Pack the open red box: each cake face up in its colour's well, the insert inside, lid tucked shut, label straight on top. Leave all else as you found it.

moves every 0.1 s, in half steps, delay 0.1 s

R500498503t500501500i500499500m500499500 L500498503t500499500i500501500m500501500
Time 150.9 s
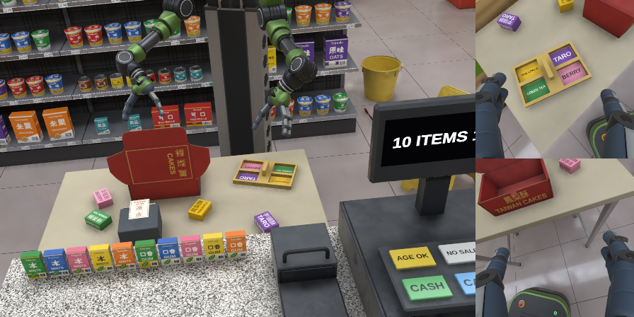C534 R387738682501570429401511510126t500425646i512574647m488574647e421667783 L507735635468577444429519568126t500575645i512426647m488426647e516668735

R498498503502498504500t500503501i500498501m500498501 L498498499498504496500t500497501i500503501m500503501
R491496506503492510500t500513504i500490503m500490503 L495496496496510489500t500487504i500510503m500510503
R480494507507484520500t500504500i500496500m500496500 L491490488491524478500t500495500i500505500m500505500
R466490512510476533500t500502499i500497499m500497499 L484486481487538468500t500498499i500503499m500503499
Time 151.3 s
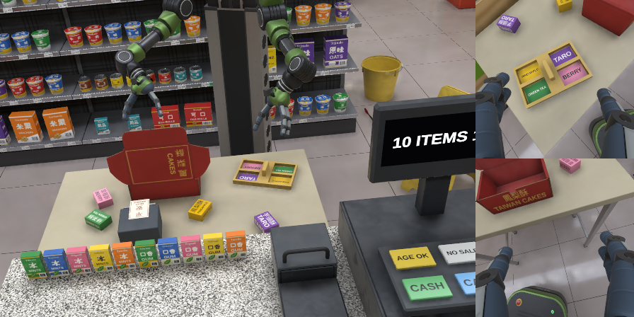C534 R385737682500571430400506506116t500434648i512567649m488567649e421667783 L506734634469577445434524571116t500567648i512433648m488433648e516668735

R455488514515470544500 L480482473484548458500t500501497i500500498m500500498
R450486517517464550500t500502499i500497499m500497499 L476480469480554453500t500497499i500503499m500503499
R447484518520462553500t500506500i500497500m500497500 L473478470480558450500i500504500m500504500
R446482519523460552500t500508501i500494501m500494501 L474476468480560447500t500495500i500505500m500505500
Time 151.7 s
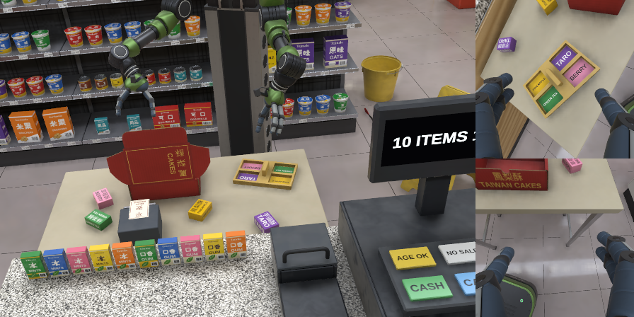C534 R377735685493576436403478485113t500435646i512565647m488565647e419667781 L502731629472579445467546583112t500565646i512436647m488436647e517668730

R444480518523460552500t500501499i500498499m500498499 L474474468481560446500t500495500i500505500m500505500
R444480518523458552500t500503499i500490499m500490499 L473476470482560447500t500495500i500505500m500505500
R444478518523458550500t500509499i500490499m500490499 L473474470482560447500t500498500i500501500m500501500
R443478520523458550500t500504500i500499500m500499500 L473474470481562448500t500491501i500507501m500507501
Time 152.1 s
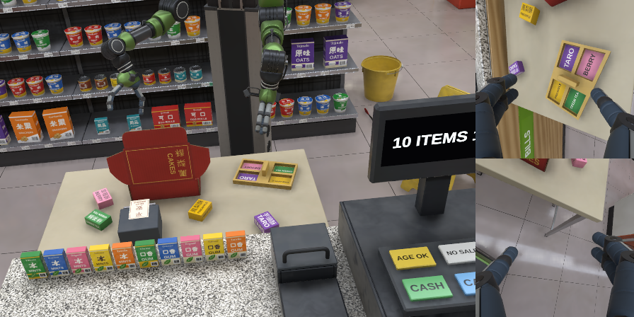C534 R367732688483581444421454458097t500441646i512555647m488555647e417667778 L498727623478581445515558580102t500560646i512441647m488441647e515667726

R442476521524458548500t500512501i500492501m500492501 L473472470482562447500t500497500i500504500m500504500
R442474521525456546500t500503500i500495500m500495500 L473470470482560447500t500497500i500504500m500504500
R440472523526454545500t500510500i500489500m500489500 L474472471484558448500t500498499i500503499m500503499
R440470523526454545500t500504500i500497500m500497500 L473472472484556451500t500490500i500507500m500507500
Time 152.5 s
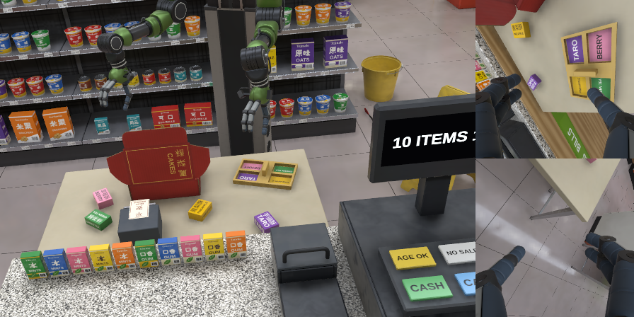C534 R357728691474582450450444434082t500450646i512549647m488549647e415668776 L493723618483581444559554560091t500555646i512446647m488446647e513667722

R439470522528454543500t500513499i500491500m500491500 L478476476487548458500t500478499i500516500m500516500
R439468522529454544500t500504500i500496500m500496500 L483480482490536467500t500501500i500499500m500499500
R442468521529456542500t500503500i500496500m500496500 L492488491494520481500i500495500m500495500
R446470519528458539500t500508499i500494499m500494499 L497494498497510490500
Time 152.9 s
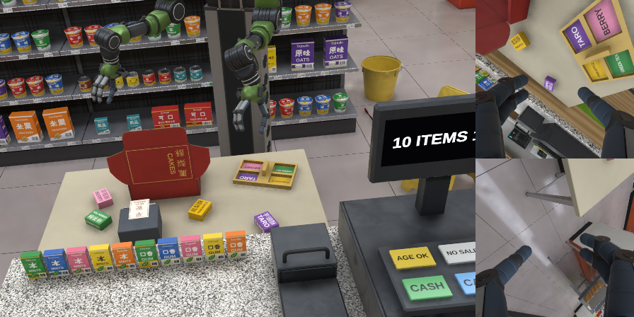C534 R346723695467583455486448415068t500458646i512543647m488543647e413668775 L490719614487581443582541540081t500548646i512451647m488451647e511666721

R455474516526464532500t500500499i500498500m500498500
R466480512519474524500t500498500
R480486510512484514500
Ri500501500m500501500
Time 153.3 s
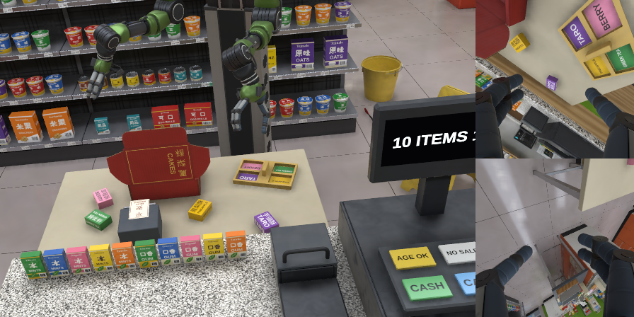C534 R339719697462583459509459409065t500458646i512540647m488540647e413668774 L490719614487581442583540538087t500553646i512448647m488448647e511666721

hold
hold
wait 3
L500496503
hold
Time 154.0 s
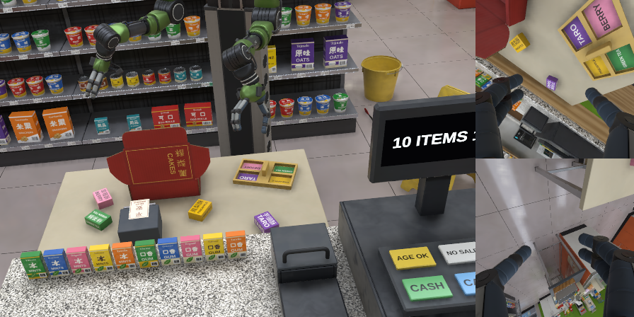C534 R338719697461583459511460409066t500458646i512541647m488541647e413668774 L490719614487581442583540539087t500553646i512448647m488448647e511666721

hold
hold
hold
B505498504
B514495511
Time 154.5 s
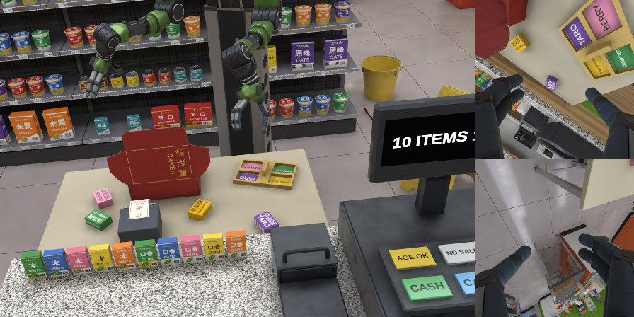C534 R338719697461583459511460409066t500458646i512541647m488541647e412668773 L490719614488581442583540539087t500553646i512448647m488448647e510666721

R500500500 L500500500 B524491518
B533488524
B541485530
B547483535
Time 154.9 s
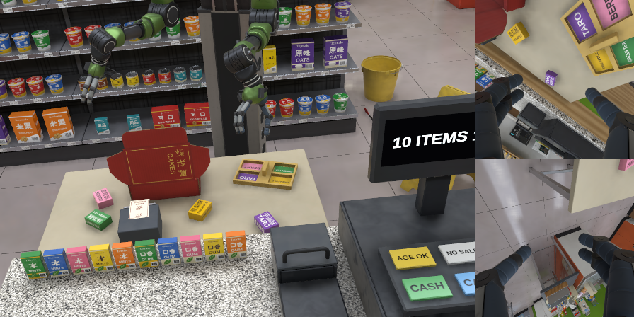C534 R336719677464582456517460410066t500458646i512541647m488541647e404668758 L493718605491581441580541544087t500553646i512448647m488448647e505666713

L500502497 B552482539
B556481541
B558481543
B558481544
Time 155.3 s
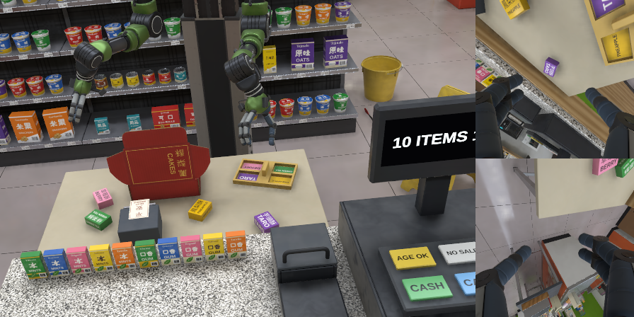C534 R333719641470583452528460413066t500458646i512541647m488541647e392668731 L498719588499581441574540554087t500553646i512448647m488448647e498666697

B557481543
B555481541
B550482537
R502498504499500502500 B544484533
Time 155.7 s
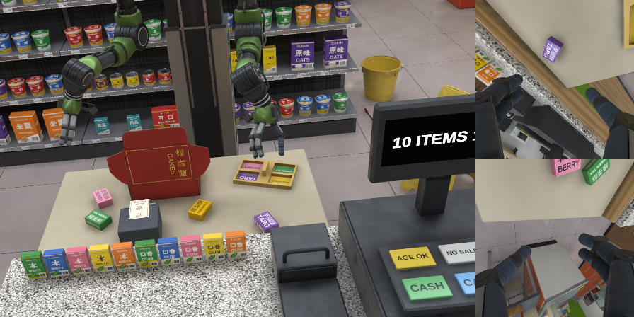C534 R335719605476583449538460417066t500458646i512541647m488541647e383668702 L505719573506581442567540562087t500553646i512448647m488448647e492666682

R502496507 B537487528
B530490522
B520493515
B511496508
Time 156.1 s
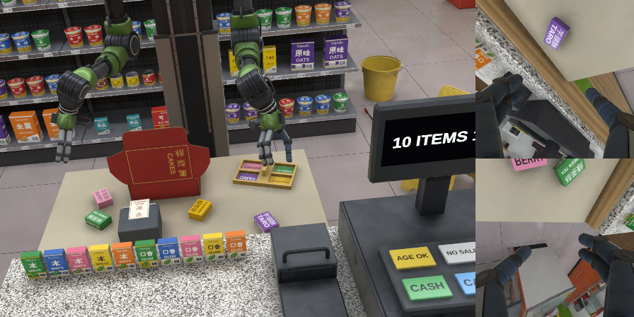C534 R339719585479582448544460419066t500458646i512541647m488541647e379668686 L510719565510581442563540567087t500553646i512448647m488448647e490666673

hold
hold
hold
hold
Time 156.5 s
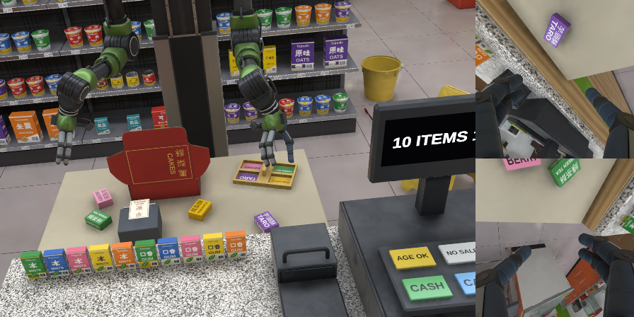C534 R339719585479582447544460420066t500458646i512541647m488541647e379668684 L511719565510581442562540567087t500553646i512448647m488448647e490666672

hold
hold
hold
hold
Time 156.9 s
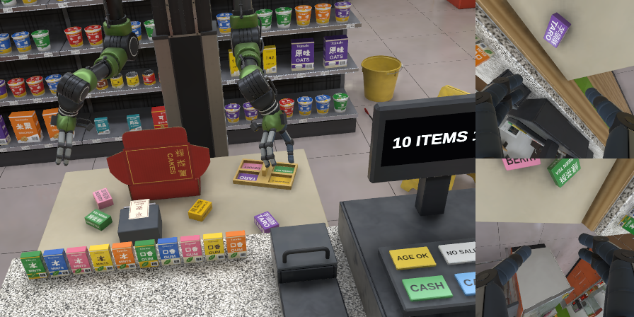C534 R339719584479582447544460420066t500458646i512541647m488541647e379668684 L511719564510581442562540567087t500553646i512448647m488448647e490666671

hold
hold
R500506503e500508497 L500506503e500508497
R500522500e500522497 L500522500e500522497
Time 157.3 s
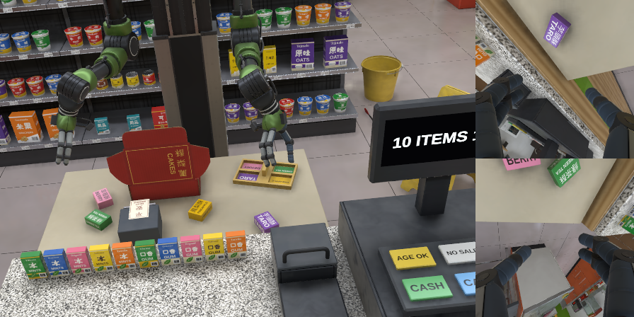C534 R339719585479582447544460420066t500458646i512541647m488541647e379668684 L511719565510581442562540567087t500553646i512448647m488448647e490667671

R500540500e500538497 L500540500e500538497
R500554500e500548497 L500556500e500548497
R502560501e500552500 L500560503e501552498
R500560503e500552500 L500558503e501552498
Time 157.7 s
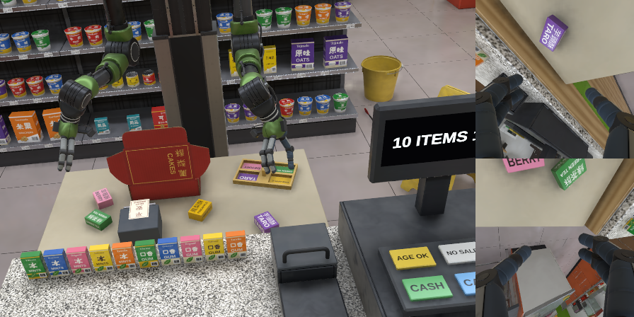C534 R339728584479582447544460420066t500458646i512541647m488541647e379675684 L511728564510581442562540567087t500553646i512448647m488448647e490674671

R500554503e500552500 L500552503e501552498
R500550503e500552497 L500550503e500552497
R499548502e500552497 L499550502e500552497
R499548502e500552497 L500548500e500552497
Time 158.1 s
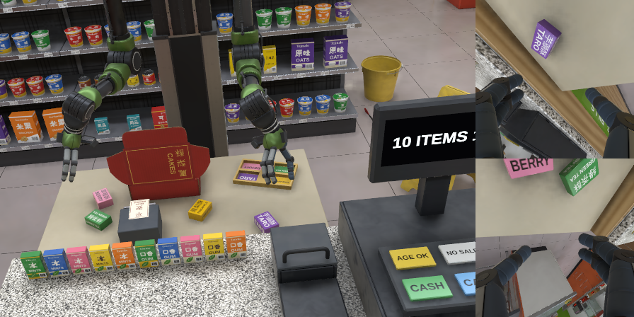C534 R339737585479582447544460420066t500458646i512541647m488541647e379684684 L511737564510581442562540567087t500553646i512448647m488448647e490683671

R499548502e500552497 L500548500e500552497
R502540501e498552499 L502540501e501552498
R502526501e498540499 L500526503e500540500
hold
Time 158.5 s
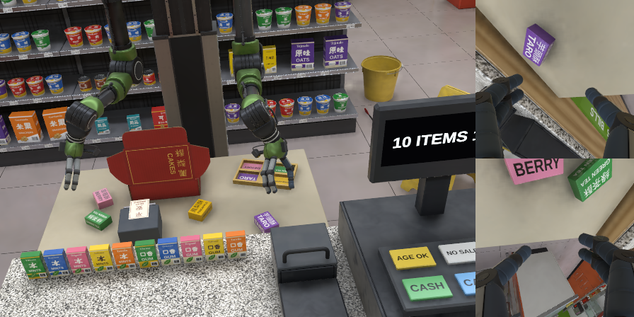C534 R339745584479582447544460420066t500458646i512541647m488541647e379693684 L511745564510581442562540567087t500553646i512448647m488448647e490692671

hold
hold
hold
R502502504503490502500 L510494507501504496500
R504504508508478503500 L523486512502508491500
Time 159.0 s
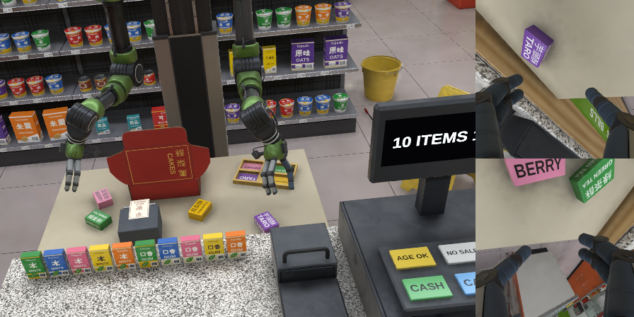C534 R339745584479582447544460420066t500458646i512541647m488541647e379694684 L511745564510581442562540567087t500553646i512448647m488448647e490692672

R509506514512458507500 L546472525506518482500
R514508518517442510500 L570458537509528474500
R517510520520428513500 L592444551512536464500
R519510522525422514500 L608432559514542458500
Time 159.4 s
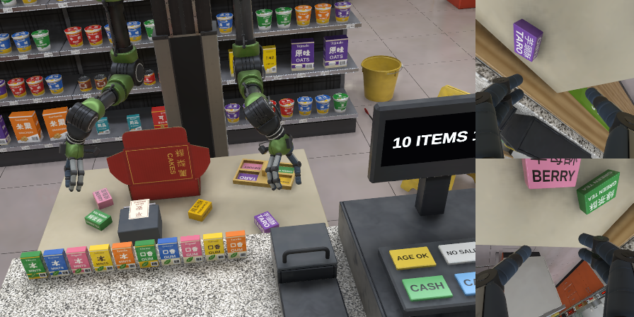C534 R341746586489586450566468431066t500458646i512541647m488541647e380694687 L520740569512582444574530560087t500553646i512448647m488448647e490693676

R520512523526420515500 L616426565518544453500
R522510521525420516500 L618422566522546451500
R526510519525418516500 L617422567523546450500
R530510517525418516500 L616420569523544450500
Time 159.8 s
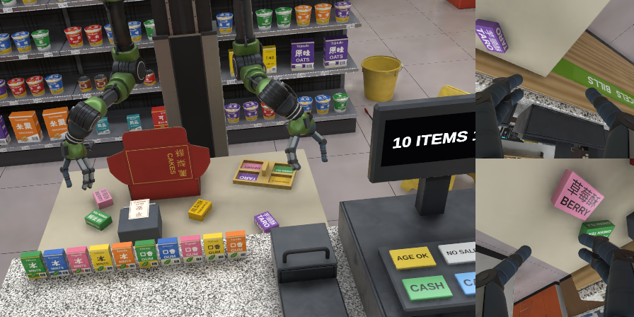C534 R345748590503592462593483466066t500458646i512541647m488541647e381693690 L540727579520583448592503539087t500553646i512448647m488448647e490694685

R535508514525418516500 L612422571523542452500
R542506507524418515500 L605424566523540452500
R548502499522422514500 L591434558522534457500
R553500492519426514500 L576444549519528462500
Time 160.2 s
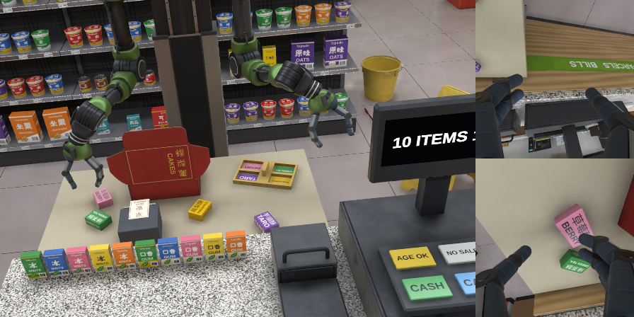C534 R352750592508597479599494513066t500458646i512541647m488541647e380693691 L559714591530583453595472513088t500553646i512448647m488448647e488694690

R548498489516442512500 L554460538513518472500
R536498489511458508500 L535472524509512482500
R519498494506476505500 L518486513
R508498499
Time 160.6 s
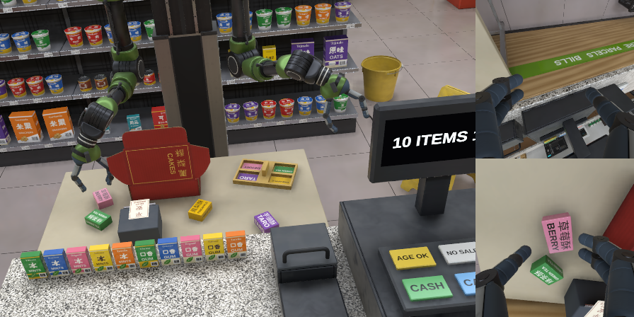C534 R359750591506599491589498545066t500458646i512541647m488541647e379694689 L568707597538582456590457499088t500553646i512448647m488448647e487694691

hold
hold
hold
hold
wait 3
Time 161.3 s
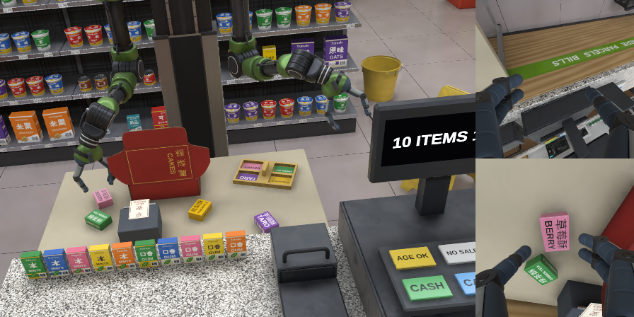C534 R360750590506599492588498547066t500458646i512541647m488541647e379694689 L569707597539581456590456499088t500553646i512448647m488448647e486694691

hold
R500508503
R502520504
R504536505500500497500
R505546506
R504548505
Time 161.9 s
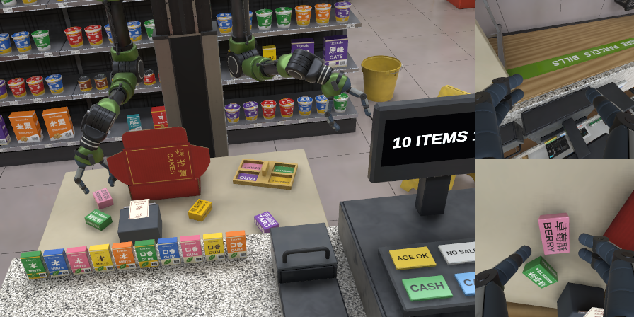C534 R360754591507599492588498547066t500458646i512541647m488541647e379694690 L569707597539581456590456499088t500553646i512448647m488448647e487694691

R502544504t500504500i500496500m500496500
R502534501t500512500i500488500m500488500
R502524501t500512500i500488500m500488500
Rt500504500i500497500m500497500
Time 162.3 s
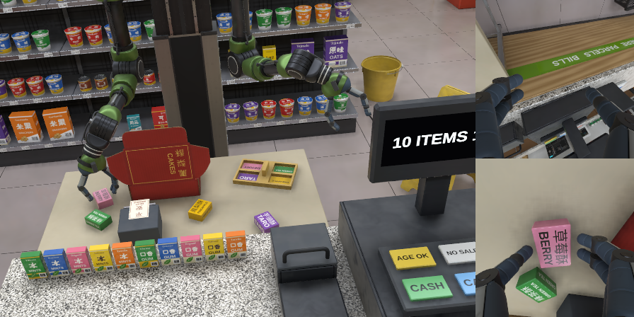C534 R361761591507599492588497547052t500465646i512534647m488534647e379694689 L569707597539581456590456499088t500553646i512448647m488448647e487694691

R499504502t500504499i500497499m500497499
Rt500506498i500495499m500495499
hold
Rt500507499i500494499m500494499
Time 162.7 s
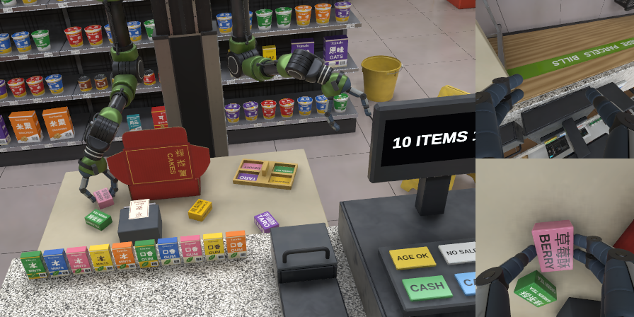C534 R361762591507599492588497547045t500469645i512531646m488531646e379694689 L569707597539581456590456499088t500553646i512448647m488448647e487694691

Rt500506499
hold
R499498502
R499490502
R500478503
R500460507498504499500
R501446516497510498500
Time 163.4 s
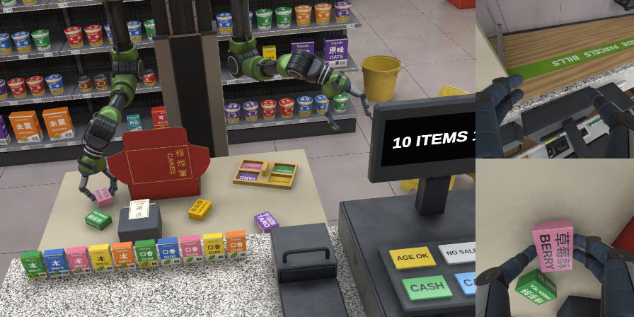C534 R361759591508599491588497547045t500469645i512531646m488531646e379693690 L569707597539581456590456499088t500553646i512448647m488448647e486694691

R508436539494524491500
R520430560491538486500
R544428581488554476500
R571430588487564468500
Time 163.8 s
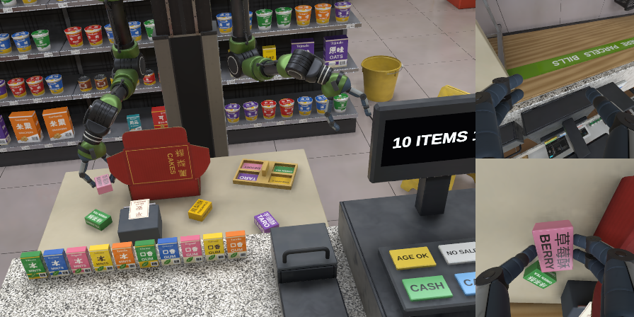C534 R364748600513598484595492529045t500469645i512531646m488531646e380692700 L569707597539581456590456499088t500553646i512448647m488448647e486694691

R602436577487566460500
R623444559490566457500 L499500502
R638458539492562457500
R644472525494558458500
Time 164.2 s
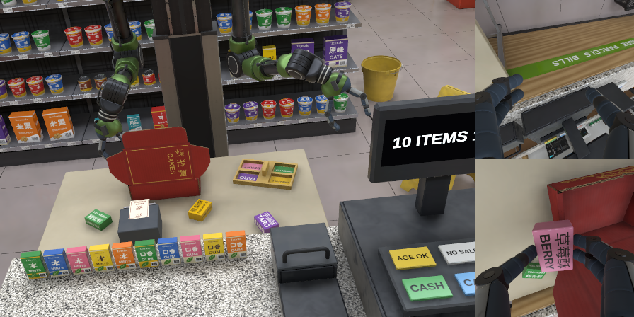C534 R384738611526592469595470492045t500469645i512531646m488531646e374689711 L569707597539581456590456499088t500553646i512448647m488448647e487694691

R647484517497552458500
R646492515498550456500
R646500515502550457500 L499498502
R646504515504550458500
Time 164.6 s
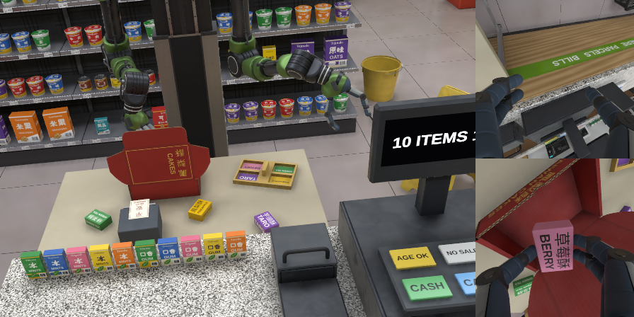C534 R409736613536583457578449465045t500469645i512531646m488531646e366689708 L569707597539581456590456499088t500553646i512448647m488448647e486694691

R648504516509550462500
R651506518512552464500
R654508518518554469500
R657512520523556472500
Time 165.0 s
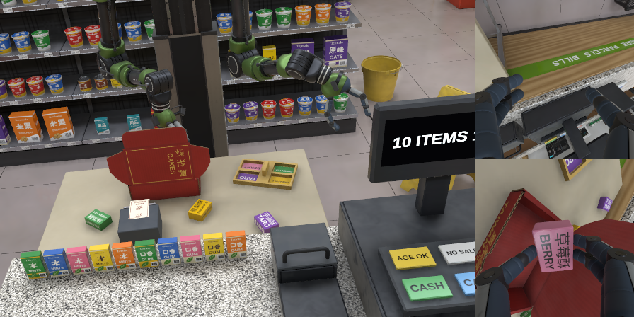C534 R435736615537578450551438441045t500469645i512531646m488531646e365692696 L569707597539581456590456499088t500553646i512448647m488448647e487694691

R660520523530560480500
R660530527537562488500
R656538529542564497500
R648542529549562504500
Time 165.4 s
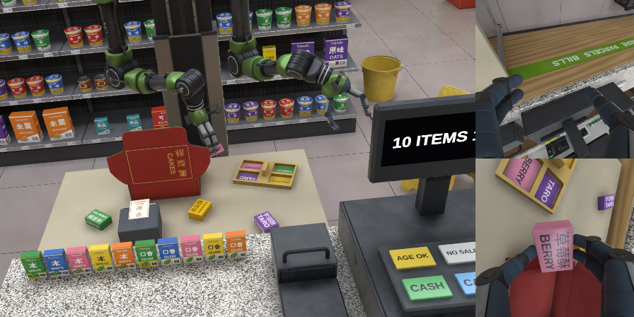C534 R461741619526585454520449417045t500469645i512531646m488531646e380694680 L569707597539581456590456499088t500553646i512448647m488448647e487694691

R637542527552560514500
R621538525557558520500
R599534524556554525500
R576532519552550527500
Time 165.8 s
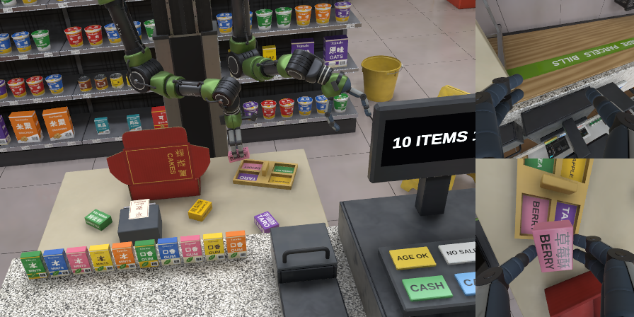C534 R482749624503597478491478403045t500469645i512531646m488531646e405689665 L569707597539581456590457499088t500553646i512448647m488448647e486694691

R549526514543538522500
R528518509531526516500
R512508504517514508500
R503502502
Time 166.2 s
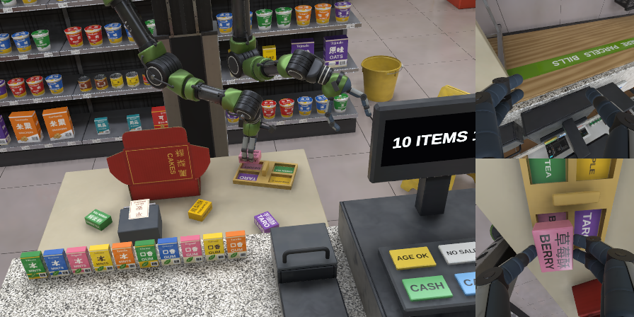C534 R489753626489599499474496403045t500469645i512531646m488531646e418681656 L569707597539581456590457499088t500553646i512448647m488448647e486694691

hold
hold
hold
hold
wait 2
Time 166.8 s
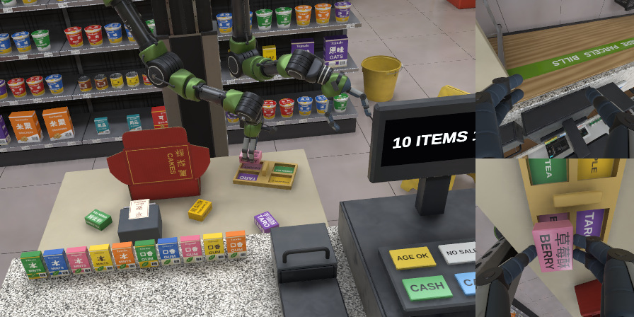C534 R489753626489599500474497404045t500469645i512531646m488531646e419681655 L569707597539581456590457499088t500553646i512448647m488448647e486694691

R497500500
hold
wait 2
R499502502
R500508500500502500500
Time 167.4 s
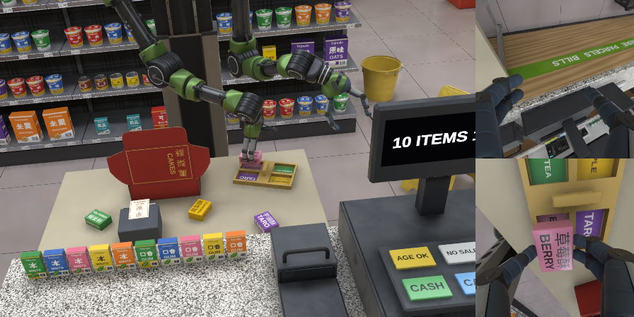C534 R489754626489599500474497404045t500469645i512531646m488531646e419681655 L569707597539581456590457499088t500553646i512448647m488448647e486694691

R501518498
R501524498
R501528498502500501500
R500526500
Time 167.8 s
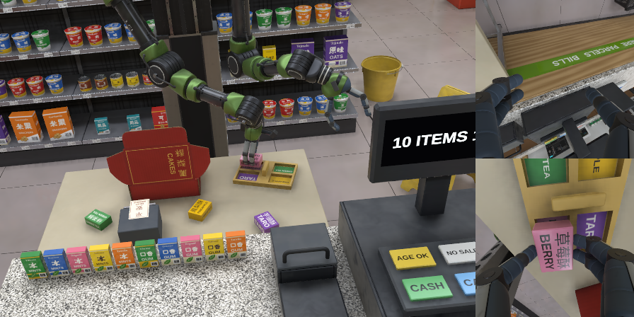C534 R489758626488599501473497404045t500469645i512531646m488531646e420680654 L569707597539581456590457499088t500553646i512448647m488448647e486694691

R500520500
R499514502t500504499i500496499m500496499
R499506502t500501500i500499500m500499500
Rt500499500i500501500m500501500
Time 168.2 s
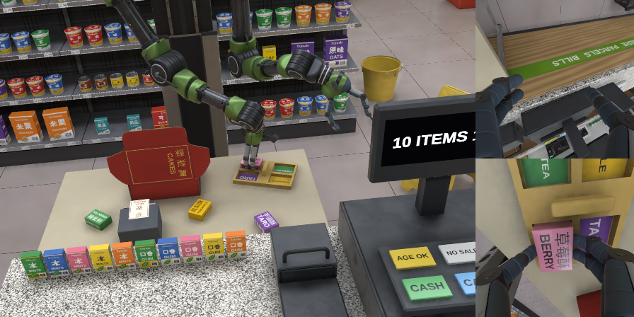C534 R489761626488599501473498404046t500468645i512531646m488531646e422678653 L569707597539581456590457499088t500553646i512448647m488448647e486694691

Rt500498500i500502500m500502500
Rt500497500i500503500m500503500
Rt500496500i500504500m500504500
hold
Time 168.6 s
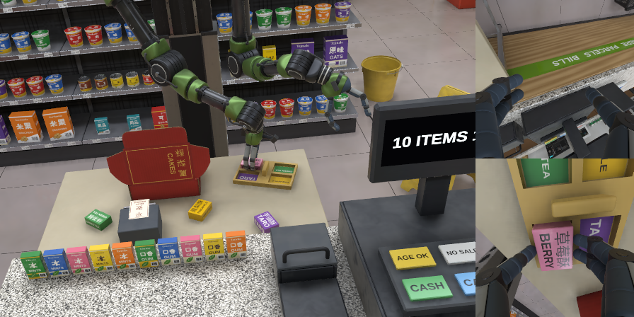C534 R489761626488599501473498404052t500465645i512534646m488534646e422678653 L569707597539581456590457499088t500553646i512448647m488448647e486694691

hold
hold
Rt500499500
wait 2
R499490502
R499478502t500497500i500503500m500503500 L497498500
R496458502498502496500 L489504494500504500500
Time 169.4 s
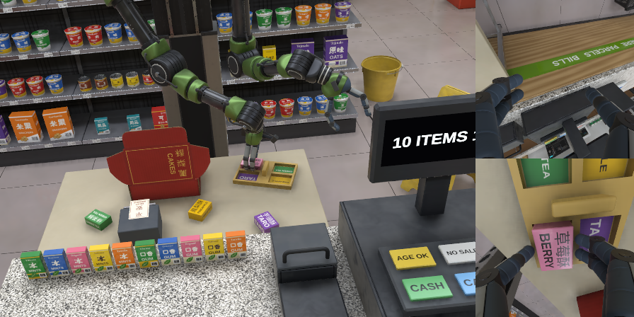C534 R489760626488599501473498404056t500463645i512536646m488536646e422679653 L569707597539581456590457499088t500553646i512448647m488448647e486694691

R493444502496502492500t500496500i500504500m500504500 L475510484503510500500
R481438498493506482500t500496500i500505500m500505500 L450526463507520500500
R465442496487512470500 L428538443510530500500
R438450493482520457500t500494500i500506500m500506500 L406554425513540500500
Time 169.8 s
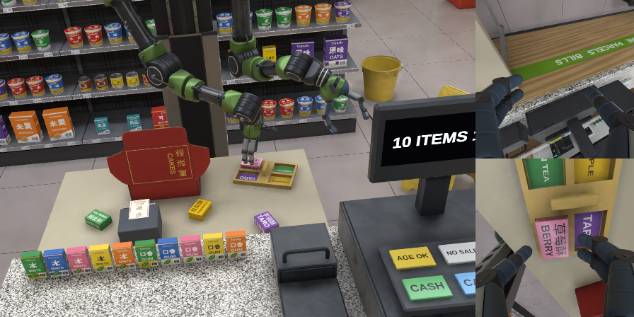C534 R488751625495600498471497404066t500458645i512541646m488541647e412685658 L564710593535582456590457491088t500553646i512448647m488448647e487694692

R410458490476526445500t500496500i500504500m500504500 L392560414516546499500
R382460487473532442500t500493500i500507500m500507500 L383566410518548499500
R361460486474538445500t500497500i500504500m500504500 L379568407521548498500
R348460486479542454500t500494500i500506500m500506500 L378570409524548501500
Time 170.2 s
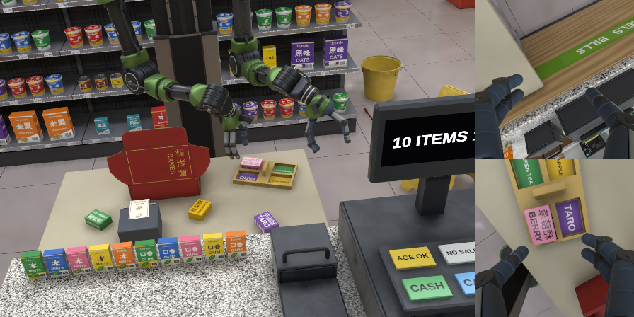C534 R474744623524596484455496411078t500452645i512547647m488547647e384694676 L546721578524587457583458464088t500553646i512448647m488448647e489694688

R344460488483546462500 L377570411527548500500
R344462491488548473500 L377572413534546501500
R350466493493548480500 L376572415542544501500
R368470496497544488500 L376570419546542502500
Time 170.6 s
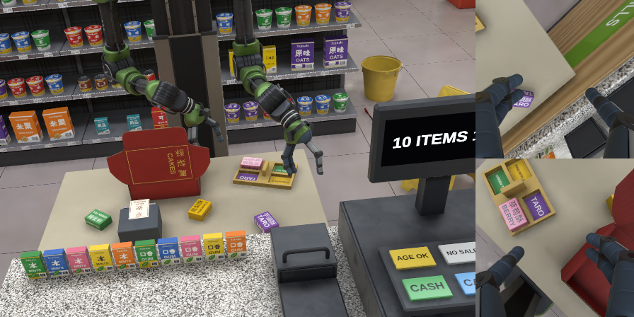C534 R447736620537587467433501426087t500447645i512551647m488551647e367691701 L524734562514594468569467435088t500553646i512448647m488448647e491693674

R390474497499538492500 L378566423549540502500
R421482498498528496500 L386558435549538502500
R447488500498520496500 L401548446544532501500
R473494502498510499500 L428534463532524501500
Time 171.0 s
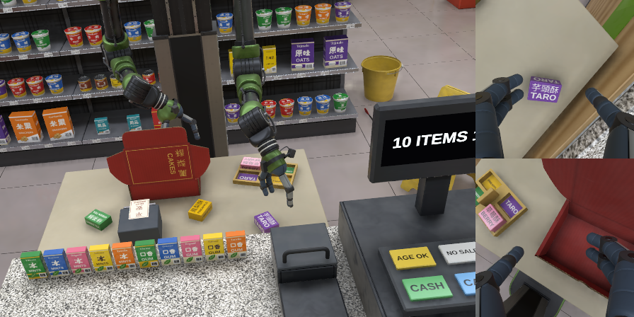C534 R429732619534585459419504442087t500447645i512552647m488552647e367687714 L503746550509599494551490415088t500553646i512448647m488448647e488687652

L454520478522516501500
L476510492
R500500503
hold
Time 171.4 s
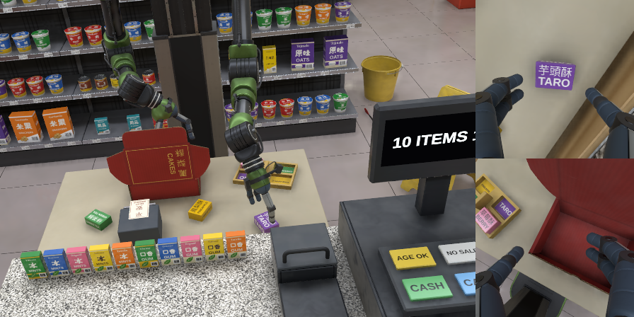C534 R427732619533584458417505444087t500447645i512552647m488552647e368687716 L495750546509599506543501410088t500553646i512448647m488448647e487683644

hold
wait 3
L502496501
hold
hold
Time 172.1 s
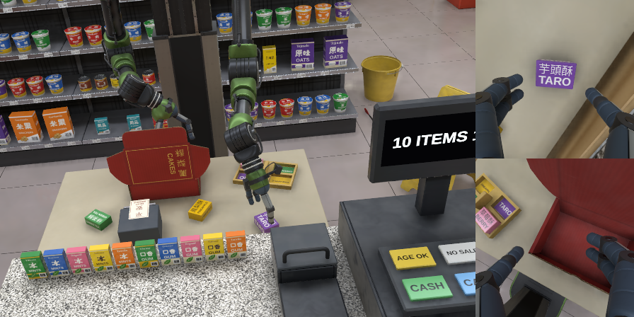C534 R427732619533584458417505444087t500447645i512552647m488552647e368687716 L495750546509599506543501410088t500553646i512448647m488448647e487683644

hold
L500508503
L500520503
L499536504500498500500
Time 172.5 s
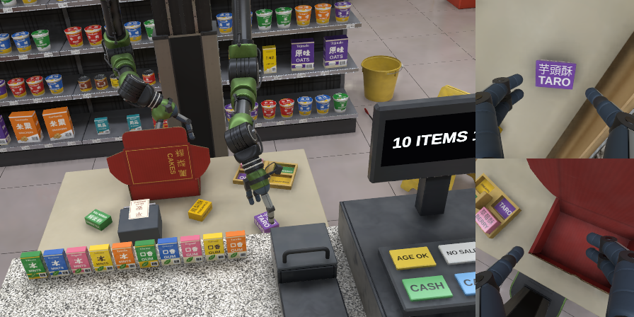C534 R427732619533584458417505444087t500447645i512552647m488552647e368687716 L495751546509599506543502410088t500553646i512448647m488448647e487683644

L500546503
L500550503
L500544503t500497500i500503500m500503500
L499532502t500489500i500511500m500511500
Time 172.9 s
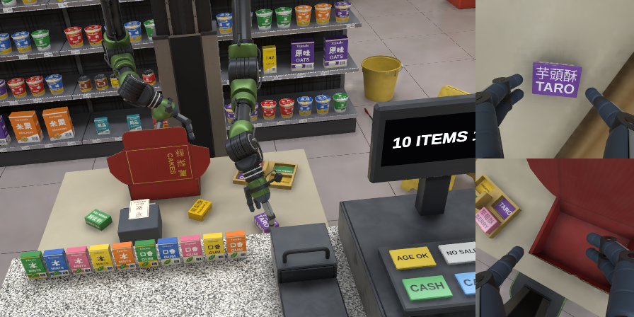C534 R427732619533584458417505444087t500447645i512552647m488552647e368687716 L495759546509599506544502410087t500552646i512449647m488449647e487682642

L499522502t500489500i500511500m500511500
L499512502t500489500i500511500m500511500
Lt500498500i500501500m500501500
Lt500496500i500503500m500503500
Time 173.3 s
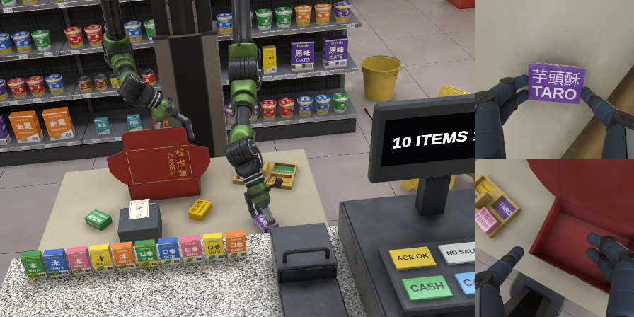C534 R427732619533584458417504444087t500447645i512552647m488552647e368687716 L495762546509599506544502410069t500543646i512458647m488458647e487682642

Lt500495499
Lt500493499i500505499m500506499
Lt500493499i500506499
hold
L500498503
L500492503
L500482503
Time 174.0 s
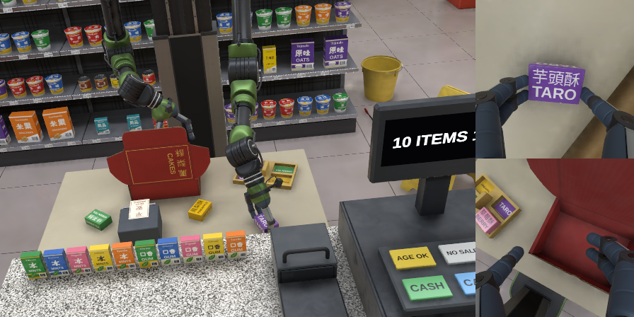C534 R427732619533584458417505444087t500447645i512552647m488552647e368687716 L495762546509599506544502410067t500542645i512458646m488458646e487682642

L499464504497498500500
L498450509492494501500
L495444524482486504500
L488446546471476508500
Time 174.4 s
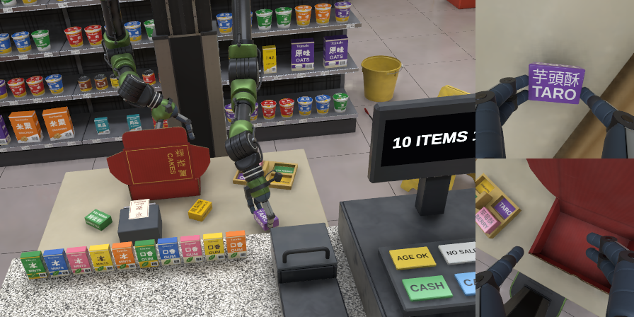C534 R427732619533584458417505444087t500447645i512552647m488552647e368687716 L495755547508600502547498412067t500542645i512458646m488458646e487685647

L481454578462464511500
L476464609459456514500
L471472633464452515500
L468480646474450515500
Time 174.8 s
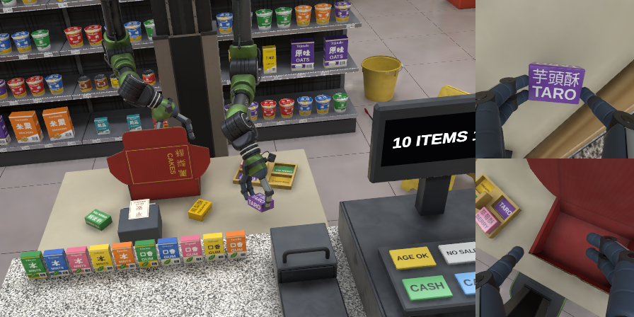C534 R427732619533584458417505444087t500447645i512552647m488552647e368687716 L491748563502598480567484427067t500542645i512458646m488458646e487693673

L466486649490450513500
L467494650510452510500
L472502644527452508500
L477510638536454505500
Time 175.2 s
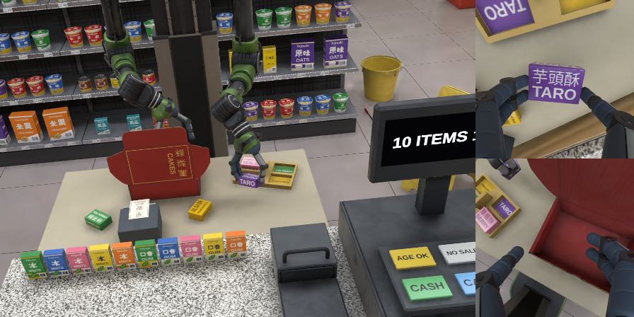C534 R427732619533584458417505444087t500447645i512552647m488552647e368687715 L486747589502598481586489450067t500542645i512458646m488458646e490694692

L484520615543458502500
L491528593542464501500
L497528560534472501500
L500524537524480501500
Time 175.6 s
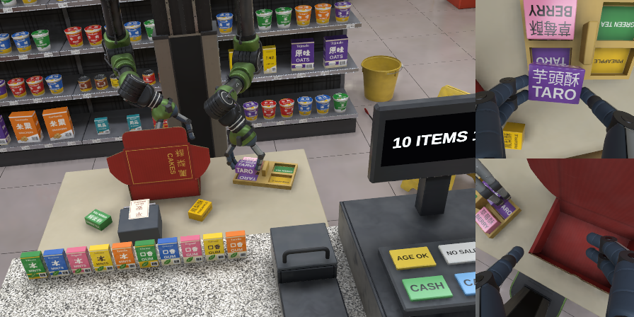C534 R427732619533584458417504444087t500447645i512552647m488552647e368687715 L484751606502600504595499469067t500542645i512458646m488458646e490694692

L501514518514490501500
L500506507507496500500
hold
hold
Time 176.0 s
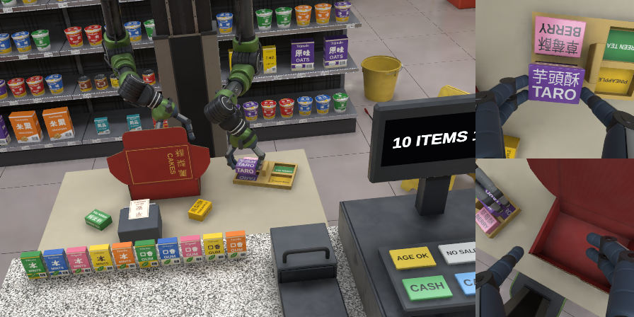C534 R427732619533584458417505444087t500447645i512552647m488552647e368687715 L484753608501599510596501473067t500542645i512458646m488458646e490694690

hold
L500506500
L500512500502498501500
L500522500
L500528500
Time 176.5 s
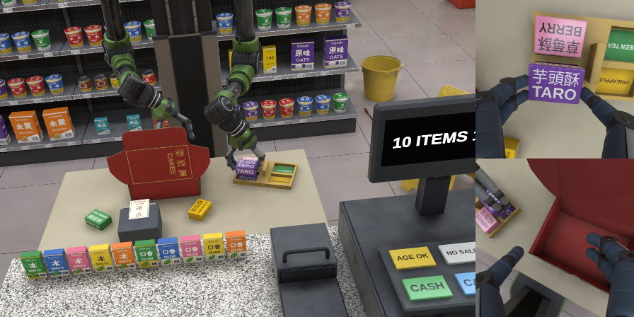C534 R427732619533584458417504444087t500447645i512552647m488552647e368687715 L484754608501599511596502474067t500542645i512458646m488458646e489694690

L500532500
L500528500
L500522500
L500516500t500495500i500504500m500504500
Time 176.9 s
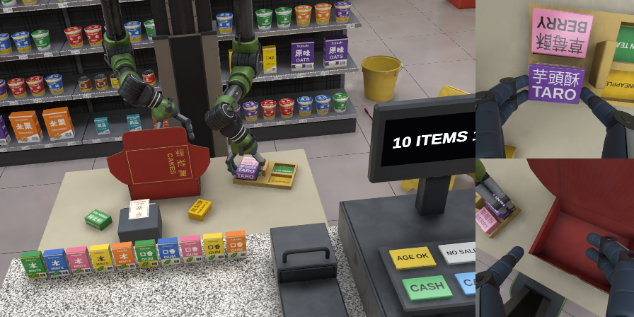C534 R427732619533584458417505444087t500447645i512552647m488552647e368687715 L484759608501599511597502474067t500542645i512458646m488458646e489694689

Lt500498500i500501500m500501500
Lt500501500i500499500m500499500
Lt500502500i500498500m500498500
Lt500503500i500497500m500497500
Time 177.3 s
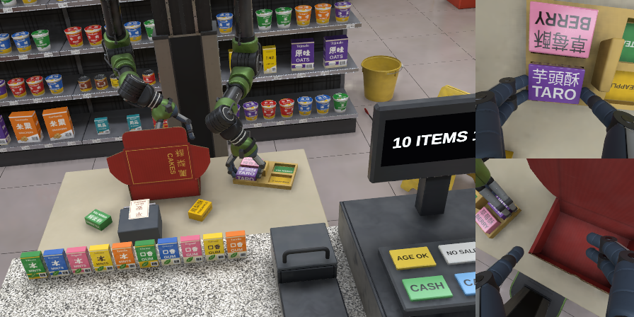C534 R427732619533584458417505444087t500447645i512552647m488552647e368687715 L484761608501599511597502474069t500543645i512457646m488457646e489694689

Lt500504500i500496500m500496500
Lt500505500i500496500m500496500
Lm500498500
Lt500502500i500499500m500499500
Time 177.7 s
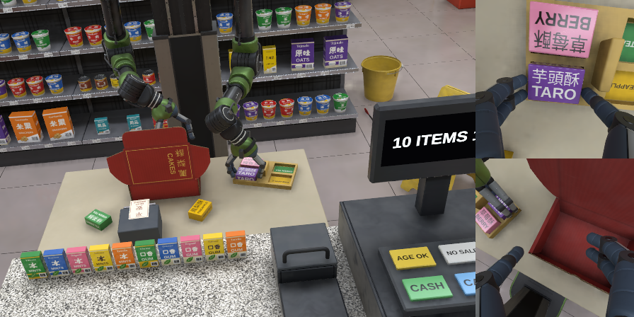C534 R427732619533584458417505444087t500447645i512552647m488552647e368687715 L484761608501599511597502474078t500548645i512453647m488453646e489694689

hold
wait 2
L500490503
L500478503499498502500t500499500i500501500m500501500
L499458502499496502500t500495500i500504500m500504500
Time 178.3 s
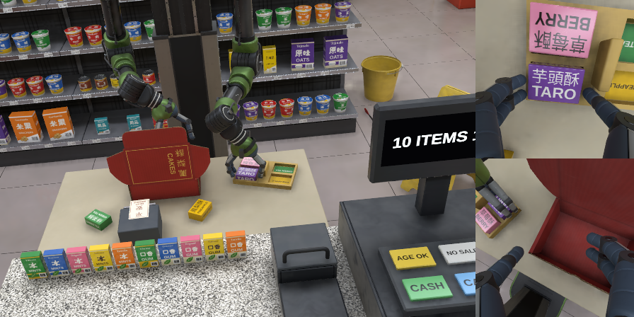C534 R427732619533584458417505444087t500447645i512552647m488552647e368687715 L484760608501599511597502474079t500549645i512453646m488453646e489694689

L500446500495492504500t500496500
L500444497491480508500t500495500i500505500m500505500
L500452490486464515500t500496500i500503500m500503500
L498466479479448522500t500498500
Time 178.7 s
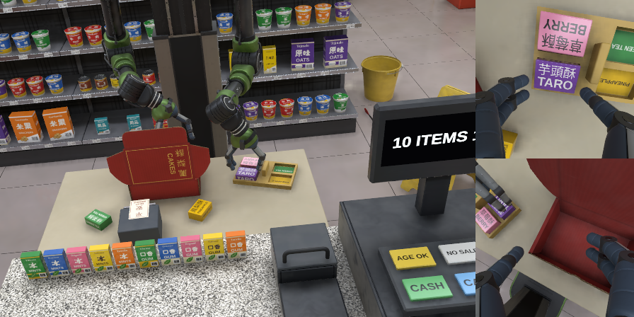C534 R427732619533584458417505444087t500447645i512552647m488552647e368687715 L483751607495600506599506485068t500543645i512458646m488458646e489694690

L498478466475438526500t500497500i500503500m500503500
L499488454473432530500t500499500i500501500m500501500
L499494444474430531500
L501498438476428529500t500501500
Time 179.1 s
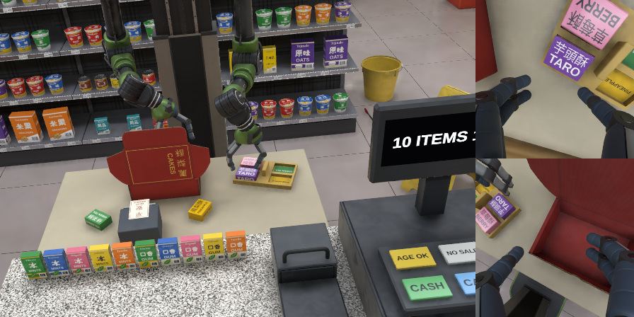C534 R427732619533584458417504444087t500447645i512552647m488552647e368687715 L483748599480597486595523521065t500541645i512459646m488459646e489694689

L504500435477428530500
L505498434482426531500
L508498433483426532500
L512496431488426533500
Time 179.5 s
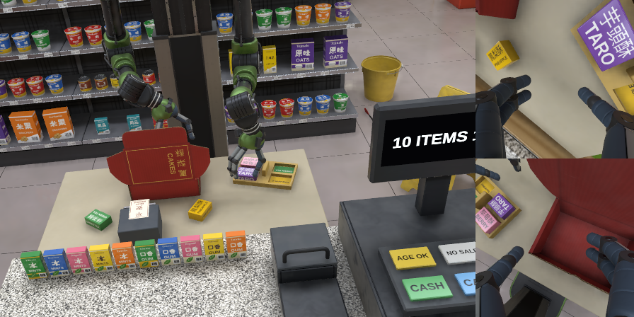C534 R427732619533584458417504444087t500447645i512552647m488552647e368687715 L483748587474590464572543554066t500542645i512459646m488459646e489694684

L513494432490426533500
L512492434495426534500
L505494436500426533500
L494496441503426532500
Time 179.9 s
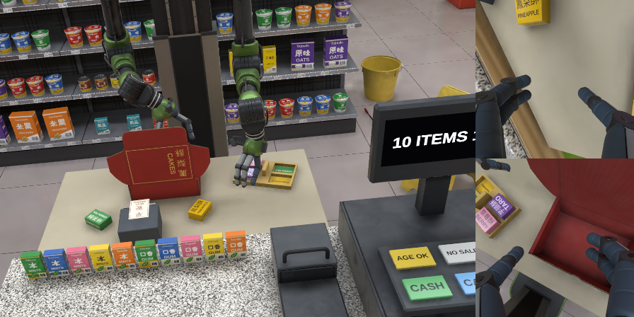C534 R427732619533584458417504444087t500447645i512552647m488552647e368687715 L485747575476583449532556576066t500542645i512459646m488459646e489693676

L479498444509424532500
L463502452514424528500
L451504458521426526500
L438504466525428524500
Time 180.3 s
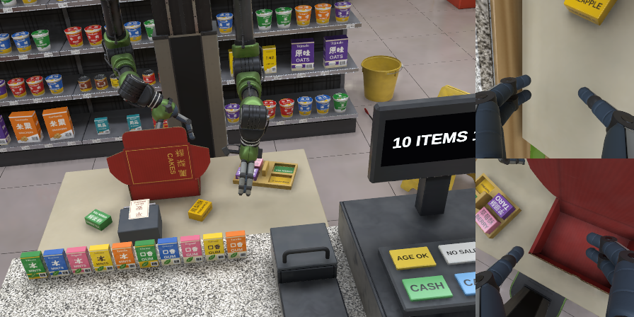C534 R427732619533584458417504444087t500447645i512552647m488552647e368687715 L480747565486583447486552584066t500542645i512459646m488459646e489692667

L428504473530428523500
L419502484534428521500
L415502494538430519500
L411502506540430517500
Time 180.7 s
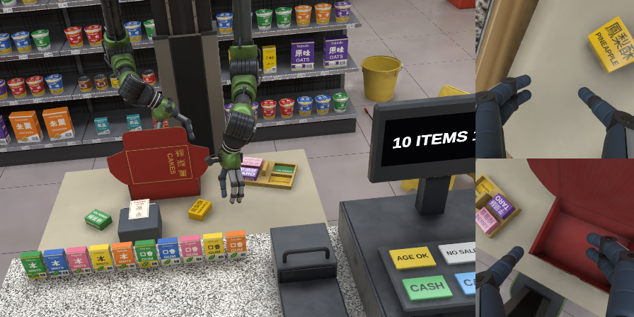C534 R427732619533584458417504444087t500447645i512552647m488552647e368687715 L467748562495591460445531577066t500542645i512459646m488459646e486689657

L408502516541432516500
L409502525538436516500
L417502528535444514500
L437502528529456512500
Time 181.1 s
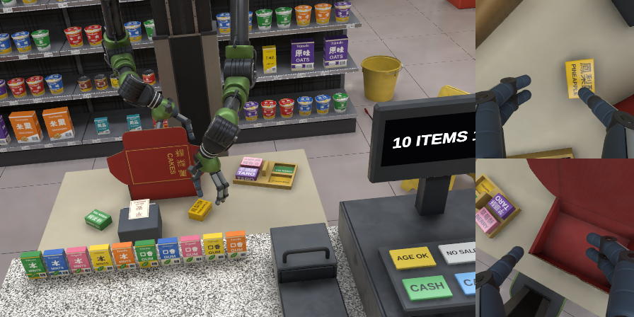C534 R427732619533584458417505444087t500447645i512552647m488552647e368687715 L451749565499598481417510555066t500542645i512459646m488459646e482686651

L457500520518470509500
L479500512509484504500
hold
L499500504502498501500
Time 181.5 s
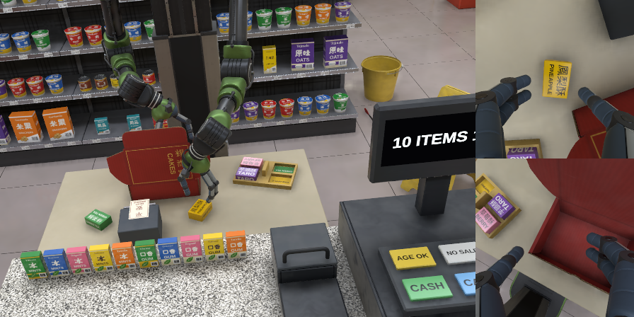C534 R427732619533584458417505444087t500447645i512552647m488552647e368687716 L446750568498599489410502543066t500542645i512459646m488459646e481686651

hold
hold
L502508501
L500520500
L500536500
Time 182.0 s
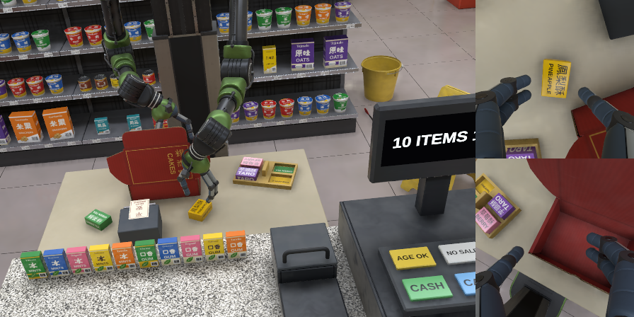C534 R427732619533584458417505444087t500447645i512552647m488552647e368687715 L446750568497599490410502543066t500542645i512459646m488459646e481686650

L500546500500502500500
L499548502
L499544502t500496500i500504500m500504500
L500532503t500488500i500512500m500512500
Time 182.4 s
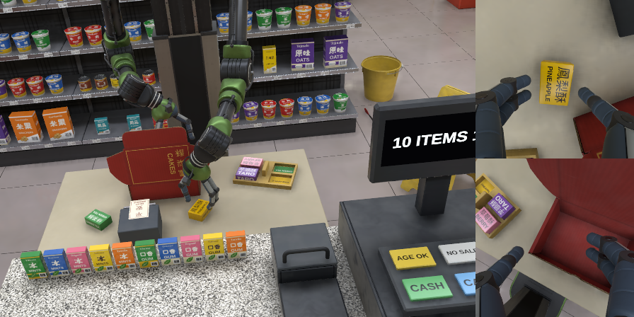C534 R427732619533584458417505444087t500447645i512552647m488552647e368687715 L446758568497599490410502544066t500542645i512459646m488459646e480685648

L502522501t500488500i500512500m500512500
L502512501t500496500i500503500m500503500
Lt500497500i500502500m500502500
Lt500494499i500504499m500504499
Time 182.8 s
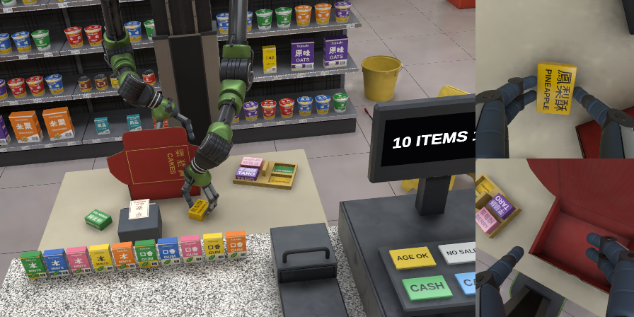C534 R427732619533584458417505444087t500447645i512552647m488552647e368687715 L446762568497599490410502544048t500533645i512468647m488468647e480684648

hold
Lt500493499i500506499m500506499
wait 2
L500490503
L500478503
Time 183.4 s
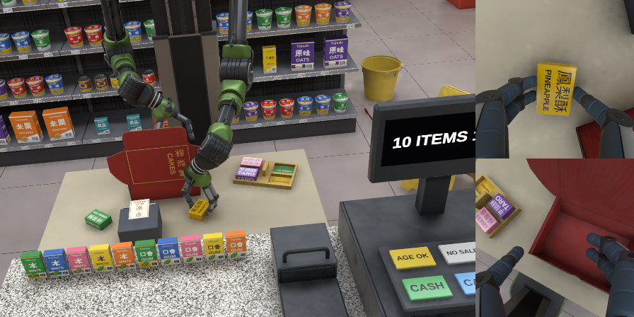C534 R427732619533584458417505444087t500447645i512552647m488552647e368687715 L446762568497599490410502544045t500531645i512469646m488469646e480685648

L503458502499494502500
L510444500499488504500
L531436498497470508500
L556440499493454512500
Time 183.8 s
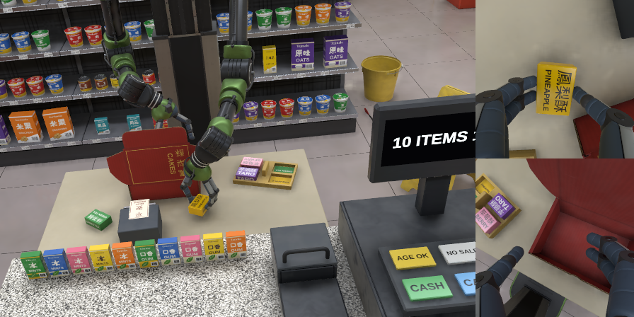C534 R427732619533584458417505444087t500447645i512552647m488552647e368687716 L447754567496599489407500537045t500531645i512469646m488469646e482686651

L585452506488438516500
L611462515482428517500
L626474532479422514500
L630480550479418512500
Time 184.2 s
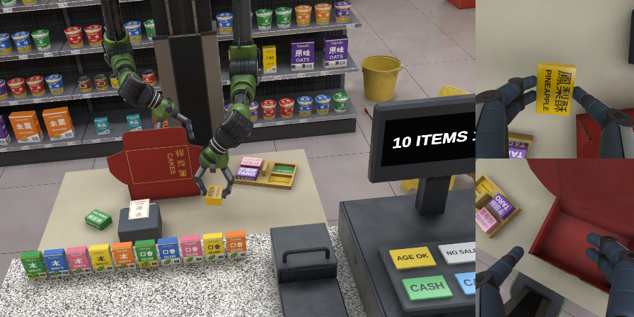C534 R427732619533584458417505444087t500447645i512552647m488552647e368687715 L464747569493597478400492498045t500531645i512469646m488469646e488692668

L631486565484416505500
L628490576490416503500
L626496582499416502500
L623500587509416502500
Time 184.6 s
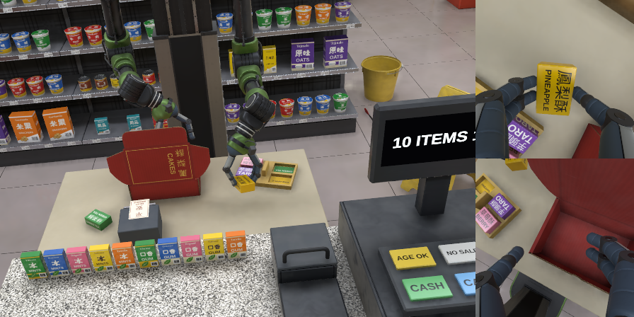C534 R427732619533584458417505444087t500447645i512552647m488552647e368687715 L487745581503595470414487451045t500531645i512469646m488469646e488694691

L614508588516418502500
L605516586522420504500
L588528579525422504500
L570536570526428505500
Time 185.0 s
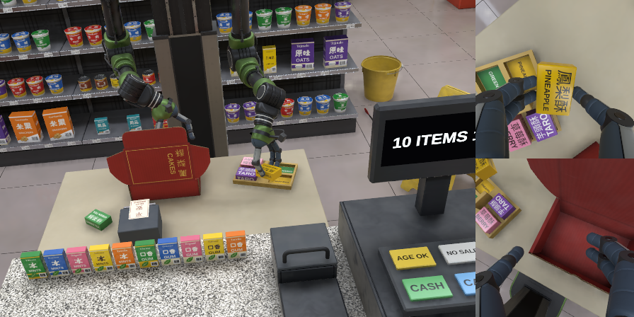C534 R427732619533584458417505444087t500447645i512552647m488552647e368687715 L506747596511598485447493416045t500531645i512469646m488469646e485693702

L546536549522444504500
L527530530515460504500
L512518514509478502500
hold
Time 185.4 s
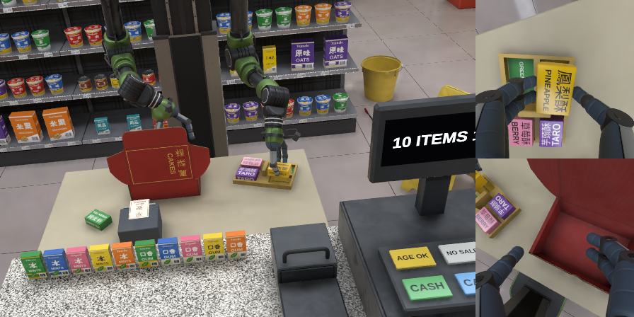C534 R427732619533584458417504444087t500447645i512552647m488552647e368687715 L512753603510599498472501404045t500531645i512469646m488469646e484693703

hold
hold
L497504500498502499500
L497512500
L497522500500502497500
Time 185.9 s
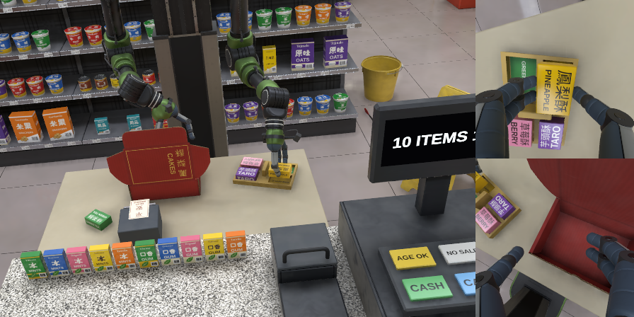C534 R427732619533584458417504444087t500447645i512552647m488552647e368687715 L512753603511599499473502404045t500531645i512469646m488469646e484693703

L497528500500502497500
L497530500
L497528500
L499522502
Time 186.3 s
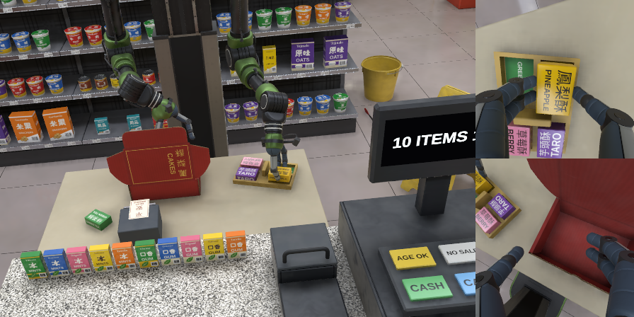C534 R427732619533584458417504444087t500447645i512552647m488552647e368687715 L512758603512599498472502404045t500531645i512469646m488469646e484693702

L499516502t500495499i500504500m500504500
Lt500498500i500501500m500501500
Lt500501500i500499500m500499500
Lt500502500i500498500m500498500
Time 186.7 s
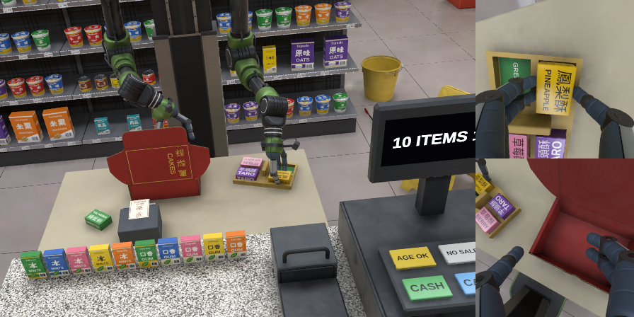C534 R427732619533584458417504444087t500447645i512552647m488552647e368687715 L512761603512599498472502404046t500532646i512468647m488469647e484693702

Lt500503500i500497500m500496500
Lt500504500i500496500m500495500
hold
Lm500496500
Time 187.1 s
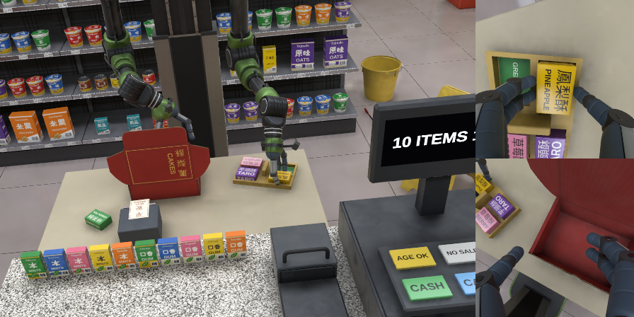C534 R427732619533584458417504444087t500447645i512552647m488552647e368687715 L512761603512599498472502404053t500536646i512465647m488466646e484693702

L502500501m500496500
hold
Lt500501500m500499500
Lm500501500
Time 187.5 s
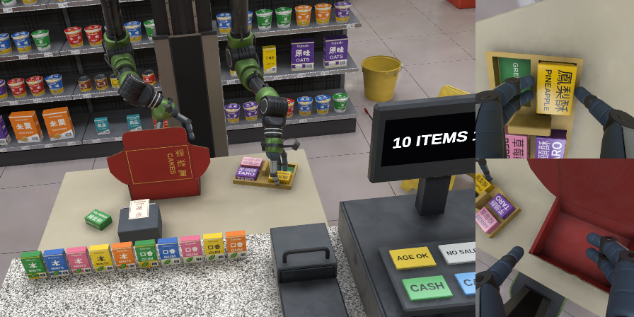C534 R427732619533584458417504444087t500447645i512552647m488552647e368687715 L512761603512599498472502404057t500537646i512464647m488462646e484693702

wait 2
R491490496503506500500 L499490502
R481478488507512498500 L499478502t500498500i500502500m500503500
R461454476515522494500 L498458499498502499500t500496500i500503500
R440430463521534488500 L500442497494506498500t500497500i500503500m500503500
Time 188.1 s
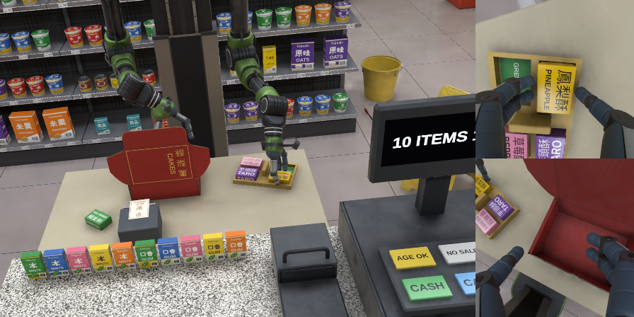C534 R425730618532585458415506448087t500447645i512552647m488552647e370687715 L512759603512599498472502404055t500537646i512465647m488464646e484693703

R418410456528544486500 L500424487485518494500t500499500i500501500m500501500
R402398454529550484500 L498416476476530492500t500496499i500503499m500503500
R392392451526550482500 L497408458467544488500t500497500i500504500
R390392447522550481500 L495404444459554484500t500495500i500505500m500505500
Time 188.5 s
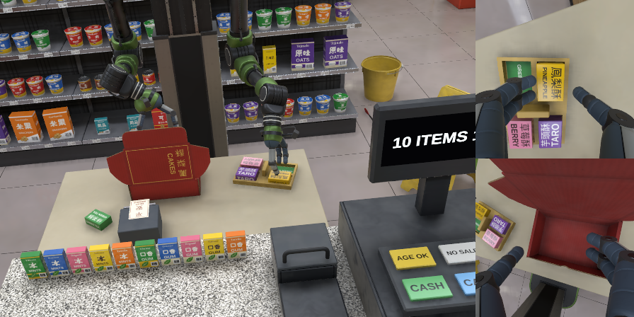C534 R411715611530589464406521473087t500447645i512552647m488552647e380690708 L512746600515598487461494408049t500533645i512468646m488467646e483692705

R392396437517550480500 L495402434457560480500m500505500
R396406425512548481500 L494404428458562479500t500497500m500503500
R404432408511546486500 L494410431464558481500t500499500m500502500
R413464393512544491500 L494422441470550483500
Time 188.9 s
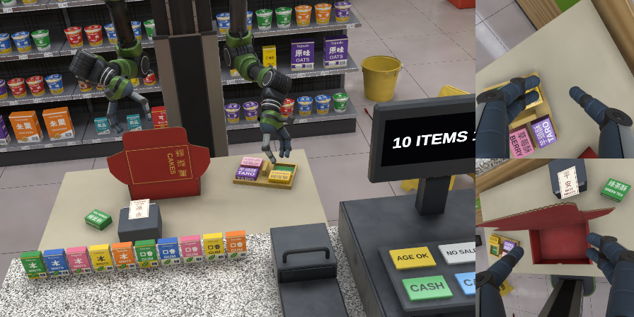C534 R393697599530588464406534503087t500447645i512552647m488552647e382693690 L511729588516590458430480431040t500529645i512472646m488471646e483693702

R423510385516540499500 L495442456477538488500
R431552388519534504500 L498462473484526491500
R440590403526528509500 L500478487
R444616418530524513500
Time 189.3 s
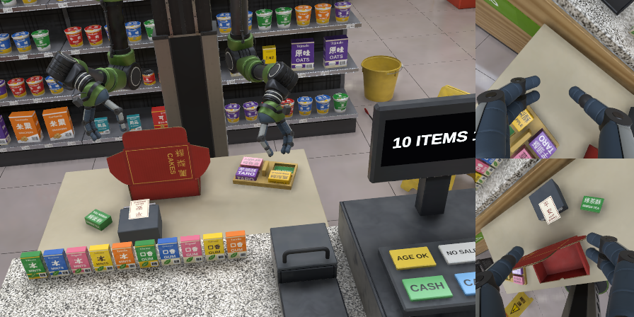C534 R379700580524592468410533528087t500447645i512552647m488552647e376694674 L510720580511582444416478451040t500529645i512472646m488472646e485693697

R449636434535520514500
R451644446536518515500
R455648454536516515500
R457644458536516515500
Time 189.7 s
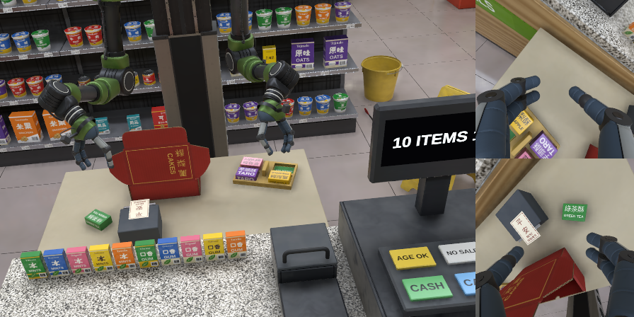C534 R370723568514598486413519545087t500447645i512552647m488552647e372692662 L510719579511582444415478452040t500529645i512472646m488472646e485693697

R464630465535514514500
R468610473529510512500
R478580483521508508500
R484552491512504507500
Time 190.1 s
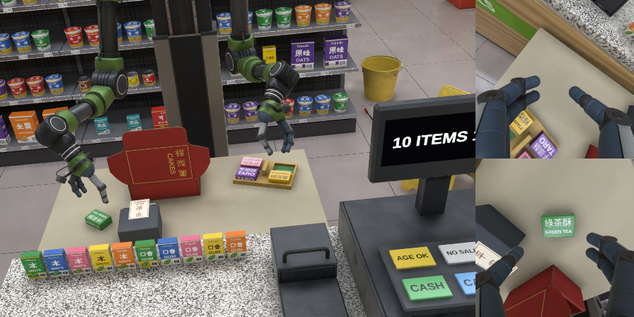C534 R363745562507600505416503554087t500447645i512552647m488552647e369688651 L510719579511582444415478452040t500529645i512472646m488472646e485693697

R492526497
hold
R502500501
hold
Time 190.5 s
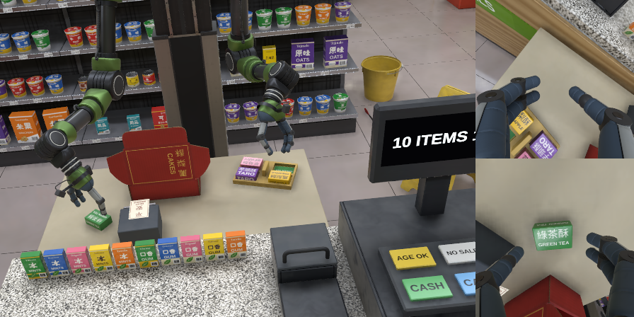C534 R361750561505599509416499555087t500447645i512552647m488552647e369687648 L510719579511582444415478452040t500529645i512472646m488472646e485693697

hold
hold
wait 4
R502508501500502500500
R502518501
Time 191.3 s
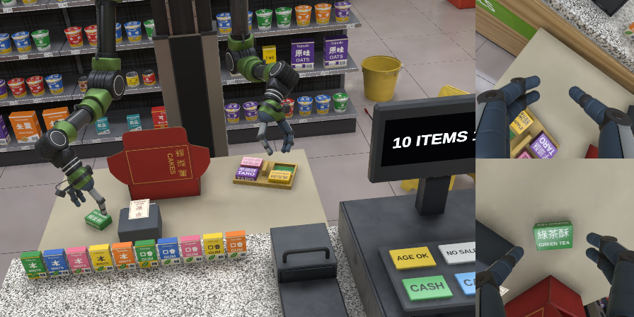C534 R362750561505599509416499555087t500447645i512552647m488552647e369687649 L510719579511582444415478452040t500529645i512472646m488472646e485693697

R502534501
R500544500502500501500
R500548503
R499544502t500505500i500496500m500496500
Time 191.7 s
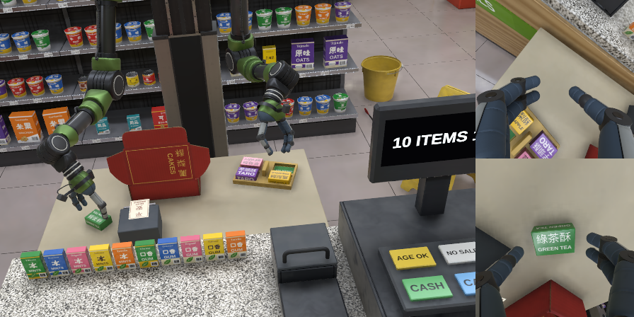C534 R362756561504599510417498555087t500447645i512552647m488552647e368687647 L510719579511582444415478452040t500529645i512472646m488472646e485693697

R500534503t500513500i500488500m500488500
R500522503i500488500m500488500
R502512501t500501500i500499500m500499500
Rt500503500i500498500m500498500
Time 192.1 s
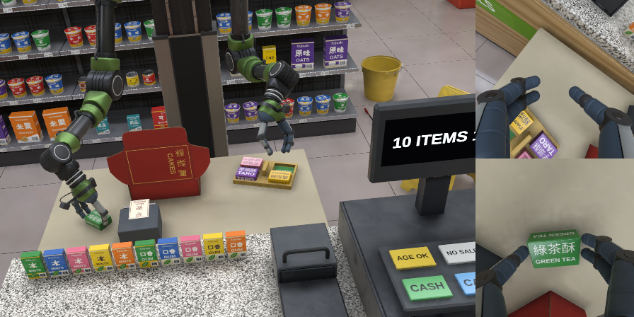C534 R362762561504599510417498555069t500457645i512543647m488543647e368686646 L510719579511582444415478452040t500529645i512472646m488472646e485693697

Rt500507500i500496500m500496500
Ri500494500m500494500
Rt500507500i500494500m500494500
Ri500493500m500493500
hold
R499496502
R499488502
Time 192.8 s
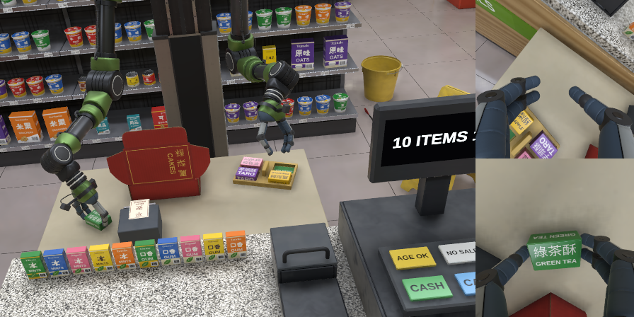C534 R362762561504599510417498555067t500458646i512542647m488542647e368686646 L510719579511582444415478452040t500529645i512472646m488472646e485693697

R499478502
R499460502497496500500
R498448499492488504500
R498444493484472511500
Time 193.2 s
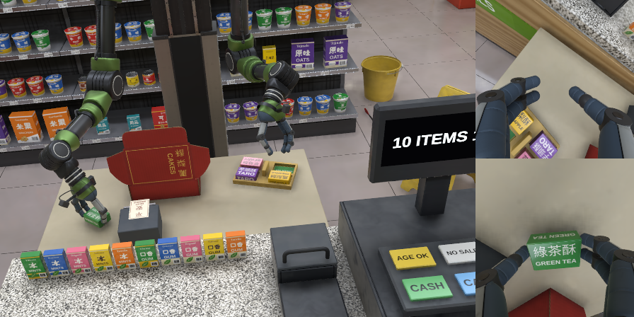C534 R361757561503600508415498553067t500458646i512542647m488542647e369687648 L510719579511582444415478452040t500529645i512472646m488472646e485693697

R496452485475456516500
R493462472469442522500
R490470463464434525500
R490474457461430528500
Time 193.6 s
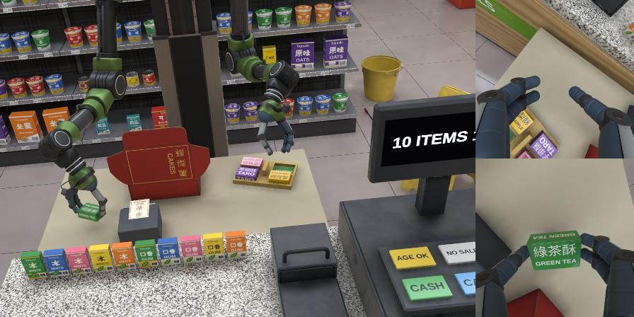C534 R360750556492599490404495526067t500458646i512542647m488542647e370688649 L510719579511582444415478452040t500529645i512472646m488472646e485693697

R488476456460428527500
R490476457461428528500
R488476456461430528500
R488476459461432528500
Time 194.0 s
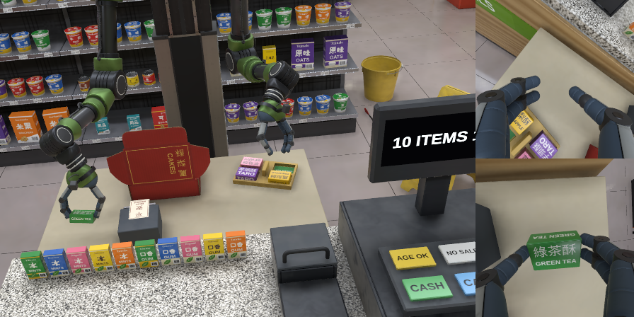C534 R358746547486592462403479487067t500458646i512542647m488542647e370688650 L510719579511582444415478452040t500529645i512472646m488472646e485693697

R489478462464436528500
R492480471470448523500
R494484478480462517500
R497490488488478509500
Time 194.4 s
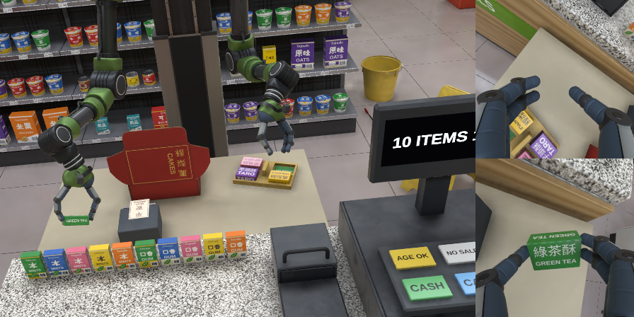C534 R356742541489581442416462462067t500458646i512542647m488542647e370688650 L510719579511582444415478452040t500529645i512472646m488472646e485693697

hold
hold
R500498503
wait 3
R500494503 L499496502
R500484503e498486499 L499486502e501486498
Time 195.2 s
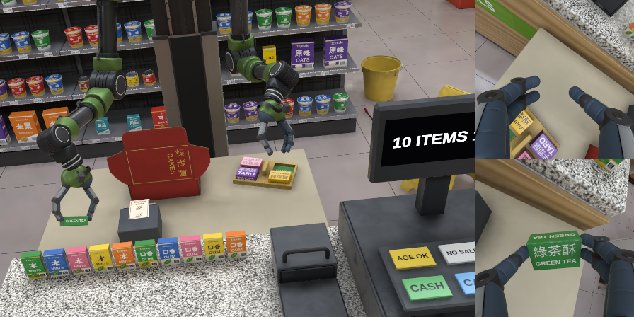C534 R356742540491579440418459459067t500458646i512542647m488542647e370688650 L510719579511582444415478452040t500529645i512472646m488472646e485693697

R500470503e498468499 L499470502e501470498
R499452502e500454497 L500452503e501454498
R500438503e500448497 L500438503e502450497
R500436503e500448497 L500436503e501448496
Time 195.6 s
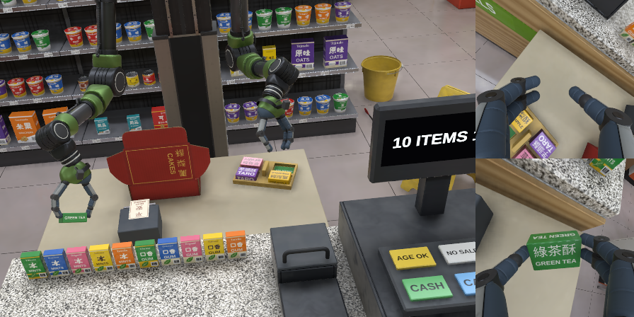C534 R356736540491579440418459459067t500458646i512542647m488542647e370682650 L510713579511582444415478452040t500529645i512472646m488472646e485687697

R502440501e500448497 L502442501e502448497
R502448501e500448497 L502448501e501448498
R500446500e500448497 L502448501e501448498
R500448503e498448499 L500448503e501448498
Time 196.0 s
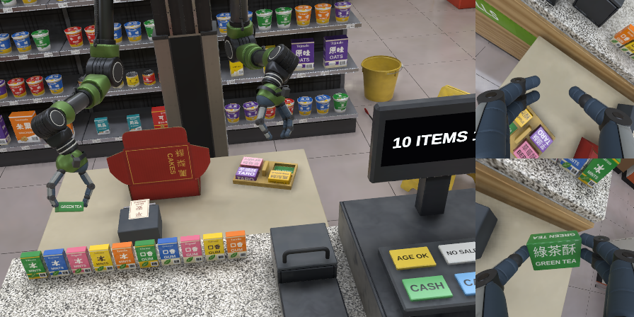C534 R356726540491579440418459459067t500458646i512542647m488542647e370673650 L510703579511582444415478452040t500529645i512472646m488472646e485678697

R500446503e498448499 L500448503e500448500
R500448503e500448500 L500448503e500448500
R500446503e498448499 L500448503e501448498
R500452503e500448497 L500454503e500448500
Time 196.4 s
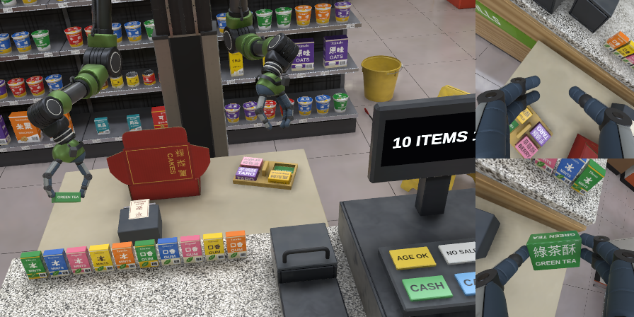C534 R356717540491579440418459459067t500458646i512542647m488542647e370664650 L510694579511582444415478452040t500529645i512472646m488472646e485669697

R500464503e500452497 L500466503e500454500
hold
hold
hold
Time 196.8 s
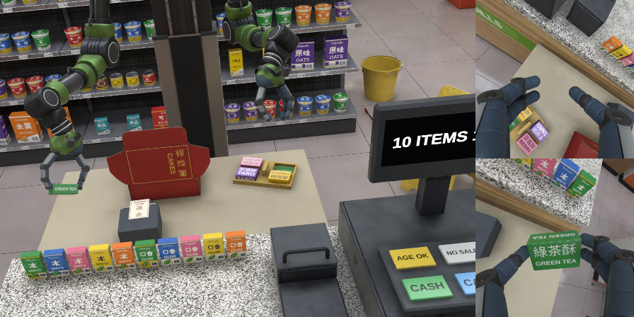C534 R356712540491580440418459459067t500458646i512542647m488542647e370658650 L510689579511582444415478452040t500529645i512472646m488472646e485663697

hold
B500501501
B499506504
B496515510
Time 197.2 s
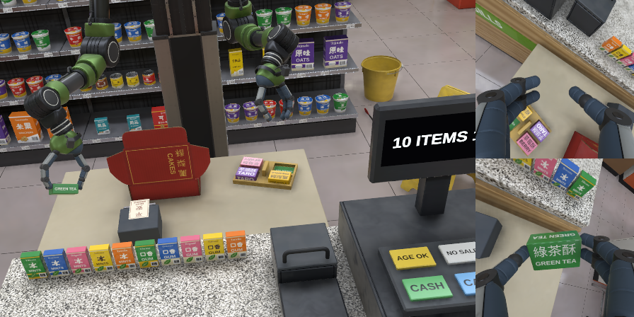C534 R357712540491580440418460459067t500458646i512542647m488542647e371658650 L511689580512582444415479451040t500529645i512472646m488472646e485663698

B494524518
B491533525
B489542530
L508500503 B487549535
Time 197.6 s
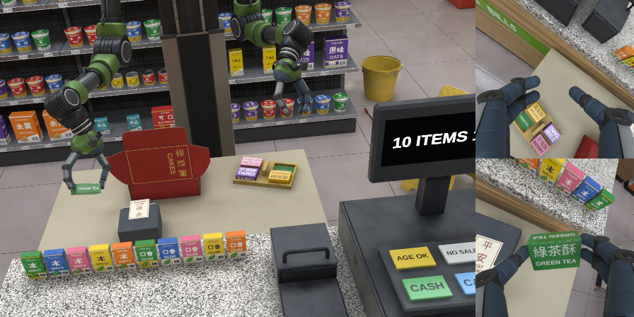C534 R382712540495580440421460453067t500458646i512542647m488542647e388658651 L532689590515582445419479446040t500529645i512472646m488472646e499663706

B486555540
B484559544
B482563547
B481565548
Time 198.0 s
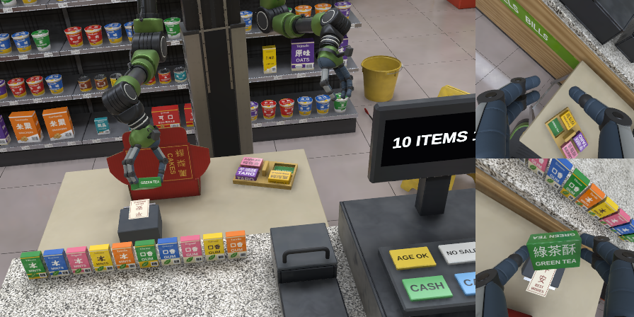C534 R428712543503580439428460444067t500458646i512542647m488542647e419658654 L570689612522582447426479436040t500529645i512472646m488472646e522663723

B481567549
B481567549
B482565549
B483562546
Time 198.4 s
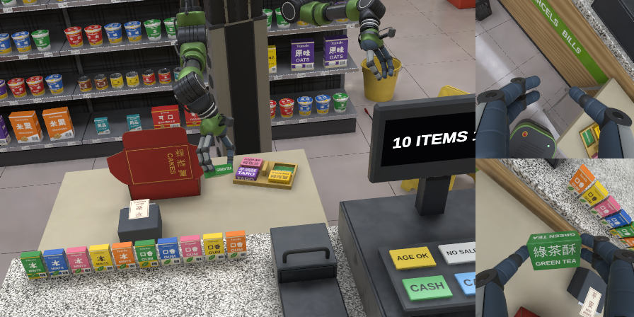C534 R479712555511579440437459434067t500458646i512542647m488542647e454658663 L610689644529582451437478426040t500529645i512472646m488472646e546663746

B484558543
B485553539
B487546534
B490539529
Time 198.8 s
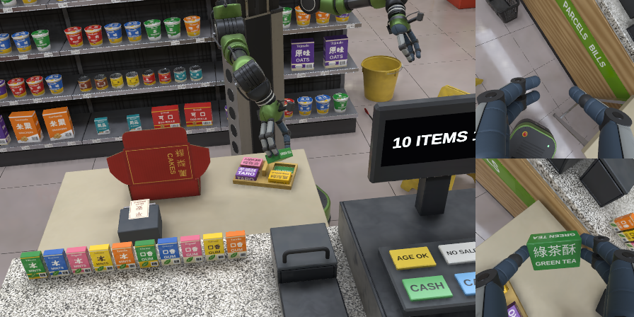C534 R519711570518579442445459427067t500458646i512542647m488542647e481658674 L639689674535582455446478419040t500529645i512472646m488472646e563663767

R494500498 B492530523
B495522516
B497513509
hold
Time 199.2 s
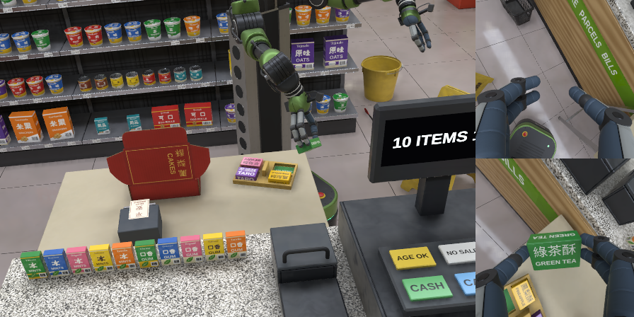C534 R536711578521579443449459424067t500458646i512542647m488542647e493658679 L650689688537582456450478416040t500529645i512472646m488472646e570663777

hold
hold
hold
hold
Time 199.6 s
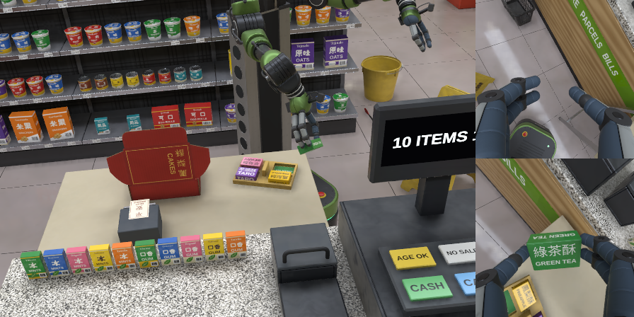C534 R535712577522580443449460424067t500458646i512542647m488542647e493658679 L649689687538582457450479416040t500529645i512472646m488472646e570663777

hold
hold
hold
hold
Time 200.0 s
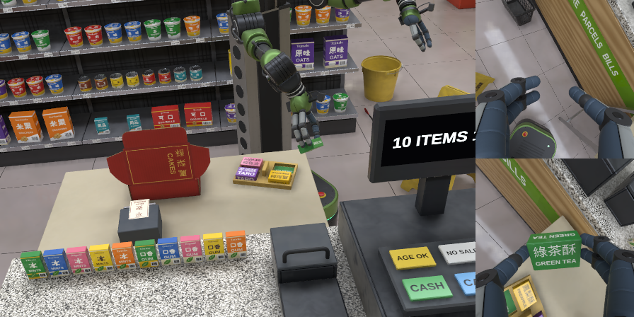C534 R536711578521579443449459424067t500458646i512542647m488542647e493658680 L650689687537582457450478416040t500529645i512472646m488472646e570663777

hold
R496506509499492504500
R492516521496482512500
R488534539495466524500
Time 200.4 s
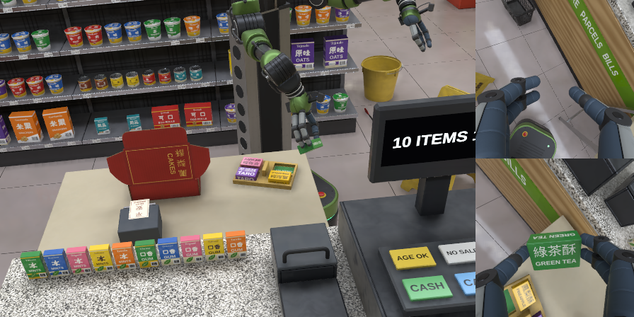C534 R535713578522580444453458422067t500458646i512542647m488542647e493658680 L649689687537582457450478416040t500529645i512472646m488472646e570663777

R482548554493452532500
R478560563493440540500
R472566571495434544500
R470568573496430545500
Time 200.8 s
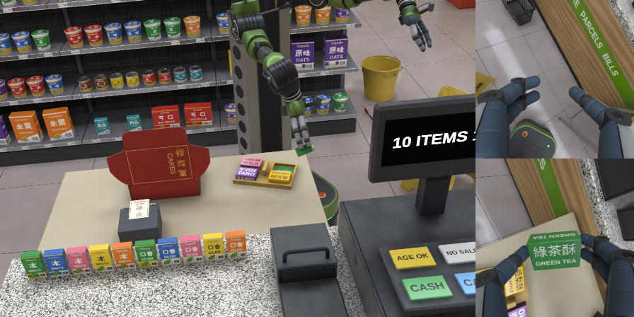C534 R531723588522582447490448415067t500458646i512542647m488542647e493660685 L650689687537582457450478416040t500529645i512472646m488472646e570663777

R471566576498430546500
R470564573502428544500
R469562574505428544500
R469558572510428543500
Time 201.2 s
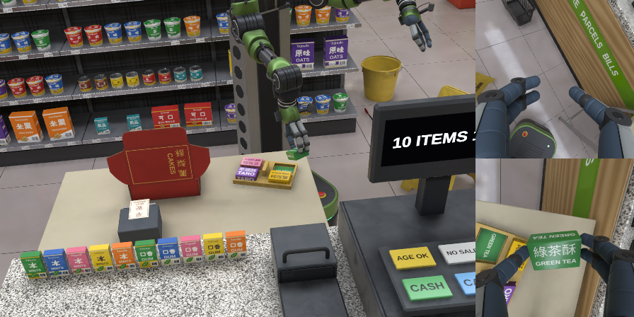C534 R526734601521588457540452422067t500458646i512542647m488542647e492661691 L650689687537582457450478416040t500529645i512472646m488472646e570663777

R469558572516430542500
R468554569520430540500
R471552566523430540500
R474550558524434538500
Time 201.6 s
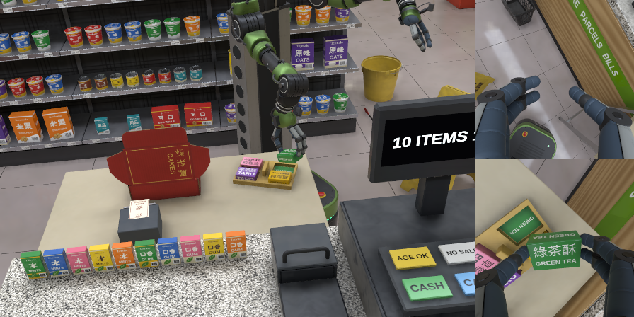C534 R521745613513596474579474444067t500458646i512542647m488542647e493662693 L650689687537582457450478416040t500529645i512472646m488472646e570663777

R480546547522438537500
R486536532518450529500
R490526520514464521500
R496514509509480512500
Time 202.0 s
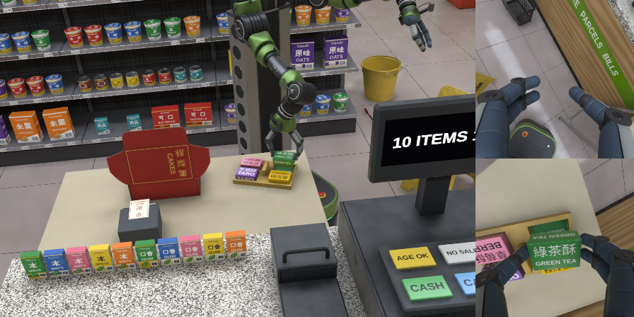C534 R518752620501599488595496470067t500458646i512542647m488542647e496661691 L650689687537582457450478416040t500529645i512472646m488472646e570663777

hold
hold
hold
R499504504497502500500
R499512504
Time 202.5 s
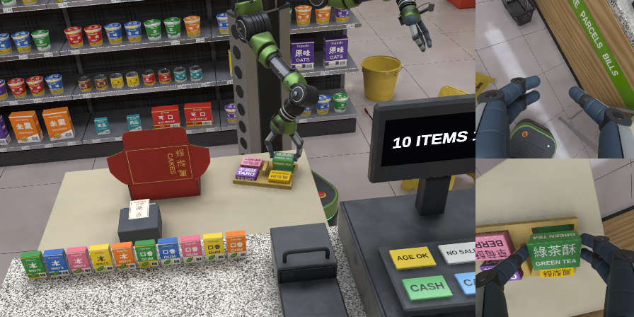C534 R517753620499599490597498474067t500458646i512542647m488542647e497661690 L650689687537582457450478416040t500529645i512472646m488472646e570663777

R501522506497502500500
R501528506497502500500
R500530503
R499528502
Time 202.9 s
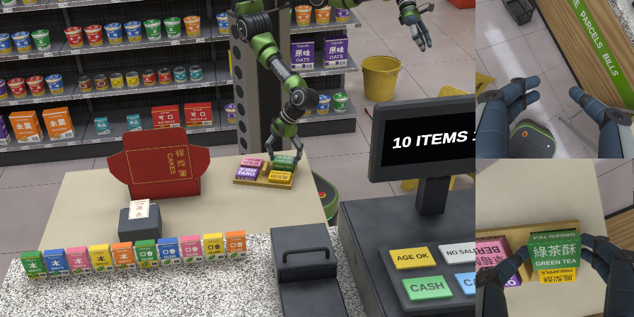C534 R518757621498599488596498473067t500458646i512542647m488542647e498660689 L650689687537582457450478416040t500529645i512472646m488472646e570663777

R499520502
R498516503t500506500i500496500m500496500
Rt500502500i500499500m500499500
Rt500499500i500501500m500501500
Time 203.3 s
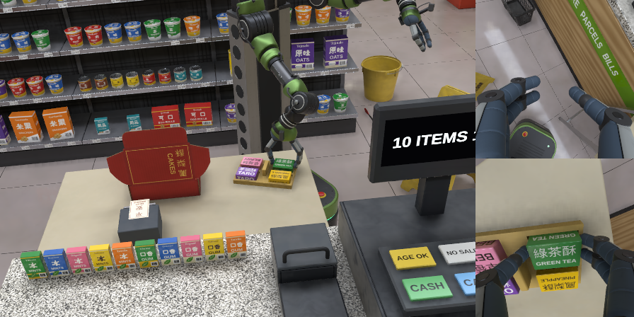C534 R518761621498599488596498473068t500457646i512542647m488542647e499660687 L650689687537582457450478416040t500529645i512472646m488472646e570663777

Rt500498500i500502500m500502500
Rt500497500i500503500m500503500
Rt500496500i500504500m500504500
Rt500496500
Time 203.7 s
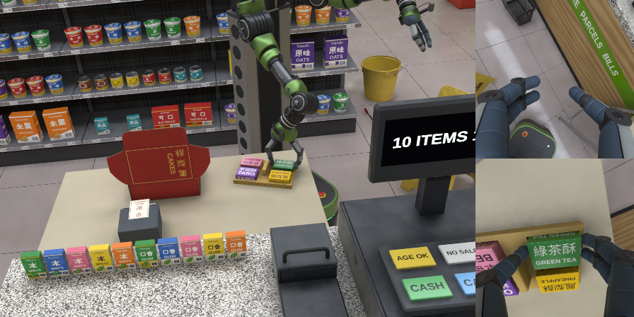C534 R517761621498599488596498473074t500454646i512545647m488545647e499660687 L650689687537582457450478416040t500529645i512472646m488472646e570663777

hold
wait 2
R500488500
R500476500t500502500i500498500m500498500
R499458502t500503500
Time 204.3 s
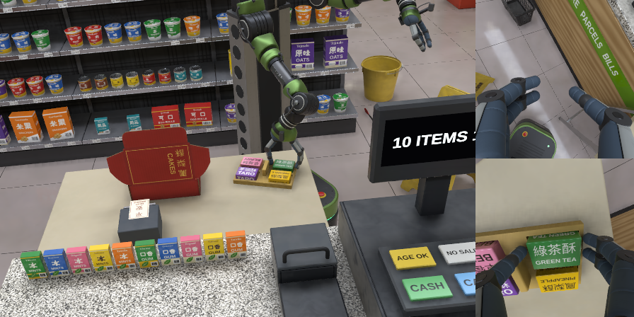C534 R518760621498599488596498473078t500452646i512547647m488547647e498660688 L650689687537582457450478416040t500529645i512472646m488472646e570663777

R499446502t500502500i500497500m500497500
R497444500t500504500i500496500m500496500
R494452498t500504500i500495500m500495500
R485468496498498499500t500504500i500495500m500495500
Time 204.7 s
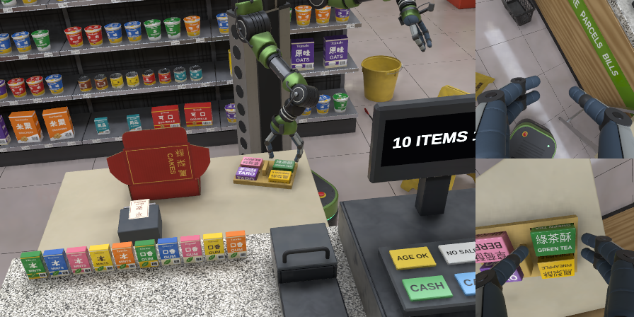C534 R517751621498599488596498473071t500455646i512543647m488543647e496661692 L650689687537582457450478416040t500529645i512472646m488472646e570663777

R479480494t500508500i500495500m500495500
R473490492t500505500i500495500m500495500
R470492490497500500500t500508500i500492500m500492500
R468494489i500495500m500495500
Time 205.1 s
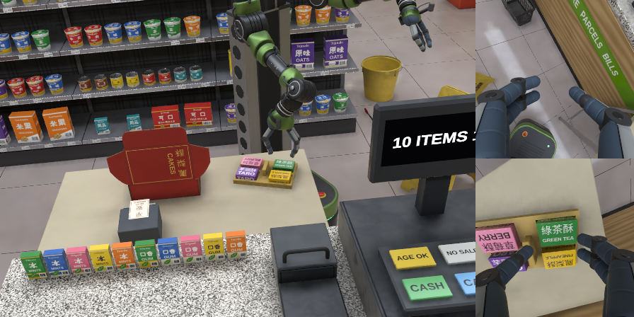C534 R514748619499599487596497473058t500462646i512537647m488537647e494662694 L650689687537582457450478416040t500529645i512472646m488472646e570663777

R467494490497500500500t500508500i500492500m500492500
R467494490
R469494492498500499500t500506500i500491500m500491500
R470496493498500499500t500506500i500494500m500494500
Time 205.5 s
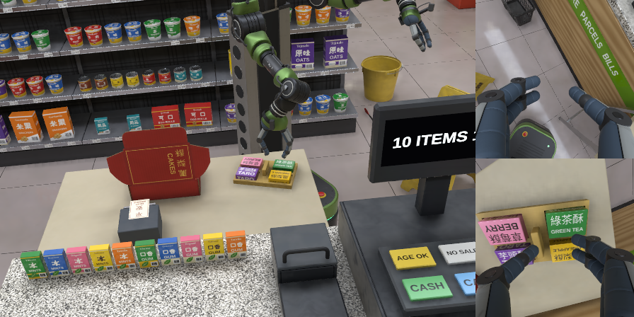C534 R509747617499599486596497474042t500470646i512529647m488529647e492662695 L650689687537582457450478416040t500529645i512472646m488472646e570663777

R473496492t500506500i500494500m500494500
R475496494497498500500t500506500i500494500m500494500
R478494493t500503500i500497500m500497500
R479496494t500505499i500496499m500496499
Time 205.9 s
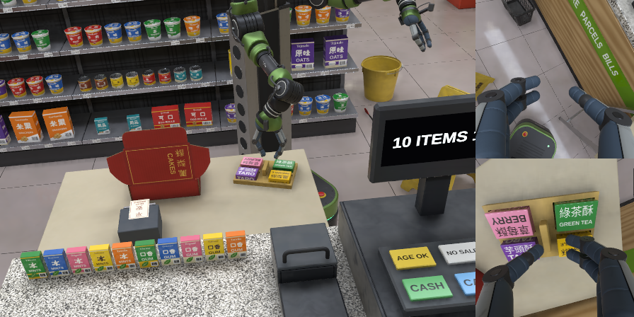C534 R504746616500599485596496474027t500477646i512522647m488522647e491662696 L650689687537582457450478416040t500529645i512472646m488472646e570663777

R481496496498500499500t500503500i500497500
R485496496t500504499i500497499m500497499
R491496498t500501500i500499500m500501500
R496498499t500499500m500499500
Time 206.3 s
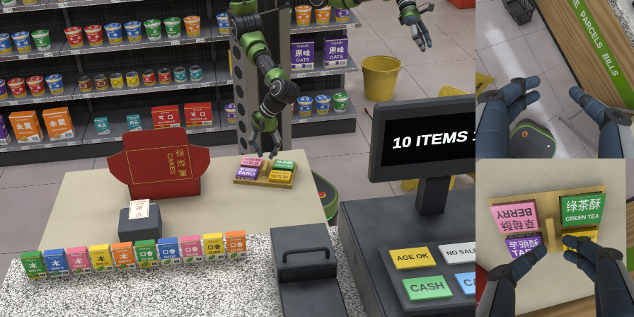C534 R501746615500599484597496474020t500481645i512518646m488519646e490662696 L650689687537582457450478416040t500529645i512472646m488472646e570663777

hold
Rt500499500
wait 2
R499508504
R499518504497498500500
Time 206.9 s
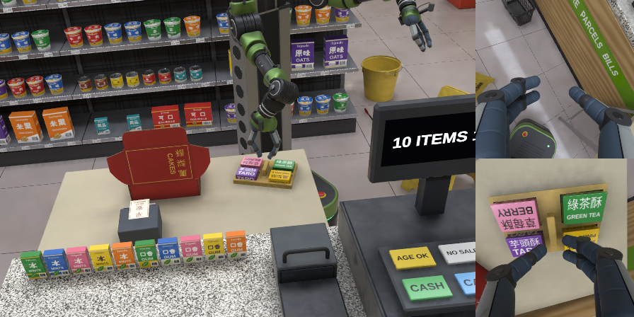C534 R501746614500599484597496474021t500480645i512519647m488518646e490662696 L650689687537582457450478416040t500529645i512472646m488472646e570663777

R500534507
R500544507
R500548507
R499544504t500504500i500496500m500497500
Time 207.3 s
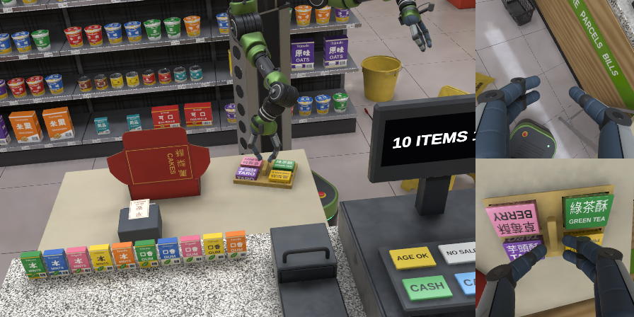C534 R501752615500599483597496475021t500480645i512519647m488518646e491662695 L650689687537582457450478416040t500529645i512472646m488472646e570663777

R499534502t500505500i500495500m500496500
R499522502t500505500i500495500
R499510502t500505500i500495500m500496500
Rt500500501i500495500m500496500
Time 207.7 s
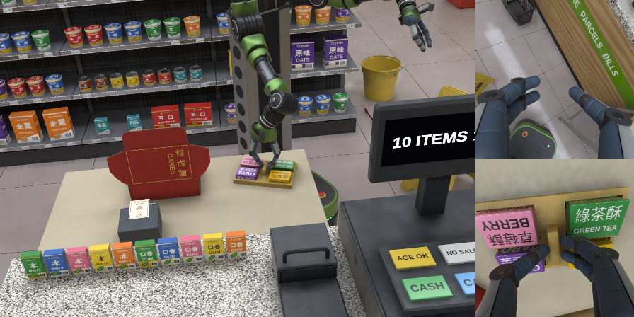C534 R501758615500599483597496475012t500485646i512514647m488515646e492662692 L650689687537582457450478416040t500529645i512472646m488472646e570663777

Rt500499500i500499500m500499501
Rt500506497i500496498m500497499
R499502502t500513494i500492496m500494497
Rt500516493i500489495m500490495
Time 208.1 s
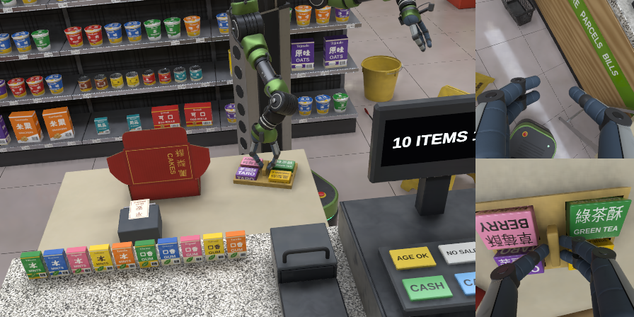C534 R501758616500599483597496475010t500486645i512513647m488513647e492662692 L650689687537582457450478416040t500529645i512472646m488472646e570663777

hold
R499498502i500489496
R499492502
R499484502
R500472500
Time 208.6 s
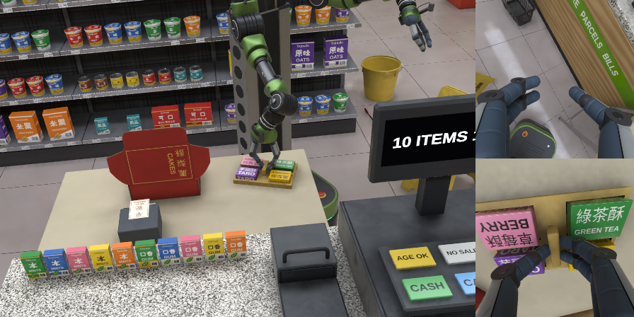C534 R501758616500599483597496475009t500487645i512513646m488513646e492662693 L650689687537582457450478416040t500529645i512472646m488472646e570663777

R499460502500498500500
R493448502500496500500
R480442503500494500500
R459440502500492500500
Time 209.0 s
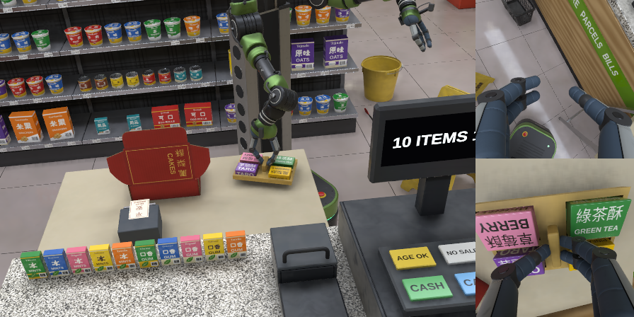C534 R500751616500599484597496476009t500487645i512513646m488513646e490663697 L650689687537582457450478416040t500529645i512472646m488472646e570663777

R436442502500490500500
R414448505500488500500
R398454506500488500500
R388460509499488502500
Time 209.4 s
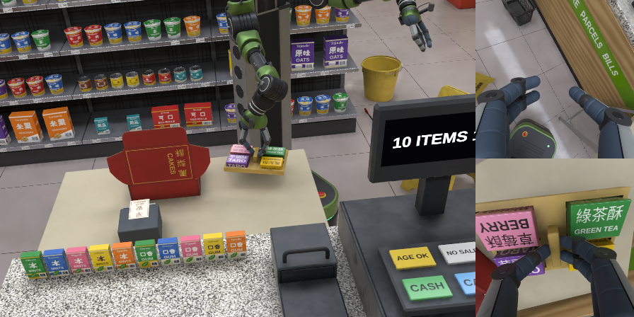C534 R489742616502599484598495482009t500487645i512513646m488513646e487664704 L650689687537582457450478416040t500529645i512472646m488472646e570663777

R386466509499490502500
R384472511499490502500
R383478510499490502500
R382486511499490502500
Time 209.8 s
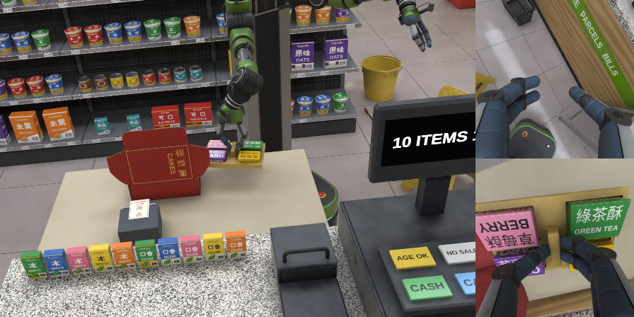C534 R469737617503599484599495489009t500487645i512513646m488513646e485664709 L649689687537582457450478416040t500529645i512472646m488472646e570663777

R380492510499490502500
R381496509499490502500
R381496506499492502500
R382498501499492502500
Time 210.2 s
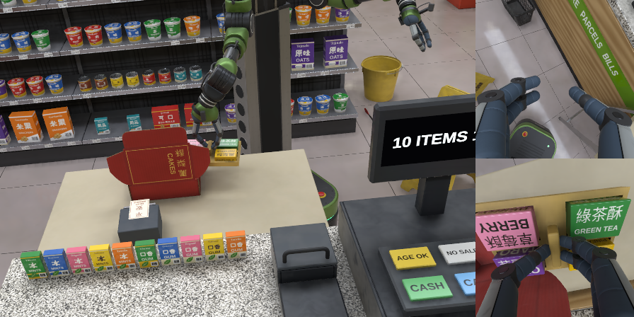C534 R449736618504599484600495495009t500487645i512513646m488513646e484664708 L650689687537582457450478416040t500529645i512472646m488472646e570663777

R381498496499492502500
R385500487500490500500t500513495i500488495m500489496
R390498473499488502500
R403500460499488502500
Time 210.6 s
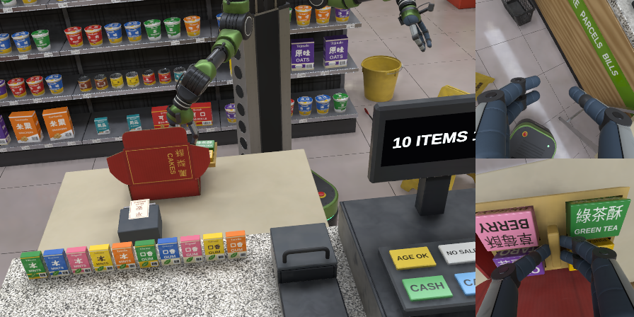C534 R428736617505599484600495501009t500487645i512513646m488513646e480663700 L649689687537582457450478416040t500529645i512472646m488472646e570663777

R419500454499490502500
R443500460
R466500469500496500500
hold
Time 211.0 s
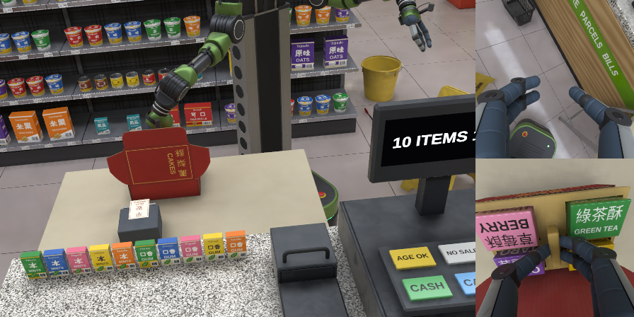C534 R415737609506599484600495506009t500487645i512513646m488513646e472661690 L649689687537582457450479416040t500529645i512472646m488472646e570663777

R495496496499498502500
hold
R500496503
hold
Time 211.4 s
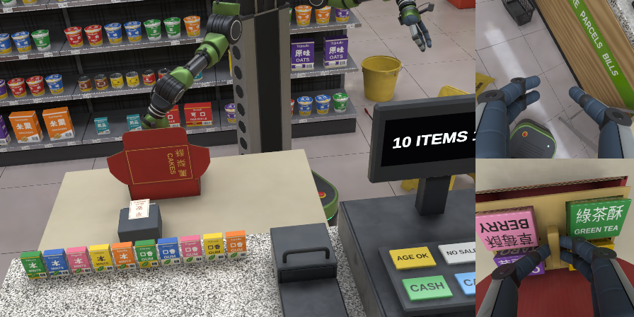C534 R414737608506599484600495507009t500487645i512513646m488513646e472660690 L649689687537582457450478416040t500529645i512472646m488472646e570663777

hold
R499500502
R499504502501502498500
R500516503
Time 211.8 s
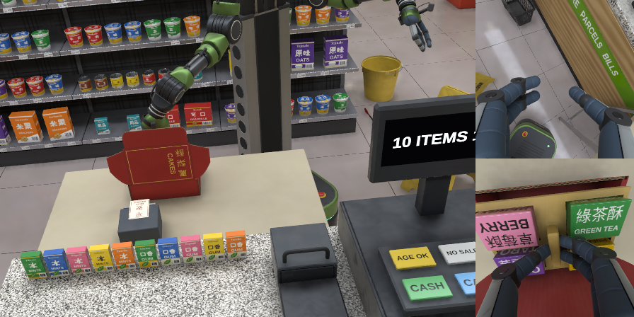C534 R414737607506599484600495507009t500487645i512513646m488513646e472660689 L649689687538582457450479416040t500529645i512472646m488472646e570663777

R500526503
R502538504
R500542503
R500546503
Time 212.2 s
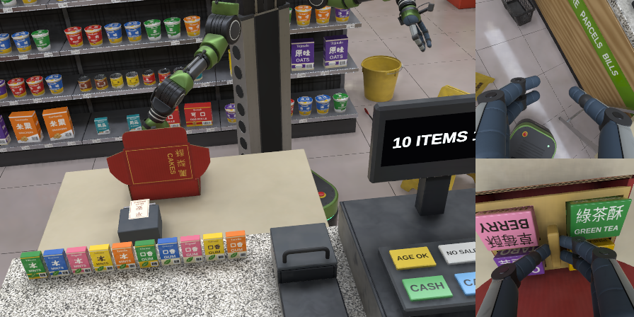C534 R414743607506599485600495507009t500487645i512513646m488513646e470659687 L649689687537582457450478416040t500529645i512472646m488472646e570663777

R500546503
R500544503
R499538504
R500532503
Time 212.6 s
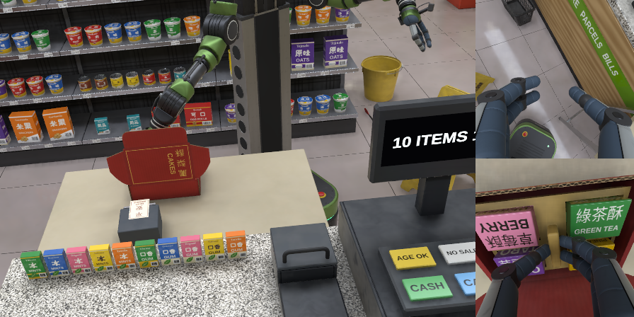C534 R414751607506599485600495507009t500487645i512513646m488513646e468658684 L649689687537582457450479416040t500529645i512472646m488472646e570663777

R502526504
R502518504
R500510503t500510496i500491496m500492496
R500504503t500503499i500497499m500497499
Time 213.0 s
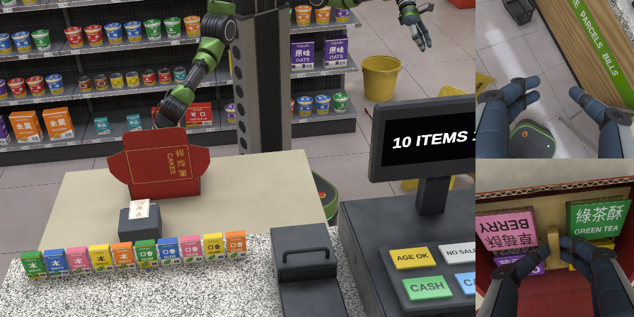C534 R414756608506599485600495507009t500487645i512513646m488513646e467657681 L649689687538582457450479416040t500529645i512472646m488472646e570663777

Rt500499500i500501500m500501500
R500498503t500498500i500502500m500502500
Rt500497500i500503500m500503500
Rt500497500i500503500m500503500
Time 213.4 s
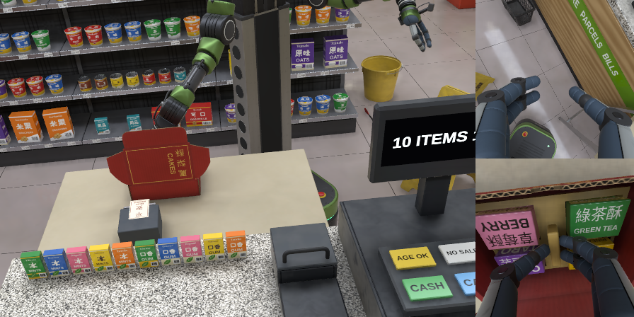C534 R414757607506599485600495507013t500485645i512515647m488515646e467657681 L649689687538582457450479416040t500529645i512472646m488472646e570663777

Ri500503500m500502500
Rt500498500
Rm500501500
Rt500499500
Rt500499500
Rt500499500
hold
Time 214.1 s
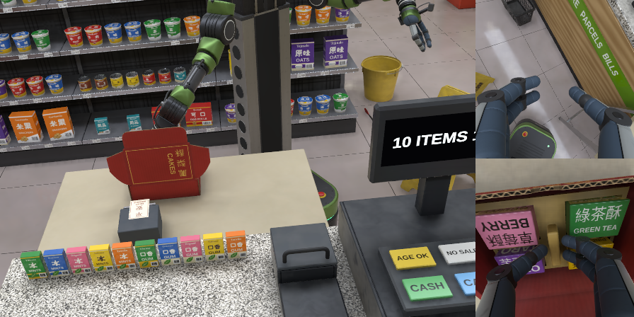C534 R414757608506599485600495507020t500481645i512518647m488518646e467657681 L649689687537582457450478416040t500529645i512472646m488472646e570663777

hold
R500488503
R500474503t500497500i500502500m500502500
R500450503498502499500
R506434502496504502500t500496500i500504500m500504500
R525426506487512508500t500496500i500505500m500505500
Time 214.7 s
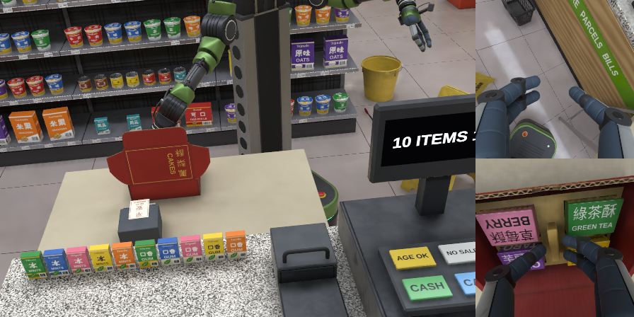C534 R414752608506599484600495506024t500479645i512520647m488520646e469659685 L649689687538582457450479416040t500529645i512472646m488472646e570663777

R550428510476518512500t500496500
R587436517466528515500t500496500i500504500m500504500
R619446521459532514500
R643456529459534512500
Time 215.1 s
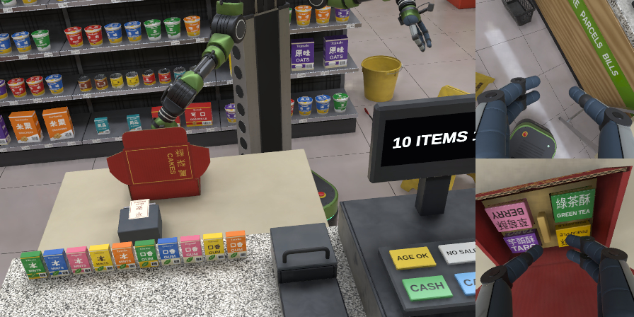C534 R423740609497595470600502494034t500474645i512525647m488525646e481663702 L649689687538582457450479416040t500529645i512472646m488472646e570663777

R648462533461532506500
R638466533467526500500
R619472531472520497500
R588482523481514496500
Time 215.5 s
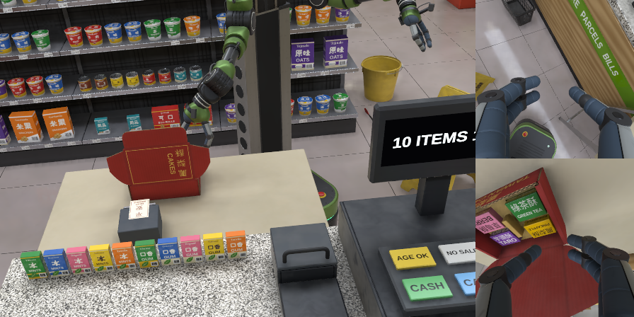C534 R447733614486587452597502476036t500473645i512526647m488526646e486663720 L650689687537582457450478416040t500529645i512472646m488472646e570663777

R555490516488508496500
R527494508492504497500
hold
hold
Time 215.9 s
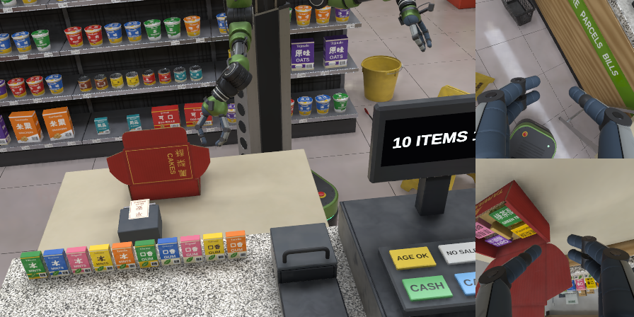C534 R457731616485583447596499471036t500473645i512526647m488526646e486663724 L650689687537582457450478416040t500529645i512472646m488472646e570663777

R502500501500500500500
hold
hold
R499498502
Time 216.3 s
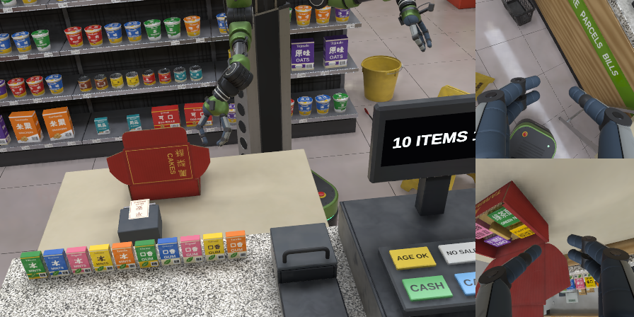C534 R457731616485583446596499471036t500473645i512526647m488526646e486663724 L650689687537582457450478416040t500529645i512472646m488472646e570663777

B499495495
B497486486
B495474476
B493464466
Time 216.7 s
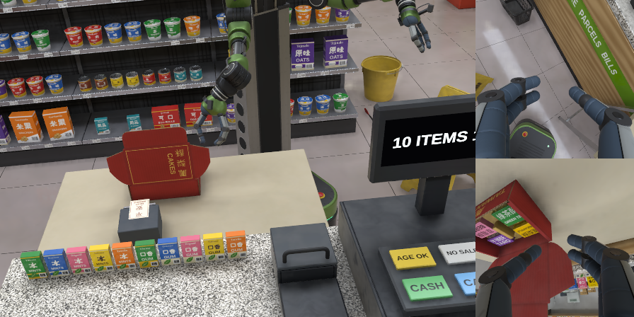C534 R451730617483583447595499468036t500473645i512526647m488526646e479663724 L646690683536582455448478418040t500529645i512472646m488472646e565663773

B492456458
B490449451
B488443445
B486439441
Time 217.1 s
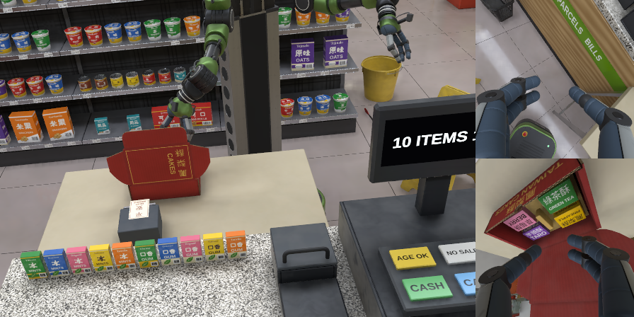C534 R413731619476583450590499456036t500473645i512526647m488526646e455663722 L614689660530582451438478425040t500529645i512472646m488472646e547663760

B486437439
B486437439
B486438440
B486441443
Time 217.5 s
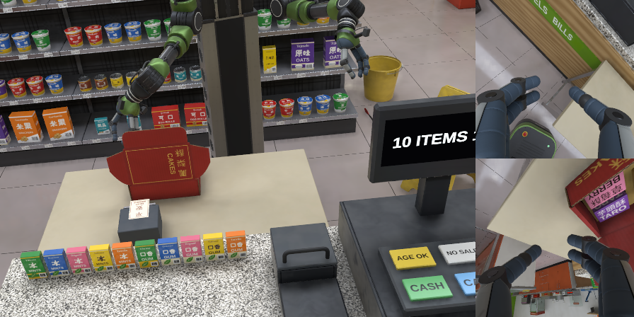C534 R364731633468583455581499441036t500473645i512526647m488526646e423663726 L569689636521582447425478437040t500529645i512472646m488472646e520663746

B488446447
B490453454
B492461462
B494469470
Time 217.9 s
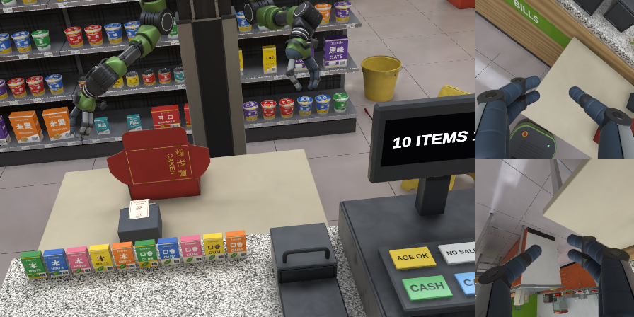C534 R325732650462583460571498429036t500473645i512526647m488526646e400663733 L528689623513582444417479449040t500529645i512472646m488472646e499663739

B496479480
B499490490
hold
hold
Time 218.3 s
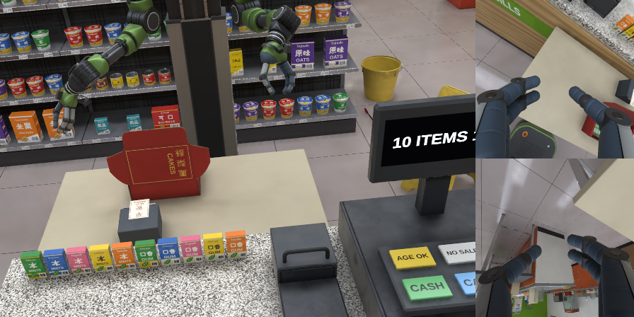C534 R313731657460583462567498426036t500473645i512526647m488526646e393663736 L514689620510582444414479454040t500529645i512472646m488472646e493663738

hold
hold
hold
L481496498499508494500
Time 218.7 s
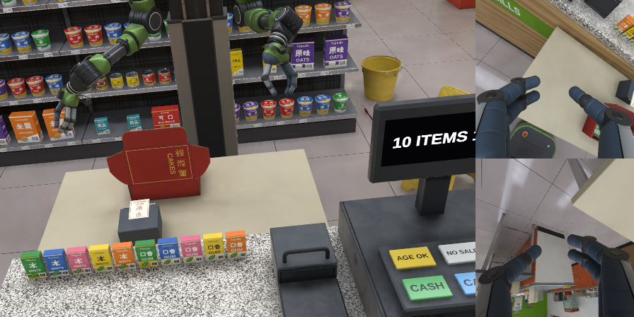C534 R314731657459583462567499426036t500473645i512526647m488526646e394663735 L516689619510582444414478454040t500529645i512472646m488472646e493663738

L469498492500518490500
L443500480500536483500
L419502472499550474500
L395502464500564467500
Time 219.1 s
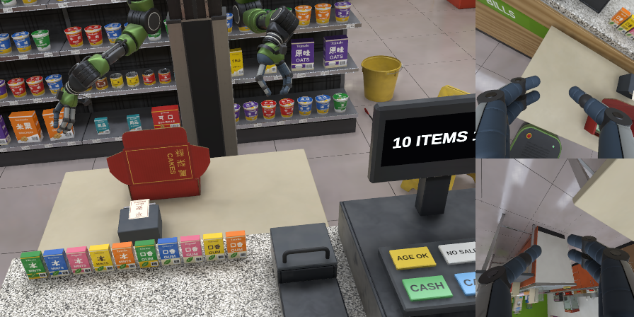C534 R313731657459583462567499426036t500473645i512526647m488526646e393663735 L509689617508581442407485465040t500529645i512472646m488472646e495664735

L380502460498572463500
L373500460497576460500
L369500462496576459500
L369498462496574459500
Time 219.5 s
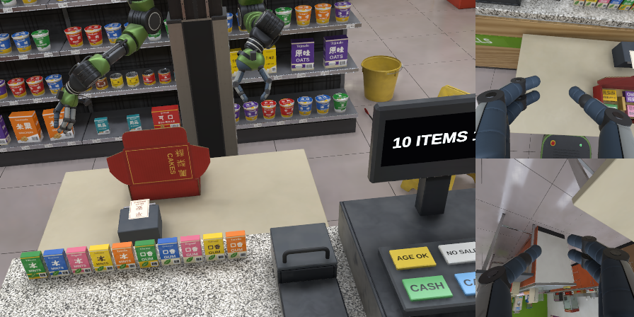C534 R314731657459583462567499426036t500473645i512526647m488526646e394663735 L488690610502579439400507507040t500529645i512472646m488472646e497664725

L368496463494574458500
L368496463491572456500
L365496464489572454500
L364498465486570452500
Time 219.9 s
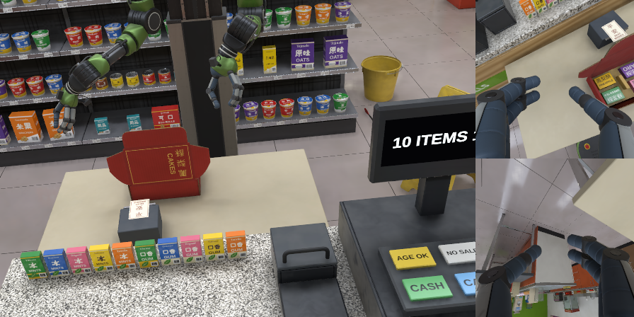C534 R314731657459583462567499426036t500473645i512526647m488526646e394663736 L465690603495577437418533546040t500529645i512472646m488472646e494662711

L364500465484568451500
L365506467481566448500
L367514468480562450500
L378524473482558454500
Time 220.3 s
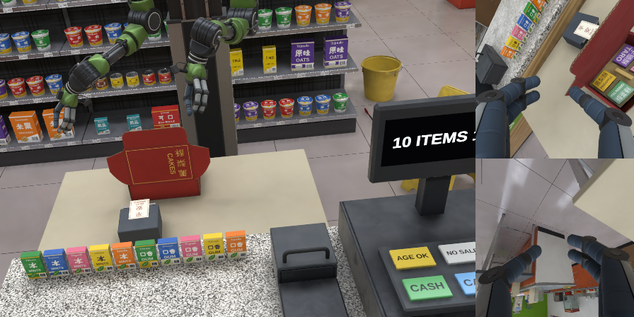C534 R314731657459583462567499426036t500473645i512526647m488526646e394663736 L441690596492573432456559568040t500529645i512472646m488472646e484658699

L394528478484550461500
L424526485488538469500
L452518491492524481500
L477510498496512489500
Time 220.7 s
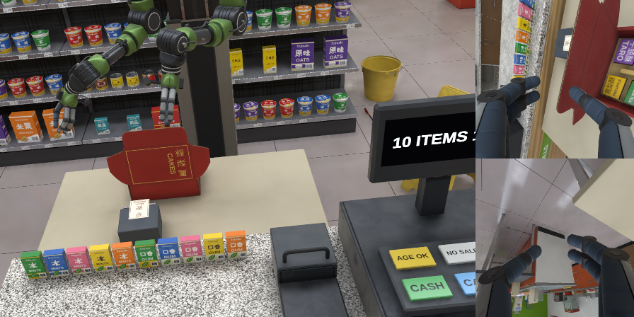C534 R313731657459583462567499426036t500473645i512526647m488526646e394663736 L423695592488569429491571570040t500529645i512472646m488472646e475654693

hold
hold
hold
hold
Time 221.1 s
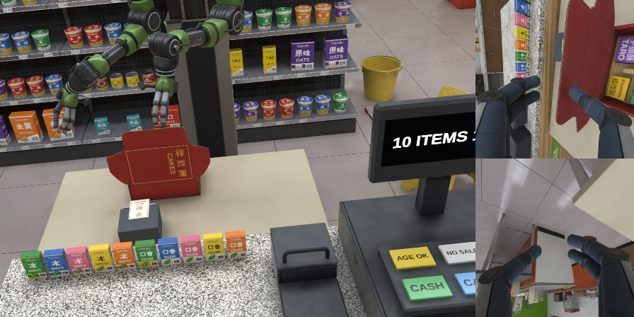C534 R313731657459583462567499426036t500473645i512526647m488526646e394663736 L422696592488568428496572569040t500529645i512472646m488472646e474654693

hold
hold
L504498501
hold
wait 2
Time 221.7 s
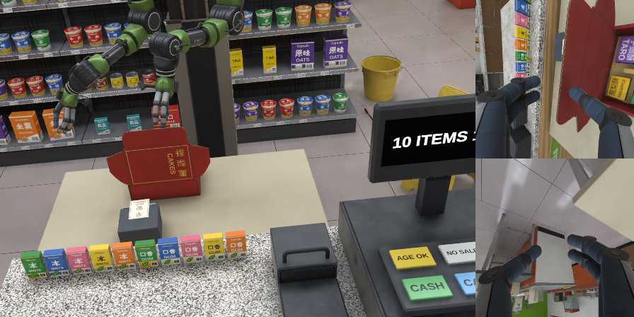C534 R313731657459583462567499426036t500473645i512526647m488526646e394663736 L422696591488568428496572569040t500529645i512472646m488472646e475654693

L502508501
L502518501
L504534501
L506544499500500503500
L506550499
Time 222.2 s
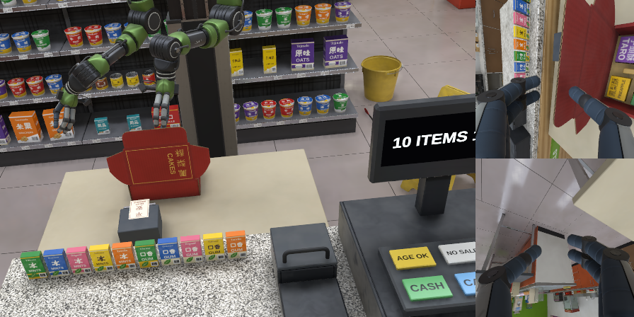C534 R313731657459583462567499426036t500473645i512526647m488526646e394663736 L422700591488568428496572569040t500529645i512472646m488472646e475654693

L506546499t500496500i500504500m500504500
L504532501i500502500m500502500
L504516501t500490497i500508498m500508498
Lt500499500i500502500m500502500
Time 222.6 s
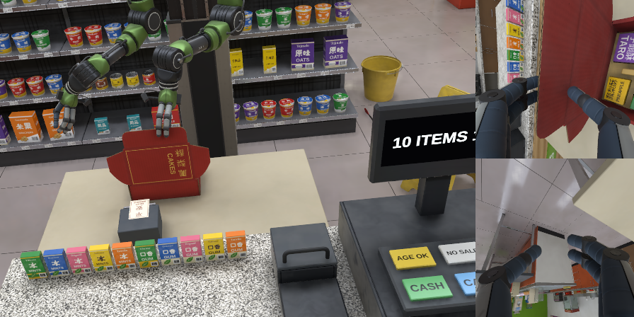C534 R313731657459583462567499426036t500473645i512526647m488526646e394663736 L422707591487568428495572569034t500525645i512474646m488474646e475654693

L503496502t500494498i500505499m500505499
Lt500500501i500501501m500501501
L502492504t500498501i500503501m500503501
Lt500499502i500503501m500503501
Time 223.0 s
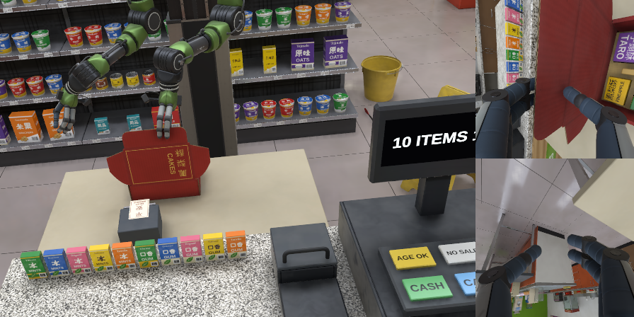C534 R313731657459583462567499426036t500473645i512526647m488526646e394663736 L423707591487568428495572569025t500521644i512478646m488479646e475654693

L500492503t500497501i500504500m500504500
L500492503t500496500i500505500m500505500
L501492506497500500500t500495500i500505500m500505500
L502492511490500500500t500495500i500505500m500505500
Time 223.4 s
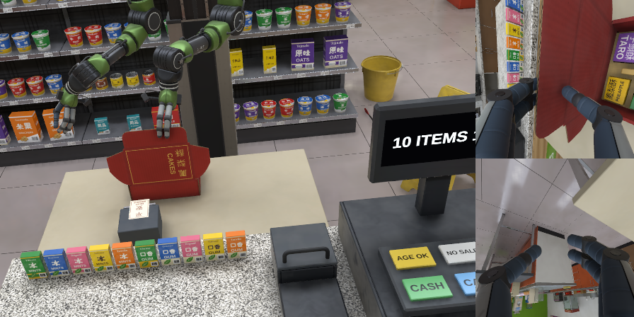C534 R313731657459583462567499426036t500473645i512526647m488526646e394663736 L422706591487568428495572569017t500517645i512483647m488483647e475654693

L501494518484500498500t500495500i500505500m500505500
L501494528478500499500t500495500i500505500m500505500
L499496534477500498500t500500499i500500499m500505500
L500502540476500499500t500501500m500505500
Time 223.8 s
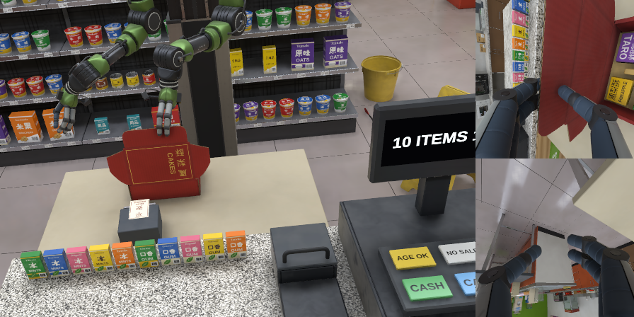C534 R313731657459583462567499426036t500473645i512526647m488526646e394663736 L422705594488562422495578563008t500513646i512487647m488489647e478657700

L499506542476500499500m500505500
L500510540476502499500t500491497i500507498m500504498
L500514537474500498500t500482491i500514495m500510494
L500518530474500498500t500475486i500520491m500517490
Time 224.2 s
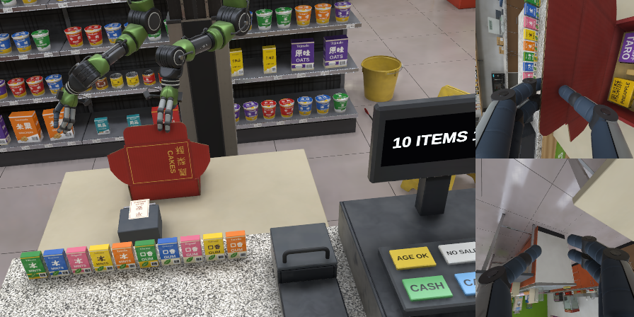C534 R313731657459583462567499426036t500473645i512526647m488526646e394663736 L422706600488550414496586551005t500512645i512487646m488492647e482661709

L500520527474500498500t500478488i500520491m500518490
L500522523476500499500t500481491
L502526521476500499500
L502530517474500498500t500484491m500519490
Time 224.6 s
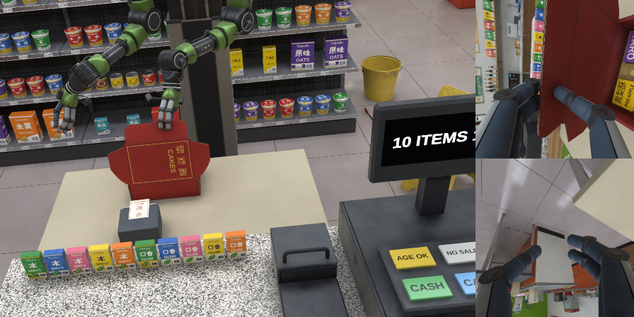C534 R313731657459583462567499426036t500473645i512526647m488526646e394663735 L421709604489537408497593537000t500507642i512488646m488492646e485662714

L502534514475500496500t500485492i500520491m500520490
L503538510477500498500
L504540508481500498500t500491496i500516493m500516492
L504542505484500498500t500498499i500506498m500506498
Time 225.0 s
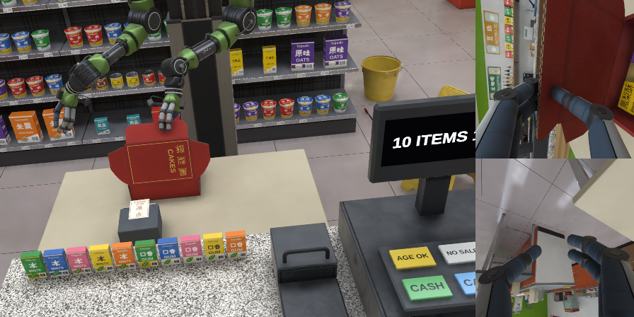C534 R314731657459583462567499426036t500473645i512526647m488526646e393663735 L421712606489522403497597523000t500503640i512488646m488490646e486662717

L503544502488500499500t500503501i500499500m500501500
L503542500491500498500t500504501i500498500m500499500
L503538500493500500500t500502500i500501500m500503499
L503534500494500498500t500502500i500501499m500503498
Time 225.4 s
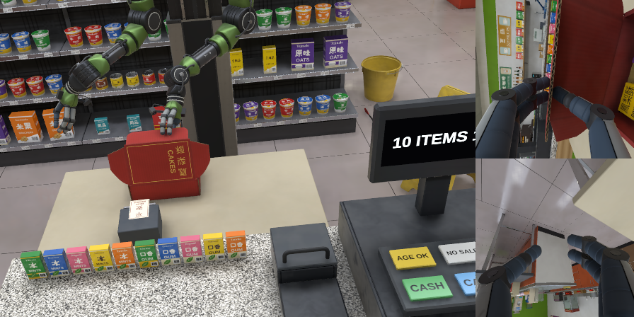C534 R313731657459583462567499426036t500473645i512526647m488526646e394663735 L421718607489514402498599515005t500506641i512484647m488484648e485662716

L503530500496500499500t500505500i500498499m500501498
L502530497496500499500t500510502i500495499m500498498
L504530495496500499500t500510503
L503530492t500511503i500495499m500500498
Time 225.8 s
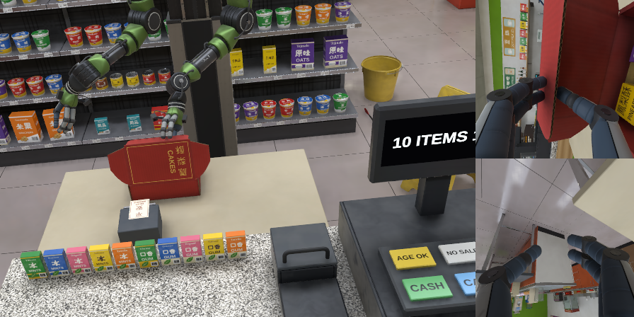C534 R314731657459583462567499426036t500473645i512526647m488526646e394663735 L421723607489510401499599511019t500513642i512478647m488476647e483662714

L503530492m500503498
L503526492500500500500m500506498
L503522492t500503501i500502500m500510498
L504514495500498500500i500504500m500513498
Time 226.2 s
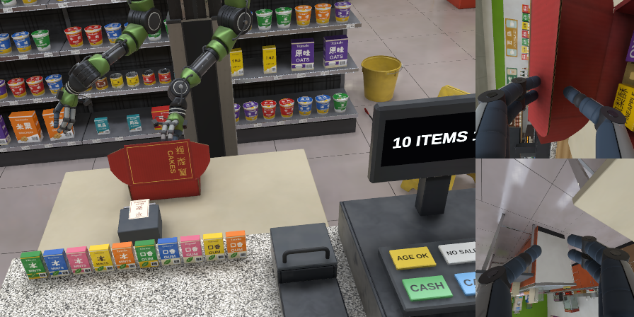C534 R314731657459583462567499426036t500473645i512526647m488526646e394663735 L421727605488509401499600509034t500521645i512472646m488468647e480661712

Lm500515497
Li500505499m500516496
Li500504500m500516496
Li500502500m500516496
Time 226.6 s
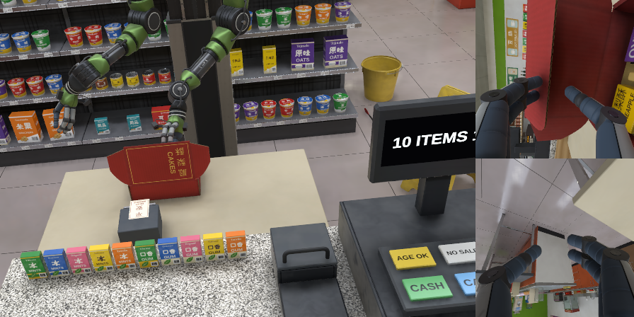C534 R313731657459583462567499426036t500473645i512526647m488526646e394663735 L421728605489508401499600508031t500523645i512477646m488474646e479661711

Lm500514497
Lm500512497
Lm500510498
hold
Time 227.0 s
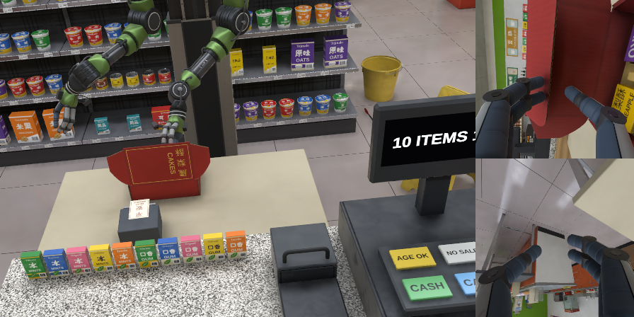C534 R313731657459583462567499426036t500473645i512526647m488526646e394663735 L421728605489508401499600508026t500523645i512478646m488481645e479661711

Lm500506499
Lm500505499
R503498500 Lm500504499
R510500490498504496500 L503498502m500503499
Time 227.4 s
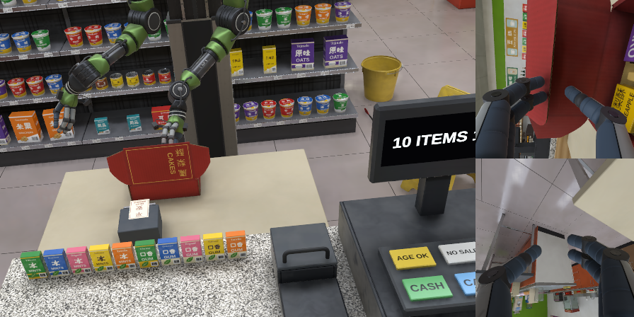C534 R313731657459583462567499426036t500473645i512526647m488526646e393663735 L421728605489508401499600509026t500523645i512478646m488482646e479661711

R519500474493508490500 L504494505
R536502445487516478500 L506488509503500500500m500502499
R553504415482524467500 L505480514m500501500
R571504388478532456500 L505474516503498500500m500501500
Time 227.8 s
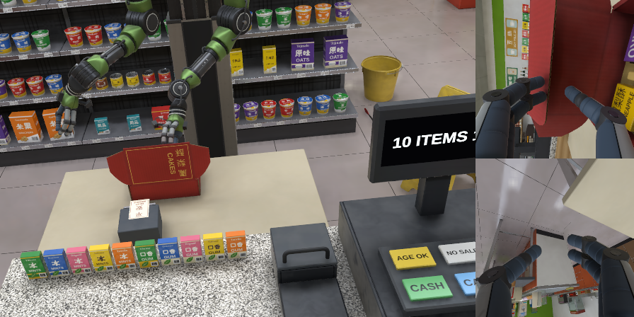C534 R319732649465585460560487421036t500473645i512526647m488526646e390664731 L421726606489509401499600509026t500523645i512478646m488481646e481661713

R583502372477536448500 L502470517503498500500m500501500
R591500365480538440500 L502468517m500501500
R593496362482538434500 L501466518m500500499
R593492365488536429500 L502464527m500499500
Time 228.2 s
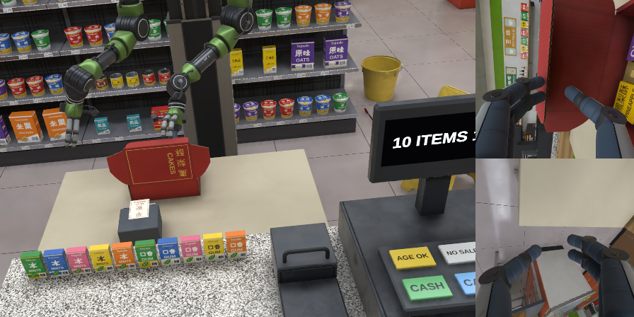C534 R334733626484588455532461414036t500473645i512526647m488526646e382663715 L421721609490511401499599511027t500523645i512478646m488480646e485662717

R593488372492534424500 L502462534502500501500t500504500i500496500m500495500
R590484380497530420500 L504464541508498503500m500494500
R587480390501524418500 L509464542515496506500
R586474402503520415500 L525462536528494513500
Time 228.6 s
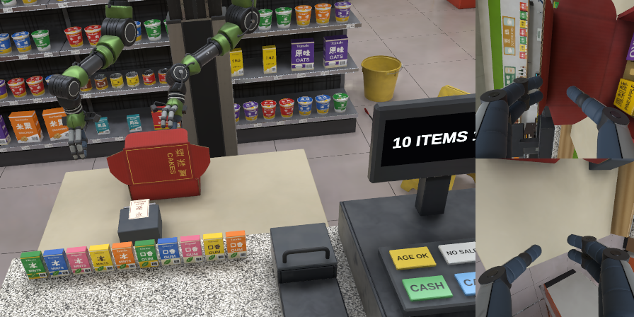C534 R350731604515587453495453412036t500473645i512526647m488526646e374658694 L422715615490515402498599515035t500526645i512474646m488475646e490663722

R585470413505518416500 L545458526538492519500
R584468431504516421500 L569452514548490523500
R578470446506514429500 L585450506552490527500
R564476465504510445500 L599458494554492531500
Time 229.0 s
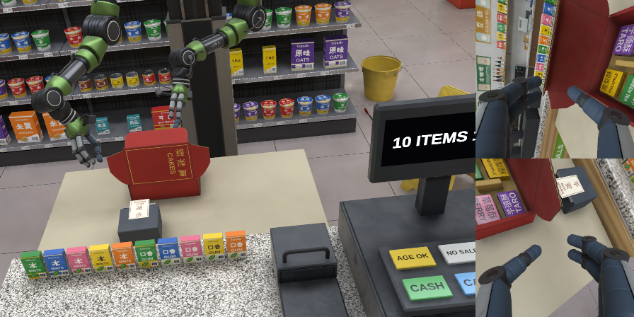C534 R365726591548574452467465412036t500473645i512526647m488526646e365648676 L432708618492539408484590540036t500527645i512474646m488474646e496664728

R544482481502508464500 L603470482555494534500
R525490494502504481500 L599492464552496537500
L591510448550496540500
R504498501500500497500 L582530431548498543500
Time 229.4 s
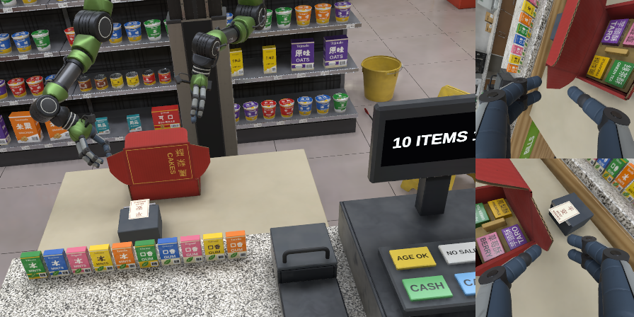C534 R371724588558566452459472413036t500473645i512526647m488526646e363643670 L449707614484564425466568565036t500527645i512474646m488474646e495664725

R502498501 L570542420545498546500
L554550418540500547500
L538554423535502546500
L518552439532502541500
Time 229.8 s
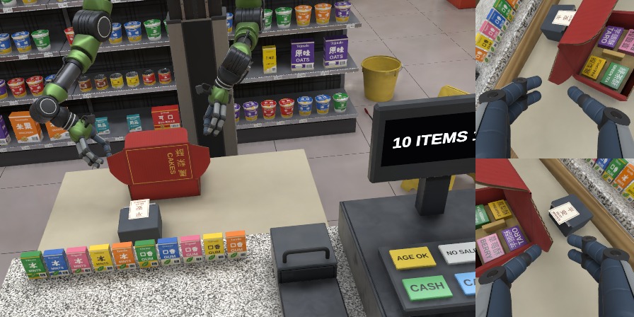C534 R371724588558565451459472413036t500473645i512526647m488526646e362643670 L458715600464574443451538579036t500527645i512474646m488474646e495661704

L505548454526502535500
L496538472520502527500
L495526486514500518500
L495514496
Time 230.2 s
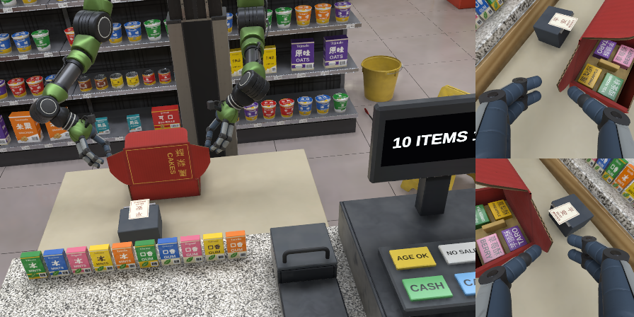C534 R371724588558565451459472413036t500473645i512526647m488526646e363643671 L458723593450573453447517583036t500527645i512474646m488474646e496655688

hold
hold
hold
hold
hold
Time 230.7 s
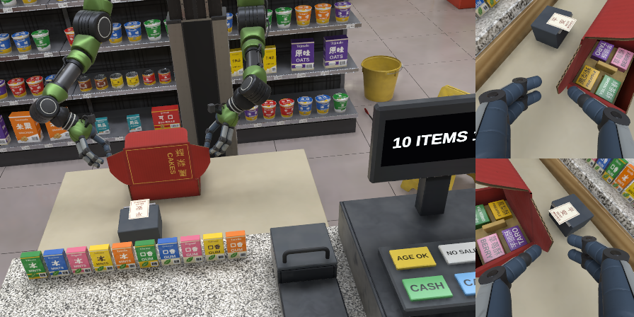C534 R371724588558565451459472413036t500473645i512526647m488526646e363643671 L458724593449573454447516583036t500527645i512474646m488474646e496654687

L502498501
R504496505
hold
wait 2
R503498502
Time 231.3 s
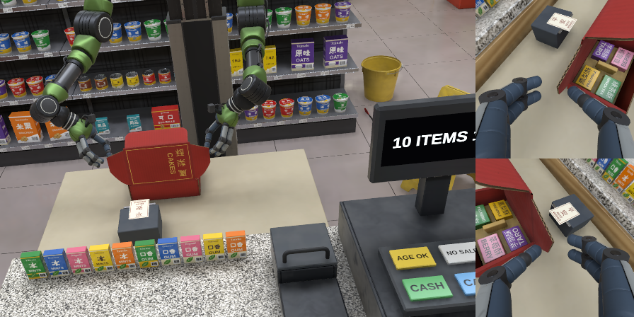C534 R371724588558565451459472413036t500473645i512526647m488526646e363644671 L458723593449573454447516583036t500527645i512474646m488474646e496654687

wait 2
R508500503 L496500502
R515502504 L490504503
R525506504 L480508503
R532510501502500501500 L474510501
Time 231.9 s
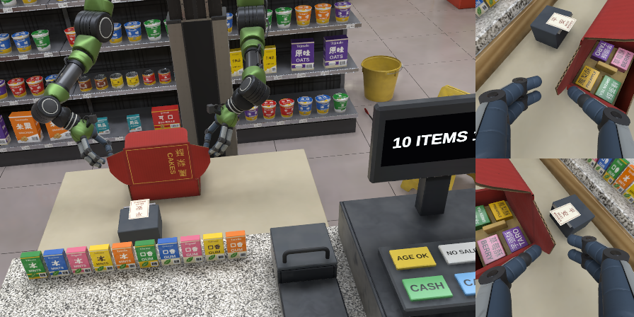C534 R373725588558565451459472413036t500473645i512526647m488526646e364644672 L456724593449573454447516583036t500527645i512474646m488474646e496654687

R536512502 L470510500500502503500
R536512502t500503500i500498500m500498500 L470512500t500498500i500503500m500502500
R533510502t500504499i500497499m500497499 L473510500t500496499
R526508502t500503500i500497500m500497500 L479508502500500500500t500497500
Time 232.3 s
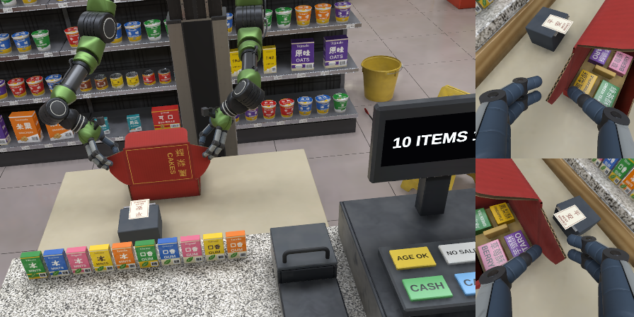C534 R379727588558566452459473413032t500475645i512524647m488524646e367645672 L451727593448572455447515584033t500525645i512476646m488475646e494653684

Rt500502500i500498500 Lt500499500i500500501m500500501
Rt500506499i500495499m500496499 Lt500496499i500503499m500503499
R500496503t500504500i500496500m500496500 L502498501t500497500i500503500m500503500
Rt500503500i500497500m500498500 L504498501t500496500i500505500m500505500
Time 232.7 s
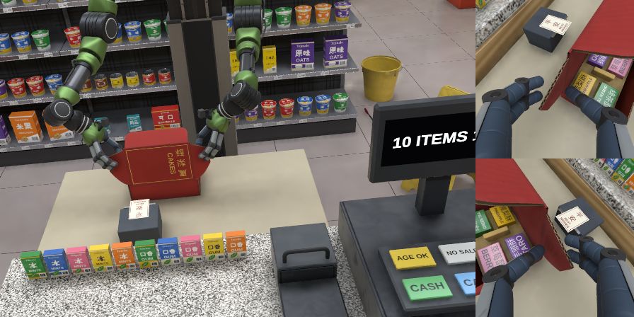C534 R381728588558566452459473413023t500480645i512520646m488520646e367645672 L449727593448573455447515584027t500521645i512478646m488477646e493653684

R499494502t500501501m500499501 L506498502t500497501
R499496502t500503501i500496501m500496501 L506496502t500496500i500505500m500504500
R499494502t500504500i500496500 Lt500496500i500505500m500504500
R498496503t500505500i500495500m500495500 L506496502t500495500i500505500m500504500
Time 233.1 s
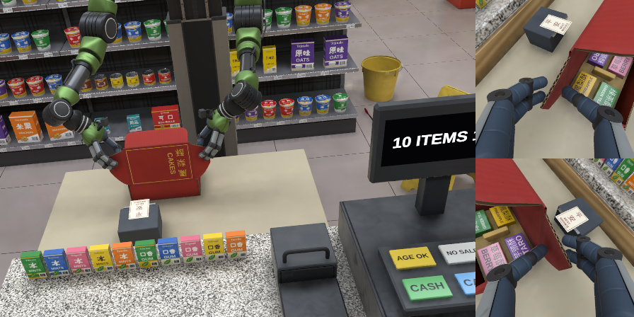C534 R380728588558566452459473413017t500483645i512517647m488517647e367645671 L450727592448573455447515584018t500517645i512483647m488482646e494653684

R498494503t500505500i500494500m500494500 Lt500496500i500505500m500504500
R498496503503502500500t500502499i500498499m500497499 L505498504500498500500t500496500i500505500m500504500
R496496505504508498500t500507497i500494498m500493498 L505498506500494500500t500496500i500505500m500504500
R497496510504514495500t500512495i500490496m500490496 L504498511500488503500t500496500i500505500m500504500
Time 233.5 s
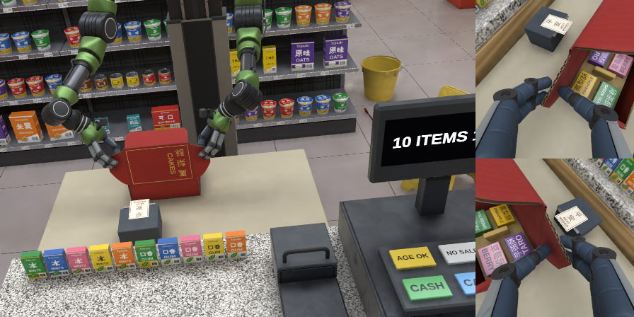C534 R380727588557566452458474413007t500487644i512512646m488512646e367645671 L450727592449573454446515583007t500512645i512489647m488486646e494653685

R498496519505522494500t500513494i500490496m500490496 L503498520500480503500t500496500i500505500m500505500
R499496524506528492500i500493497m500490496 L501498526501476506500t500495500i500505500m500499500
R501496528506534492500t500510496m500490496 L497500530501472506500t500497499i500502499m500503499
R504496531507536490500i500495498 L495500534501470506500t500492496i500505497m500508496
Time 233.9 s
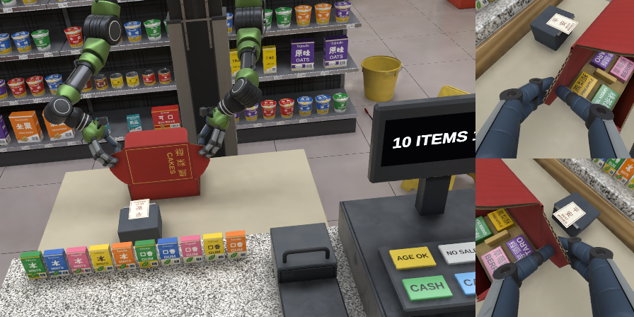C534 R379727591552566446444479420000t500491643i512506644m488511646e369651681 L450727595453572448436513576003t500509646i512493647m488486647e494657693

R508498533507540490500 L489502534501466506500t500488493i500509495m500514494
R512498534507542490500m500488495 L486502535500464507500t500488493m500514494
R518500533508544489500 L482502534500462507500t500488494i500509496m500515494
R522500534508544489500 L479502532500462507500t500489495
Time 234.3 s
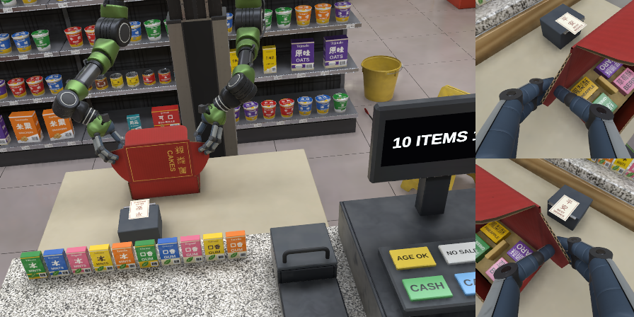C534 R380727596541566438425486435000t500492643i512506644m488511646e374658695 L449727601463571440421510561000t500507644i512494646m488487646e494661706

R524500531508544489500 L476502529500464507500i500510496
R527502528507542490500 L474504525500464507500i500511495m500513495
R530502523506542492500i500493498 L474504521498464506500
R530502520506540492500i500492497 L474506518498466506500m500509496
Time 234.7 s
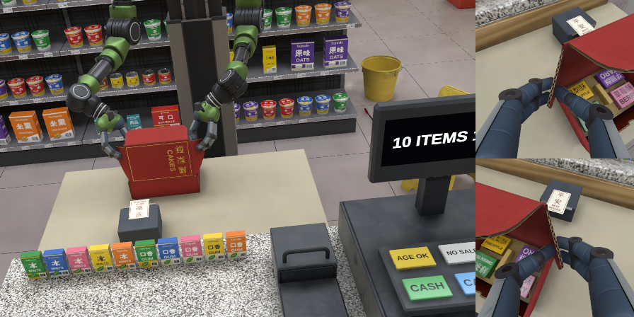C534 R384728600528568432410493456000t500493643i512508645m488509645e380662708 L445728605475570433409507542000t500507644i512493646m488491645e494663716

R530502517503540492500m500491497 L472506517498466506500
R528504516499538492500m500492497 L474506515495468506500
R526508519493534492500m500493497 L475510516492472504500
R520512523486526495500i500490496 L478514519488480503500i500514494m500507498
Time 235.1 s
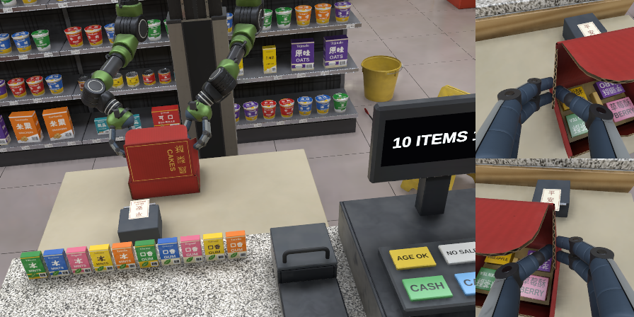C534 R387728602515567427402498478000t500492643i512509645m488507645e385664718 L442728607487567427403505523000t500507644i512491646m488492644e494663721

R512518527481514496500 L485520524480488503500
R507524530474506498500 L490526527474496501500
R503528530471502498500 L494530528471500498500
R503532530471500498500 L495534526472502497500i500513495m500505498
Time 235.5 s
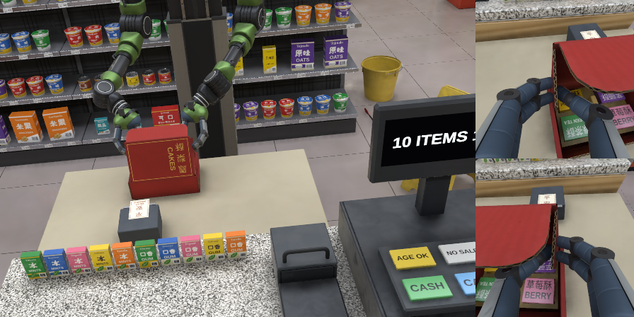C534 R388731607510556418401497486000t500492643i512509645m488507645e387664726 L440731611490556418401506516000t500507644i512491646m488493645e496664726

R502534527471498498500 L495536524472502497500
R502536524471498498500 L497538520472502497500
R502538521473498500500 L498540519472502497500
R501540518473498500500 L501540516472500497500i500516494
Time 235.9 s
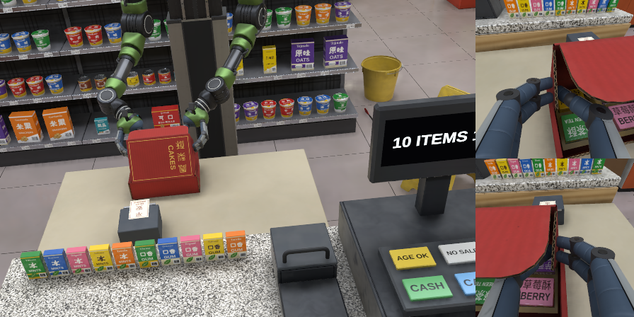C534 R388735611511541409401497487000t500492643i512509645m488507645e387664726 L440736615491542410402510515000t500507644i512491646m488492645e496664727

R501538516473498500500 L499538514472500497500
R501536516473498500500 L502538511474500495500
R502530511477498500500 L501532508478500496500i500514494
R501524508484498501500 L504526505482500497500
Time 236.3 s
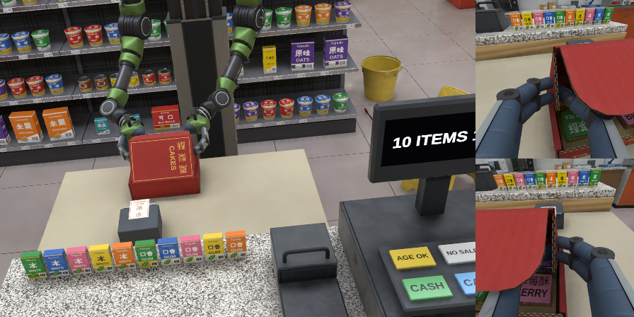C534 R387741614512525404401495487000t500492643i512508644m488507645e385664721 L439741618491527404402514513000t500508644i512491646m488493645e493664722

R502516504492498501500
Li500515494m500503499
hold
L502504501
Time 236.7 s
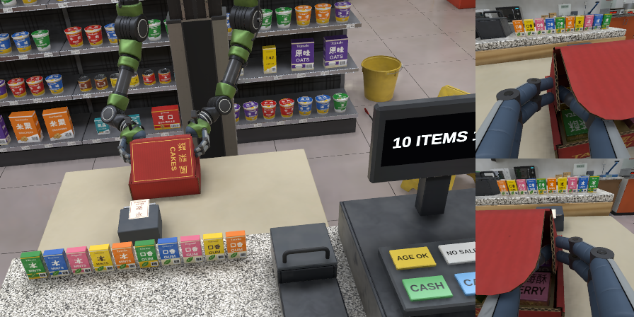C534 R387742614512521403401495487000t500492643i512508644m488508645e384664718 L440742618492522403402514512000t500508645i512492645m488494645e491663720

hold
L502500501500500500500
hold
hold
hold
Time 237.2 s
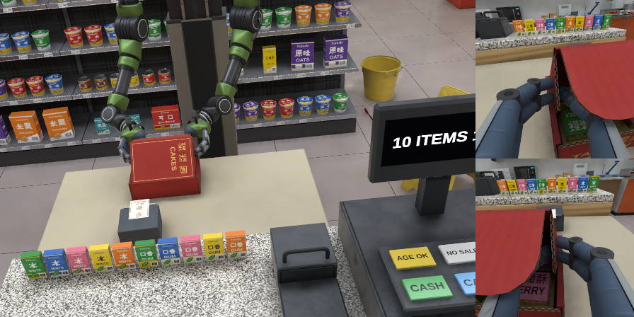C534 R387742614512521403401495487000t500492643i512508644m488508645e384664718 L440742618492522403402514512000t500508645i512492645m488494645e492663720

L502500501500500500500
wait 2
Lt500487493m500502499
Li500514495
Lt500494497i500507498m500501500
Lt500501500i500499500m500499500
Lt500502500i500498500m500498500
Lt500502500i500497500m500497500
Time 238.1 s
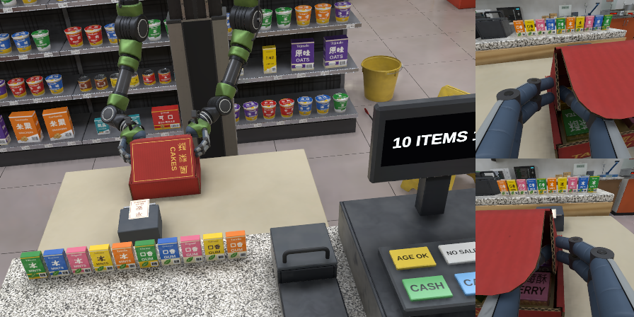C534 R387742614512521403401495487000t500492643i512508644m488508645e384664718 L440742618492522403402514512002t500511645i512490646m488493645e491663720

Ri500490496m500494498 Lt500502500
Li500498500
Lt500502500i500499500m500498500
Lm500498501
Lt500505500i500496500m500494501
L502502501500500497500
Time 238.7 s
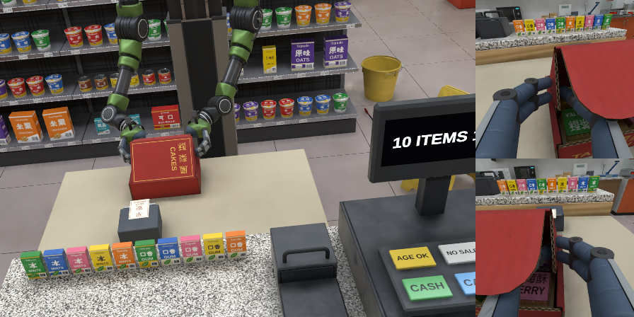C534 R387742614512521403401495487000t500492643i512508644m488508645e384664718 L440742618492522403402514512009t500514645i512487646m488488646e492663720

Li500496501
Lm500497501
L501498506t500502500i500497500m500497500
L502496514i500498500
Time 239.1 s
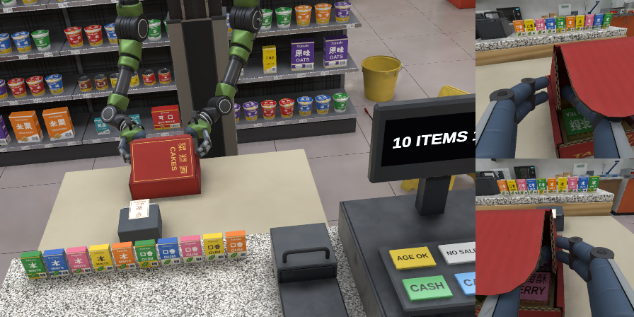C534 R387742614512521403401495487000t500492643i512508644m488508645e384664718 L440743618492522403402515512017t500518645i512483647m488484646e491663720

L504494525m500498500
L507492538t500502500i500498500
L508488546500502500500t500504500i500496500m500496500
L513488552t500501500i500498500m500498500
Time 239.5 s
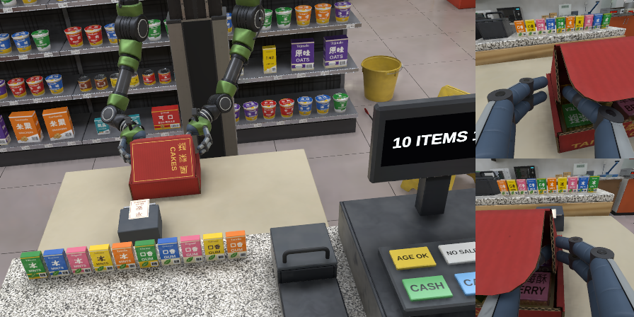C534 R387742614512521403401495487000t500492643i512508644m488508645e384664718 L441742624492523403402515512023t500521645i512481646m488481646e495664726

L516490552498506499500t500506500i500493500m500493500
L516492549500512497500t500503500i500498500m500498500
L514492545499522494500t500508500i500493500m500492500
L510490543499528494500m500494500
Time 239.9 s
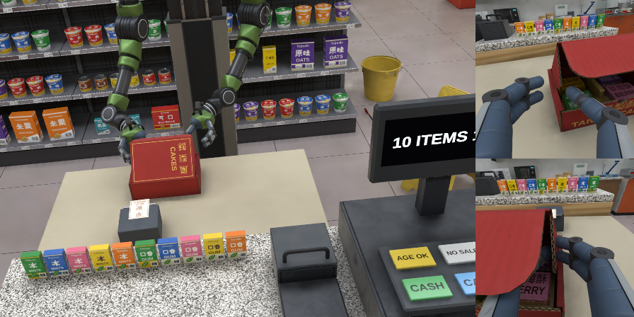C534 R387742614512521403401495487000t500492643i512508644m488508645e384664718 L443740632486523404403517518033t500526645i512476647m488476646e500664734

L506486539500534493500
L500476537502538491500
L494460528504540488500i500499500
L490444517508542486500
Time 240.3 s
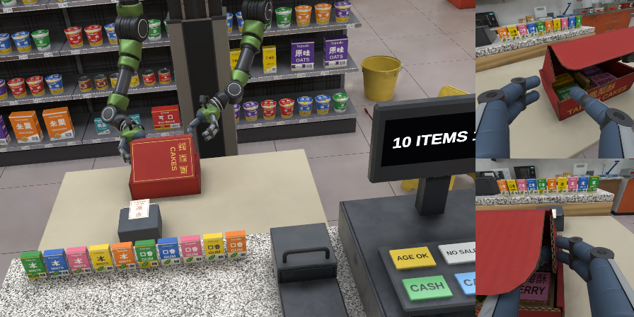C534 R387742614512521403401495487000t500492643i512508644m488508645e384664718 L443736638467524409410521538042t500530645i512472647m488471646e503663743

L480432500513546480500
L470426483519550472500
Rt500507497i500489496 L456430462525552464500
L444438445532552454500
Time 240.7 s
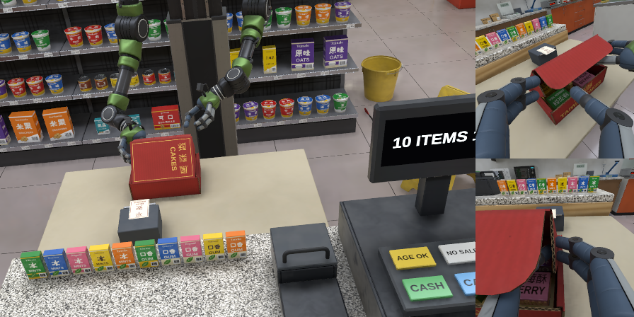C534 R387742614512521403401495487000t500492643i512508644m488508645e384664717 L437724637447539425429528564042t500530645i512472647m488471646e501663743

L432454434536550445500
L424466431538546439500
L422482437539542434500
L425492446539538432500
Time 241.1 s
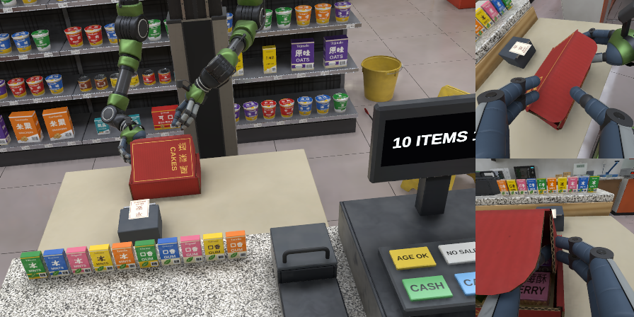C534 R387742614512521403401495487000t500492643i512507644m488508645e384664718 L425719626448571452460530587042t500530645i512472647m488471646e492663717

L434502458537532430500
L444506468534528431500
L460508480530522440500
L474506491522516454500
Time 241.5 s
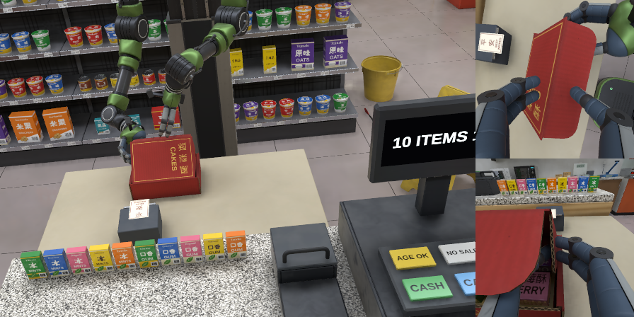C534 R387742614512521403401495487000t500492644i512507644m488507645e384664718 L415720620475594477487521597042t500530645i512472647m488471646e474653690

L488504499514510471500
Rt500509496m500494497 L497502500
hold
hold
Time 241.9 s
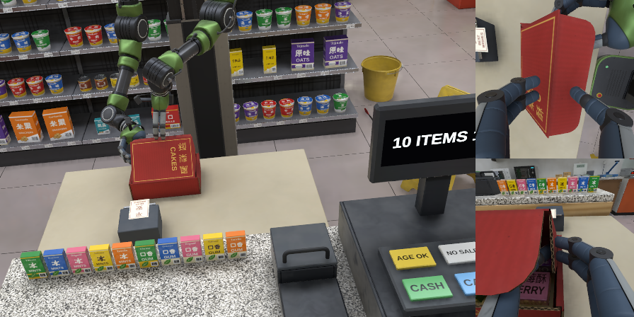C534 R387742614512521403401495487000t500492644i512507644m488507645e384664718 L414721620487598483494516599042t500530645i512472647m488471646e468647683

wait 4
L500500503
hold
hold
hold
Rt500512495i500487494m500492497 L502502501
Ri500488495 L502506501
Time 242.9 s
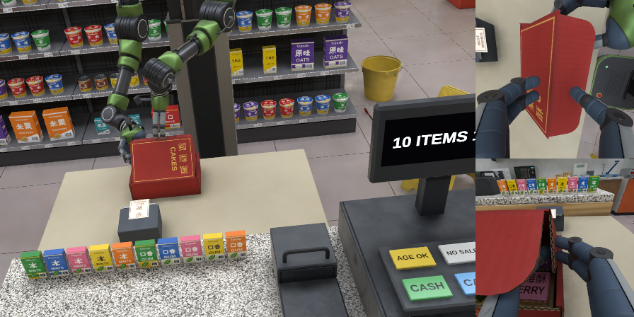C534 R387742614512521403401495487000t500492644i512507644m488507645e384664718 L413721620487598483494516599042t500530645i512472647m488471646e468647683

Rt500508497i500491496m500495498 L502514501
R504502501t500504499i500494498m500497499 L502518501500498500500
Rt500502499i500498499m500499499 L503518500
R506504499t500500499i500501500m500501500 L503516500
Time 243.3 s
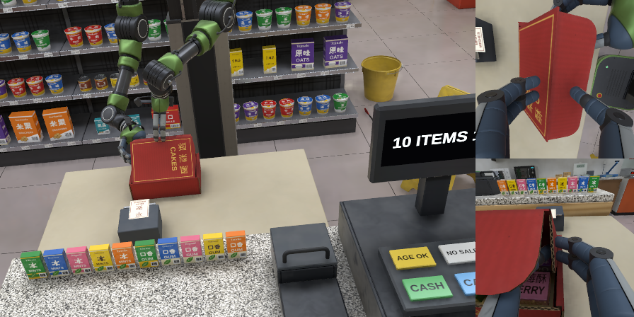C534 R387742614512521403401495487000t500491644i512507644m488507646e384664718 L413724620487598483493516599042t500530645i512472647m488471646e467646682

Rt500498500i500502500m500502500
R504504501t500500499i500499500m500500499
R504500505t500499500i500500499m500501500
R502498514t500496500i500503500m500503500
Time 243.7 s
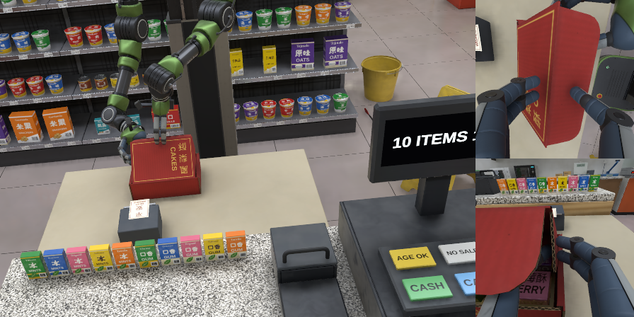C534 R387743614512522403401495486002t500490643i512510645m488509646e384664717 L413726619487598484493516599042t500530645i512472647m488471646e467646682

R501494526t500491501i500509500m500510500 Lt500499500
R498492536t500491501i500511501m500509500 L502500504
R493490542i500506502m500507501 L501506506
R488488546502500501500t500497501m500503501 L502512507
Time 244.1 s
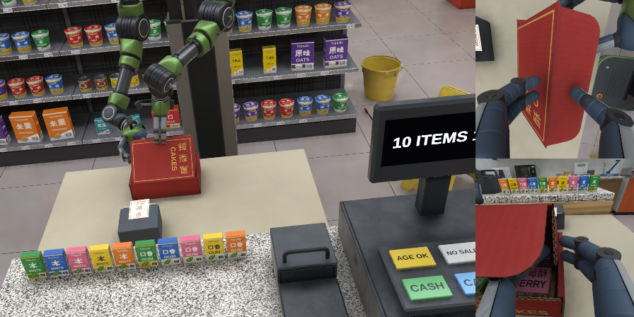C534 R387742618512522403401495486019t500482644i512519645m488518646e386664723 L413726619487598483493516599041t500530645i512472647m488471646e467646682

R478490546507498508500 L501522508t500500501
R469494542515492516500 L503528510
R452500521528488526500 L502530511
R438504493541484536500 L502528511t500499500
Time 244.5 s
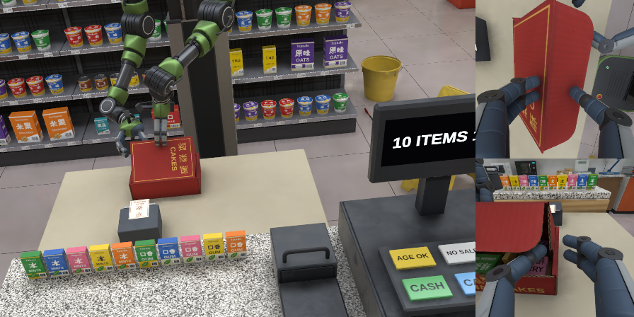C534 R383741625514528405402490483022t500480645i512519647m488519646e389664729 L413730620487598483493516598042t500530646i512472647m488471646e466645681

R432500454549482544500 L500526510496500499500t500493498i500505499m500504499
R435490416553480550500 L501522508493500500500
R453472382552480551500 L502518507486500499500
R473458362546482549500 L502514504480500500500m500505500
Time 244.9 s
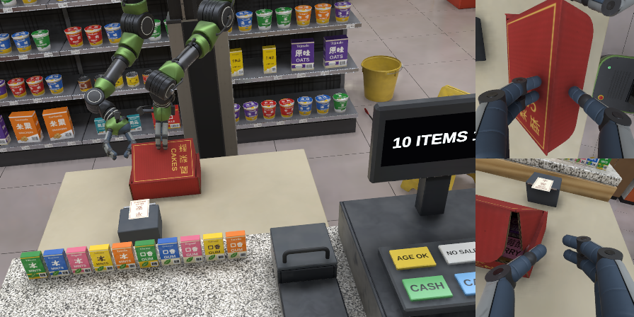C534 R372742617513557419410473467022t500480645i512519647m488519646e384664720 L413734622488597481493519598037t500527645i512475646m488472645e467647684

R499442354536482545500 L502510504478500499500t500496499m500503500
R518434356527482540500 L502508501477500500500
R529430362520480537500 L502508501476500499500
R533428370513480532500 L502508501476500499500
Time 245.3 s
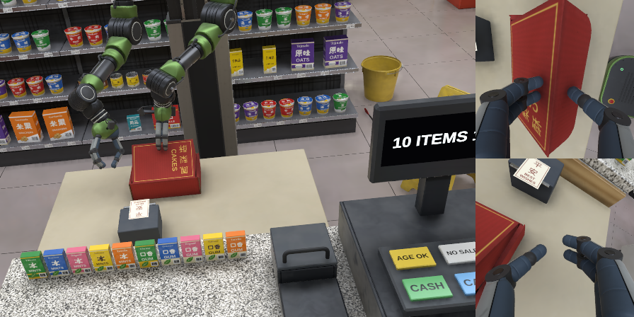C534 R371733592504574433424459450022t500480645i512519647m488519646e379660698 L413735622488594469493531595034t500526644i512476646m488473646e469651691

R534434388510482527500 L502508501477500498500t500496500i500502500m500503500
R529442407506486522500 L502506501477500498500t500497500
R522456437504490518500 L503506502480500500500i500503500m500503500
R516470459502494511500 L502504501484500501500
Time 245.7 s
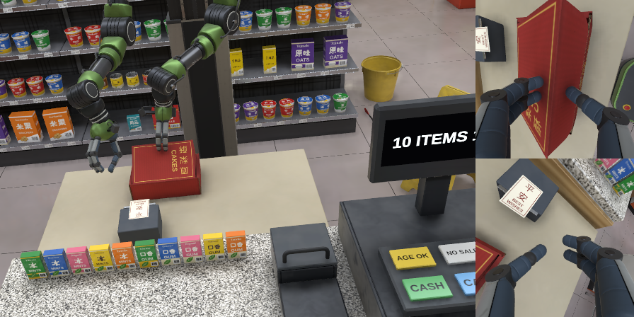C534 R376722573498578438437451440022t500480645i512519647m488519646e380652680 L413736622489589456494543590031t500524644i512477646m488475646e472655696

R509484482501496506500 L503502500490500500500
hold
Lt500497500i500502500m500503500
R502498501
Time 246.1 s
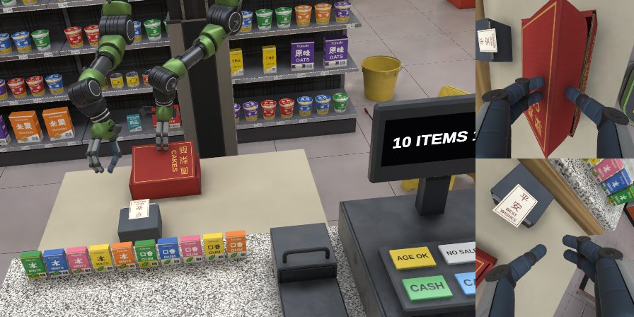C534 R377720569496579438440449439022t500480645i512519647m488519646e380651677 L413737621489587452494548588030t500523644i512478646m488476646e472655698

hold
hold
L502500501i500502499
hold
R500500503
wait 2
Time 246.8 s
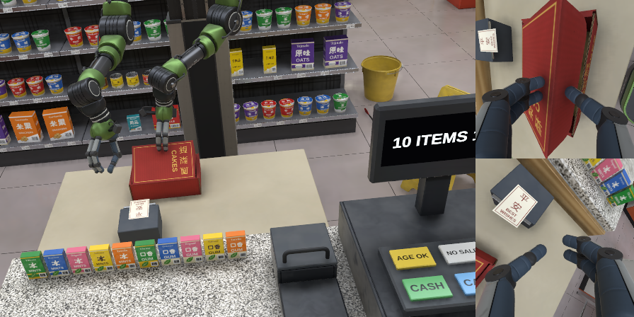C534 R377720569496579438440449439022t500480645i512519647m488519646e380651677 L413737621489587451494548587029t500523645i512478646m488476646e472655698

hold
L502500501497500500500
L502502501496500499500
L502502501491500498500
L502502501488500499500
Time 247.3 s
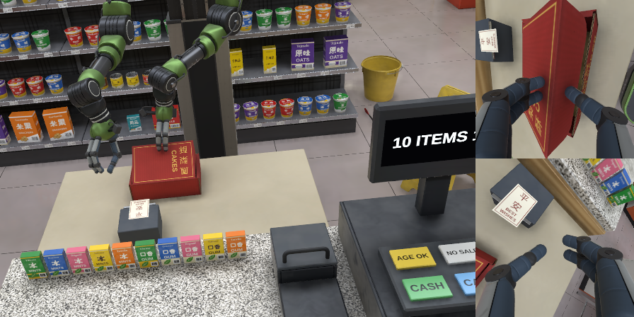C534 R377720569496579438440449439022t500480645i512519647m488519646e380651677 L413737622490586450494549587029t500523645i512478646m488476646e473656699

L502504501487500500500
L502506501486500499500
L502510504483500500500m500503499
L502516507481500498500
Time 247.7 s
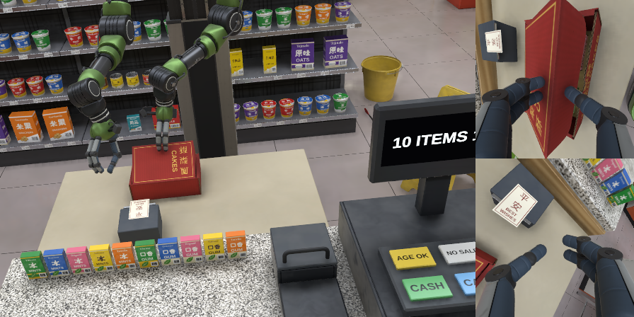C534 R377720569496579438440449439022t500480645i512519647m488519646e380651677 L413738622490582444494556583028t500522644i512478646m488476646e474657702

L503522510478500499500
L500524510478500499500
L502524511480500500500t500498500i500503500m500503499
L502522511i500502500
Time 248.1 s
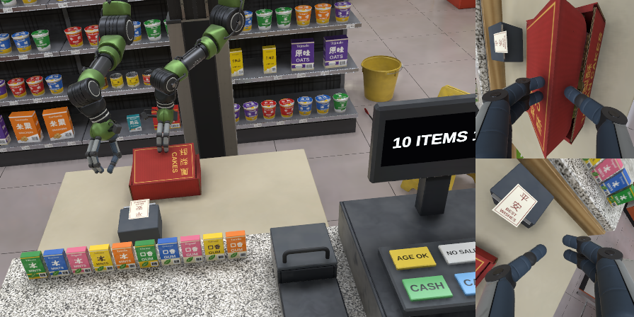C534 R377720569496579438440449439022t500480645i512519647m488519646e380651677 L413741623491575435495565576027t500522644i512478646m488477646e475658706

L502514511500500500500t500499500i500501500m500501500
R502498501 L501508508510500500500t500501500i500499500m500499500
L501504508519500502500t500502500i500498500m500498500
L501502508523500502500t500501500i500501500m500501500
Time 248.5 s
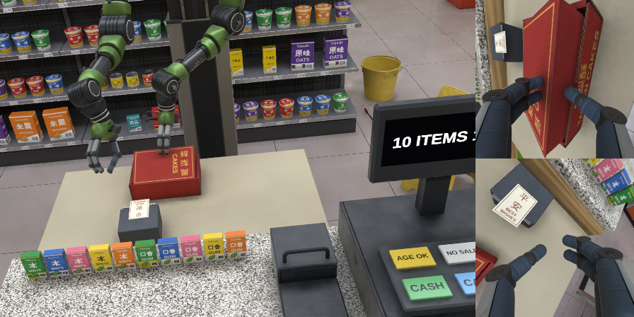C534 R377720569496579438440449439022t500480645i512519647m488519646e380651677 L413744624491575435495565576030t500522645i512476646m488475646e475658705

L503504510523500502500t500502500i500500499m500501500
L502506511523500502500t500504500i500497499m500498500
L502508511522500501500t500507501i500494500m500495500
L502510511519500502500t500507500i500493500m500495499
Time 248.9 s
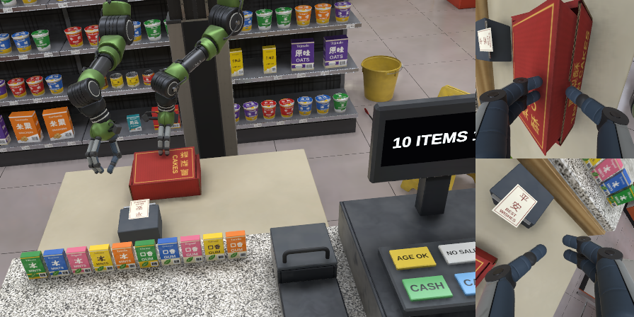C534 R377720569496579438440449438022t500480645i512519647m488519646e380651677 L413745626490583445494554584037t500526645i512473646m488470647e473657701

L502514511514500501500i500494501m500497500
L500518510512500501500t500502500
L501522508i500499500m500501500
L502524507504500501500i500502500m500502500
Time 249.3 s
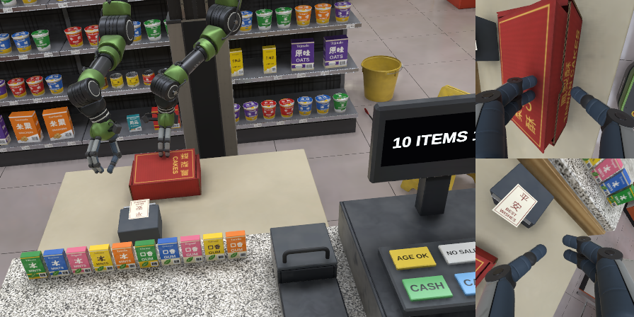C534 R377720569496579438440449439022t500480645i512519647m488519646e380651677 L413747627490587453494547588049t500532645i512467647m488465646e471655699

L501522506m500503500
L502518504m500504500
L502516504m500505500
L502516504m500506500
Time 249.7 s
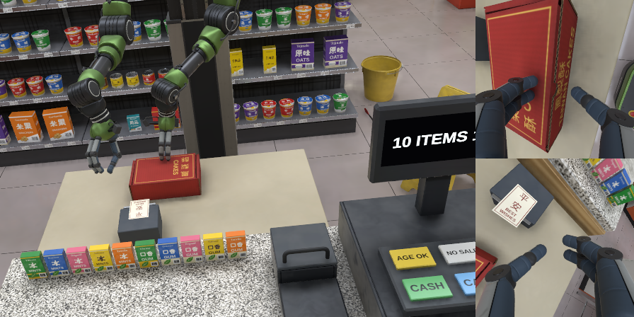C534 R377720569496579438440449439022t500480645i512519647m488519646e380651677 L413751628489588453494546588048t500532645i512469647m488464646e470654697

L502512504
L502510504m500507500
Lm500508500
hold
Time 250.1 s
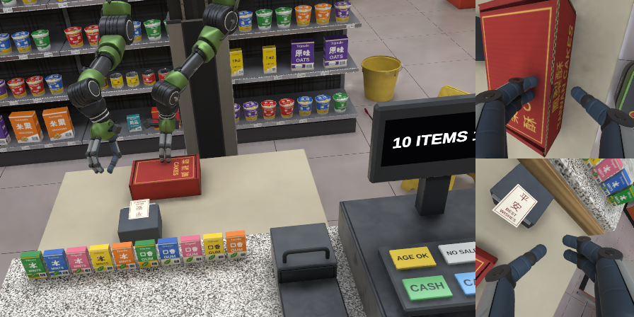C534 R377720569496579438440449439022t500480645i512519647m488519646e380651677 L413753628490588453493547588048t500532645i512469647m488464647e469654697

Lm500510499
hold
Lm500511499
R502496501 L502504504m500512499
R500486503501492506500 L502498504
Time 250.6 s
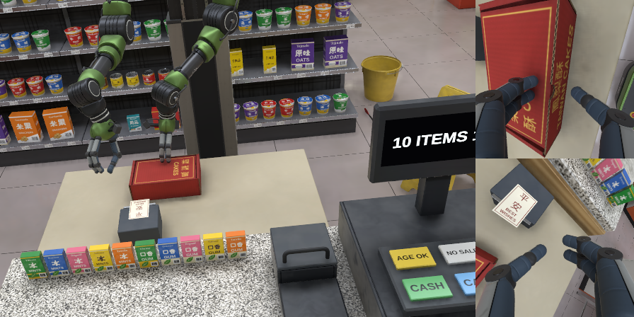C534 R377720569496579438440449439022t500480645i512519647m488519646e380651677 L413753628490587452493547588048t500532645i512469647m488465646e469654697

R500470503500484513500 L502488504t500498500i500503500m500509500
R500448503500470523500 L503472502503498502500m500507500
R501434506500462530500 L506454502502494507500t500496500i500505500m500506500
R501436506501464528500 L516440502504486515500t500496500i500505500m500505500
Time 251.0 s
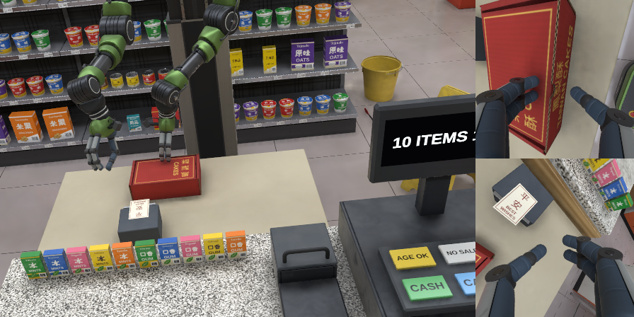C534 R377715569497578438452444432022t500480645i512519647m488519646e381651677 L413750628489588454493546589042t500530645i512471647m488471647e471655699

R502450504500474523500 L533432502505478526500i500502500m500503500
R500470503502486514500 L555428504506468535500t500491498i500507498m500508498
R502484501 L572424501506460542500t500496500i500505500m500505500
R502494501500498503500 L585422503506454545500t500497501m500504501
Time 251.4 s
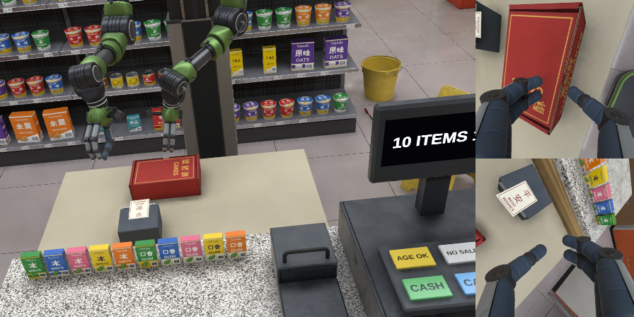C534 R377707569496578438470440426022t500480645i512519647m488519646e382651677 L419739628482587454474540588028t500523644i512477646m488478646e483661708

L595418506506450542500t500494501i500506501m500507501
L600416510507446540500t500496500i500504500m500505500
L600414513508444536500t500495500i500505500m500506500
L598416513509444532500t500495500i500505500m500506500
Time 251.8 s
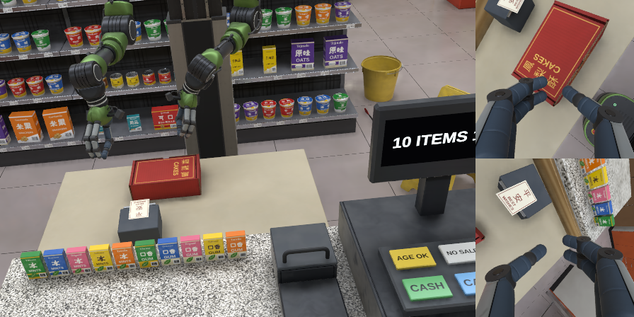C534 R377707569496578438471440426022t500480645i512519647m488519646e382651677 L435725629475584452440526576018t500518645i512483646m488483647e495664723

L592420514508446529500m500506500
L582430511508452523500t500495500i500505500
L569442512506460519500t500497499i500503499m500503499
L548458509505472514500t500491496i500507497m500508497
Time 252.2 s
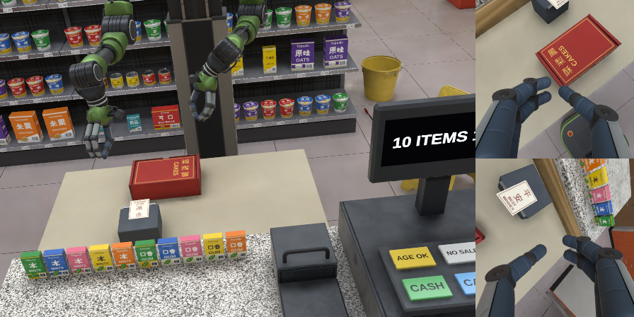C534 R377707569496578438471440426022t500480645i512519647m488519646e382651677 L450711631476583449417510555007t500513645i512488647m488489647e498664735

L532472507503482510500t500498499i500502499m500503499
L516484505502490504500t500495498i500504499m500505498
Lt500492497i500507498m500506497
hold
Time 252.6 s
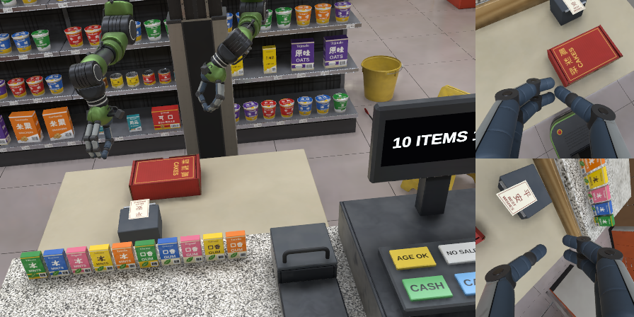C534 R377707569496578438471440426022t500480645i512519647m488519646e382651677 L455707632477583448411505546000t500507643i512492645m488495645e498663738

Lt500506503i500496502m500494502
hold
Lt500506503
R500506503e500506497 L500508503i500498501e500508497
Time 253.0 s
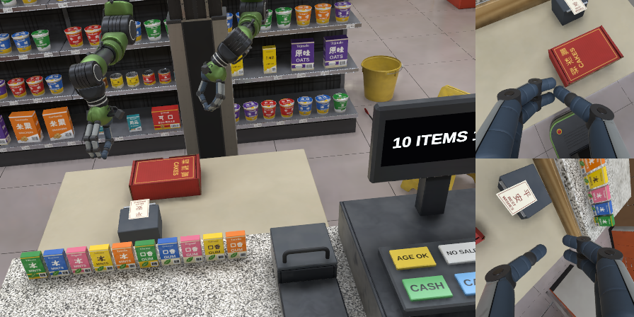C534 R377707569496578438471440426022t500480645i512519647m488519646e382651677 L455707632478583448411505546002t500510645i512491646m488491646e498663738

R500520503e500520497 L500520503e500522497
R500538503e500536497 L502538501e500538497
R502552501e500546497 L500552500e500548497
R502560501e500550497 L500562500e500552497
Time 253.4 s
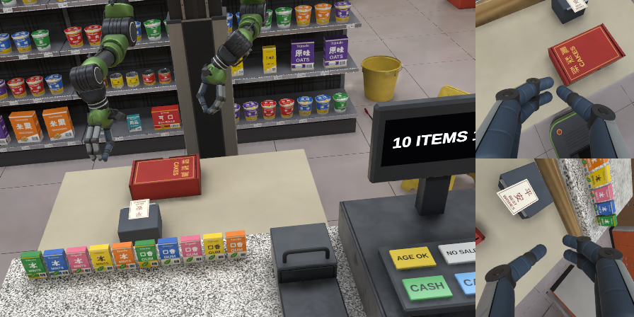C534 R377711569496578438471440426022t500480645i512519647m488519646e382656677 L455711632478583448411505546004t500511645i512490647m488490646e498668738

R502558501e500550497 L499560502e500552500
R500552503e500550497 L500554503e500552500
R500548503e500550497 L500548503e500552500
R500548503e500550497 L500550503e498552499
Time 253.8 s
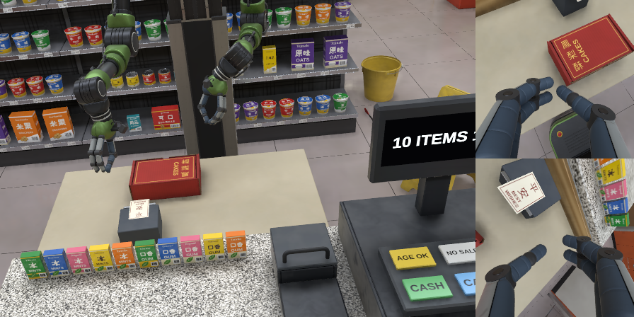C534 R377721569496578438471440426022t500480645i512519647m488519646e382665677 L455722632478583448411505546004t500511645i512490647m488490646e498677738

R500550503e500550497 L500552503e498552499
R500550503e500550497 L502552501e498552499
R500548503e500550497 L502548501e498552499
R500546503e500550497 L502546501e500552497
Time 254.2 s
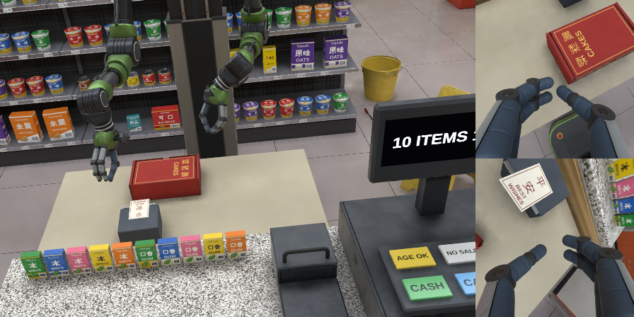C534 R377730569496578438471440426022t500480645i512519647m488519646e382674677 L455731632478583448411505546004t500511645i512490647m488490646e498686738

R502538501e500550497 L500538503e500552497
R502524501e500538497 L500524503e500538497
hold
hold
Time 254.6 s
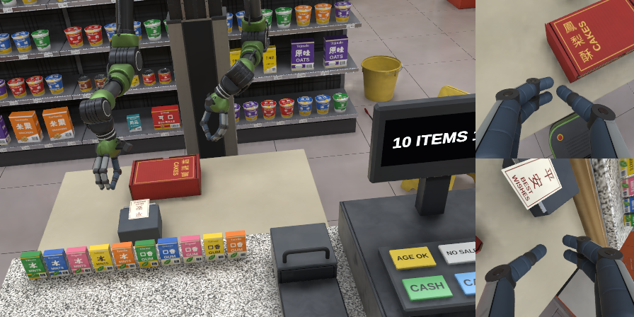C534 R377737569496578438471440426022t500480645i512519647m488519646e382681677 L455737632478583448411505546004t500511645i512490647m488490646e498693738

hold
hold
R510502503496494502500
R528508503492484504500
R556516505484468511500
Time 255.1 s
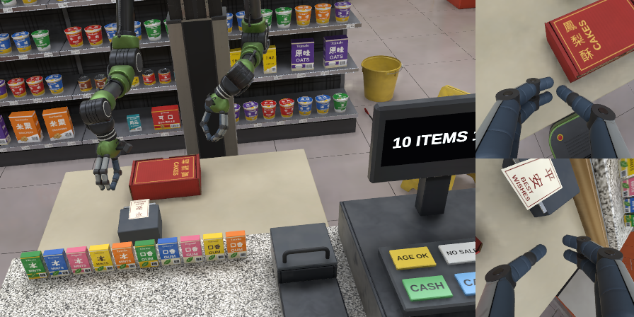C534 R378737569497578437472439426022t500480645i512519647m488519646e383682678 L455737632478583448411505546004t500511645i512490647m488490646e498693738

R581524506478456516500
R592532507473448520500
R588534506471450518500
R566532505476460515500
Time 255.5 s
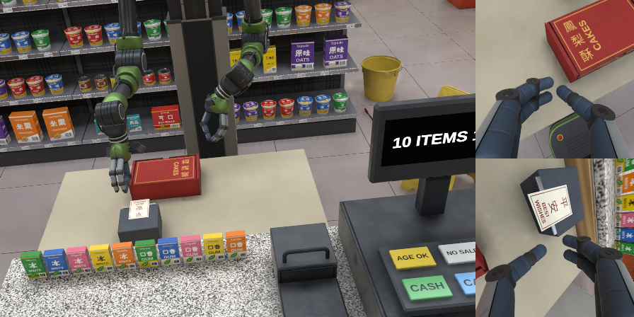C534 R391741569507569428497428430022t500480645i512519647m488519646e387685685 L455737632478583448411505546004t500511645i512490647m488490646e498693738

R542526504484472511500
R520514503491484506500
hold
R502500501
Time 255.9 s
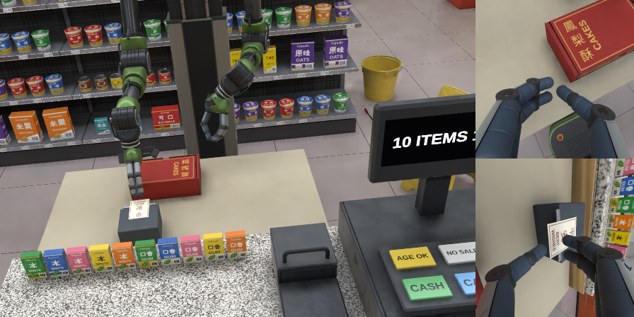C534 R399745570515563424512422438022t500480645i512519647m488519646e388686687 L455737632478583448411505546004t500511645i512490647m488490646e498693738

hold
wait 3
R499500502
R497500500
hold
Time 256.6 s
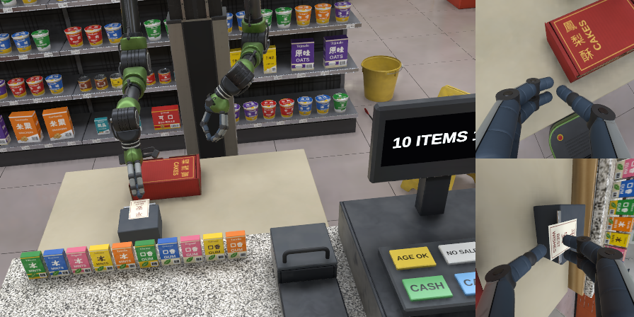C534 R399745570516563424512422438022t500480645i512519647m488519646e388686687 L455737632478583448411505546004t500511645i512490647m488490646e498693738

R499498502
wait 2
R502502501
R501508498
R505514494497502500500
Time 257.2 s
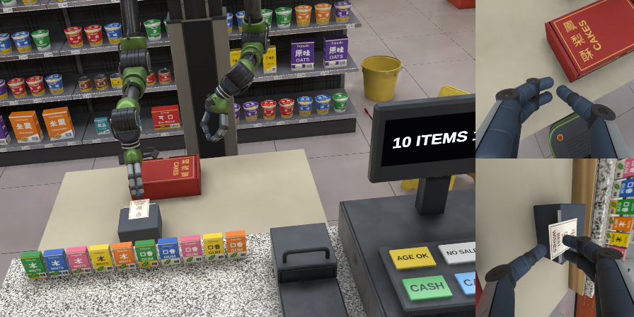C534 R399746569516563424512422438022t500480645i512519647m488519646e388686687 L455737632478583448411505546004t500511645i512490647m488490646e498693738

R504520491496502499500
R506518489490500500500
R504516488484500498500
R501510488480500497500
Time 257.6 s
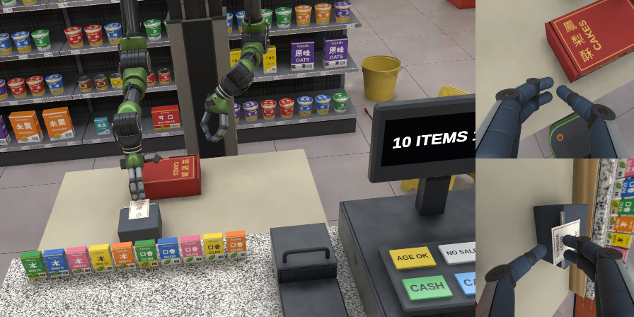C534 R399749567516559421512419442022t500480645i512519647m488519646e388686686 L455737632478583448411505546004t500511645i512490647m488490646e498693738

R500506493481500496500
R499502494482500497500
R500500497487500498500
R500498500491500498500
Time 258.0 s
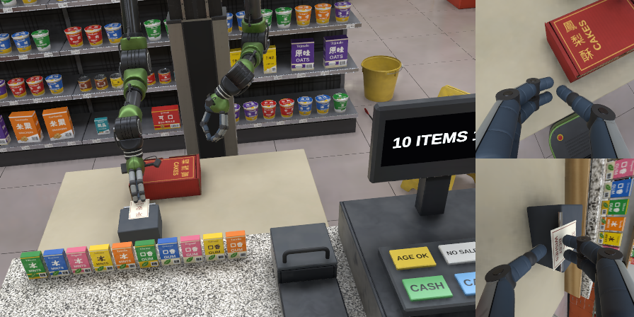C534 R400750565517550415510413451022t500480645i512519647m488519646e388687688 L455737632478583448411505546004t500511645i512490647m488490646e498693738

R500498500
hold
Rt500504500i500495500m500496500
Rm500495500
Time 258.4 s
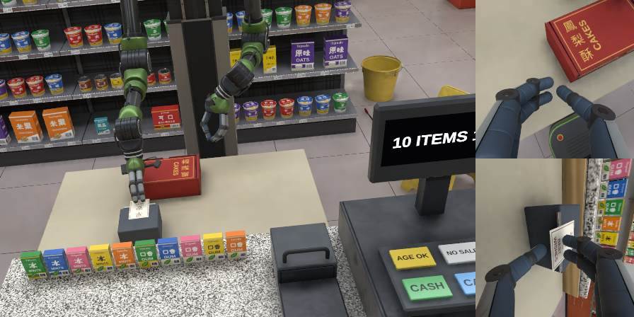C534 R400750565517548414510413453021t500481645i512518647m488519647e388687689 L455737632478583448411505546004t500511645i512490647m488490646e498693738

Rt500505500i500495500m500495500
R500498503t500505500i500494500m500495500
Rt500505500i500495500m500495500
Rt500505500i500494500m500495500
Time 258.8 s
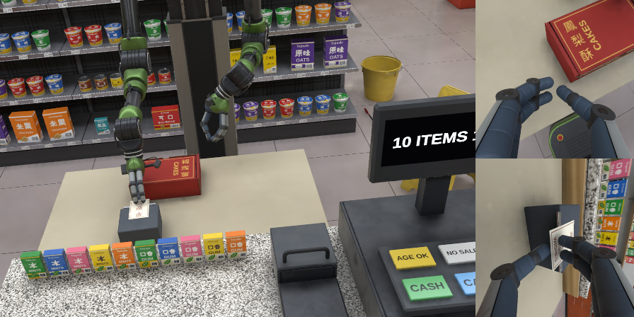C534 R400750565517548414510413453008t500487645i512511647m488512647e388687689 L455737632478583448411505546004t500511645i512490647m488490646e498693738

Rt500505500i500494500m500495500
Rt500505500i500494500m500495500
Rt500500501i500500499m500497500
Rt500504498i500495497m500497498
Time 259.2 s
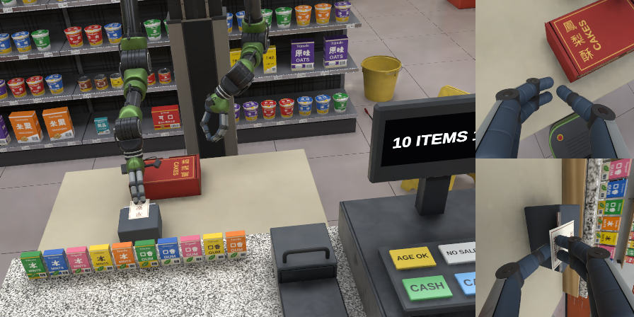C534 R400750565517548414510412453002t500490646i512509648m488509647e388687689 L455737632478583448411505546004t500511645i512490647m488490646e498693738

Rt500508496i500492496m500494497
Rt500511494i500490496m500492496
hold
Rt500508496
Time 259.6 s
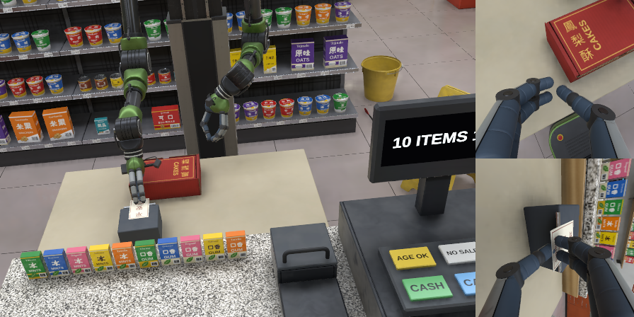C534 R400750565517548414510412453000t500492644i512508647m488508646e388687689 L455737632478583448411505546004t500511645i512490647m488490646e498693738

hold
R499498504
R500496507
R500490510
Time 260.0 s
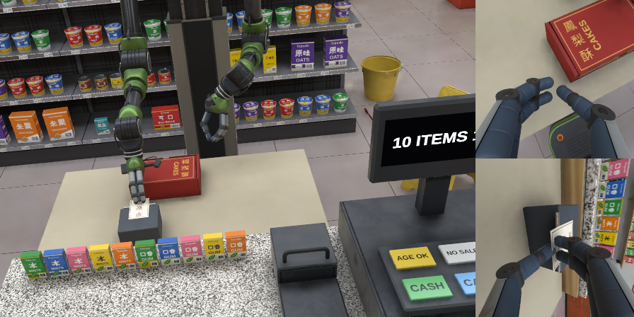C534 R400749565517548414510412453000t500493644i512508646m488508646e388687689 L455737632478583448411505546004t500511645i512490647m488490646e498693738

R499482514
R500472517
R497460518 L499498502
R494450511 L490496493502496501500
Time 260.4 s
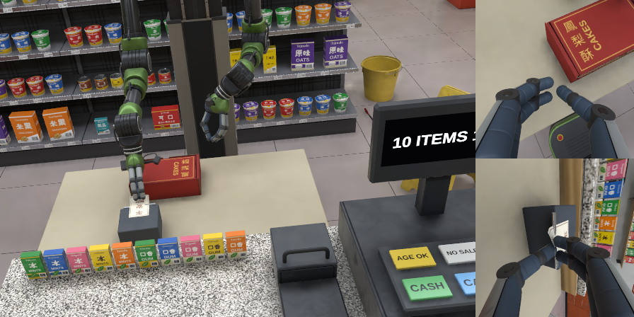C534 R399745567517548414510413452000t500494643i512506646m488507646e388688692 L455737632478583448411505546004t500511645i512490647m488490646e498693738

R488444506 L480494480505494504500
R474444505500498500500 L458490456511486506500
R457446510 L435486434518478509500
R447454530 L411480411527468508500
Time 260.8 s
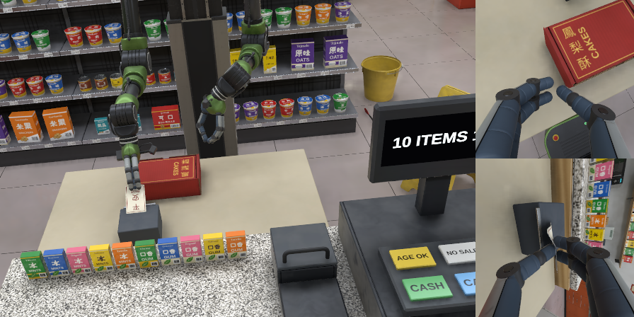C534 R396736568517549414510413452000t500494643i512506646m488507646e387689694 L449736626479585451408500539004t500511645i512490647m488490646e497694730

R446462555500502500500 L397476398535462506500
R466474582500504500500 L391472396544458501500
R487482600500506500500 L391472401551458496500
R506492612500506500500 L402472417554458491500
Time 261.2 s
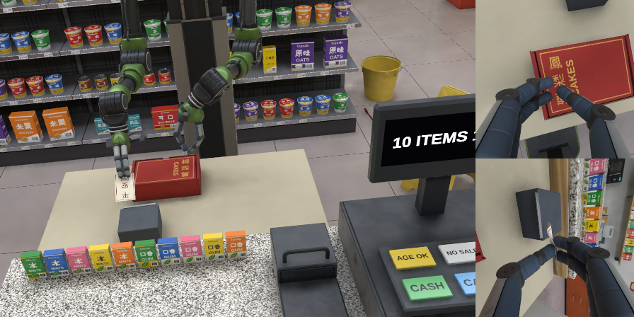C534 R389731580516549414509413452000t500494643i512506646m488507646e386692706 L431732608488595470401492515004t500511645i512490647m488490646e487690703

R518498616500506500500 L416474432552462487500
R532500614498506499500 L440480453541470488500
R543502610498506499500t500505498m500493497 L462484471527480490500
R559506599 L481490488514490495500
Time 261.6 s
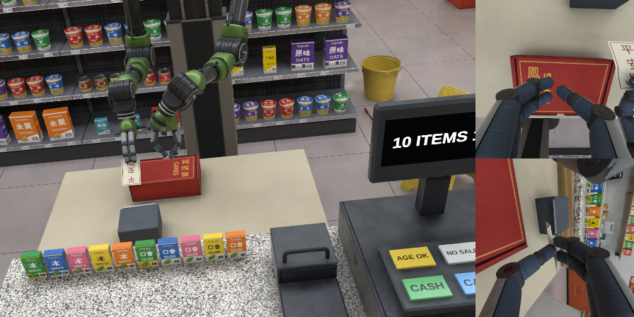C534 R393731599513549414507413452000t500494643i512506646m488507646e386694726 L419729598498600495400498495004t500511645i512490647m488490646e475678681

R571510586497502500500
R579516564493498500500 L502498501
R577520548487496500500
R563518530486496499500t500502499i500495498m500496498
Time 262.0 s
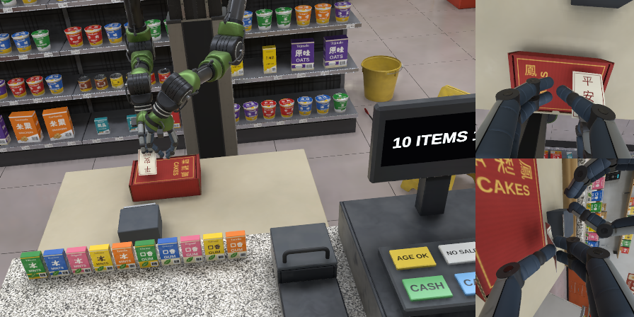C534 R405733612513546412507411455000t500494644i512506646m488506646e384693738 L419728598499600497400499493004t500511645i512490647m488490646e473676679

R544514518486496499500
hold
R511502506t500503499
hold
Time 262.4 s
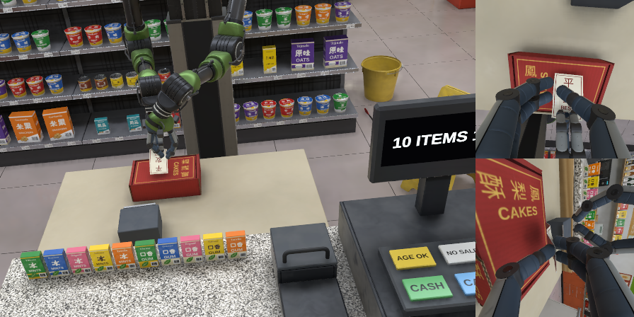C534 R411735614514540410507408460000t500493644i512506646m488506645e382692741 L418729598499600497400499493004t500511645i512490647m488490646e473676679

hold
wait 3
R502502501 L498502503
R502508501 L495508504
R502516501 L486518505
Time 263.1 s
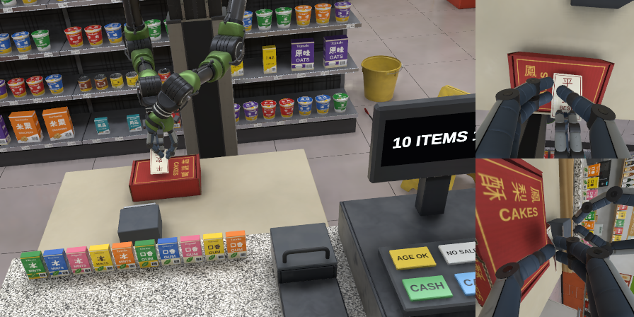C534 R411736614514540410507408460000t500493644i512506646m488506645e382692741 L418729598499600497400499493004t500511645i512490647m488490646e473676679

R503522502 L482526507
R503524502498500499500 L478532509
R504522505 L476532509
R502520507 L476534509
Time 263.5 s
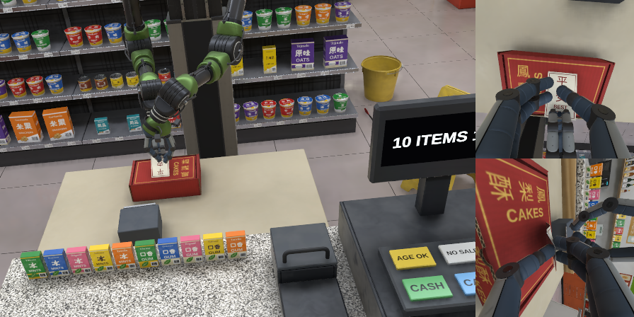C534 R411740614514540409507408461000t500493644i512506646m488506645e382692741 L415734599499600497400499493004t500511645i512490647m488490646e472676679

R501518508 L478534509500498500500
R501514508 L484534508
R500512507 L488534506
R501508506 L495534504
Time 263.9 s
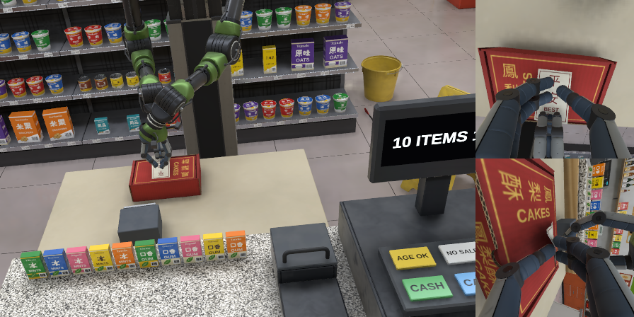C534 R411743615514540409507408461000t500493644i512506646m488506645e382692741 L411741600500600497400499492004t500511645i512490647m488490646e470675679

L499532502500500500500
R502502504 L502528501
L502524501
L502520504
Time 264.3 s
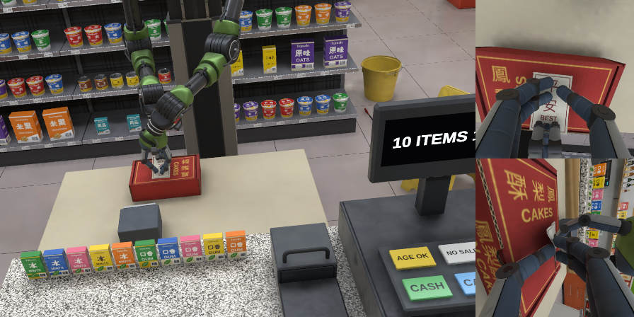C534 R411744615514540409507408461000t500493644i512506646m488506645e382692742 L411746600500600497400500492004t500511645i512490647m488490646e469674677

L502518504
L500512503
L502512504
hold
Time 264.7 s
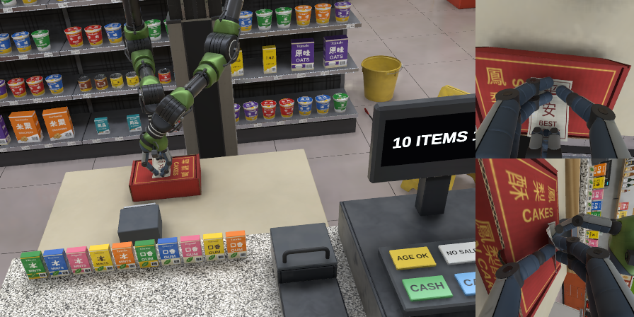C534 R411744615514540409507408461000t500492644i512506646m488506645e382692741 L411748600500600497400499492003t500510645i512490646m488490646e469673677

Rt500505498m500496498 L503510502
Rt500506498i500494497m500495498
Rt500507498i500493497 Lt500502501
Rt500504499i500495498m500497499 Lm500500501
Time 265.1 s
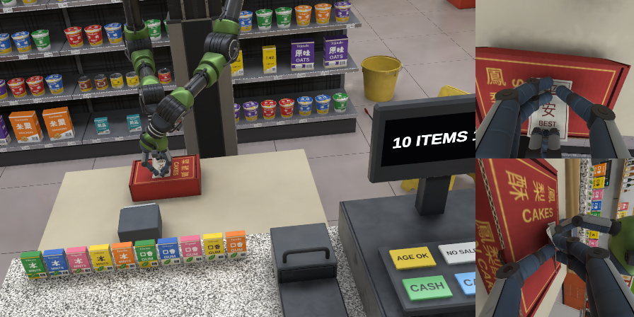C534 R411744615514540409507408461000t500493644i512506646m488506645e382692741 L411748600499600497400499492003t500510645i512489646m488490646e469673677

R500498500t500502499i500496498 Li500501501
Rt500501499i500499499m500499499
R500496500t500499500i500501500m500501500
R502492501t500498500i500502500m500502500 Lt500502501
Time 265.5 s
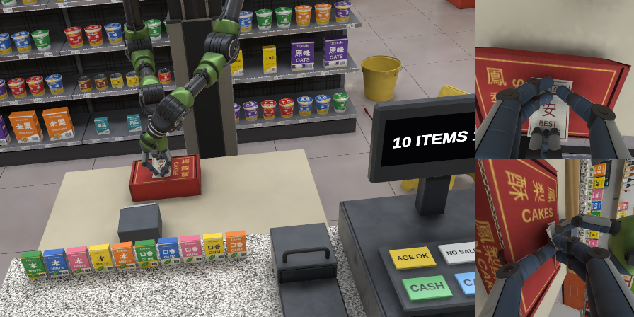C534 R411744615514540409507408461000t500492644i512507646m488507645e382692741 L411748600500600497400499492003t500511645i512490647m488491646e469673677

R502490501t500496500i500503500m500503500
R502490501t500496500i500505500m500505500
R502490501t500495500i500506500m500505500
Rt500495500m500504501 Lm500498500
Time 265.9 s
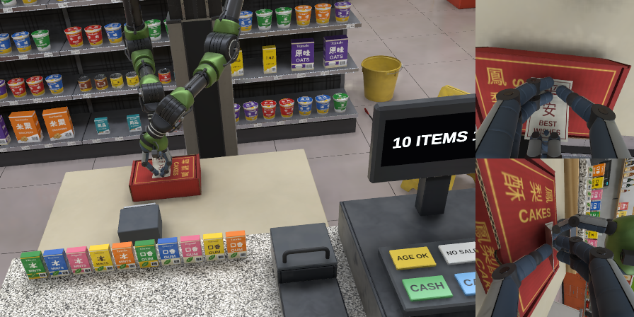C534 R411742615514540409507408461008t500486645i512511646m488511645e382692741 L411748600500600497400499492003t500511645i512490647m488491647e469673677

R500494503m500503501 Lm500498501
Rt500498500
R500496503 Lt500503502
R499496504
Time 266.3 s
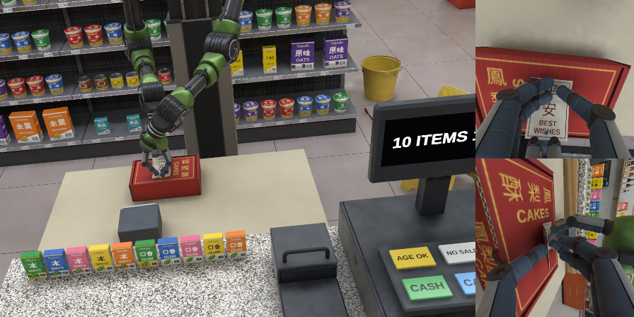C534 R411741615514540409507408461015t500481645i512514646m488513646e382692742 L411748600500600497400499492003t500511645i512490647m488490647e469673677

Rt500501500m500501500
R499496504t500502500
Rt500503499
R499496504t500504499
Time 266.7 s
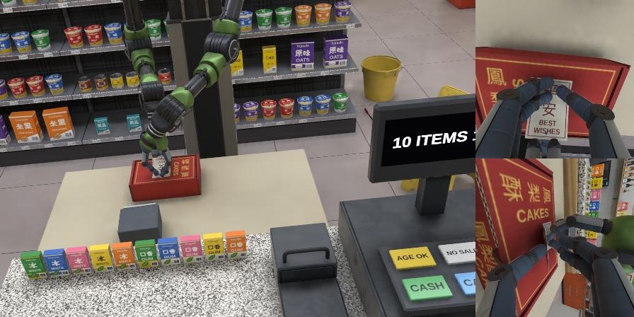C534 R411741616514540409507408461016t500481646i512514646m488514646e382692742 L411747600499600497400499492003t500510646i512490647m488490647e469673677

hold
R501496506t500505499 Lt500504501
Rt500505499
R501494506 Lm500498500
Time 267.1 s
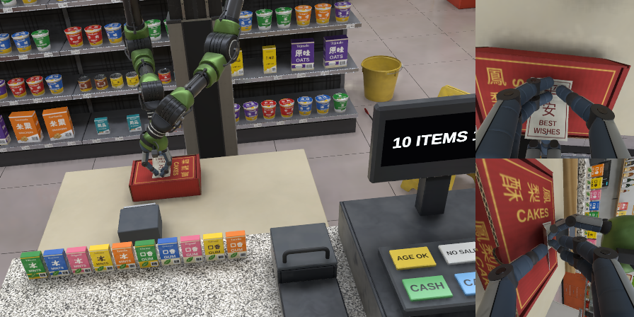C534 R411741616514540409507408461015t500482646i512514646m488514646e381692742 L411748600500600497400499492003t500511645i512490647m488490647e469673677

Rt500505498
R501494506t500505498 Li500499500
Rt500506497
hold
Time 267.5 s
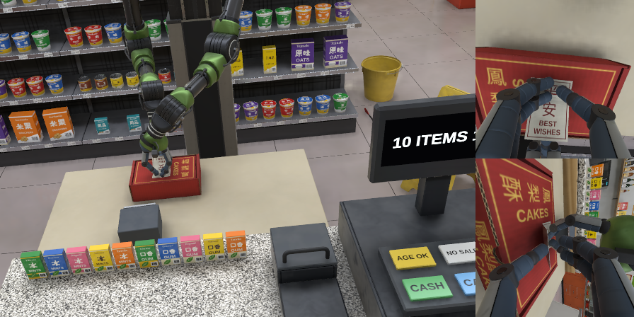C534 R411741616514540409507408461015t500482646i512514646m488514646e381692743 L411748600500600497400499492004t500511645i512490646m488489646e469673677

Lt500504502
Rt500506498 Lm500500501
Lt500505502
hold
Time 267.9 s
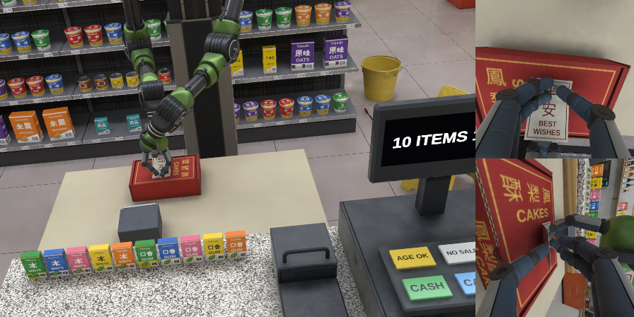C534 R411741616514540409507408461013t500484646i512514646m488514646e381692743 L411748600499600497400499492004t500511645i512490646m488489646e469673677

Rt500505498
Rt500502499
R500498503t500498501 Lm500500501
Rt500497501 Li500500501
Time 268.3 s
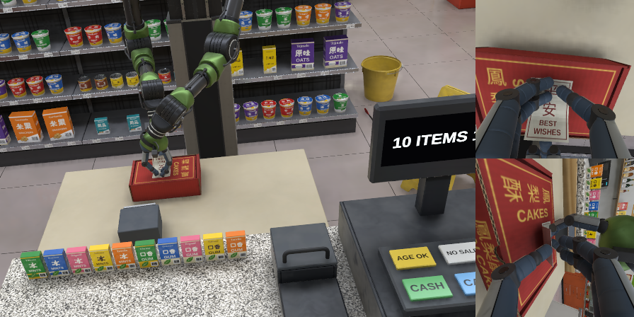C534 R411740617514540409507408461010t500487644i512514646m488514646e381692743 L411748600499600497400499492004t500511645i512490646m488490647e469673677

R499498502
R500498503
hold
R500496503
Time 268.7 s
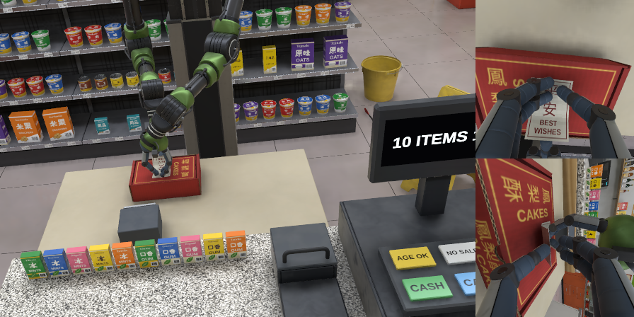C534 R411740617514540409507408461012t500485645i512514646m488514646e381692743 L411748600500600497400499492004t500511645i512491647m488490647e469673677

hold
Li500499501
R500498503
hold
R500498503 Lm500499500
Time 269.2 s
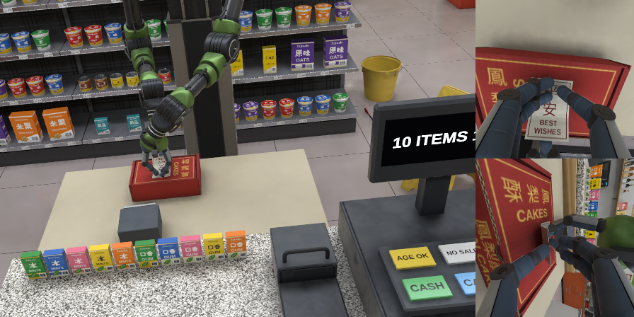C534 R411739617514540409507408461012t500485645i512514646m488514646e381692744 L411747600500600497400499492004t500511645i512491647m488490647e469673677

R499498502 Li500498500
hold
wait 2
R500500503
R500500507 Li500499501
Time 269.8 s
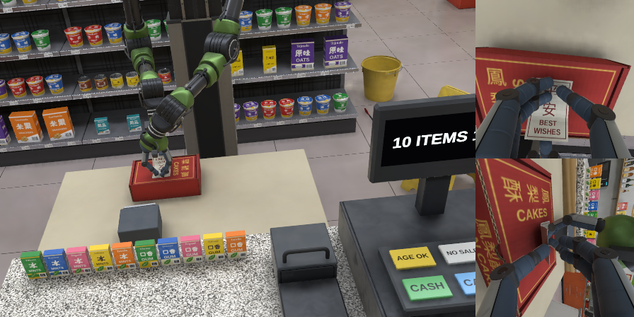C534 R411739618514540409507408461012t500485645i512514646m488514646e381692744 L411748600499600497400499492004t500511645i512490646m488490646e469673677

R500498517
R498496529t500496500i500504500m500503500
R494496545503498502500 L502500504m500500501
R487496558508496509500t500495500i500505500m500504500 L502490507
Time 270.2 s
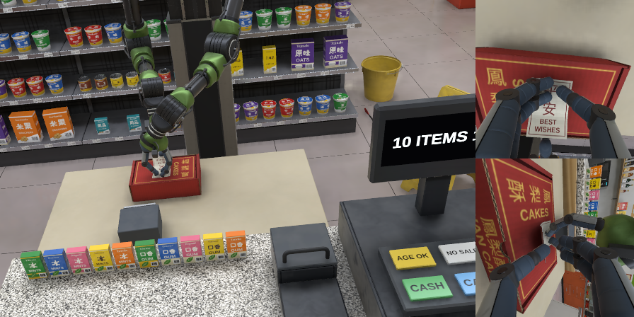C534 R411739621514540409507408461015t500483645i512516646m488516646e380691748 L411748600499600497400499492004t500511645i512490646m488490646e469673677

R469498564518492519500t500495500i500505500m500505500 L500484520
R450502563528490529500t500496500i500504500m500505500 L498480539t500502501
R422506551537486540500t500494500i500506500m500507500 L498484553t500498499i500501499m500501499
R401510536542486547500 L498492556t500496498
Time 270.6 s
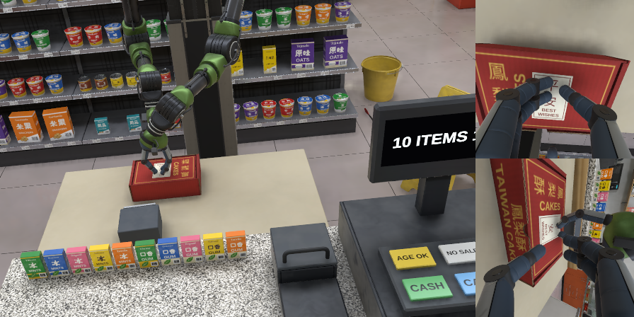C534 R405740631513552416519415451026t500478645i512521646m488521646e379689753 L410745603500600497400499492009t500515647i512489647m488489647e471678682

R382510514543484552500t500493500i500507500m500507500 L497504550
R371508496542484554500t500496500i500505500m500504500 L498514539
R366506482538482553500t500493500i500508500m500507500 L499524524t500499500
R368502476534484551500 L502526511
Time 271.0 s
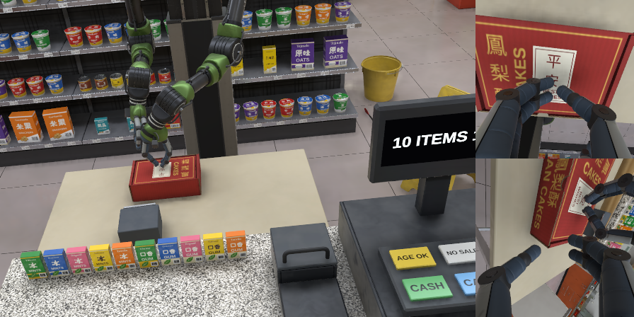C534 R384742634502573432548439436040t500471645i512528646m488528646e385692745 L410746611500600497400500492004t500511645i512490646m488491646e472681688

R382498477526484545500 L501518506
R400496480521486538500m500502500 L502510504
R426496485515490526500 Lt500501501i500500501
R451498488511494518500 L502508504m500499501
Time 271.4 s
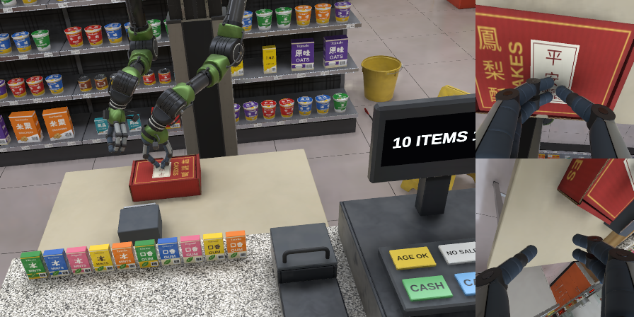C534 R364742630489582444566464435049t500466645i512533646m488532646e387693736 L410748612499600497400499492003t500510645i512490646m488490646e472681688

L502500504
L504490505t500507501i500495501m500494501
L505488506t500511500i500490500m500490500
L508488509i500491500m500492500
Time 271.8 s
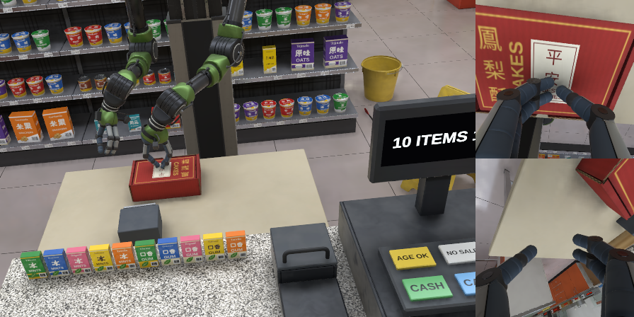C534 R360742629486583447569470434049t500466645i512533646m488533646e387693734 L410748612500600497400500492009t500514646i512488647m488488647e473682689

R500496503 L509496512t500503500i500496500m500497500
L506504512t500499500
L503512510i500501500
L501518506
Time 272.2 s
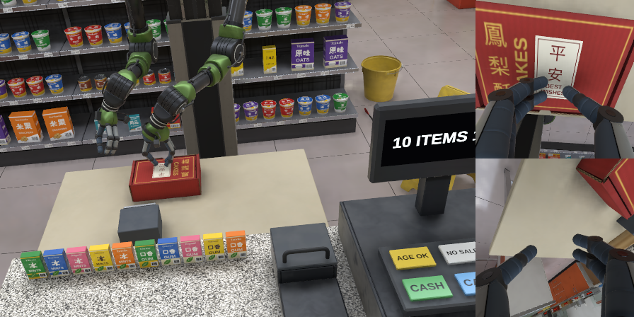C534 R360742629485583446569470434049t500466645i512533646m488533646e387693734 L411747614500600497400500492020t500519645i512482647m488482647e473683690

L500514503
hold
hold
Lm500501500
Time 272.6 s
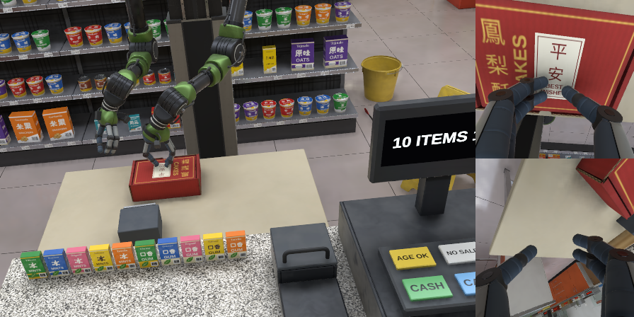C534 R360742629485583446569470434049t500466645i512533646m488533646e387693734 L411748614500600497400500492019t500518645i512482647m488482647e473682690

L501500498
L501490496i500501500
L503486480
L504486465
L504494461
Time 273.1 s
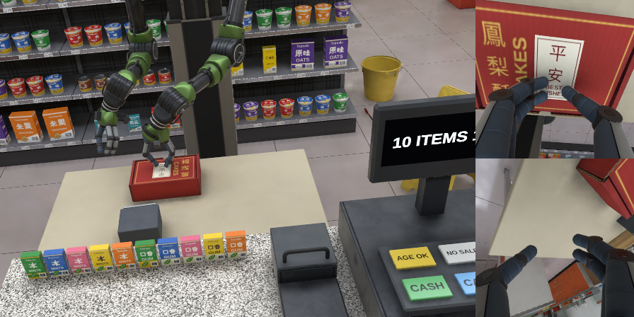C534 R360742629485583447569470434049t500466645i512533646m488533646e387693734 L411747612500600497400500492018t500518645i512483647m488483647e473681688

L505502466
L504512478
L503516490
L503514500
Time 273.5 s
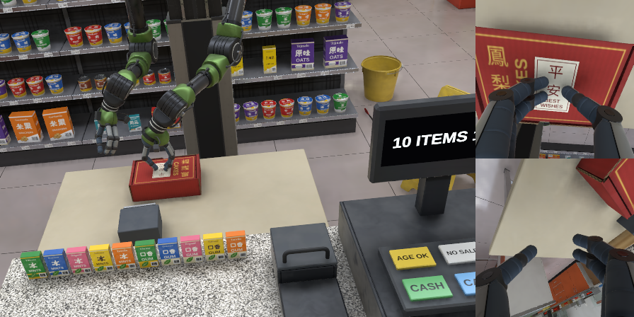C534 R360742629485583446569470434049t500466645i512533646m488533646e387693734 L411748606500600497400500492018t500518645i512483646m488483647e471678683

hold
hold
Lm500499500
Li500499501
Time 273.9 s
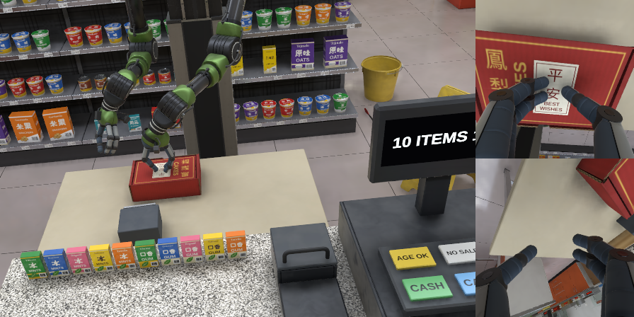C534 R360742629485583446569470434049t500466645i512533646m488533646e387693734 L411748606499600497400499492017t500518645i512484646m488484646e471678683

hold
L503510502m500499501
hold
hold
R503500500
Lt500501501
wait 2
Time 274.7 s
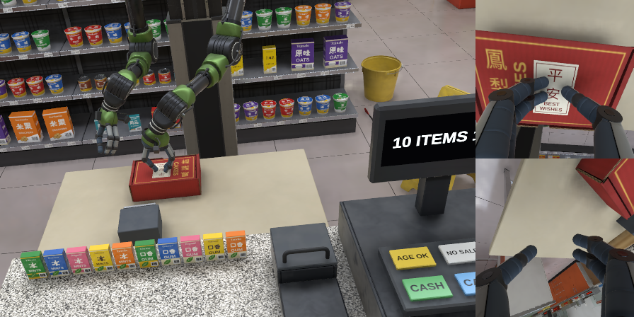C534 R360742629485583446569470434049t500466645i512533646m488533646e387693733 L411748606499600497400499492017t500518645i512483646m488483646e471678683

Li500499501
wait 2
L503504502
L503496502t500503501i500497501m500497501
L503482502i500496501m500496501
L505468504499500502500t500506501i500494501m500494501
L510456507491500506500t500505500i500495500m500496500
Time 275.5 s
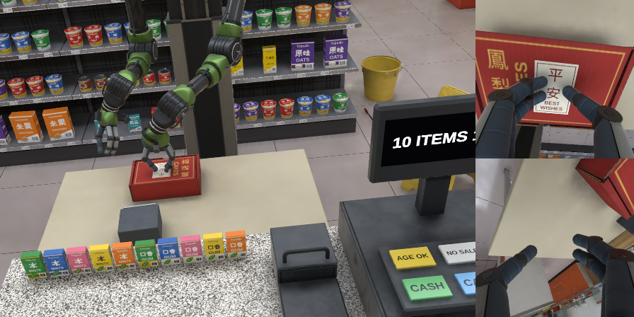C534 R360742629485583447569470434049t500466645i512533646m488533646e387694733 L411746606500600497400499492024t500521646i512480647m488480647e471679684

L518456513483500512500t500502499i500498499m500498499
L536464522473500520500t500504499i500495499m500495499
L554472531466498525500t500502499i500498499m500497499
L573478542462496524500t500507500i500493500m500493500
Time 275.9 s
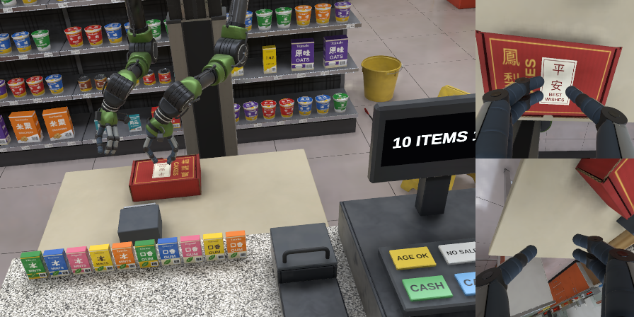C534 R360742629485583446569470434049t500466645i512533646m488533646e387693734 L416739608490598484401489493033t500525645i512476646m488475646e479686695

L587480550462494524500t500504500i500496500m500496500
L594482558464494521500t500508500i500492500m500492500
L597482560470492517500t500504500i500496500m500496500
L594484561473492512500t500508500i500491500m500492500
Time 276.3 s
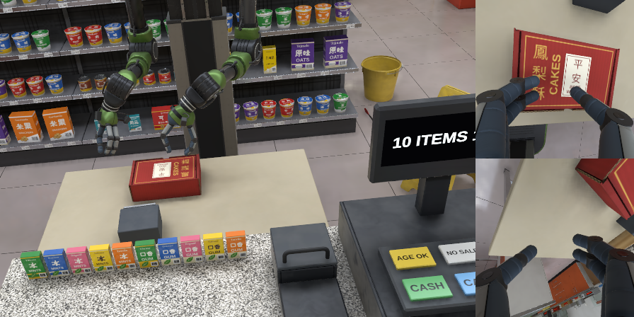C534 R360742629485583446569470434049t500466645i512533646m488533646e387693734 L431736617478590463404474493047t500533645i512469646m488469647e493693718

L592484561480490510500t500504500i500496500m500496500
L587486560485490506500t500508500i500492500m500492500
L581486556488490503500
L568488549490490503500t500504500i500496500
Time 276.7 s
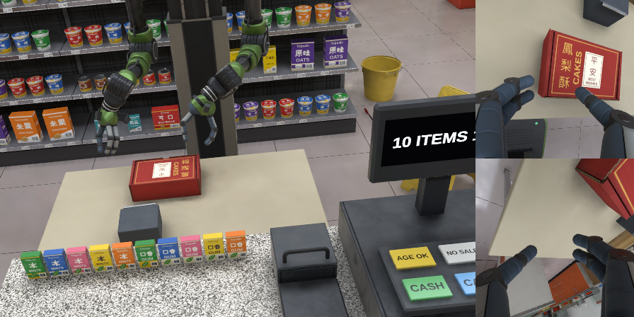C534 R360742629485583446569470434049t500466645i512533646m488533646e387693733 L446733627477585453405469491062t500540646i512461647m488461647e499693738

L557492540493492502500
L542494531494494501500
L527496520
L514496511497498500500
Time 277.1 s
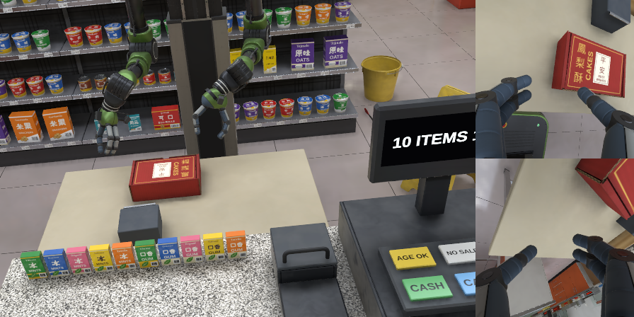C534 R360742629485583446569470434049t500466645i512533646m488533646e387693733 L454732632478583448406467489064t500541645i512460646m488460646e501692748

hold
hold
hold
hold
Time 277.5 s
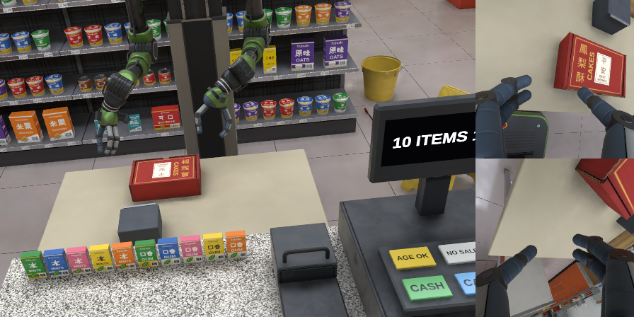C534 R360742629485583446569470434049t500466645i512533646m488533646e387693733 L455731632478582448406467488064t500541645i512460646m488460646e501692748

hold
hold
hold
hold
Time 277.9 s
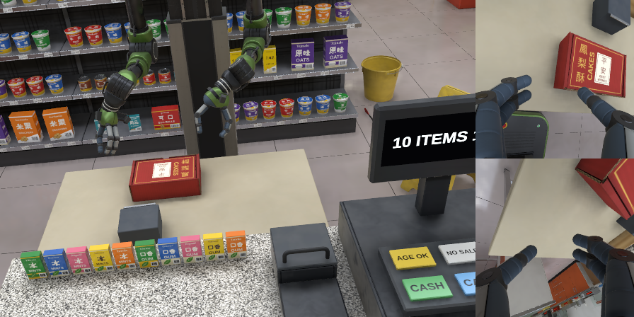C534 R360742629485583446569470434049t500466645i512533646m488533646e387693733 L455731633478582448406467488064t500541645i512460646m488460646e501692748

hold
hold
hold
hold
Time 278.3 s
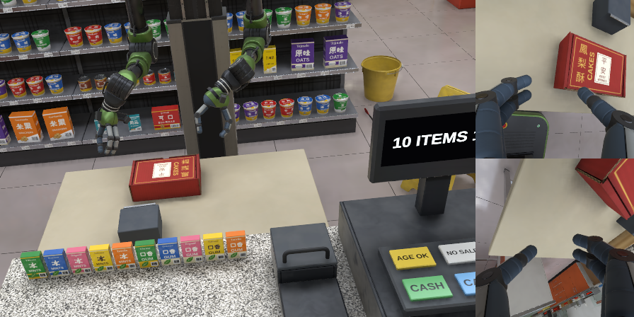C534 R360742629485583446569470434049t500466645i512533646m488533646e387693733 L455731632478582448406467488064t500541645i512460646m488460646e501692748

done
